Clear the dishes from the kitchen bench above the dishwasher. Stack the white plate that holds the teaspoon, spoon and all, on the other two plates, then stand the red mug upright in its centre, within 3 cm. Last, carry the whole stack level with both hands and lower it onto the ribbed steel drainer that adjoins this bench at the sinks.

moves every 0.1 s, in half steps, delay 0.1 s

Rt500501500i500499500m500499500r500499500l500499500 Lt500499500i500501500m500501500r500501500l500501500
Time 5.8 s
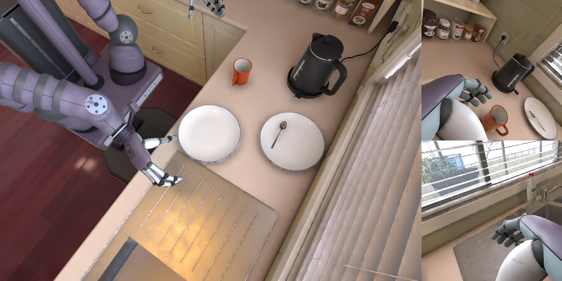C567 R474669312573567509514498401114t515476637i521609641m504609641r487610636l472611618e352588339 L497658447528547416414473457114t515524637i521391641m504391641r487390636l472389618e384589448

R502500500500498502500t500504502i500495500m500490500r500495500l500496502 L499500494t500496502i500505500m500505500r500505500l500504502
R508502501498496502500t500508502m500495500l501492502 L500504484t500492502l501508502
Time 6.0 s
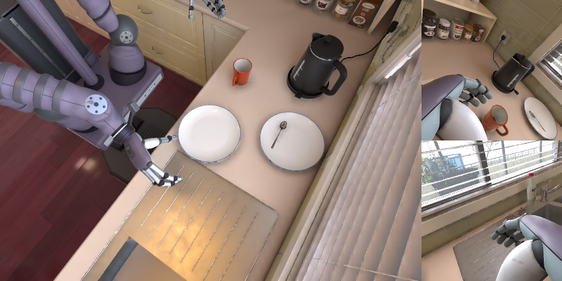C567 R474669312573567509514498401114t515476638i521609641m504609641r487609636l472610619e352588339 L497658447528547416414473457114t515524638i521391641m504391640r487391636l472390619e384589448

R516506500497492506500i500495500m500495500r500495500 L500508466i500505500m500505500r500505500
R526510501495486509500i500495500m500497500r500495500 L504514446i500505500m500505500r500505500
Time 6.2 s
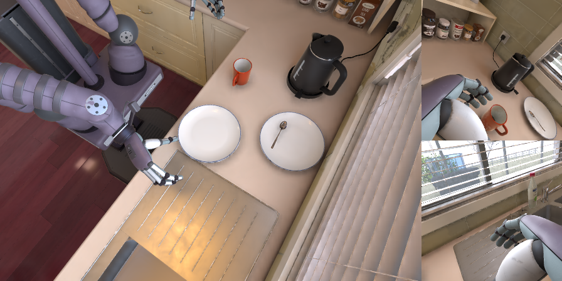C567 R475670312573568510515498401108t515480639i521605641m504603641r487605636l473604621e353588338 L497658446528547416414473457109t515520639i521395641m504395640r487395636l473396621e384589448

R534512500494480513500t500501501i500499500m500499500r500495500 L511522423i500501500m500501500r500505500
R542514501492474517500t500509503i500495501m500497500 L519530404t500491503i500505501m500502500
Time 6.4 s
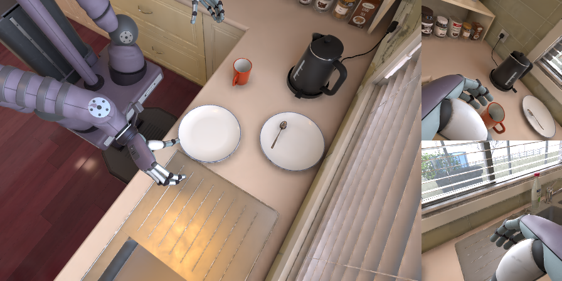C567 R476670312571569511518497402104t515483639i521602641m504602641r488603636l473603620e354588336 L497659443528547416414473457104t515517639i521397641m504397640r488397636l473397620e383590448

R548514499490470519500t500501500i500498500m500499500 L530538391t500499500i500502500m500502500
R550516500487466523500t500508502i500493501m500496500 L541542386t500491503i500508501m500505500e547486533
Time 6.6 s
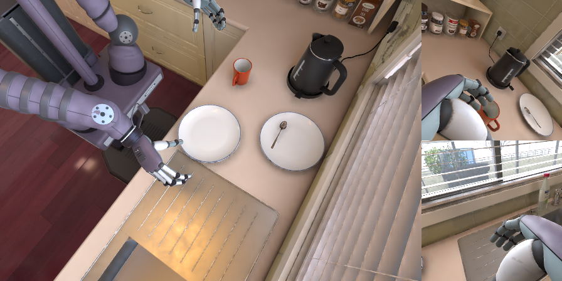C567 R480672312566574515527496404097t515488642i521600641m504600641r488600636l473603620e357589333 L499662433528547416414473457098t515512641i521400641m504398640r488400636l473397620e383590448

R552516502487464523500t500520503i500487500m500492500 L553546387t500479504i500513500m500508500e577482551
R552516502489464525500t500502500i500498500m500498500 L563548390t500504499i500499500m500501500e607482568
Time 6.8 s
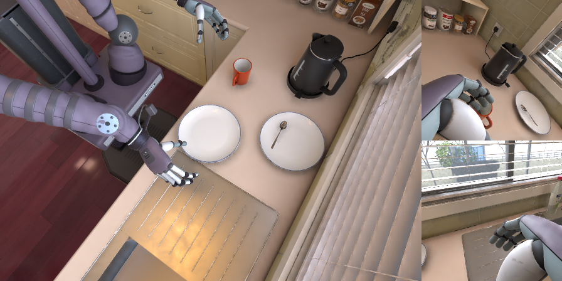C567 R484674312559579518536495407092t515490642i521597641m504598641r488600636l473603620e361590329 L502665424527547416414473457092t515509642i521404641m504401640r488400636l473397620e386589450

R552516502489464523500t500490497i500506499m500503500 L572550395502502498500t500501499i500501500m500501500e636486582
R552514504489462523500i500509499 L580550400506506499500t500516495i500491499m500496500
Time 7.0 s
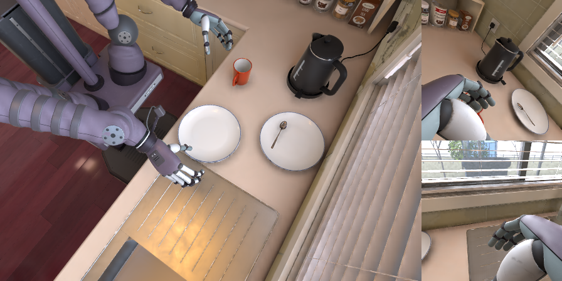C567 R488675312551583522546495411081t515498643i521592641m504595641r488600636l473603620e364592325 L507669415527547416414473457084t515504643i521406641m504404640r488400636l473397620e393587455

R552516504487462523500 L587552407512510497500
R554518502487462525500 L594552412521518496500t500507498
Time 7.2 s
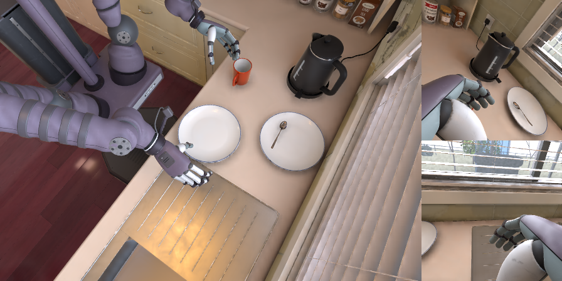C567 R492677313543587524555496417098t515486640i521599641m504599641r488600636l473603620e368595320 L514673406526548416413474458093t515511641i521403641m504402640r488400636l473397620e405586462

R558520504487464523500 L600550419527522495500
R564524503489466523500 L603548425531528495500
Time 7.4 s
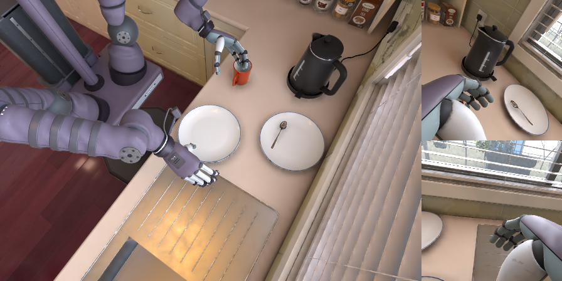C567 R496679313534591525564497423100t515484640i521599640m504599641r488600636l473603620e373598314 L521678399522553418411478461099t515515640i521401640m504401640r488400636l473397620e420587466

R576528506492474517500 L604544431533528494500e666564545
R592538508495484509500 L605542439533530494500e663584553
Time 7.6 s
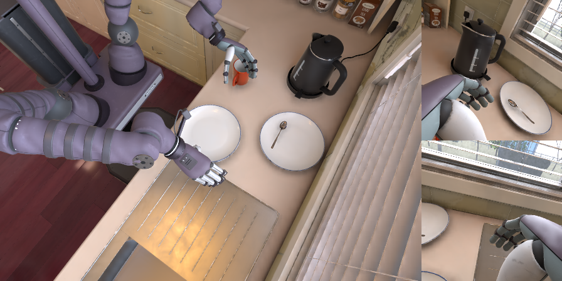C567 R501681313526593525571499429100t515484640i521599640m504599641r488600636l473603620e379602309 L529683393517560422407482467100t515516640i521401640m504401640r488400636l473397620e434590468

R608544510 L610538448533530492500e659602556
R614550511 L612538454533532492500e652614545
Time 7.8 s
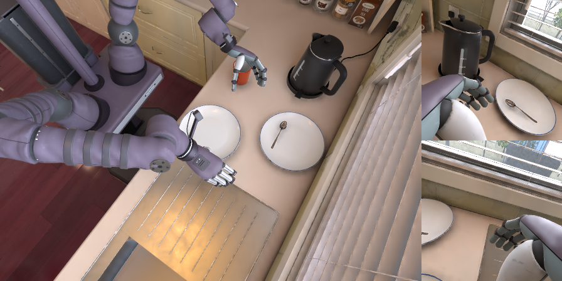C567 R509684313522594525574501433100t515484640i521599640m504599641r488600636l473603620e387608305 L537687387511567427405486473100t515515640i521401640m504401640r488400636l473397620e448596471

R617552511498500500500 L613540458535532492500
R615554511 L613544462535532492500
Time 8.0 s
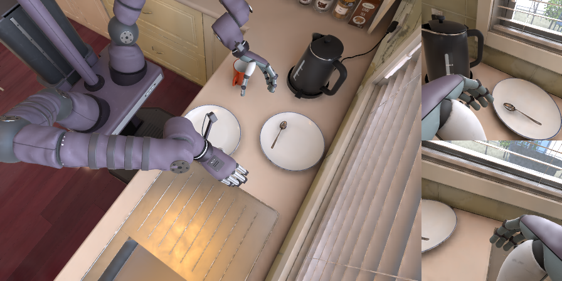C567 R519688314521594525574501433100t515484640i521599640m504599641r488600636l473603620e396613304 L546691384506574433402491481100t515515640i521401640m504401640r488400636l473397620e460605476

R615554511 L614546467535530494500
R614556511 L618548473535530492500
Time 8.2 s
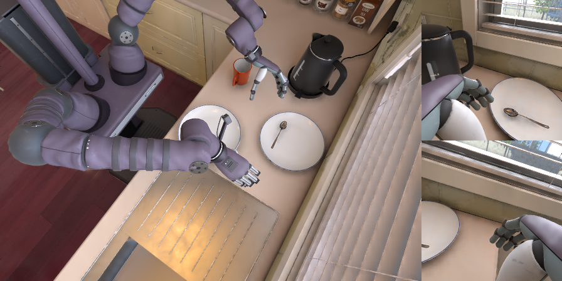C567 R528693315521595525574501433100t515484640i521599640m504599641r488600636l473603620e406619304 L555695381502580440401494490100t515515640i521401640m504401640r488400636l473397620e471615478

R611554512 L619548481535530492500
R607556512 L618548489533530494500
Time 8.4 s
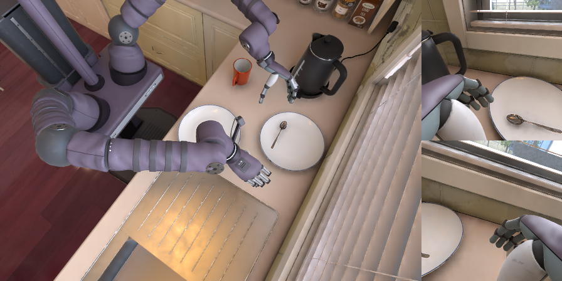C567 R538697315521595525574501433100t515484640i521599640m504599641r488600636l473603620e415626305 L565699379498586448400497498100t515515640i521401640m504401640r488400636l473397620e481625476

R595552511 L609546498529526493500
R581546511 L594542505525522495500
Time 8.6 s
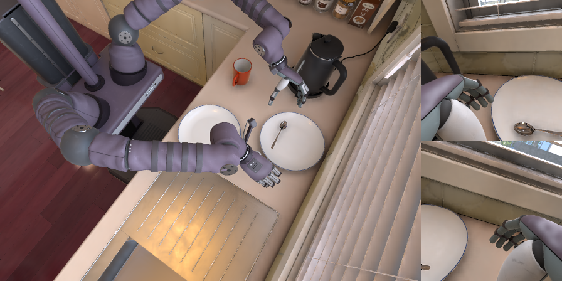C567 R547702316521595525574501433100t515484640i521599640m504599641r488600636l473603620e423633308 L575703378496590457400498506100t515515640i521401640m504401640r488400636l473397620e488635472

R561536509 L574532508519516494500
R544526507 L551520508513510495500
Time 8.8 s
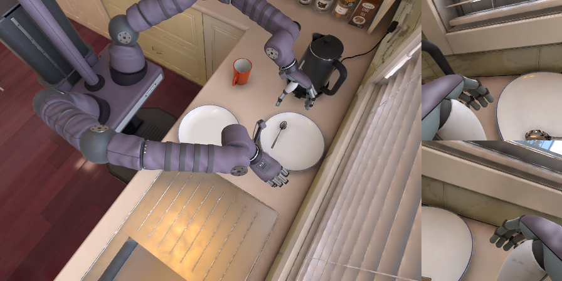C567 R554706317521595525574501433100t515484640i521599640m504599641r488600636l473603620e430640311 L583707379494593463401498512100t515515640i521401640m504401640r488400636l473397620e493643467

R526516505 L531510508508506497500
R512508501 L516504504
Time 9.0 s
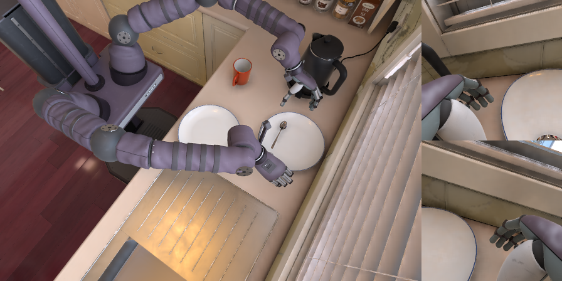C567 R558708318521595524574501433100t515484640i521599640m504599641r488600636l473603620e434645314 L587709380494594467401499515100t515515640i521401640m504401640r488400636l473397620e496648464

hold
L500498500
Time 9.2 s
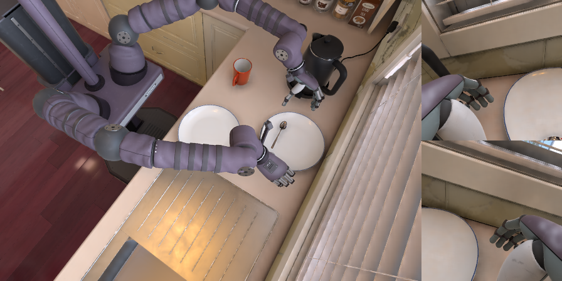C567 R559709318521595524574501433100t515484640i521599640m504599641r488600636l473603620e435647315 L589709380494594468401499516100t515515640i521401640m504401640r488400636l473397620e497649463

hold
hold
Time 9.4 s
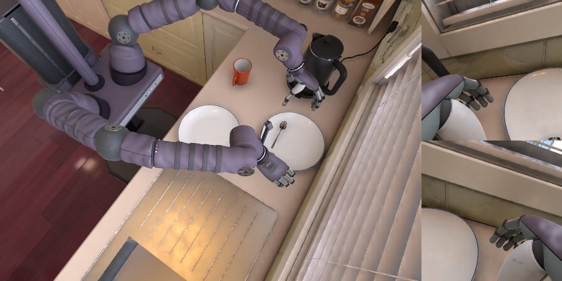C567 R559709318521595524574500433100t515484640i521599640m504599641r488600636l473603620e436647315 L589709380494595468401499516100t515515640i521401640m504401640r488400636l473397620e497650462

hold
hold
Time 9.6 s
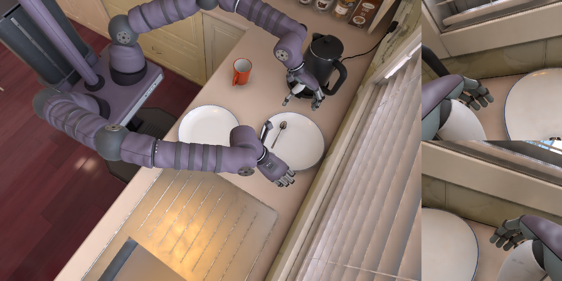C567 R559709318522595524574500433100t515484640i521599640m504599641r488600636l473603620e436647315 L589709380494595468401499516100t515515640i521401640m504401640r488400636l473397620e497650462

R496496500 L496496500
R494494499 L494494499
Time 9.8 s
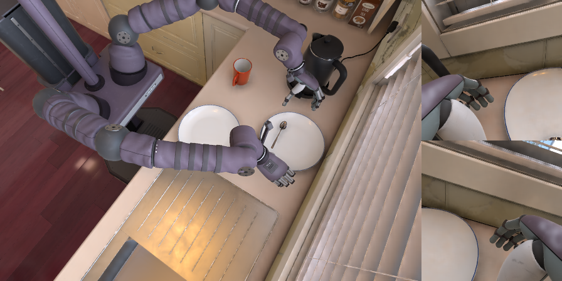C567 R559709318522595524574500433100t515484640i521599640m504599641r488600636l473603620e436647315 L589709380494595468401499516100t515515640i521401640m504401640r488400636l473397620e497650462

hold
hold
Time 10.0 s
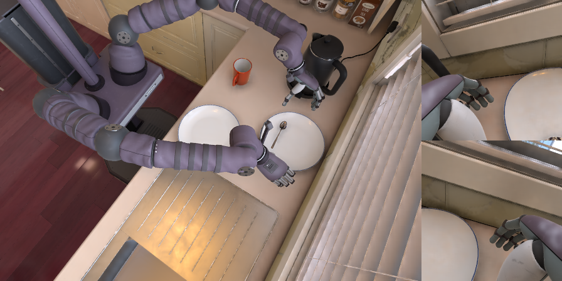C567 R559709318522595524574500433100t515484640i521599640m504599641r488600636l473603620e435647315 L589709380494595468401499516100t515515640i521401640m504401640r488400636l473397620e497650462

hold
hold
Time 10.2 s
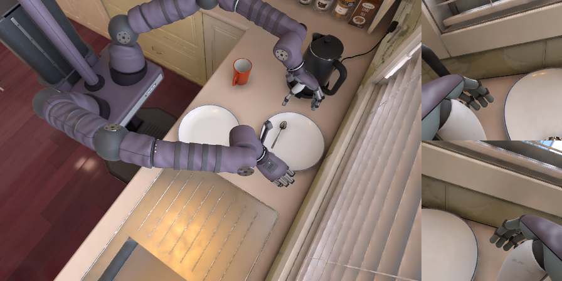C567 R559709318522595524574500433100t515484640i521599640m504599641r488600636l473603620e435646315 L589709380494595468401499516100t515515640i521401640m504401640r488400636l473397620e497649462

R496510504 L494508499
R495522509 L490520499
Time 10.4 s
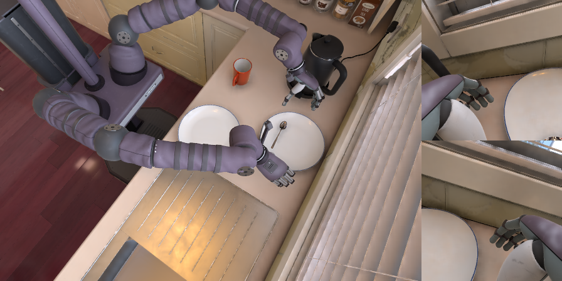C567 R559709318522595524574500433100t515484640i521599640m504599641r488600636l473603620e435646315 L589709380494595468401499516100t515515640i521401640m504401640r488400636l473397620e497649463

R497538512 L491536495
R499544510 L491544493
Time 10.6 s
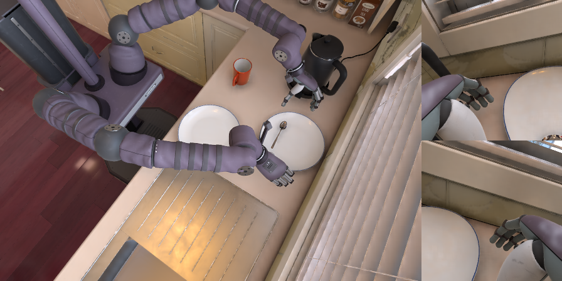C567 R559711319522595524574500433100t515484640i521599640m504599641r488600636l473603620e435647315 L588711380494595468401499516100t515515640i521401640m504401640r488400636l473397620e497650463

R501544510 L493544489
R503536508 L493536487
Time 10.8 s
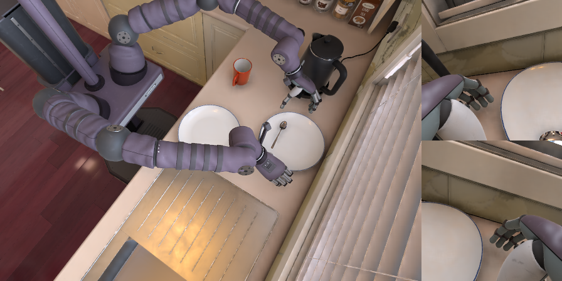C567 R559714319521595524574500433100t515484640i521599640m504599641r488600636l473603620e436648315 L588714380494595468401499516100t515515640i521401640m504401640r488400636l473397620e497651463

R507524513 L494522483
R508512515t500505500i500494500m500495500r500495500l500494500 L492510479t500495500i500506500m500505500r500505500l500506500
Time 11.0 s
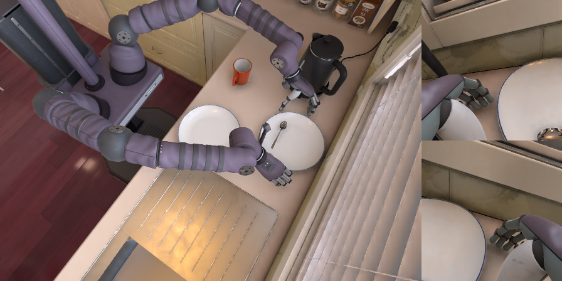C567 R559718320521595524574500433100t515484640i521599640m504599641r488600636l473603620e437650316 L587718379494595468401499516100t515515640i521401640m504401640r488400636l473397620e497652462

R510504517 L492504479
R508500515i500495500m500495500r500495500l500495500 L492500479t500495500i500506500m500505500r500505500l500505500
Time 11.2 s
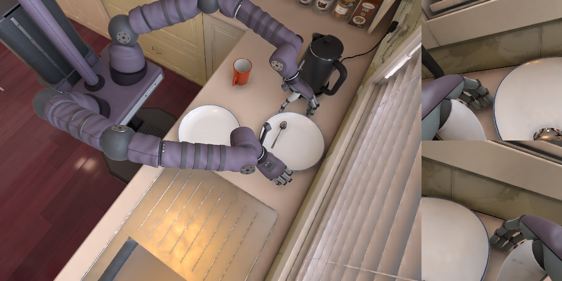C567 R560719322522595524574500433094t515487640i521596640m504597641r488598636l473599621e438651317 L587719377494595468401499516094t515513640i521404640m504403640r488402636l473401621e498653461

R506500515t500499500i500499500m500501500r500494500l500495500 L492498483i500502500m500501500r500503500
R505496513t501504501i500498500m500500499 L492498485t501494501i500503500m500501500r500505500l500504500
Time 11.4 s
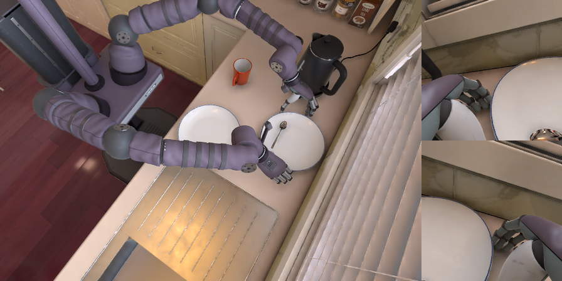C567 R561719322521595524574500433090t514489640i521594640m504595641r488595636l473596621e439652318 L587719376494595468401499516090t514511640i521406640m504406640r488405636l473403621e498653460

Rt502506502i500497501 L491496487i501504500
R501492510t503507501i501496500m500498500r500498500 L493494489r500503500
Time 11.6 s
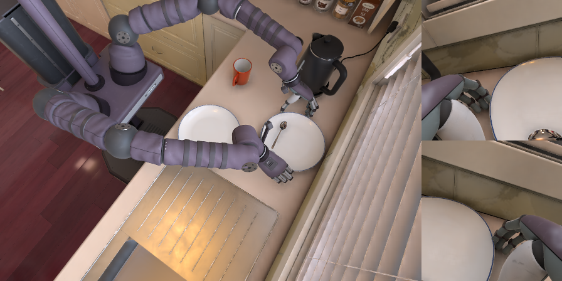C567 R562719323521595524574500433091t512489640i520594640m504595640r488591636l473593621e439652319 L587719375494595468401499515088t513509640i520405640m504406640r488408636l473406621e498653460

R501488508l500499500 L493488491
R499482508 L493482491
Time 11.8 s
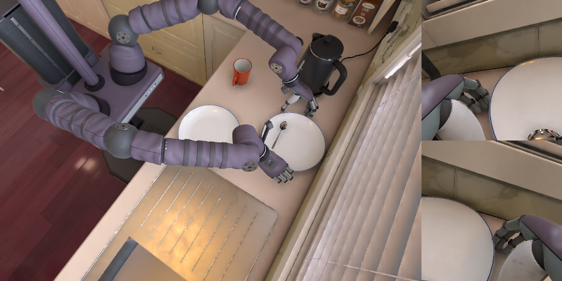C567 R562719323521595524574500432088t511491640i519595640m504594640r488590636l473593621e439652319 L587719375494595468401499515087t513508640i519404640m504406640r488410636l473407620e498652460

R499478508 L493476491
R499474508 L493476491
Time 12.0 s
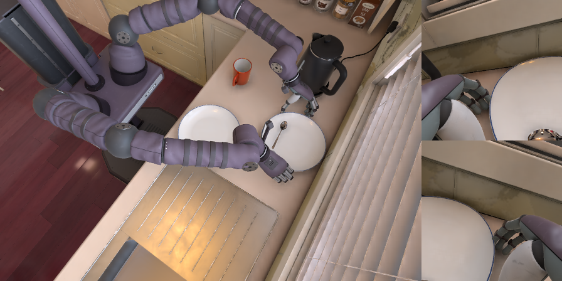C567 R562719323521595524574500432087t511492640i519595640m504594640r488590636l473592621e439652319 L587718375494595468401499515087t513507640i520404640m504406640r488410636l473407620e498652460

L493480491
hold
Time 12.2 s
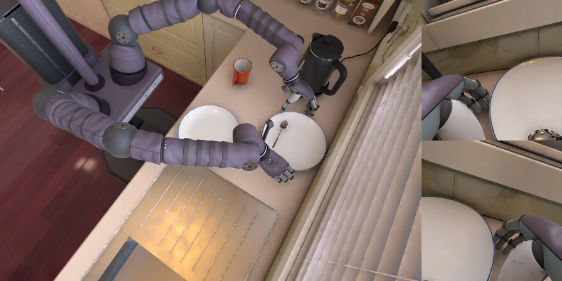C567 R562717323521595524574500432087t511492640i519595640m504594640r488590636l473592621e439651319 L587717375494595468401499515087t513507640i519404640m504406640r488410636l473407620e498651460

hold
Rt504504501i501493501m500498500r500498500l500499500
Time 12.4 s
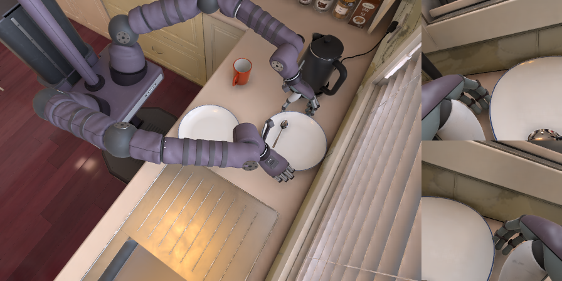C567 R562716323521595524574500432087t511492640i519595640m504594640r488590636l473592621e439651319 L587716375494595468401499515087t513507640i519404640m504406640r488410636l473407620e498651460

hold
hold
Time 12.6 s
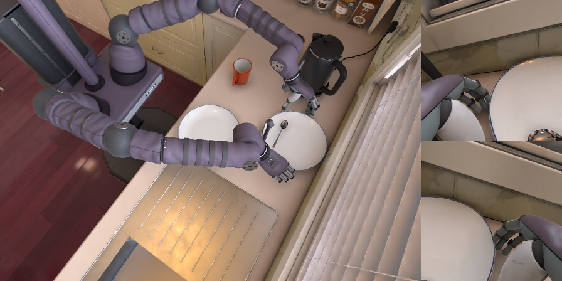C567 R562716323521595524574500432087t511492640i519595640m504593640r488589636l473591621e439651319 L587716375494595468401499515087t513507640i519404640m504406640r488410636l473407620e498651460

R495486508 L489486493
R489478509t504504501r500506500l500505500 L483476492
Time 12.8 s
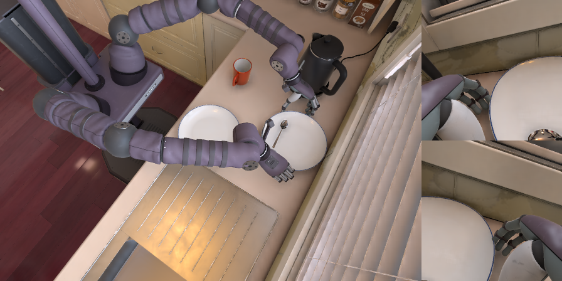C567 R562716323521595524574500432086t511492640i519595641m504592640r488588636l473591620e439651319 L587716375494595468401499515087t513507640i519404640m504406640r488410636l473407620e498651460

R477466509 L473464493
R464456512502500500500 L460454494
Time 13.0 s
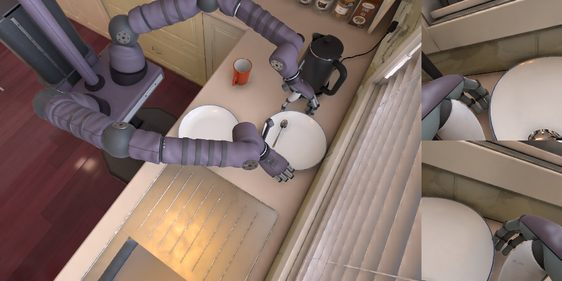C567 R561715323521595524574500432086t511492640i519594641m504592640r488589636l473592621e438650319 L586715375494595468401499515087t513507640i519404640m504406640r488410636l473407620e497650460

R446450514502502500500 L444450496500504500500
R428448518502504500500e448416480 L430448496500508500500
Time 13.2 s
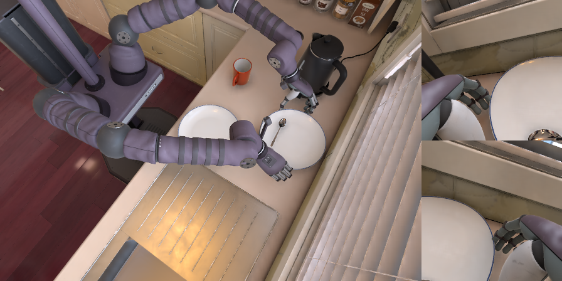C567 R558712323521595524573501432085t511493640i519594641m504592640r488594636l473596621e437647317 L583712375494595468401499515087t513507640i519404640m504406640r488410636l473407620e496648461

R403456521502506498500 L414454498500512500500
R386464525502510498500 L402462497498514500500
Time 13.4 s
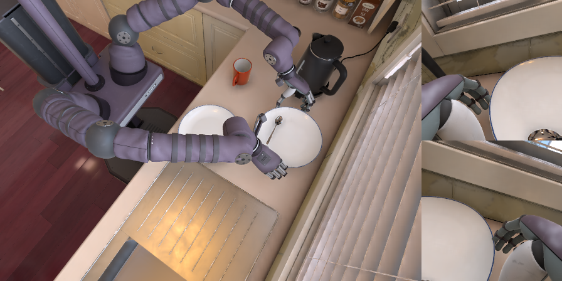C567 R554709324521595524573501431085t511493640i519594641m504592640r488594636l473596621e433640315 L579709376494595469401499516087t513507640i519404640m504406640r488410636l473407620e494643464

R374474530502514500500 L396472496498518500500e463448542
R367482533500518500500 L396480496500522500500
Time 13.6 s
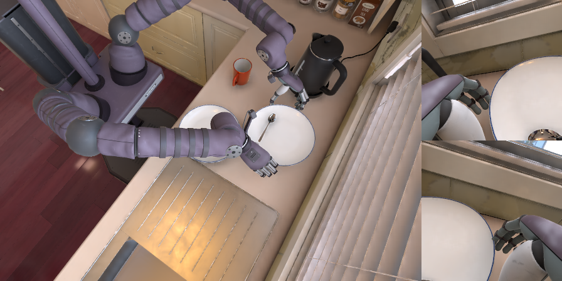C567 R543706326523594523570501429085t511493640i519594641m504592640r488594636l473596621e426631313 L571706377493595469402499520087t513507640i519404640m504406640r488410636l473407620e491639468

R365486535500520500500 L398484497500524500500
R365490537500522500500 L398488497500526500500
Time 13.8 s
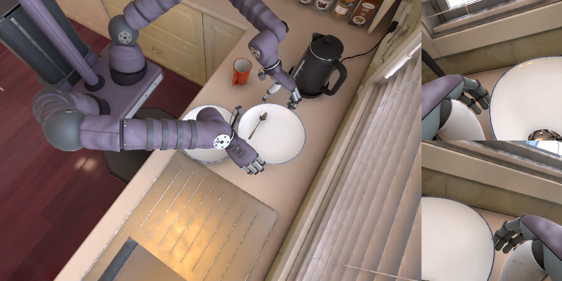C567 R533705328524595522566500425085t511493640i519594641m504592640r488594636l473596621e419622314 L563704377491595469403499525087t512507640i519404640m504406640r488410636l473407620e488634472

R365492539502522500500 L400490495498526500500
R365494539502524500500 L398494493498528502500
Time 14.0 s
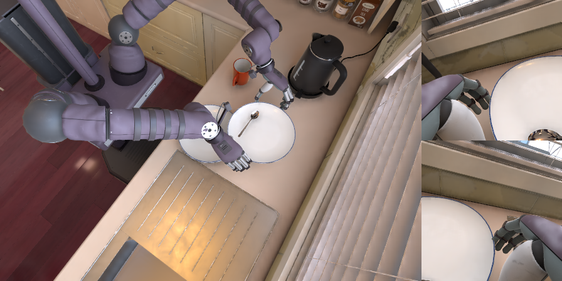C567 R522704331526595520561500421085t511493640i519594641m504592640r488594636l473596621e413615316 L555704378490595470405499531087t512507640i519404640m504406640r488410636l473407620e485632475

R365496539500524500500 L398494493498528502500
R367498539500522502500 L396498492500526500500
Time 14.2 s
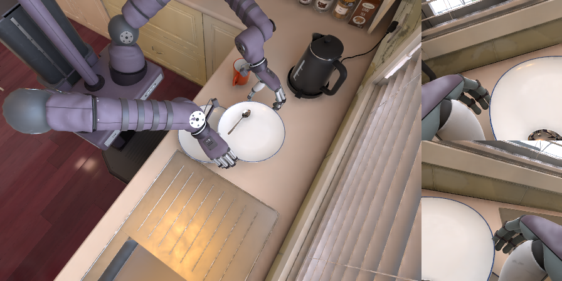C567 R511704333527594519555501417085t511493640i519594641m504592640r488594636l473596621e407608318 L548704378487595471407499538087t512507640i519404640m504406640r488410636l473407620e483630478

R367500537500520500500 L392498494500524500500
R369502536500518500500 L390502494498522500500
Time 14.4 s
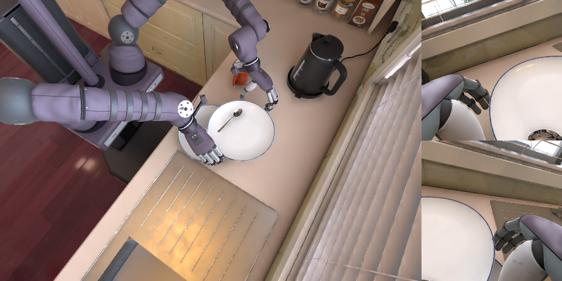C567 R501704336528594517550501413085t511493640i519594641m504592640r488594636l473596621e401603321 L540704378485595472410499544087t512507640i519404640m504406640r488410636l473407620e481629482

R376508530500516500500 L390506494498520500500
R386512527500512500500 L396512496498516500500
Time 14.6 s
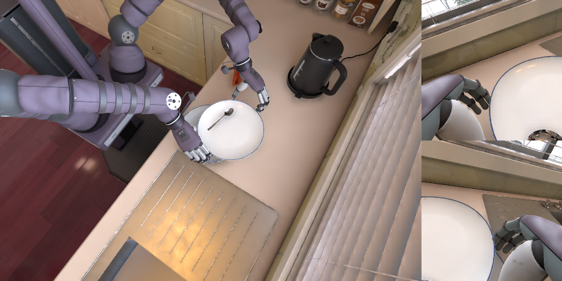C567 R490705339529594515545501411085t511493640i519594641m504592640r488594636l473596621e396599323 L532705378484595473413499549087t512507640i519404640m504406640r488410636l473407620e478627484

R403520521 L406520497500512502500
R422526517500504500500 L420524497
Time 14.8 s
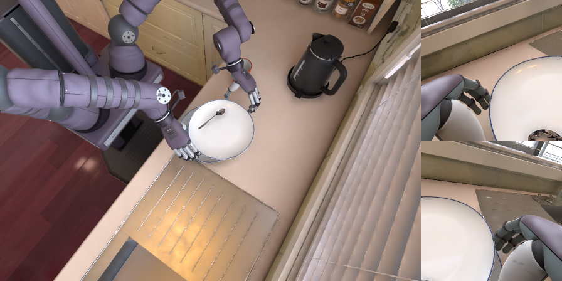C567 R481706340530594514541500409085t511493640i519594641m504592640r488594636l473596621e391597325 L524706378483595473415500552087t512507640i519404640m504406640r488410636l473407620e476625486

R446530512 L440528497
R467530510 L456528497
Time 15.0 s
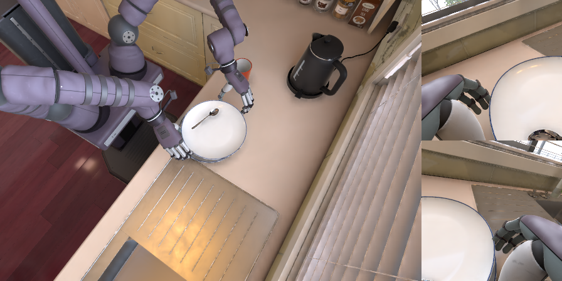C567 R475709341530594514540500408085t511493640i519594641m504592640r488594636l473596621e388595326 L518708379482595474415499553087t512507640i519404640m504406640r488410636l473407620e474624486

R483526506r500499500l500497500 L472526495
R491520505r500494500l500494500 L481520494
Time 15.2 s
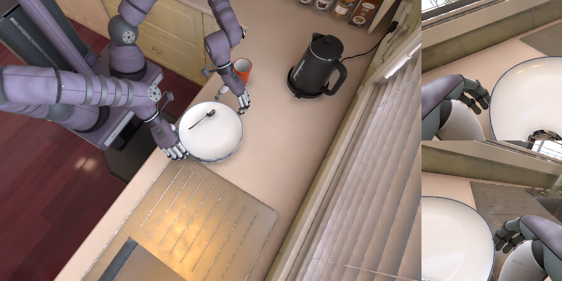C567 R472711342530594514540501408085t511493640i519594641m504592640r488594636l473596621e389595326 L516711379482595474416499554087t512507640i519404640m504406640r488410636l473407620e473622486

R498512504r499500500l500501500 L487512494
hold
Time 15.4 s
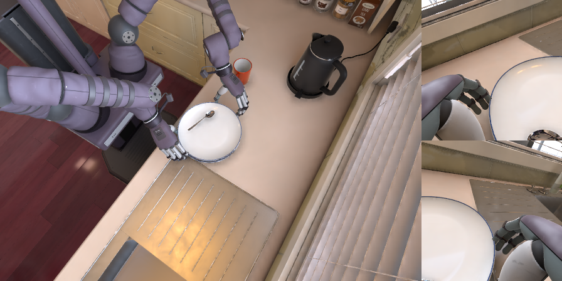C567 R471713342530595514540501408086t511492640i519594641m504592640r488590636l473592621e390596326 L515713379482595474416499554087t512507640i519403640m504406640r488410636l473407620e473622485

hold
hold
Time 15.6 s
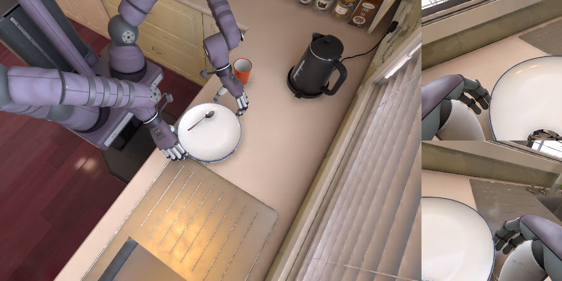C567 R471713342530594513540500408085t511493640i519594640m504592640r487593636l473596621e390596326 L515713379482595473416499553087t512507640i519403640m504406640r488410636l473407620e474622485

R496502504t504506501r501500500 L494500497t503496501i502507501m500501500
R492504501t504508501i502492500m500499500 L496500502t503493501i502508501
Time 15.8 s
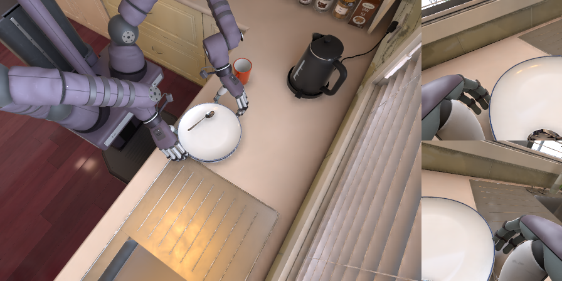C567 R471713342530594513540500408085t511493640i519594640m504592640r487593636l473596621e390596326 L515713379482595473415499553087t512507640i519403640m504406640r488410636l473407620e474622485

R488504499t504504501i502495500m500501500r501502500l500502500 L499500506t503497501i502506501m500499500r500498500l500498500
R485504494t504496500i501501500m500505500r500505500l500505500 L503500510t503505500i501501501m500496500r500493500l500494501
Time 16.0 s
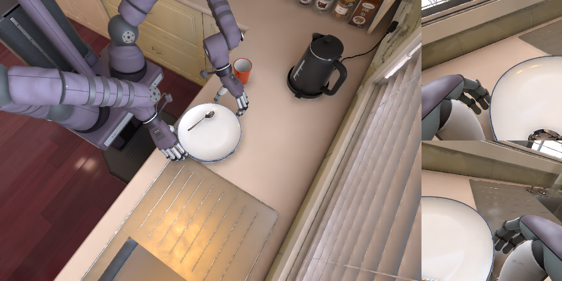C567 R471713342530594513540500408083t512494640i520595640m504591640r488593636l473596621e390596326 L515713379482595473416499554085t512506640i520404640m504407641r488410636l473407620e474622485

R481500492t503491499i500505500m500508500r500506500l500505500 L506496517500502500500t502510499i501497500m500494500r500491500l500494501
R475496489t502497499i500499500m500501500r500499500l500498500 L510492521t502510499i500495500m500494500r500492500l500492500
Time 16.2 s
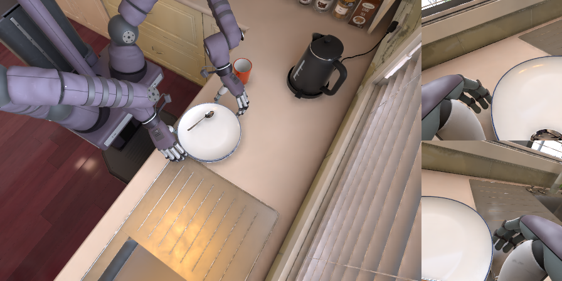C567 R470714341530594513540500408087t514492641i521595640m504595640r488597636l473600621e390596326 L515713380482595473416499554089t514508641i521404641m504404641r488405636l473403621e474623486

R475492487502496500500m500499500 L512484521t501509499i500492500m500493500r500492500l500493500
R474494485502492498500t500513502i500491501m500494500 L511478523i500495500l500496500e487506523
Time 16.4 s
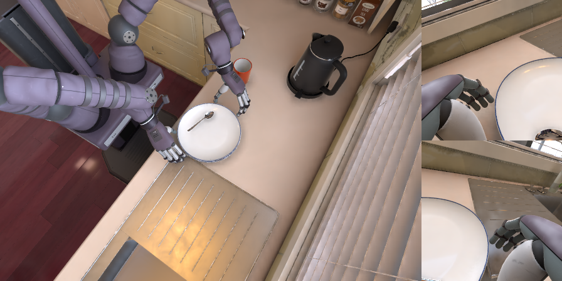C567 R468713341530594514540500409092t515489640i521596640m504596640r488597636l473598621e388595326 L516713382481595473416499554100t515516640i521400640m504401641r488400636l473398621e473624488

R476498477500488496500t500501500i500499500m500499500 L515462532e479502530
R481500472501482494500m500499500 L517446544498498500500l500499500
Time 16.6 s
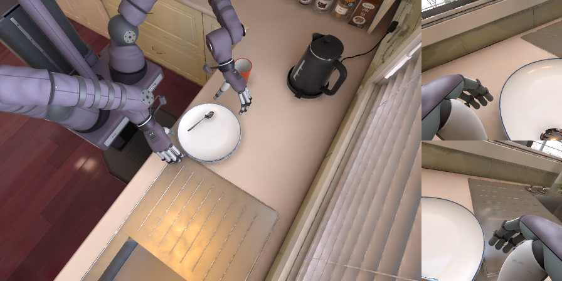C567 R467713340530594515542501409087t515492640i521593640m504595640r488595636l473597621e385594326 L517712383481595473416499555107t515519639i521397641m504397641r488397636l473394621e472625490

R498502464501476492500 L519426561492490501500
R514504461501470490500i500501500 L523416579485482504500
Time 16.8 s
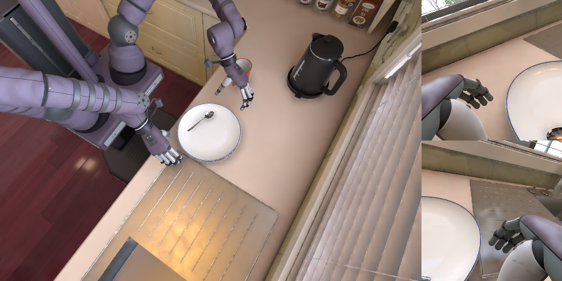C567 R465713337531594517547500412086t515492640i521593640m504594640r488595636l473597621e382594326 L519707387482594473416499554108t515519639i521396640m504397641r488396636l473398622e470625493

R527504461501470490500 L525416599479472506500
R530502463501472490500 L529426616475466507500
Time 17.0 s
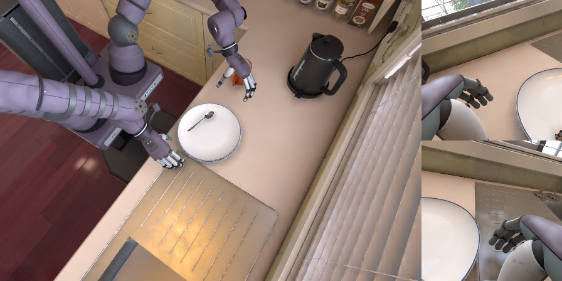C567 R466714334532593520555499416088t515491640i521594640m504594640r488595636l473597621e380593325 L521700394482593468413501549108t515519639i521396640m504397641r488396636l473395621e465625499

R524502468501480492500 L530444628473462509500e410558599
R515502474501486494500 L531462636471462509500e413572593
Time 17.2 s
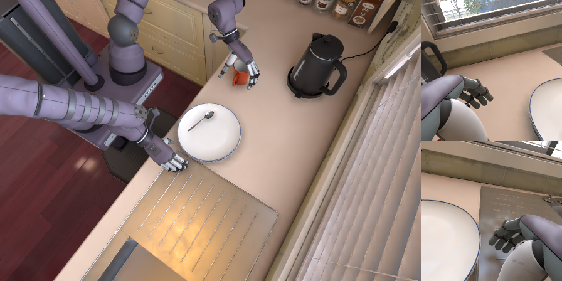C567 R469714331532592522561498421088t515491640i521594640m504594640r488595636l473597621e380594323 L524694403484590460409502540108t515519639i521396640m504397641r488396636l473395621e458627506

R508500483 L531478638471462509500e418588587
R503498490500496498500 L531486636473464509500e423590576
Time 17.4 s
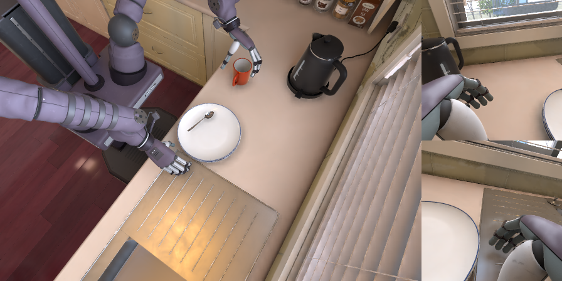C567 R470714329533591524564497423088t515491640i521594640m504594640r488595636l473597621e380595322 L527691413486586451405502530108t515519639i521396640m504397641r488396636l473395621e451632514

L529490622477468507500e435582559
L525492603481474506500e451572543
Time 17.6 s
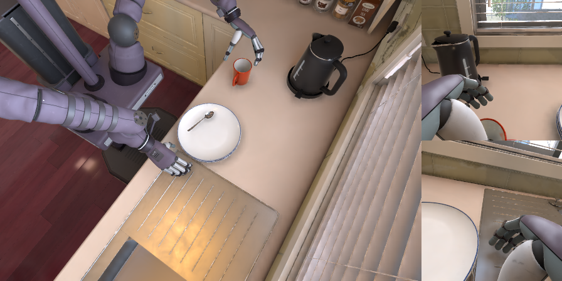C567 R471714329533591524565497424088t515491640i521594640m504594640r488595636l473597621e380595322 L530690424490582443402502520108t515519639i521396640m504397641r488396636l473395621e444639521

L517494578487482505500e466560530
L512494554492488503500e480546520
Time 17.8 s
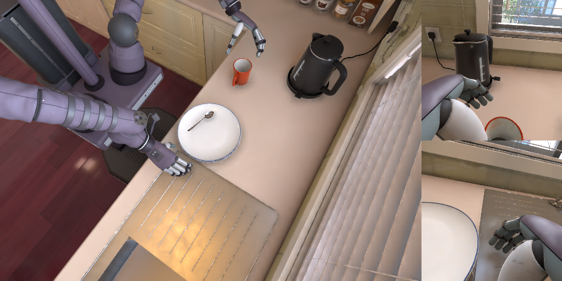C567 R471714329533591524565497424088t515491640i521594640m504594640r488595636l473597621e380595322 L533689432493578438401501513108t515519639i521396640m504397641r488396636l473395621e439646525

L505496531e489532513
Le495516506
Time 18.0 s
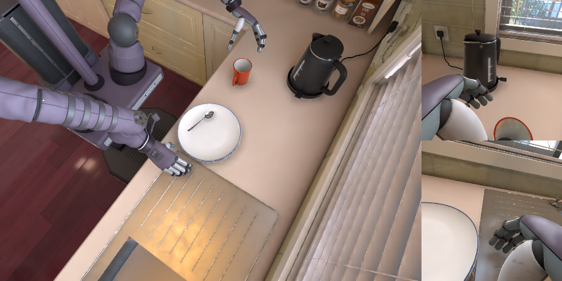C567 R471714329533591524565497424088t515491640i521594640m504594640r488595636l473597621e380595322 L534689436494577436400500510108t515519639i521396640m504397641r488396636l473395621e437650527

hold
hold
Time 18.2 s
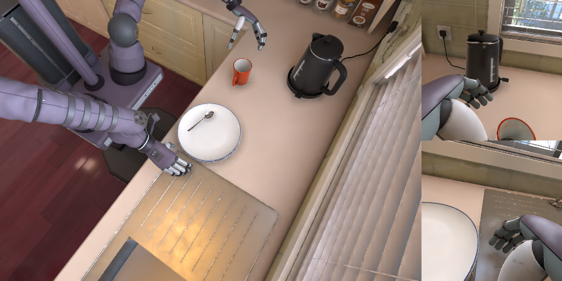C567 R471714329533591524565497424088t515491640i521594640m504594640r488595636l473597621e380595322 L534688437494576436400500509108t515519639i521396640m504397641r488396636l473395621e437652528

hold
hold
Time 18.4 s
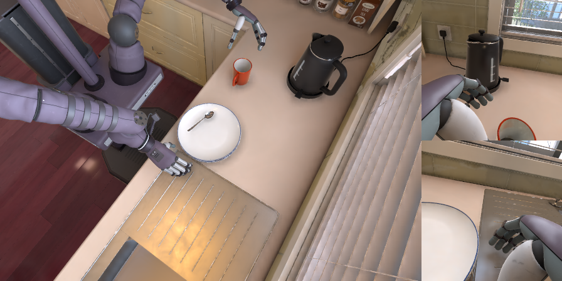C567 R471714329533591524565497424088t515491640i521594640m504594640r488595636l473597621e380595322 L534688437494577436400500509108t515519639i521396640m504397641r488396636l473395621e437652528

hold
hold
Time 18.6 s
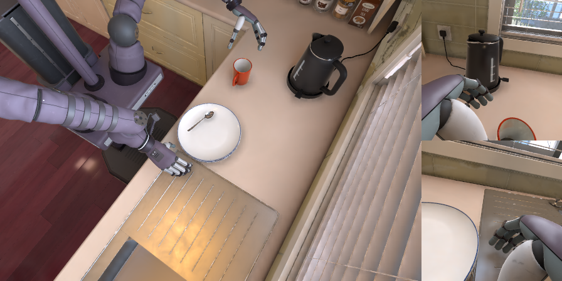C567 R471714329533591524565497424088t515491640i521594640m504594640r488595636l473597621e380595322 L534688437494577436400500509108t515519639i521396640m504397641r488396636l473395621e437652528

L498498498
hold
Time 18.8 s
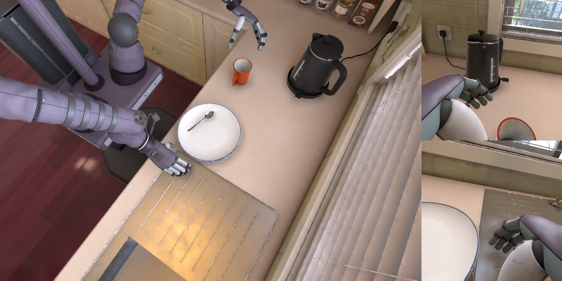C567 R471714329533591524565497424088t515491640i521594640m504594640r488595636l473597621e380595322 L534688437494577436400500509108t515519639i521396640m504397641r488396636l473395621e437652528

hold
L497506494t500495500i500505500m500505500r500505500l500503499
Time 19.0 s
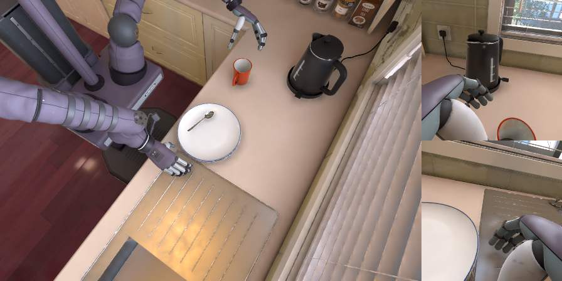C567 R471714329533591524565497424088t515491640i521594640m504594640r488595636l473597621e380595322 L534688437494577436400500509108t515519639i521396640m504397641r488396636l473395621e437652528

L495516487
L495530477t500496500i500505500m500505500r500505500
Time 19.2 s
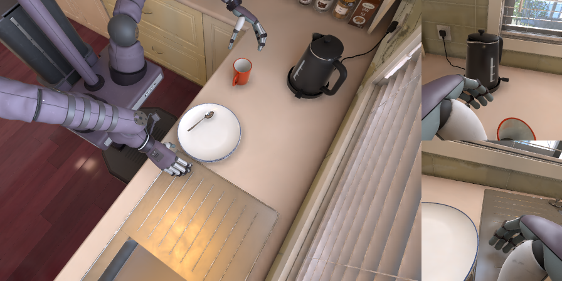C567 R471714329533591524565497424088t515491640i521594640m504594640r488595636l473597621e380595322 L534689437494577436400500509102t515516640i521399640m504399641r488398636l473397622e437652528

L493544471t500492502i500505501m500503500l500501499
L494560463t500499500i500501500m500501500
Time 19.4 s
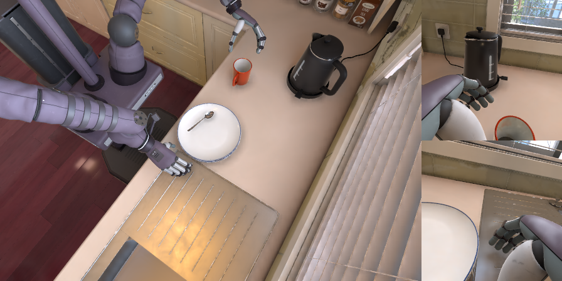C567 R471714329533591524565497424088t515491640i521594640m504594640r488595636l473597621e380595322 L534692435494577436400500509097t515514640i521402640m504402641r488401636l473399621e438652528

L493570457
L493570455e529496489
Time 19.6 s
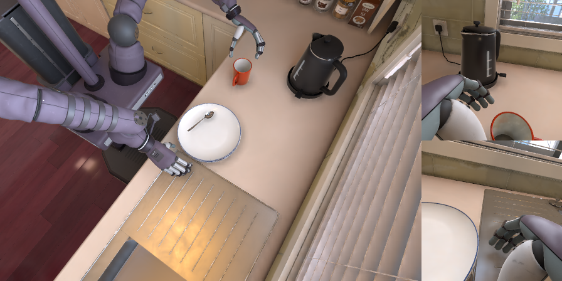C567 R471714329533591524565497424088t515491640i521594640m504594640r488595636l473597621e380595322 L534697432494577436400500509093t515511640i521403641m504403641r488401636l473400620e439653527

L494562461e527492489
L493548469
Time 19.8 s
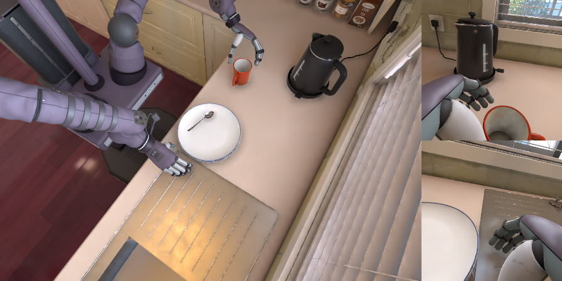C567 R471714329533591524565497424088t515491640i521594640m504594640r488595636l473597621e380595322 L533703428494576436400500509095t515513640i521402640m504403641r488401636l473400620e442653527

L495536477
hold
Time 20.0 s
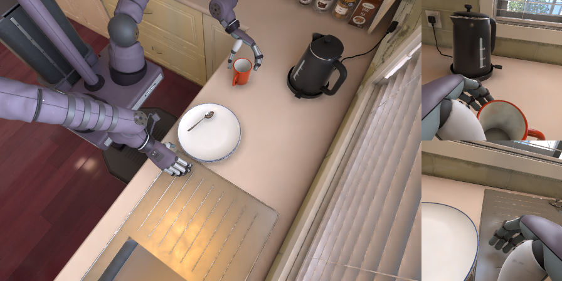C567 R471714329533591524565497424088t515491640i521594640m504594640r488595636l473597621e380595322 L533707426494576436400500509095t515513640i521402640m504403641r488401636l473400620e444653526

hold
hold
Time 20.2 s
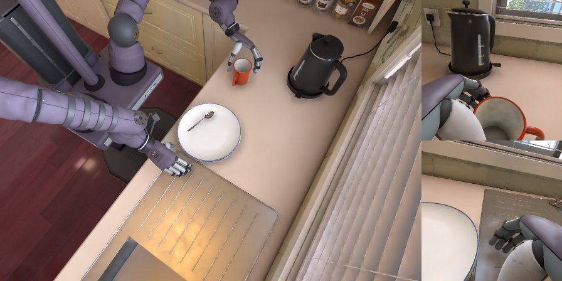C567 R471714329533591524565497424088t515491640i521594640m504594640r488595636l473597621e380595322 L533709425494577436400500509096t515513640i521402640m504403641r488401636l473400620e445653525

Lt500495500i500505500m500505500r500505500l500506500
hold
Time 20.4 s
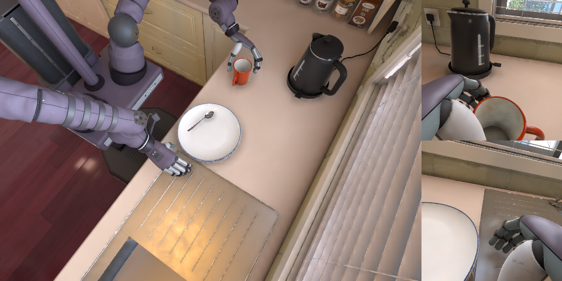C567 R471714329533591524565497424088t515491640i521594640m504594640r488595636l473597621e380595322 L533709425494577436400500509095t515513640i521402640m504403641r488402636l473400620e445652525

Lt500495500i500505500m500505500r500505500l500505500
Lt500495500i500505500m500505500r500505500l500505500
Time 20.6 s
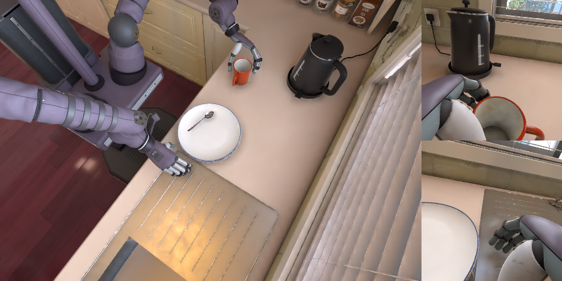C567 R471714329533591524565497424088t515491640i521594640m504594640r488595636l473597621e380595322 L533709425494577436400500509087t515508640i521407640m504407641r488406636l473405620e445652525

Lt500495500i500505500m500505500r500505500l500506500
Lt500495500i500505500m500505500r500505500l500506500
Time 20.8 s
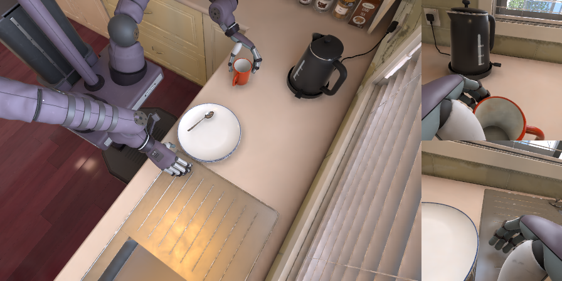C567 R471714329533591524565497424088t515491640i521594640m504594640r488595636l473597621e380595322 L533709425494577436400500509081t516506640i521410640m504410641r488409636l473408620e445652525

Lt499495500i500505500m500505500r500505500l500506500
Lt500495500i500505500m500505500r500505500l500506500
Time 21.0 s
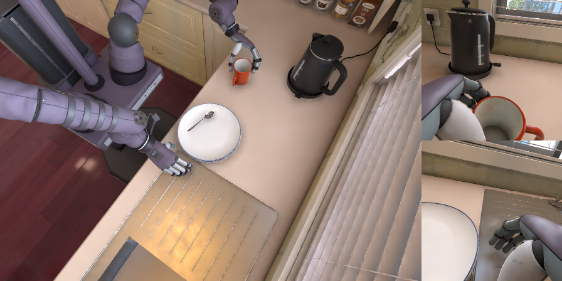C567 R471714329533591524565497424088t515491640i521594640m504594640r488595636l473597621e380595322 L533709425494577436400500509076t515503640i521412640m504412641r488412636l473412620e445652525

Lt500499500i500501500m499500500r500506500l500503500
Lt501486500i500507499m500503499
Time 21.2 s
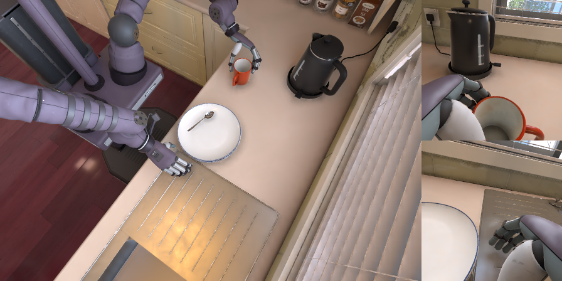C567 R471714329533591524565497424088t515491640i521594640m504594640r488595636l473597621e380595322 L533709425494577436400500509074t515503640i521414640m504414641r488415636l473416620e445652525

Lt501471499i500514499m500507499
Lt502460496i499521497m500511498
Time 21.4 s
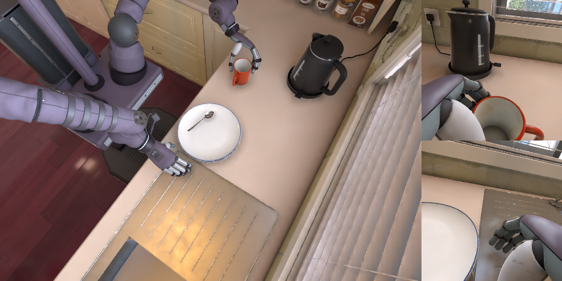C567 R471714329533591524565497424088t515491640i521594640m504594640r488595636l473597621e380595322 L533709425494577436400500509072t515501640i521414640m504413640r488418636l473416620e445652525

Lm500512498r500505499
L498488500t502462494i499524496m500514497r500506499l500501500
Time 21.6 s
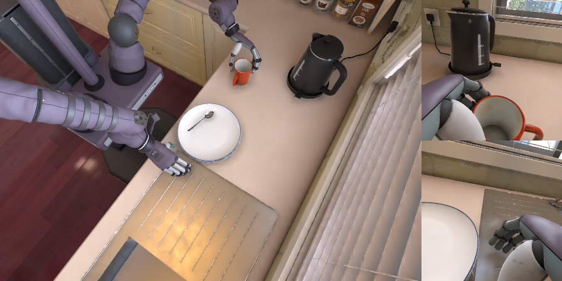C567 R471714329533591524565497424088t515491640i521594640m504594640r488595636l473597621e380595322 L533709425494577436400500509071t515499640i521414640m504413641r488418636l473416620e445652525

L498478500
L498460498
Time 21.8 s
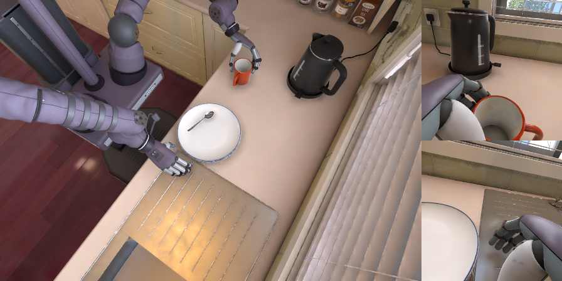C567 R471714329533591524565497424088t515491640i521594640m504594640r488595636l473597621e380595322 L533709425494577436400500509070t516499640i520414640m504413640r487419636l473416620e445652525

L496448498t501462495
L496442500
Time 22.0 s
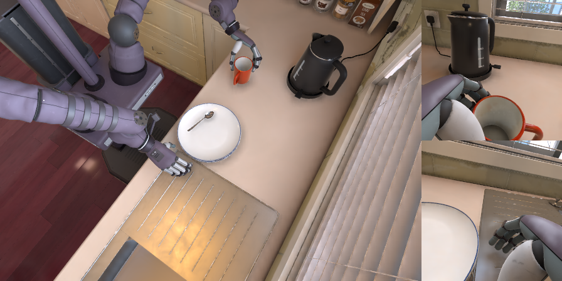C567 R471714329533591524565497424088t515491640i521594640m504594640r488595636l473597621e380595322 L533706425494577436400500509070t516499640i520414640m503413640r487419636l473417620e445652525

L496446502
L498462502
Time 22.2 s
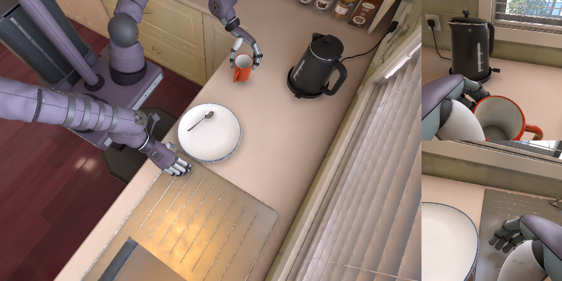C567 R471714329533591524565497424088t515491640i521594640m504594640r488595636l473597621e380595322 L533701425494577436400500509070t516499640i520414640m503413640r487419636l473417620e444650525

L498478500
hold
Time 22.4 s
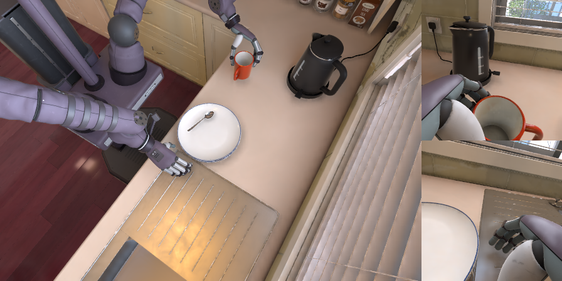C567 R471714329533591524565497424088t515491640i521594640m504594640r488595636l473597621e380595322 L533698425494577436400500509070t516499640i520414640m503413640r487419636l473417620e443649525

hold
hold
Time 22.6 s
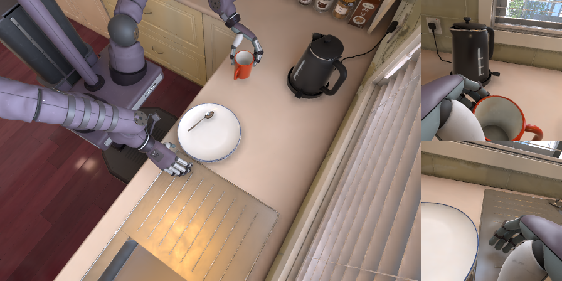C567 R471714329533591524565497424088t515491640i521594640m504594640r488595636l473597621e380595322 L533698425494577436400500509070t516499640i520414640m503413640r487419636l473417620e443649525

L493490493
L490482485
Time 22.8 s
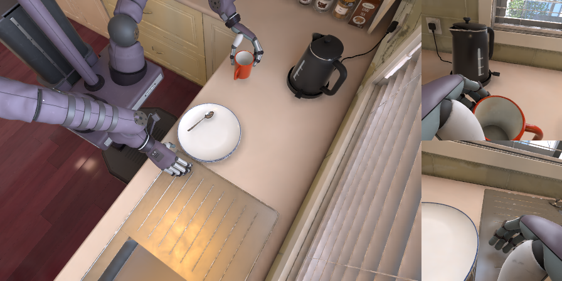C567 R471714329533591524565497424088t515491640i521594640m504594640r488595636l473597621e380595322 L533698425494577436400500509070t516499640i520414640m503413640r487419636l473417620e443649525

L481472470
L475464455500502500500e506454481
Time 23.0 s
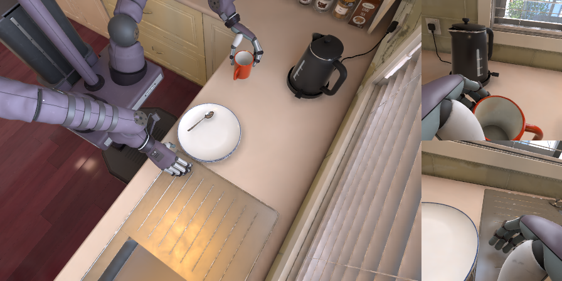C567 R471714329533591524565497424088t515491640i521594640m504594640r488595636l473597621e380595322 L533697424494577436400500509070t516499640i520414640m503413640r487419636l473417620e443648524

L463464431500506500500e513444473
L455468412500510500500e524440464
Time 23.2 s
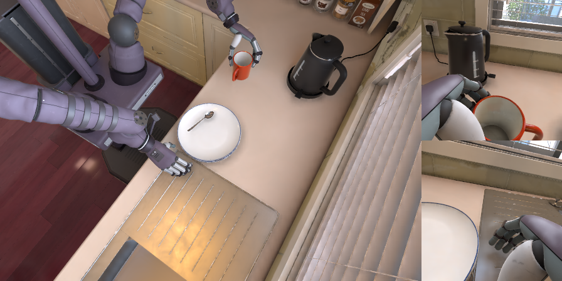C567 R471714329533591524565497424088t515491640i521594640m504594640r488595636l473597621e380595322 L531695421494577436400500509070t516499640i520414640m503413640r487419636l473417620e444644523

L448476393500514500500e535444460
L443484383500518500500t500462495m501514498e545450455
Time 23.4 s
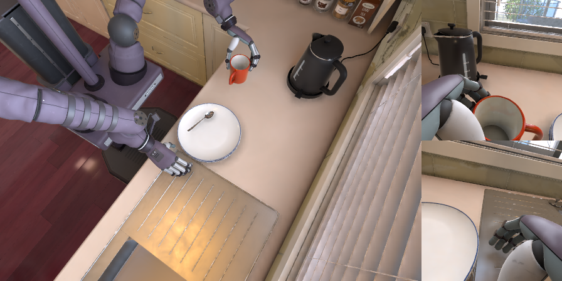C567 R471714329533591524565497424088t515491640i521594640m504594640r488595636l473597621e380595322 L527692412492577436401500512070t516499640i520414640m503413640r487419636l473417620e445640520

L439488376498524500500e556460450
L438492374498526500500e562468447
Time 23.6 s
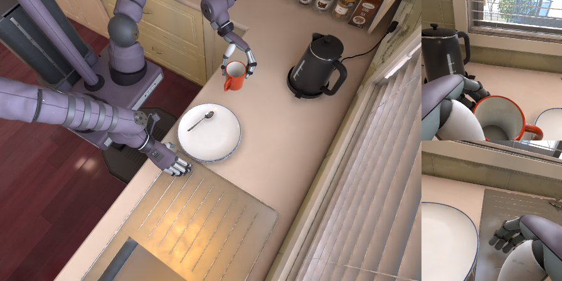C567 R471714329533591524565497424088t515491640i521594640m504594640r488595636l473597621e380595322 L522691403489577437402500518070t515499640i520414640m504413640r487419636l473417620e449635517

L438496374500528500500
L436498374500528500500
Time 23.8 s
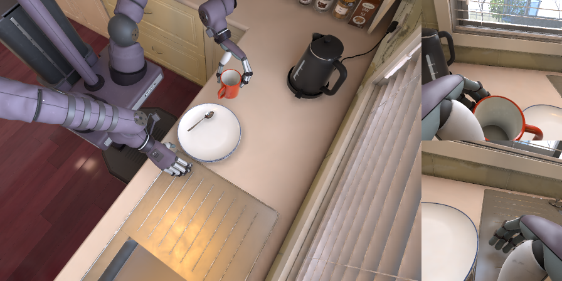C567 R471714329533591524565497424088t515491640i521594640m504594640r488595636l473597621e380595322 L518690395485576437403500523070t515499640i521414640m504413641r487419636l473417620e454632512

L438500374500526500500
L438504374500524500500
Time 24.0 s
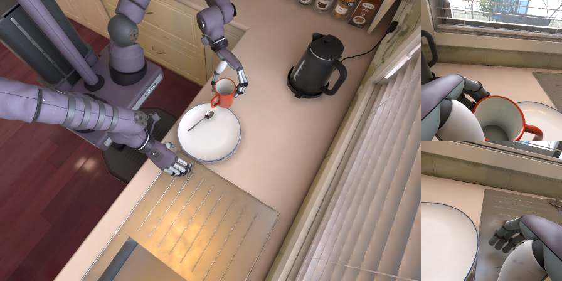C567 R471714329533591524565497424088t515491640i521594640m504594640r488595636l473597621e380595322 L512691383479577439406500533070t515499640i521414640m504413641r487419636l473417620e460630507

L439512380500518500500e557452402
L444520389500514498500e544440392
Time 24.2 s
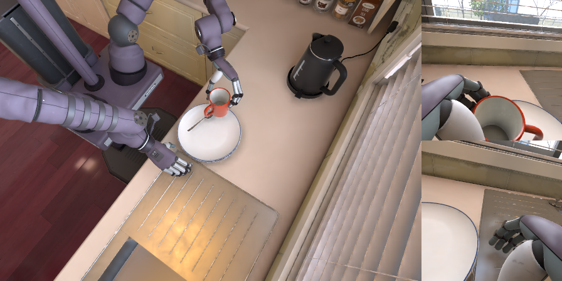C567 R471714329533591524565497424088t515491640i521594640m504594640r488595636l473597621e380595322 L506691372474576441408499539070t515499640i521414640m504413641r487419636l473417620e466629501

L452530410e530436395
L463538431498506498500e519442402
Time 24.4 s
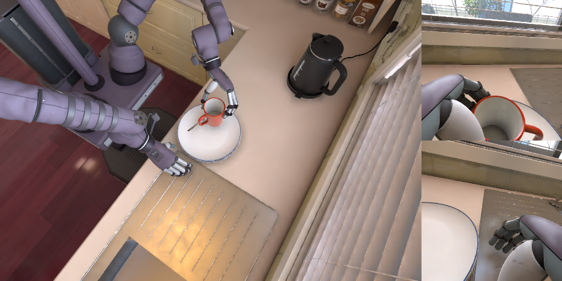C567 R471714328533591524565497424088t515491640i521594640m504594640r488595636l473597621e380595322 L502693363472577442410500543070t515499640i521414640m504413641r487419636l473417620e470624492

L475540457e509452419
R498500502 L485536476
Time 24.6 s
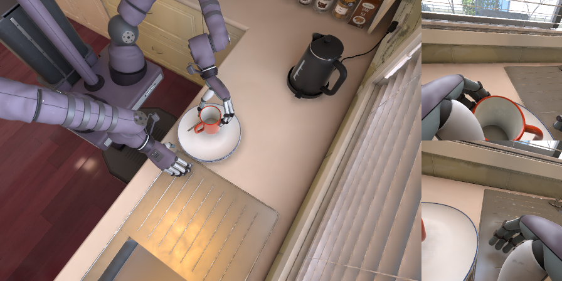C567 R471714328533591524565497424088t515491640i521594640m504594640r488595636l473597621e380595322 L499697358472576442410500544070t515499640i521414640m504413641r487419636l473417620e472619484

L493526489500500500500
L496520496t501471497i500517498m501510498r500504500
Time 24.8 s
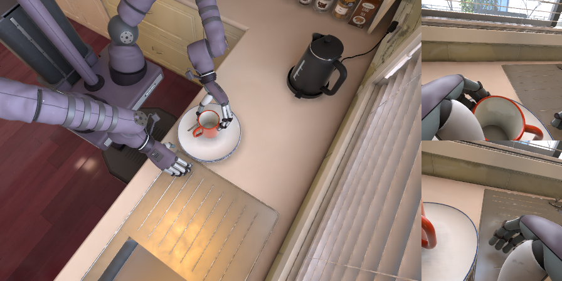C567 R471714328533591524565497424088t515491640i521594640m504594640r488595636l473597621e380595322 L498700356471576442410500544070t515499640i521414640m504414641r487419636l473417620e472616478

L498512500t500490500i500506500m500504500r500501500
Lt500501500i500499500m500499500r500499500l500499500
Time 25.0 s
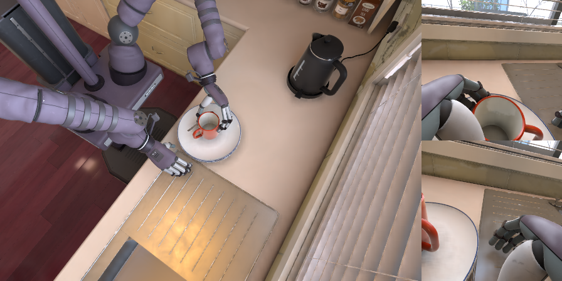C567 R471714329533591524565497424088t515491640i521594640m504594640r488595636l473597621e380595322 L498702356471576442410500544071t515499640i521414640m504413641r487418636l473417620e472615476

Lt500503500i500497500m500497500r500497500l500496500
Lt500504500i500495500m500495500r500495500l500494500
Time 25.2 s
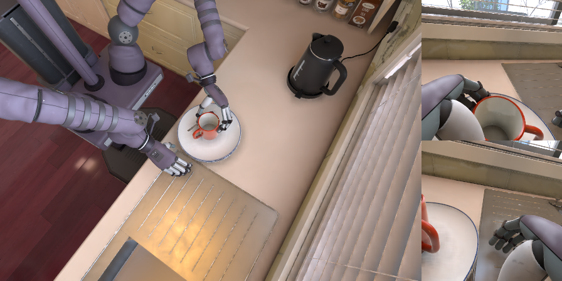C567 R471714329533591524565497424088t515491640i521594640m504594640r488595636l473597621e380595322 L498702355471576442410500544074t515501640i521413641m504412641r487418636l473416620e472614475

Lt500513500i500488500m500488500r500486500l500486500
Lt500511500i500492500m500492500r500488500
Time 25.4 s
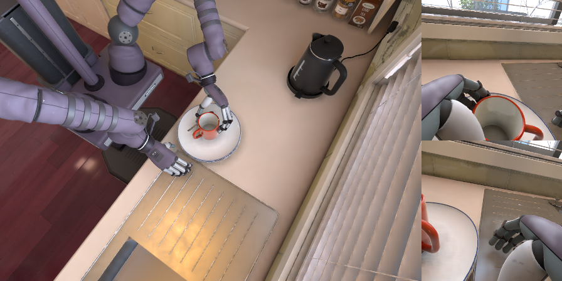C567 R471714329533591524565497424088t515491640i521594640m504594640r488595636l473597621e380595322 L498702356471576442410500544080t515504640i521410641m504409641r487414636l473412621e472614475

Lt500506500i500497500m500497500
hold
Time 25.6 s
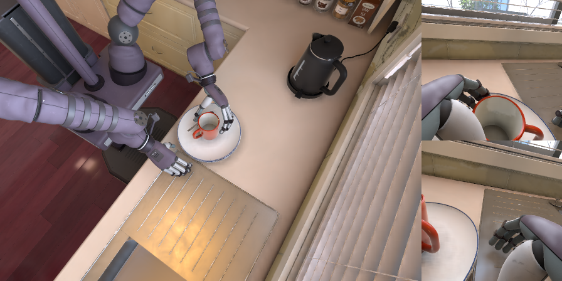C567 R471714329533591524565497424088t515491640i521594640m504594640r488595636l473597621e380595322 L498702356471576442410500544096t515513640i521402641m504402641r487405636l473402621e472614475

Lt500498500m500502500
hold
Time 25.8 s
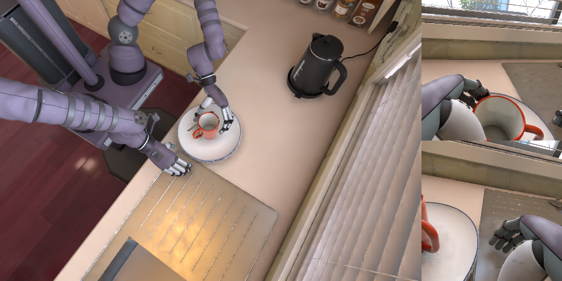C567 R471714329533591524565497424088t515491640i521594640m504594640r488595636l473597621e380595322 L498702356471576442410500544094t515513640i521404641m504404641r487404636l473402620e472614475

hold
hold
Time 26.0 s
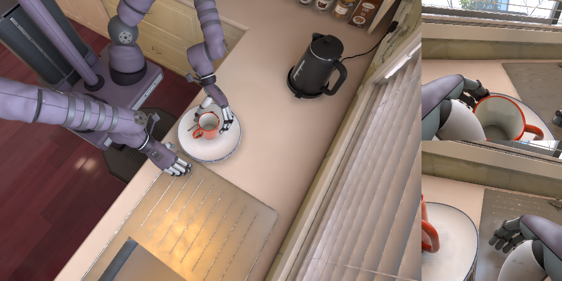C567 R471714329533591524565497424088t515491640i521594640m504594640r488595636l473597621e380595322 L498702356471576442410500544092t515512640i521404641m504404641r487404636l473402620e472614475

hold
L498500502
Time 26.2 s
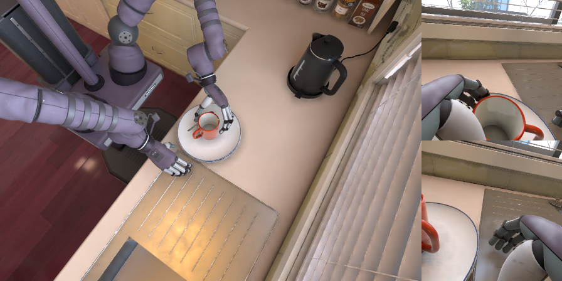C567 R471714329533591524565497424088t515491640i521594640m504594640r488595636l473597621e380595322 L498702356471576442410500544092t515511640i521404641m504404641r487404636l473402620e472614475

hold
hold
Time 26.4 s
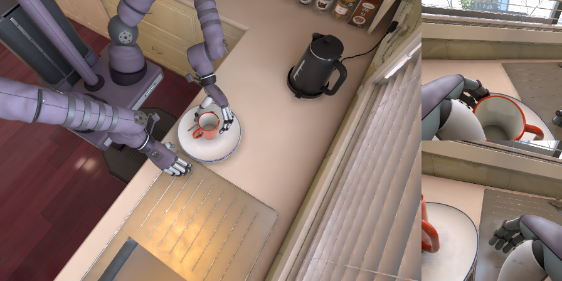C567 R471714329533591524565497424088t515491640i521594640m504594640r488595636l473597621e380595322 L498702356471576442410500544092t515511640i521404641m504404641r487404636l473402620e472614475

hold
L503500510t500503500i500497500m500497500r500497500l500497500
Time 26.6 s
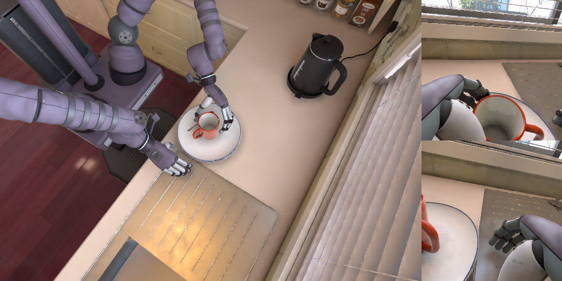C567 R471714329533591524565497424088t515491640i521594640m504594640r488595636l473597621e380595322 L498702356471576442410500544092t515511640i521404641m504404641r487404636l473402620e472614475

L509500523
L519502544i500498500l500497500
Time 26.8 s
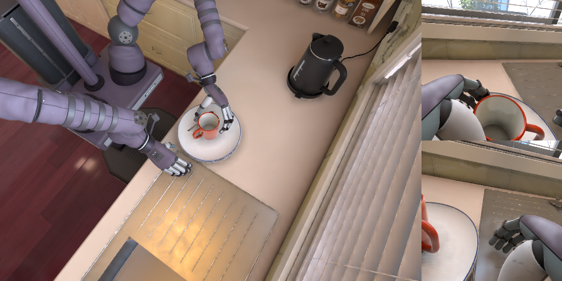C567 R471714329533591524565497424088t515491640i521594640m504594640r488595636l473597621e380595322 L498702356472576442410500544095t515513640i521403641m504403641r487402636l473400620e472614475

L527502561502500498500
L539504583509498495500
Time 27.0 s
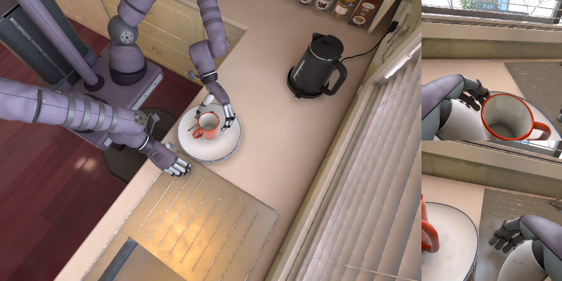C567 R471714329533591524565497424088t515491640i521594640m504594640r488595636l473597621e380595322 L500703360472577442410500544098t515514640i521402641m504401641r487401636l473398620e473617479

L545506598515496490500
L550510608524494487500
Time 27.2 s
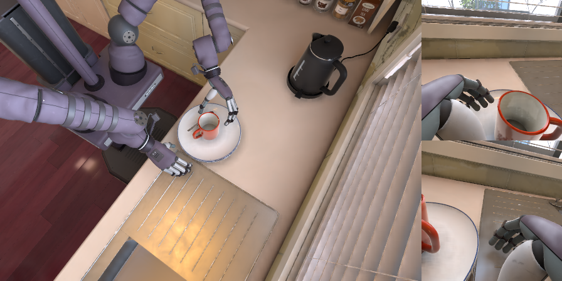C567 R471714329533591524565497424088t515491640i521594640m504594640r488595636l473597621e380595322 L502703365472578443410500544098t515514640i521402641m504401641r487401636l473398620e473623487

L548518606528492483500t500496500i500504500m500505500r500505500l500505500e452480533
L540532589528492485500e464464502
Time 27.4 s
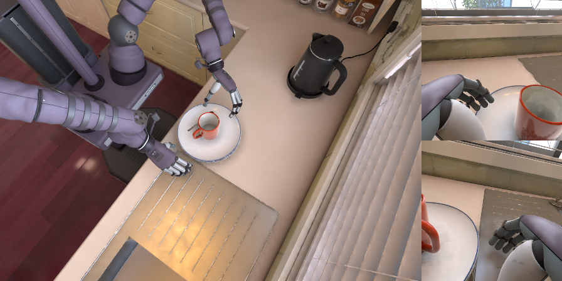C567 R471714329533591524565497424088t515491640i521594640m504594640r488595636l473597621e380595322 L508705376477583449409501542098t515514640i521402641m504401641r487401636l473398620e470625494

L529544566524494487500i500504500
L518548540517496490500t500498501m500501500
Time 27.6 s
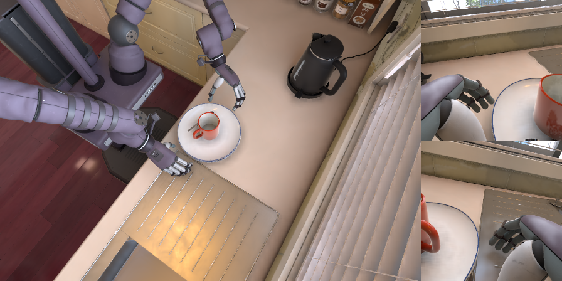C567 R471714329533591524565497424088t515491640i521594640m504594640r488595636l473597621e380595322 L512708383482588455408502540090t515511640i521405641m504406641r487405636l473403621e466622495

L510540521513498493500t501487502i500507500m500503499
L503524508t500497501i500502500m500501500
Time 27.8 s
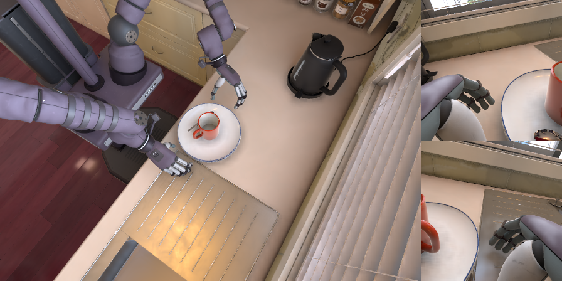C567 R471714329533591524565497424088t515491640i521594640m504594640r488595636l473597621e380595322 L514712387485590459408503539089t515510641i521406641m504406641r487406636l473403620e465619493

Lt500488501i500507500m500505500
Lt500507498i500497500m500499500
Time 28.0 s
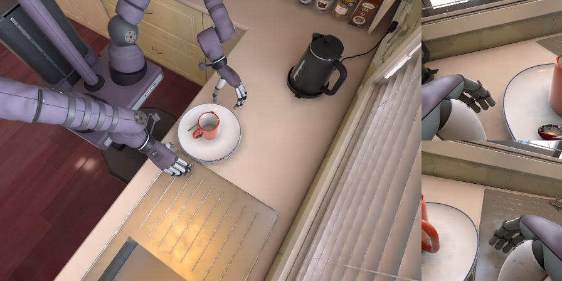C567 R471714329533591524565497424088t515491640i521594640m504594640r488595636l473597621e380595322 L514714388486591461408503539080t515503642i521410641m504408640r487406636l473403620e466618490

hold
hold
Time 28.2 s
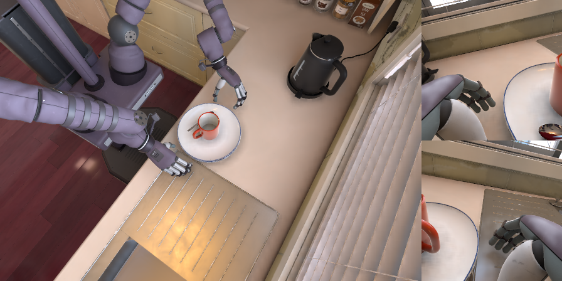C567 R471714329533591524565497424088t515491640i521594640m504594640r488595636l473597621e380595322 L514714388486591461408503539079t515503641i521410641m504409641r487406636l473403620e466618490

hold
R504510502 L496510498
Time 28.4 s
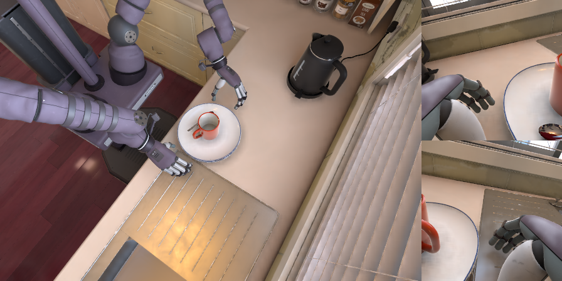C567 R471714329533591524565497424088t515491640i521594640m504594640r488595636l473597621e380595322 L514714388486591461408503539087t515509640i521407641m504407640r487406636l473403620e466617490

R507522507 L493522493
R511530511 L491530487
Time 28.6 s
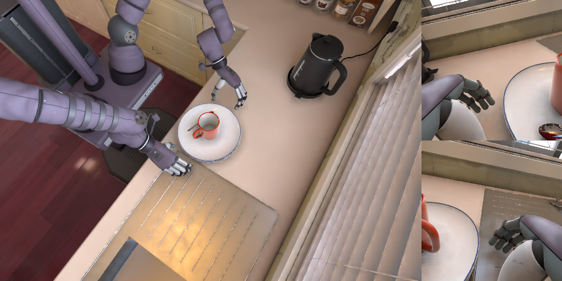C567 R471715329533591524565497424088t515491640i521594640m504594640r488595636l473597621e380595322 L514715387486591461408503539087t515509640i521407641m504407640r487406636l473403620e466617490

R513528513 L490528481e520496468
R514520516 L486518478e519498472
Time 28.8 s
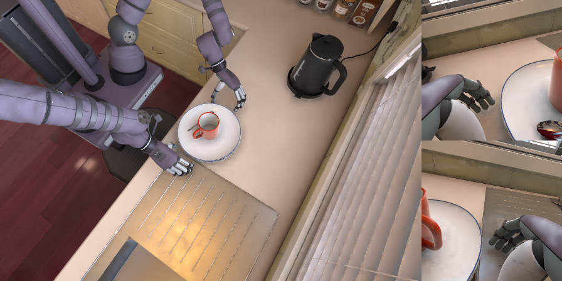C567 R472718330533591524565497424088t515491640i521594640m504594640r488595636l473597621e383596321 L514718386486591461408503539087t515509640i521407641m504407640r487406636l473403620e467617488

R516510520t500505500i500495500m500495500r500495500l500495500 L485510476t500496500i500504500m500505500r500505500l500505500
R518504522 L483502474
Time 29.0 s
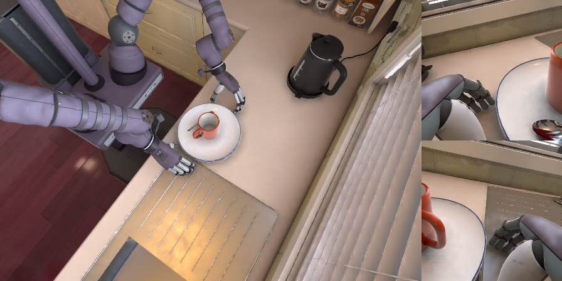C567 R474719331533591524565497424087t515491640i521593640m504593640r488594636l473596621e386598320 L513720384486591461408503539087t515509640i521407641m504407640r487406636l473403620e469617485

R519502526i500495500m500495500r500495500l500495500 L483500472t500496500i500504500m500505500r500505500l500505500
R517502524t500503500m500499500r500497500 L483500474t501500500i500501500m500501500
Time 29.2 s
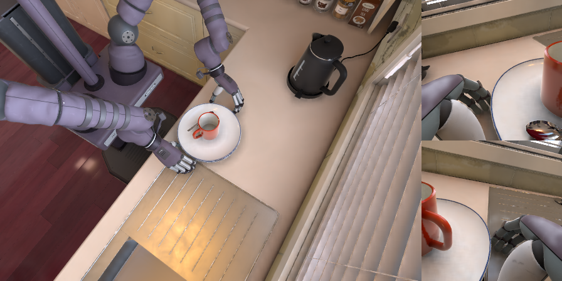C567 R475719333533591524565496424079t515495640i521589640m504589640r488591636l473592621e388598320 L512720383486591461408503539080t513506640i521410641m504411640r487410636l473408620e470617484

R514502522t501507501i500495500m500498500 L483498474t503495501i500503500m500501500
R512500519 L482496478t504493501i501504500m500501500
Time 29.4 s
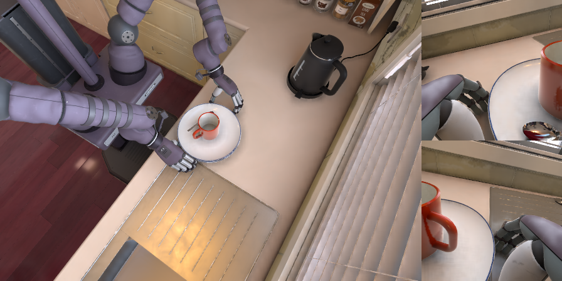C567 R477720333533591523564496423078t511496639i519590640m504588640r488590635l473591621e390599320 L511720382487591462408503538080t510506639i519410641m504412640r487411636l473409620e471617483

R508496519 L484494482
R506490517 L486488484498502500500
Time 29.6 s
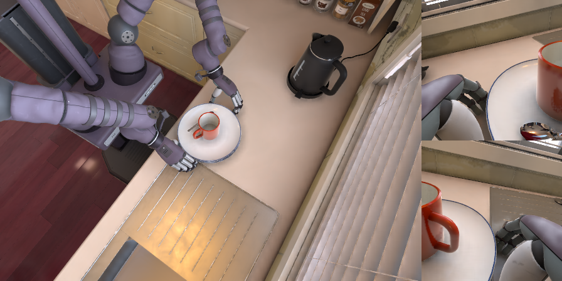C567 R477720334533592523564496423076t509498640i518592640m504587640r488589635l473591621e391599320 L511720381487592462408503538078t508503640i517409640m504413640r487411636l473409620e471618483

R506482517 L488480485i503507500m500501500
R504474517 L488472485
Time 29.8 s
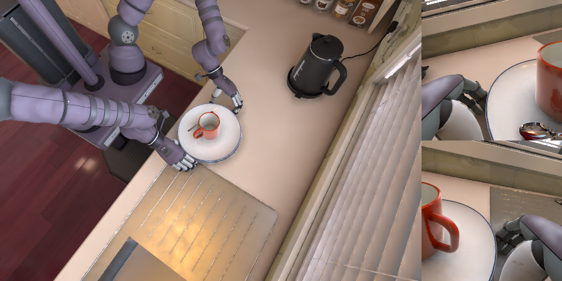C567 R477719334533592523563497423075t508499640i517592640m504587640r488589636l473591621e390599320 L511720381487592462407503538077t507502639i517408640m504413640r487412636l473409620e471617482

R504470515 L488468485
R504474515 L488472485
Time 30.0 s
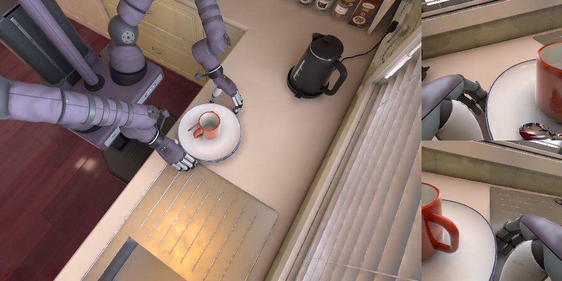C567 R477718334533592523563497423075t508500640i517593640m504587640r488589636l473591621e390598321 L511718381487592462407502537076t507502639i517408640m504413640r487412636l473409620e470616482

hold
R506488515
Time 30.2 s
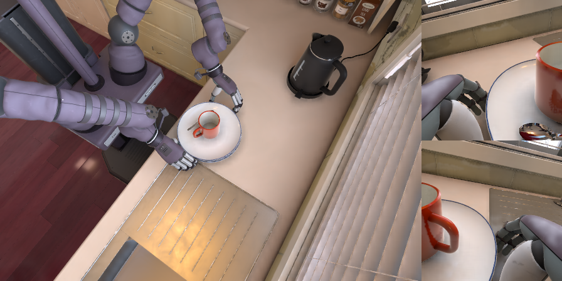C567 R477716334533592523563497423075t508500640i517593640m504587640r488589636l473591621e388597321 L511717381487592462407502537076t507502639i517408640m504413640r487412636l473409620e469614482

hold
L487488487
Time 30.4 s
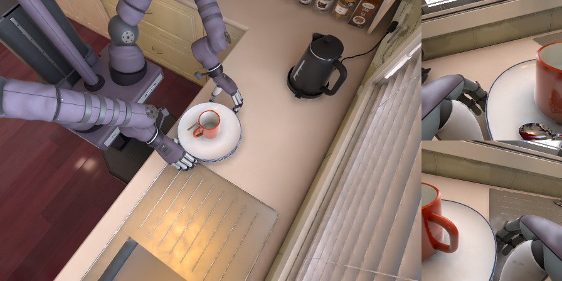C567 R477716334533592523563497423075t508500640i517593640m504587640r488589636l473591621e388597321 L511717381487592462407502537076t507502639i517408640m504413640r487412636l473409620e469614482

hold
hold
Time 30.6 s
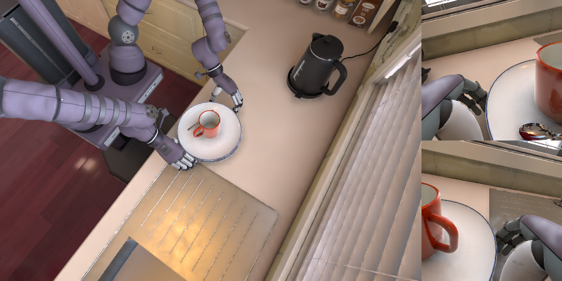C567 R477716334533592523563497423075t508500640i517593640m504587640r488589636l473591621e388597322 L511717381487592462407502537076t507502639i517408640m504413640r487412636l473409620e469614481

R505486509 L488484481
R504482502 L487478474
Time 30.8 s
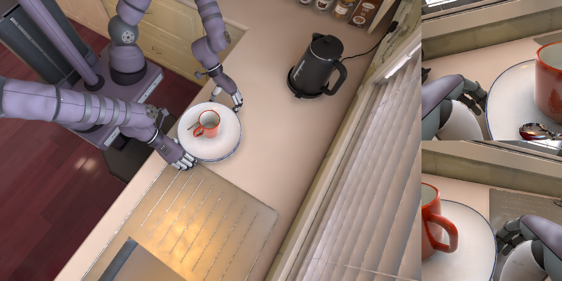C567 R477716334533592523563497423075t508500640i517593640m504587640r488589636l473591621e388597322 L511717381487592462407502537076t507502639i517408640m504413640r487412636l473409620e468614482

R503474492 L486472464
R502470484 L485466454
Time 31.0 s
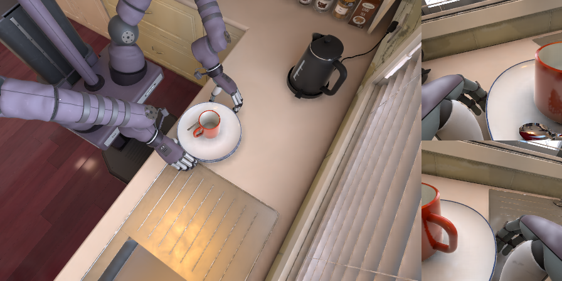C567 R477715333533592523563497423075t508500640i517593640m504587640r488589636l473591621e387597322 L511716380487592462407502537076t507502639i517408640m504413640r487412636l473409620e468614481

R499466470 L483464440e516506480
R499466456 L482464428e525510473
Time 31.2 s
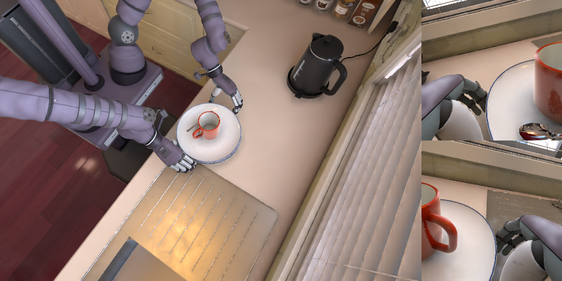C567 R477714331533592523563497423075t508500640i517593640m504587640r488589636l473591621e385596322 L510714378487592462407502537076t507502639i517408640m504413640r487412636l473409620e468613480

R497470441 L478466411e536516462
R496472429 L479470399e546520451
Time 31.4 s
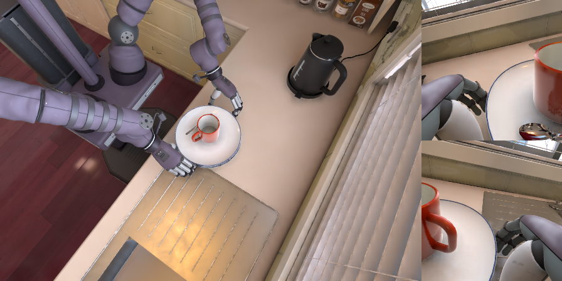C567 R476712326533592523563497423075t508500640i517593640m504587640r488589636l473591621e382595322 L510712373487592462407502537076t507502639i517408640m504413640r487412636l473409620e470614479

R495478415 L476474387e555528438
R494480407 L475480378e559532426
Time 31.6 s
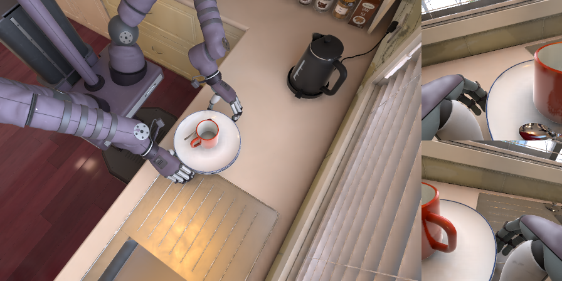C567 R475710319533592523563497423075t508500640i517593640m504587640r488589636l473591621e379595322 L509710366487592462407502537076t507502639i517408640m504413640r487412636l473409620e473615476

R494484409 L473482380e557534422
R493486415 L475484384
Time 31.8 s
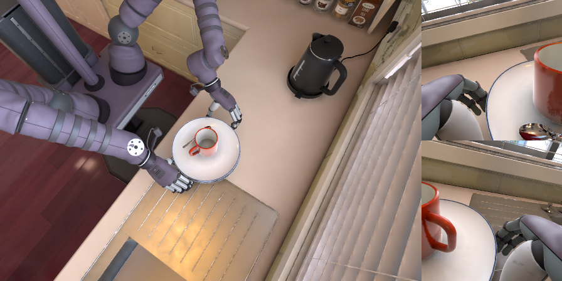C567 R474710313532592523563497423075t508500640i517593640m504587640r488589636l473591621e376595321 L508710359487592462407502537076t507502639i517408640m504413640r487412636l473409620e478618470

R494488425e480516464 L476486395
R498488431e469526450 L477488403
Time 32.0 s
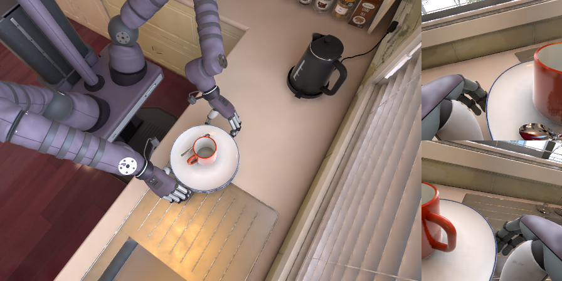C567 R473709302532592523563498423075t508500640i517593640m504587640r488589636l473591621e375595319 L507709349487592462407502538076t506502639i517408640m504413640r487412636l473409620e482621464

R501490436e463534439 L478488409
R501488438e457540435 L478488411
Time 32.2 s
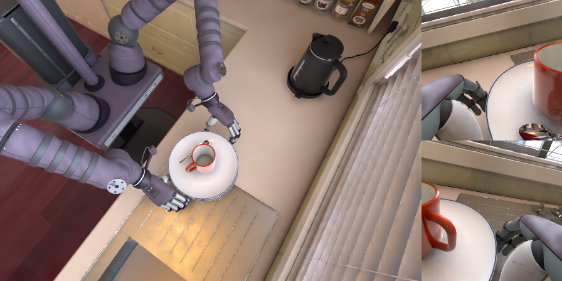C567 R472709296532592524563498423075t508500640i517593640m504587640r488589636l473591621e373597316 L506709342487592462407502538076t506502639i517408640m504413640r487412636l473409620e485623459

R502490432e452548428 L478488407
R500490426e448556424 L477490399
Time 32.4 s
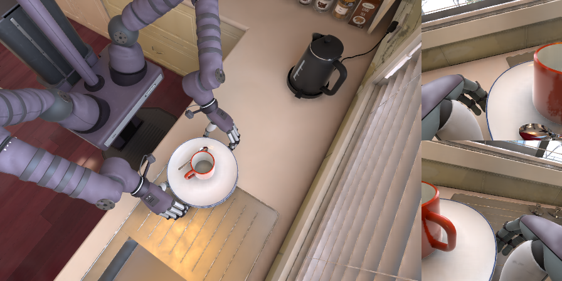C567 R471709290532592524563498423075t508500640i517593640m504587640r488589636l473591621e369600311 L505709336487592462407502538076t506502639i517408640m504413640r487412636l473409620e487625454

R497492415e443570419 L474492388
R497492405e439578419 L473492380
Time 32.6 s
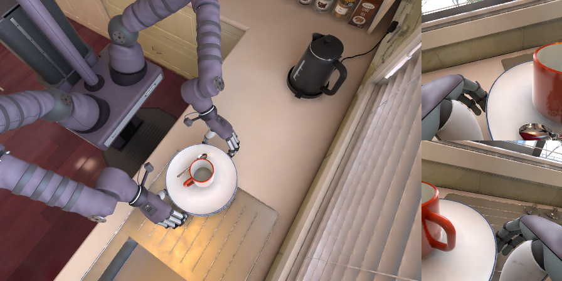C567 R470709283532592524563498423075t508500640i517593640m504587640r488589636l473591621e365604306 L505709329487592462407502538076t506502639i517408640m504413640r487412636l473409620e489627448

R495494401e442586421 L472494376
R497494403e450586428 L474496376
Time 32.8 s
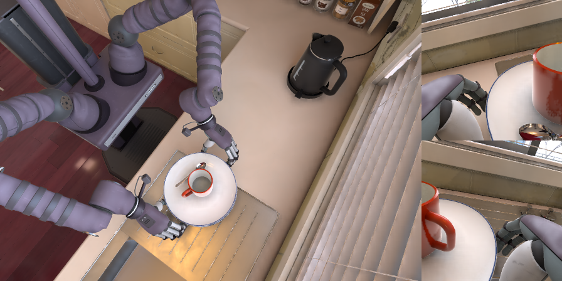C567 R469710274532592524564498423075t508500640i517593640m504587640r488589636l473591621e361609299 L504710320487592462407502538076t506502639i517408640m504413640r487412636l473409620e490630441

R496500411e459584437 L475500384
R499504421500496496500e466586442 L475504397
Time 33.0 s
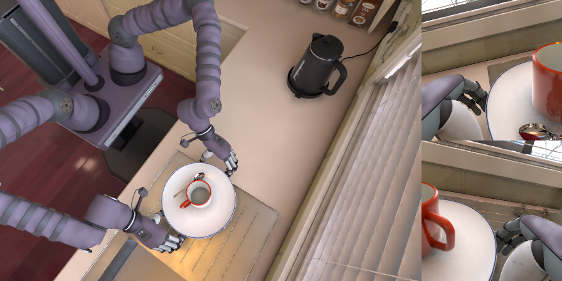C567 R468710265532592524564498423075t508500640i517593640m504587640r488589636l473591621e356616294 L503710311487592463407502538076t506502639i517408640m504413640r487412636l473409620e491633432

R501510438 L476510413
R503514452 L478514427
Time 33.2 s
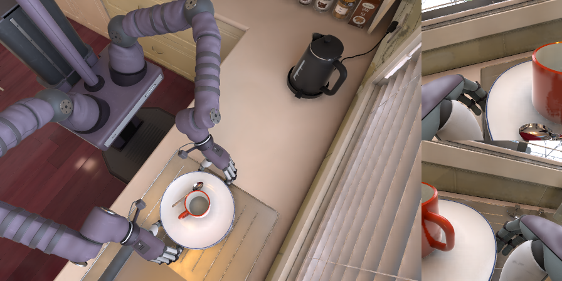C567 R467712257532591524563498423075t508500640i517593640m504587640r488589636l473591621e353622289 L502712304487592463407502538076t506502639i517408640m504413640r487412636l473409620e491636425

R504518468 L480516443
R506518485 L483516458
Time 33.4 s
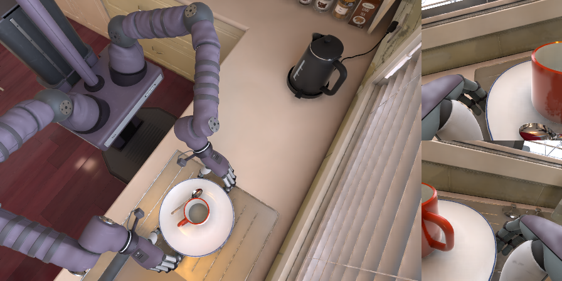C567 R466714252533591524564498423075t508500640i517593640m504587640r488589636l473591621e351628286 L501714299487592463407502538076t506502639i517408640m504413640r487412636l473409620e491639419

R508516497 L483512470
R509510505 L484508478
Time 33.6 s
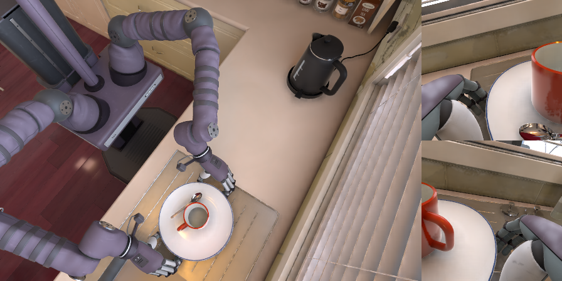C567 R466716250533591524564498423075t508500640i517593640m504587640r488589636l473591621e351631284 L501716296487592463407502538076t506502639i517408640m504413640r487412636l473409620e490641416

R509508509 L486504482
R509506513 L485504486
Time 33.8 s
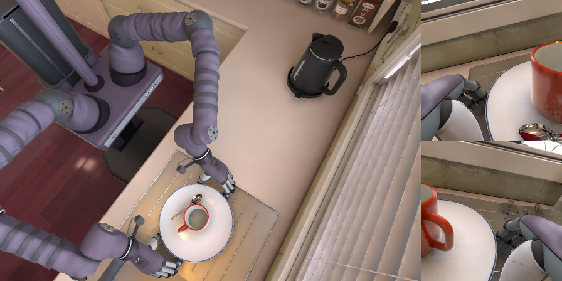C567 R466718249533591524563498423075t508500640i517593640m504587640r488589636l473591621e351633283 L501718295487592462407503538076t506502639i517408640m504413640r487412636l473409620e490642415

hold
R510496515
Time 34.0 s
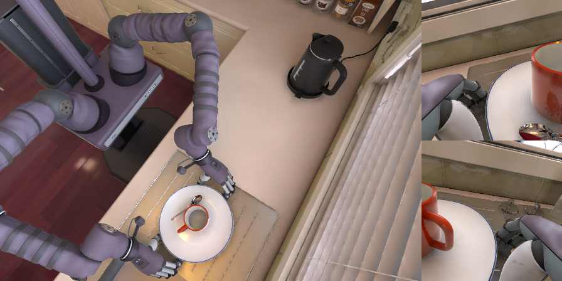C567 R466719248533591524563497423075t508500640i517593640m504587640r488589636l473591621e351634283 L500719295487592462407503538076t506502639i517409640m504413640r487412636l473409620e490643414

hold
L485494490
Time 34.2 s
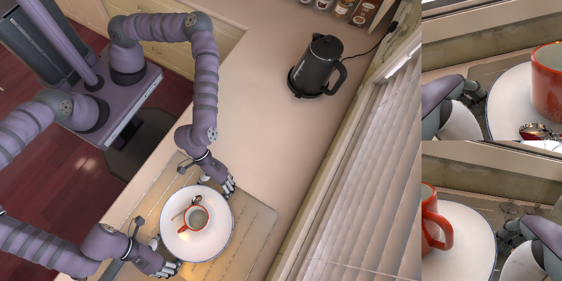C567 R466719248533591524563497423075t509500640i517593640m504587640r488589636l473591621e351634282 L500719295487592462407503538076t507502639i517409640m504413640r487412636l473409620e490643414

hold
hold
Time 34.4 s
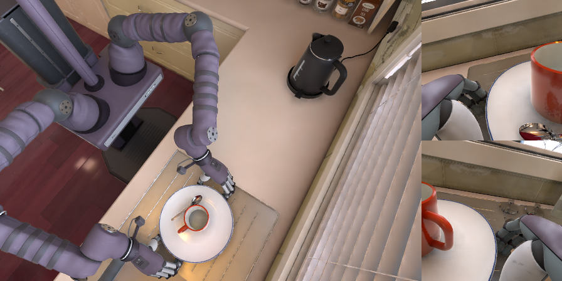C567 R466719248533591524564497423075t509500640i517593640m504587640r488589636l473591621e351634282 L500719295487592462407503538076t507502639i517409640m504413640r487412636l473409620e490643414

R501494510i504492501l500501500 L490492501i504506500r500499500
R492492501t506494501i502499501m500507500r499507501l500505501 L497492512t508505501i504499501m500493500r500493501l500495501
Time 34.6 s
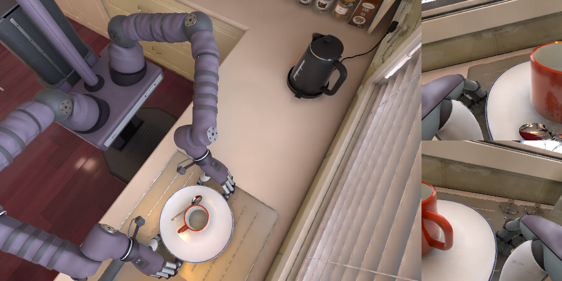C567 R466719248533591524564497423075t509500640i517593640m504587640r488589636l473591621e351634282 L500719295488592462407503538076t507502639i517409640m504413640r487412636l473409620e490643414

R483490492t506484500i502510501m500517501r500515501l499516500 L501490524t507514500i502488501m500483500r500485500l499485500
R476486483t505476497i503516500m500521500r500517500l499516499e467534490 L508486533t506521498i503486500m500479500r501484501l499484499
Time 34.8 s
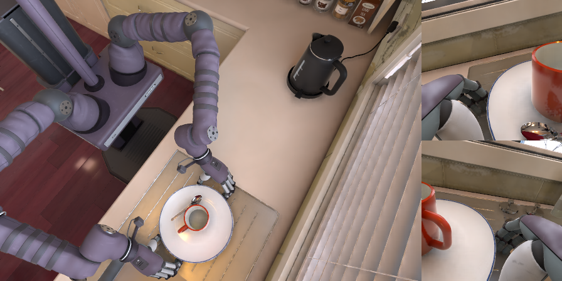C567 R465719248533591524564497423080t511497641i518594641m504591641r487593636l473595621e350635282 L500719296487591461408503538081t510504640i519407641m504410641r487408637l473405621e490642415

R472480477t503480495i503516499r500514499 L512478536t505520496i502483499m500484500r500485499l500490498
R470472477t501490497i502508499l500505497 L516470538t502510497i501491499l500497499
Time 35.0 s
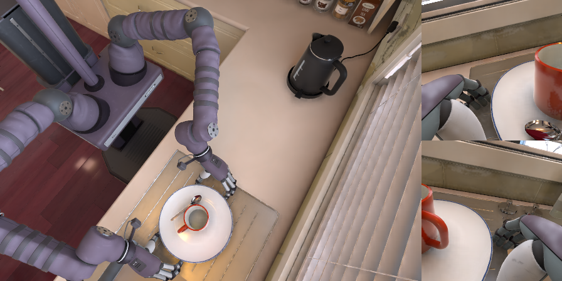C567 R463718246533591525565497424110t515481639i520606641m504606641r488605636l472608620e348637282 L501718298487591461408503539109t514519639i520396641m504395641r488396637l472393620e491641417

R468448484502500496500i501501500e455520503 L509448541498500502500i500496500m500498500r500496499l500497498e503476549
R461424492505500492500i500499500e441520509 L506426553494500503500t499500500e502466569
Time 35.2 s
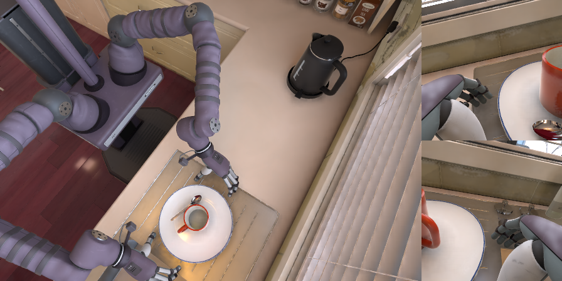C567 R462716245533591525565497424114t515475637i521610640m504609641r487609636l472608620e345639281 L502716300487591461408504539114t516525637i521390640m504391641r487391636l472392620e491640420

R449410504514500485500e417546509 L497410566481500510500
R442406514523498476500e404572509 L490406573470500515500i500501500
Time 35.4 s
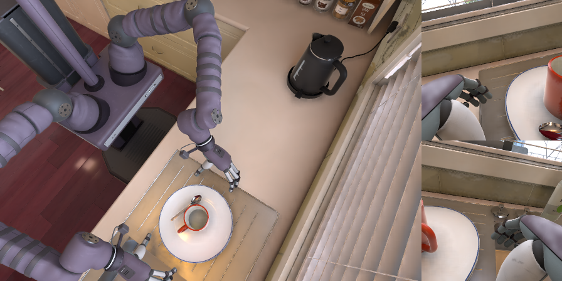C567 R458709244535590526565497424114t515475637i521609640m504609640r487610636l472607620e340640282 L503709305486590459408503539114t515525637i521390641m504390641r488390636l472393620e491637425

R439414523527500471500t500501500e400588513 L483414577464500518500
R441424528529500471500e412592514 L480426572464500518500
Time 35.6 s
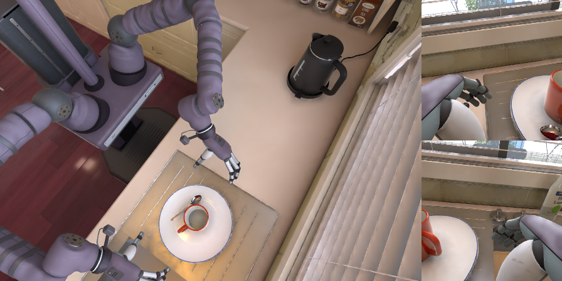C567 R454702245541585532565497424114t515475637i521609640m504609640r487610636l472607620e333644283 L502701310482586451408503538114t515525637i521391641m504391641r488390636l472393620e491633434

R451440527523500476500e432580514 L479442562470500515500
R463456524516498484500e450562513 L482458548479502510500
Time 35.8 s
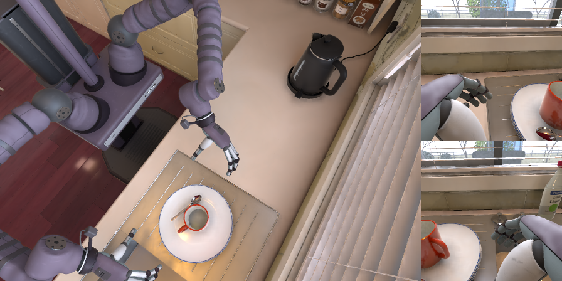C567 R450696248548579538564498423114t515475637i521609640m504609640r487610636l472607620e325652285 L500695316479579443407502538114t515525637i521391641m504391641r488390636l472393620e491630444

R478474516509498491500 L487476529
R489486511 L492488515
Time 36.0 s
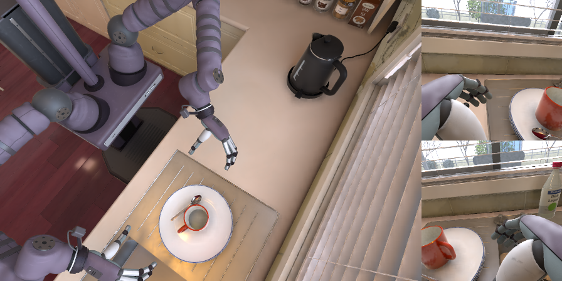C567 R447692250551575541564498423114t515476637i521609640m504609640r487610636l472607620e320657286 L499692319476575438407502538114t515525637i521391641m504391641r488390636l472393620e490629451

R495494506502500498500
hold
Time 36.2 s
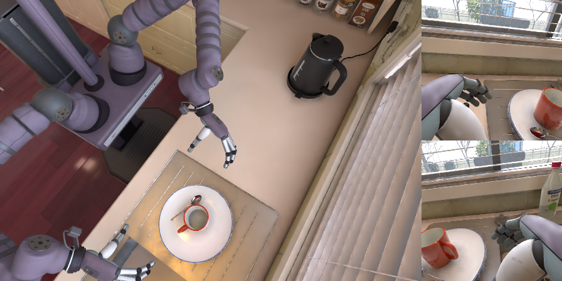C567 R446691250552574543565499424114t515476637i521609640m504609640r487610636l472607620e318659286 L498691320476574438408502538114t515525637i521391641m504391641r488390636l472393620e489628453

hold
hold
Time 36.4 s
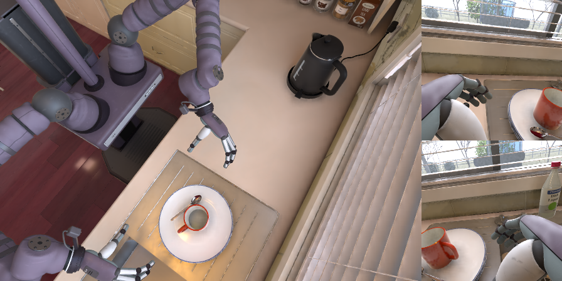C567 R446691250552574543564499423114t515476637i521609640m504609640r487610636l472607620e318659286 L498691320475574438408502538114t515525637i521391641m504391641r488390636l472393620e489628453

R500498504
hold
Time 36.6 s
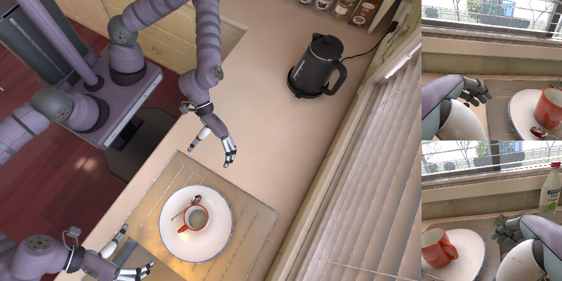C567 R446691250552574543564499423114t515476637i521609640m504609640r487610636l472607620e318659286 L498691320475574438408502538114t515525637i521391641m504391641r488390636l472393620e489628453

L502496504
hold
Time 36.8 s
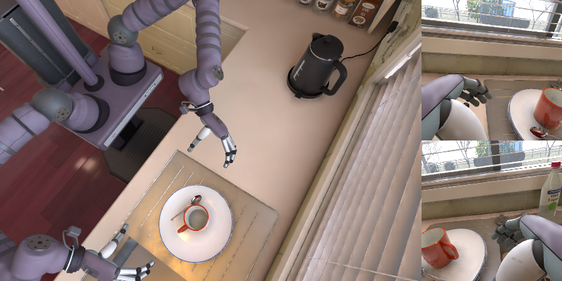C567 R446691250552574543564499423114t515476637i521609640m504609640r487610636l472607620e318659286 L498691320475574438408502538114t515525637i521391641m504391641r488390636l472393620e489628453

hold
L502498504
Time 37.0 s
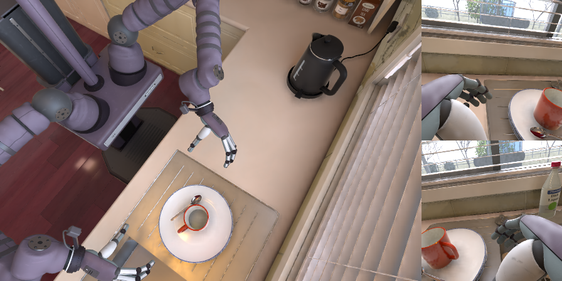C567 R446691250552574543564499423114t515476637i521609640m504609640r487610636l472607620e318659286 L498691320475574438408502538114t515525637i521391641m504391641r488390636l472393620e489628453

hold
hold
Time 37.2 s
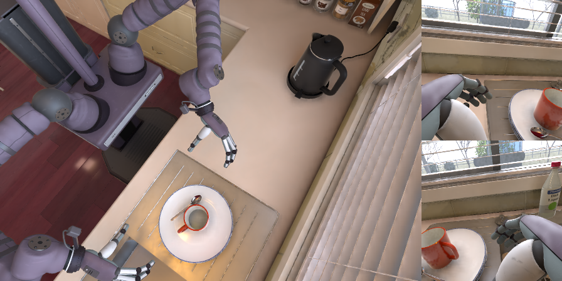C567 R446691250552574543564499423114t515476637i521609640m504609640r487610636l472607620e318659287 L498691320475574438408502538114t515525637i521391641m504391641r488390636l472393620e489628453

hold
hold
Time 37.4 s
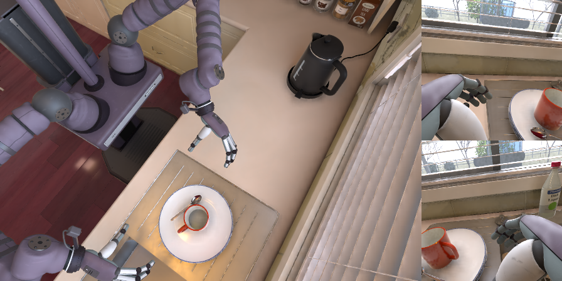C567 R446691250552574543564499423114t515476637i521609640m504609640r487610636l472607620e318659287 L498691320475574438408502538114t515525637i521391641m504391641r488390636l472393620e489628453

hold
hold
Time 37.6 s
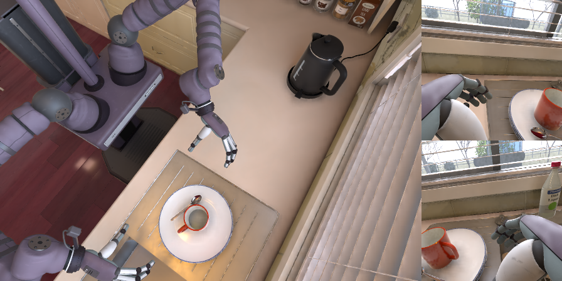C567 R446691250552574543564499423114t515476637i521609640m504609640r487610636l472607620e318659287 L498691320475574438408502538114t515525637i521391641m504391641r488390636l472393620e489628453

hold
hold
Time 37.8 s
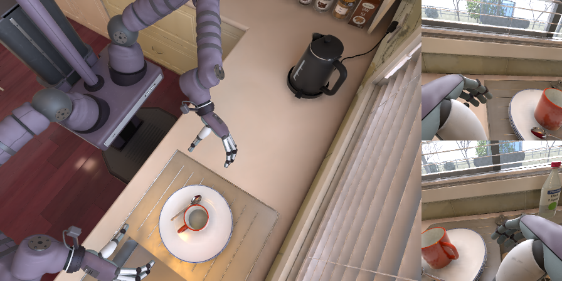C567 R446691250552574543564499423114t515476637i521609640m504609640r487610636l472607620e318659287 L498691320475574438408502538114t515525637i521391641m504391641r488390636l472393620e489628453

hold
hold
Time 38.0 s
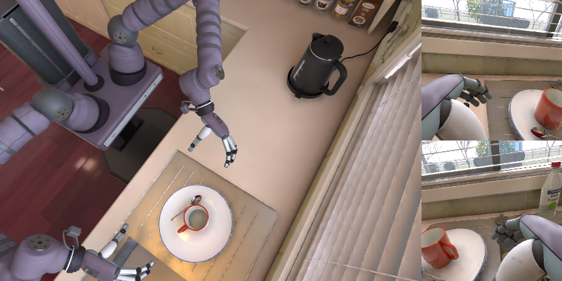C567 R446691250552574543564499423114t515476637i521609640m504609640r487610636l472607620e318659287 L498691320475574438408502538114t515525637i521391641m504391641r488390636l472393620e489628453

hold
hold
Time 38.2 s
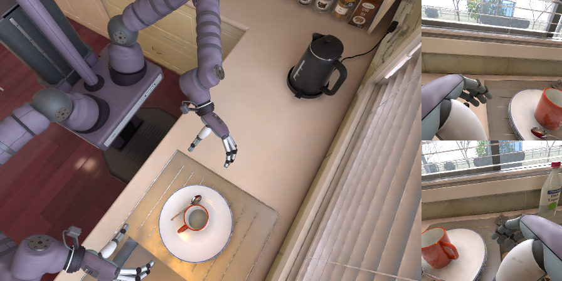C567 R446691250552574543564499423114t515476637i521609640m504609640r487610636l472607620e318659287 L498691320475574438408502538114t515525637i521391641m504391641r488390636l472393620e489628453

hold
hold
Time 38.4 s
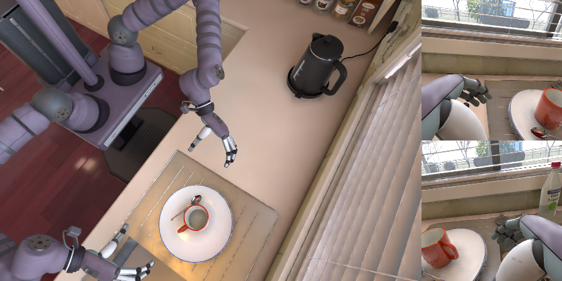C567 R446691250552574543564499423114t515476637i521609640m504609640r487610636l472607620e318659287 L498691320475574438408502538114t515525637i521391641m504391641r488390636l472393620e489628453

hold
hold
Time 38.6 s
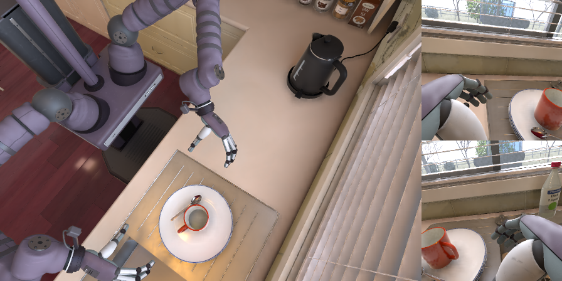C567 R446691250552574543564499423114t515476637i521609640m504609640r487610636l472607620e318659287 L498691320475574438408502538114t515525637i521391641m504391641r488390636l472393620e489628453

hold
hold
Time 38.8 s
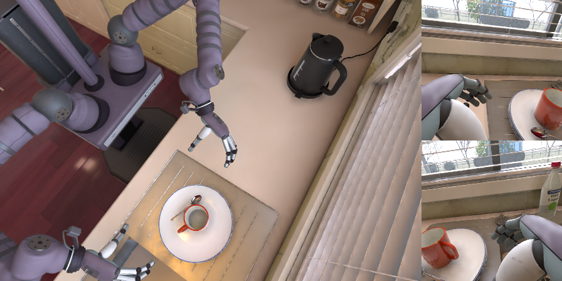C567 R446691250552574543564499423114t515476637i521609640m504609640r487610636l472607620e318659287 L498691320475574438408502538114t515525637i521391641m504391641r488390636l472393620e489628453

hold
hold
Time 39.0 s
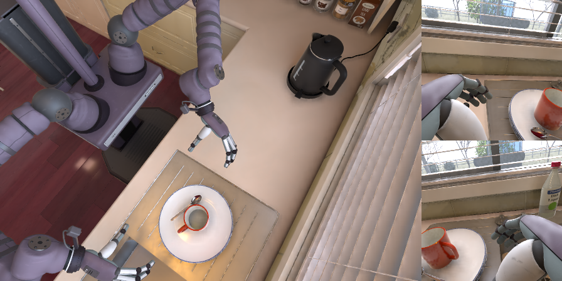C567 R446691250552574543564499423114t515476637i521609640m504609640r487610636l472607620e318659287 L498691320475574438408502538114t515525637i521391641m504391641r488390636l472393620e489628453

hold
hold
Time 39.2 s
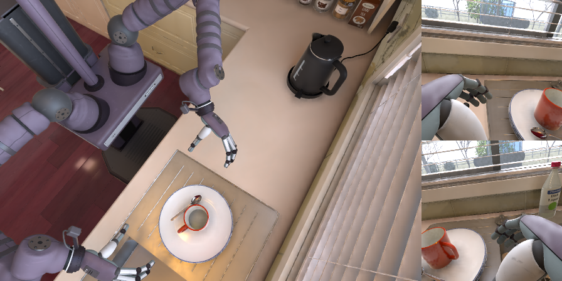C567 R446691250552574543564499423114t515476637i521609640m504609640r487610636l472607620e318659287 L498691320475574438408502538114t515525637i521391641m504391641r488390636l472393620e489628453

hold
hold
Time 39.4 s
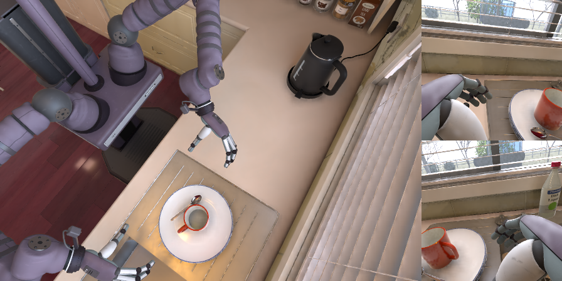C567 R446691250552574543564499423114t515476637i521609640m504609640r487610636l472607620e318659287 L498691320475574438408502538114t515525637i521391641m504391641r488390636l472393620e489628453

hold
hold
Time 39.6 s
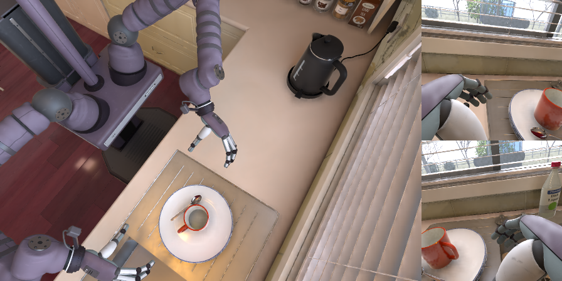C567 R446691250552574543564499423114t515476637i521609640m504609640r487610636l472607620e318659287 L498691320475574438408502538114t515525637i521391641m504391641r488390636l472393620e489628453

hold
hold
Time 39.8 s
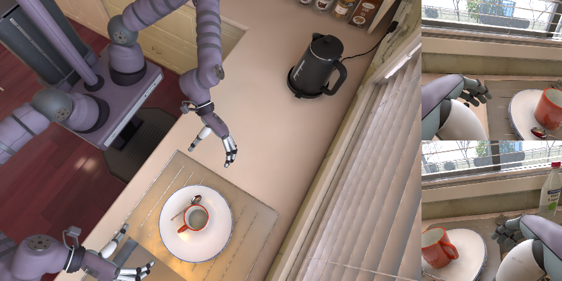C567 R446691250552574543564499423114t515476637i521609640m504609640r487610636l472607620e318659287 L498691320475574438408502538114t515525637i521391641m504391641r488390636l472393620e489628453

hold
hold
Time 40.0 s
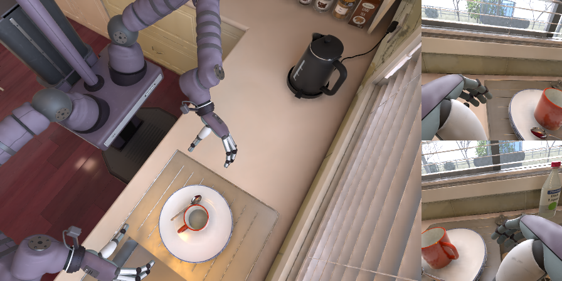C567 R446691250552574543564499423114t515476637i521609640m504609640r487610636l472607620e318659287 L498691320475574438408502538114t515525637i521391641m504391641r488390636l472393620e489628453

hold
hold
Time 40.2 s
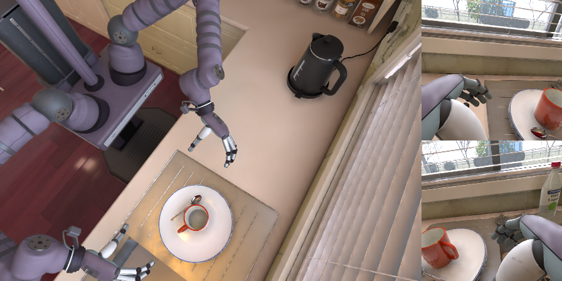C567 R446691250552574543564499423114t515476637i521609640m504609640r487610636l472607620e318659287 L498691320475574438408502538114t515525637i521391641m504391641r488390636l472393620e489628453

hold
hold
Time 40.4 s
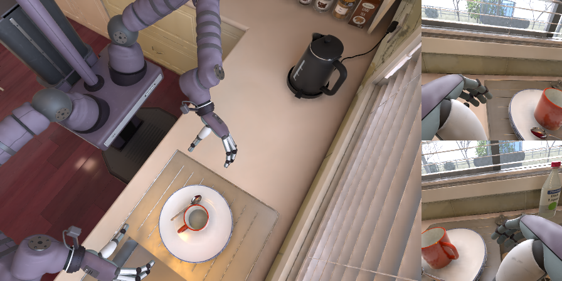C567 R446691250552574543564499423114t515476637i521609640m504609640r487610636l472607620e318659287 L498691320475574438408502538114t515525637i521391641m504391641r488390636l472393620e489628453

hold
hold
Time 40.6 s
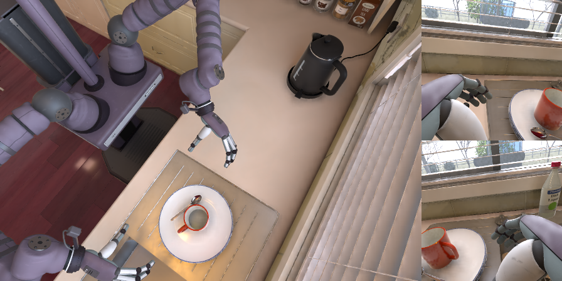C567 R446691250552574543564499423114t515476637i521609640m504609640r487610636l472607620e318659287 L498691320475574438408502538114t515525637i521391641m504391641r488390636l472393620e489628453

hold
hold
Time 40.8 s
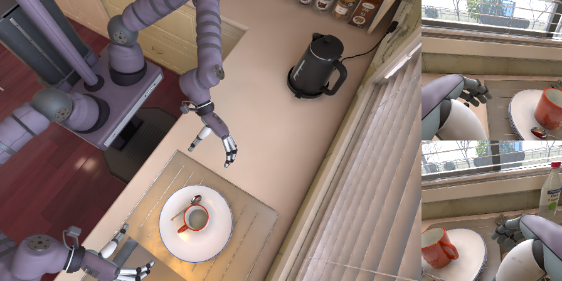C567 R446691250552574543564499423114t515476637i521609640m504609640r487610636l472607620e318659287 L498691320475574438408502538114t515525637i521391641m504391641r488390636l472393620e489628453

hold
hold
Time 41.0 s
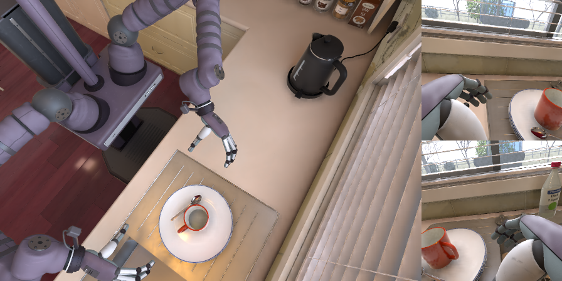C567 R446691250552574543564499423114t515476637i521609640m504609640r487610636l472607620e318659287 L498691320475574438408502538114t515525637i521391641m504391641r488390636l472393620e489628453

hold
hold
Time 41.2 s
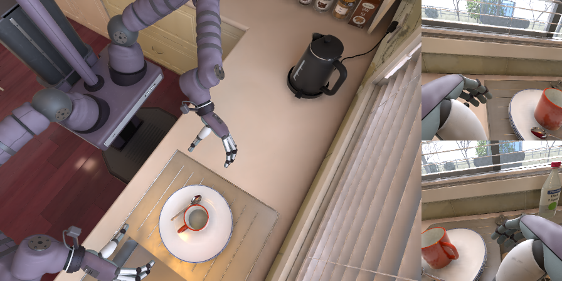C567 R446691250552574543564499423114t515476637i521609640m504609640r487610636l472607620e318659287 L498691320475574438408502538114t515525637i521391641m504391641r488390636l472393620e489628453

hold
hold
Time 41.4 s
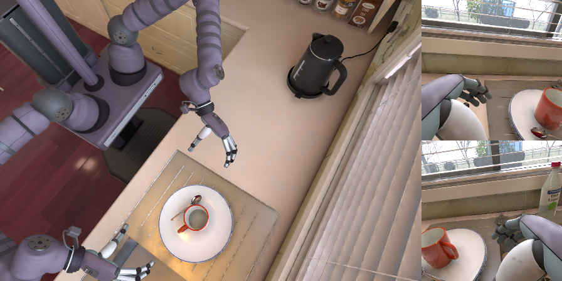C567 R446691250552574543564499423114t515476637i521609640m504609640r487610636l472607620e318659287 L498691320475574438408502538114t515525637i521391641m504391641r488390636l472393620e489628453

hold
hold
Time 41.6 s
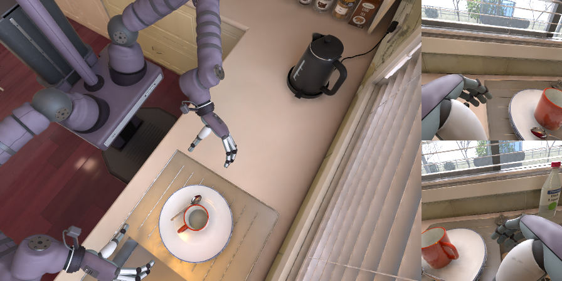C567 R446691250552574543564499423114t515476637i521609640m504609640r487610636l472607620e318659287 L498691320475574438408502538114t515525637i521391641m504391641r488390636l472393620e489628453

hold
hold
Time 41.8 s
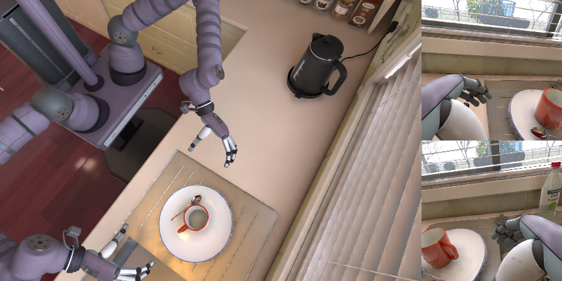C567 R446691250552574543564499423114t515476637i521609640m504609640r487610636l472607620e318659287 L498691320475574438408502538114t515525637i521391641m504391641r488390636l472393620e489628453

hold
hold
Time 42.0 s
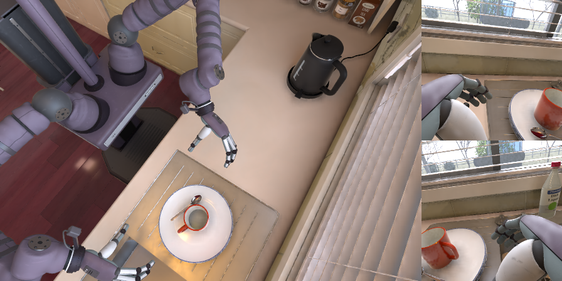C567 R446691250552574543564499423114t515476637i521609640m504609640r487610636l472607620e318659287 L498691320475574438408502538114t515525637i521391641m504391641r488390636l472393620e489628453

hold
hold
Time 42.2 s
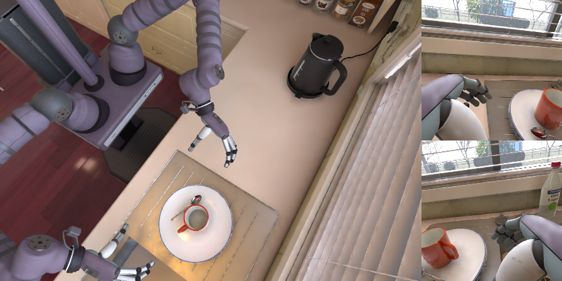C567 R446691250552574543564499423114t515476637i521609640m504609640r487610636l472607620e318659287 L498691320475574438408502538114t515525637i521391641m504391641r488390636l472393620e489628453

hold
hold
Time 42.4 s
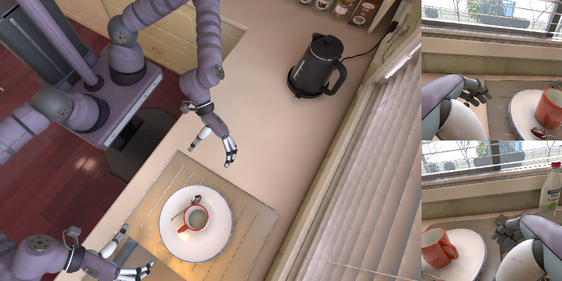C567 R446691250552574543564499423114t515476637i521609640m504609640r487610636l472607620e318659287 L498691320475574438408502538114t515525637i521391641m504391641r488390636l472393620e489628453

hold
hold
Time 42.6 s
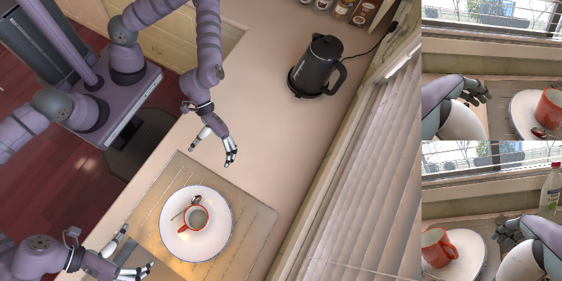C567 R446691250552574543564499423114t515476637i521609640m504609640r487610636l472607620e318659287 L498691320475574438408502538114t515525637i521391641m504391641r488390636l472393620e489628453

hold
hold
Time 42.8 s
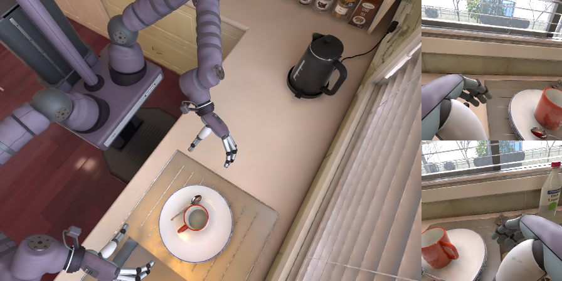C567 R446691250552574543564499423114t515476637i521609640m504609640r487610636l472607620e318659287 L498691320475574438408502538114t515525637i521391641m504391641r488390636l472393620e489628453

hold
hold
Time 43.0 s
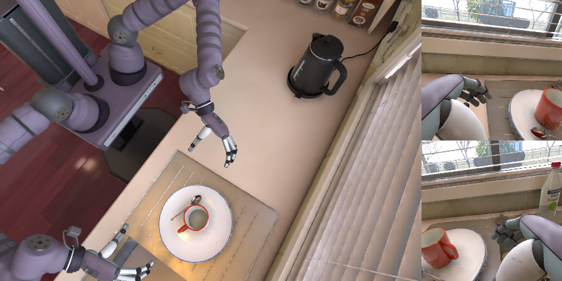C567 R446691250552574543564499423114t515476637i521609640m504609640r487610636l472607620e318659287 L498691320475574438408502538114t515525637i521391641m504391641r488390636l472393620e489628453

hold
hold
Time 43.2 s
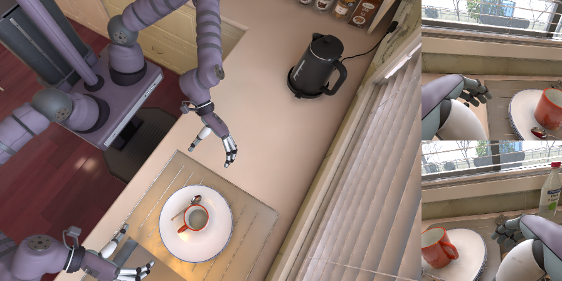C567 R446691250552574543564499423114t515476637i521609640m504609640r487610636l472607620e318659287 L498691320475574438408502538114t515525637i521391641m504391641r488390636l472393620e489628453

hold
hold
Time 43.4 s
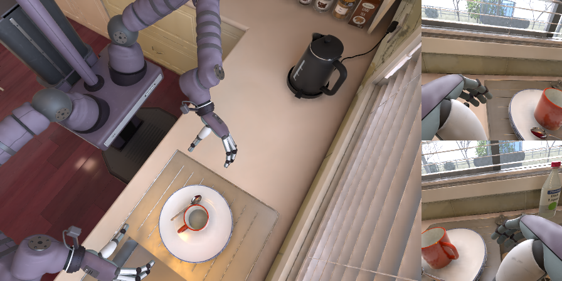C567 R446691250552574543564499423114t515476637i521609640m504609640r487610636l472607620e318659287 L498691320475574438408502538114t515525637i521391641m504391641r488390636l472393620e489628453

hold
hold
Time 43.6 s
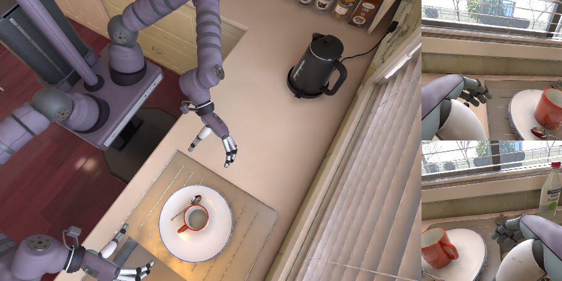C567 R446691250552574543564499423114t515476637i521609640m504609640r487610636l472607620e318659287 L498691320475574438408502538114t515525637i521391641m504391641r488390636l472393620e489628453

hold
hold
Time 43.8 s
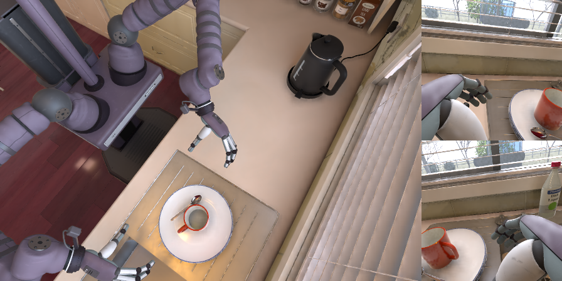C567 R446691250552574543564499423114t515476637i521609640m504609640r487610636l472607620e318659287 L498691320475574438408502538114t515525637i521391641m504391641r488390636l472393620e489628453

hold
hold
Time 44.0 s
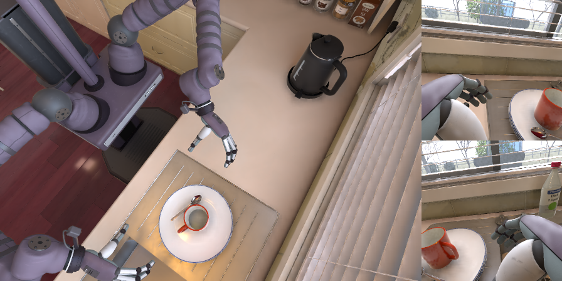C567 R446691250552574543564499423114t515476637i521609640m504609640r487610636l472607620e318659287 L498691320475574438408502538114t515525637i521391641m504391641r488390636l472393620e489628453

hold
hold
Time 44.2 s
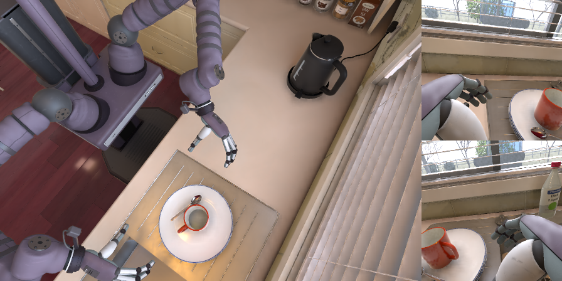C567 R446691250552574543564499423114t515476637i521609640m504609640r487610636l472607620e318659287 L498691320475574438408502538114t515525637i521391641m504391641r488390636l472393620e489628453

hold
hold
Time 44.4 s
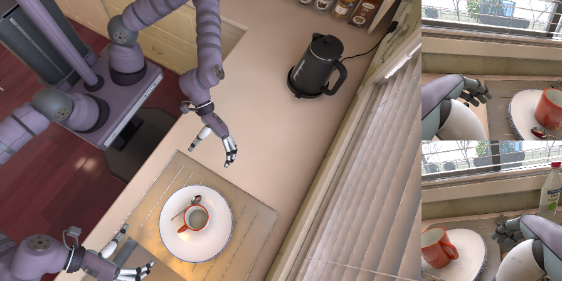C567 R446691250552574543564499423114t515476637i521609640m504609640r487610636l472607620e318659287 L498691320475574438408502538114t515525637i521391641m504391641r488390636l472393620e489628453

done
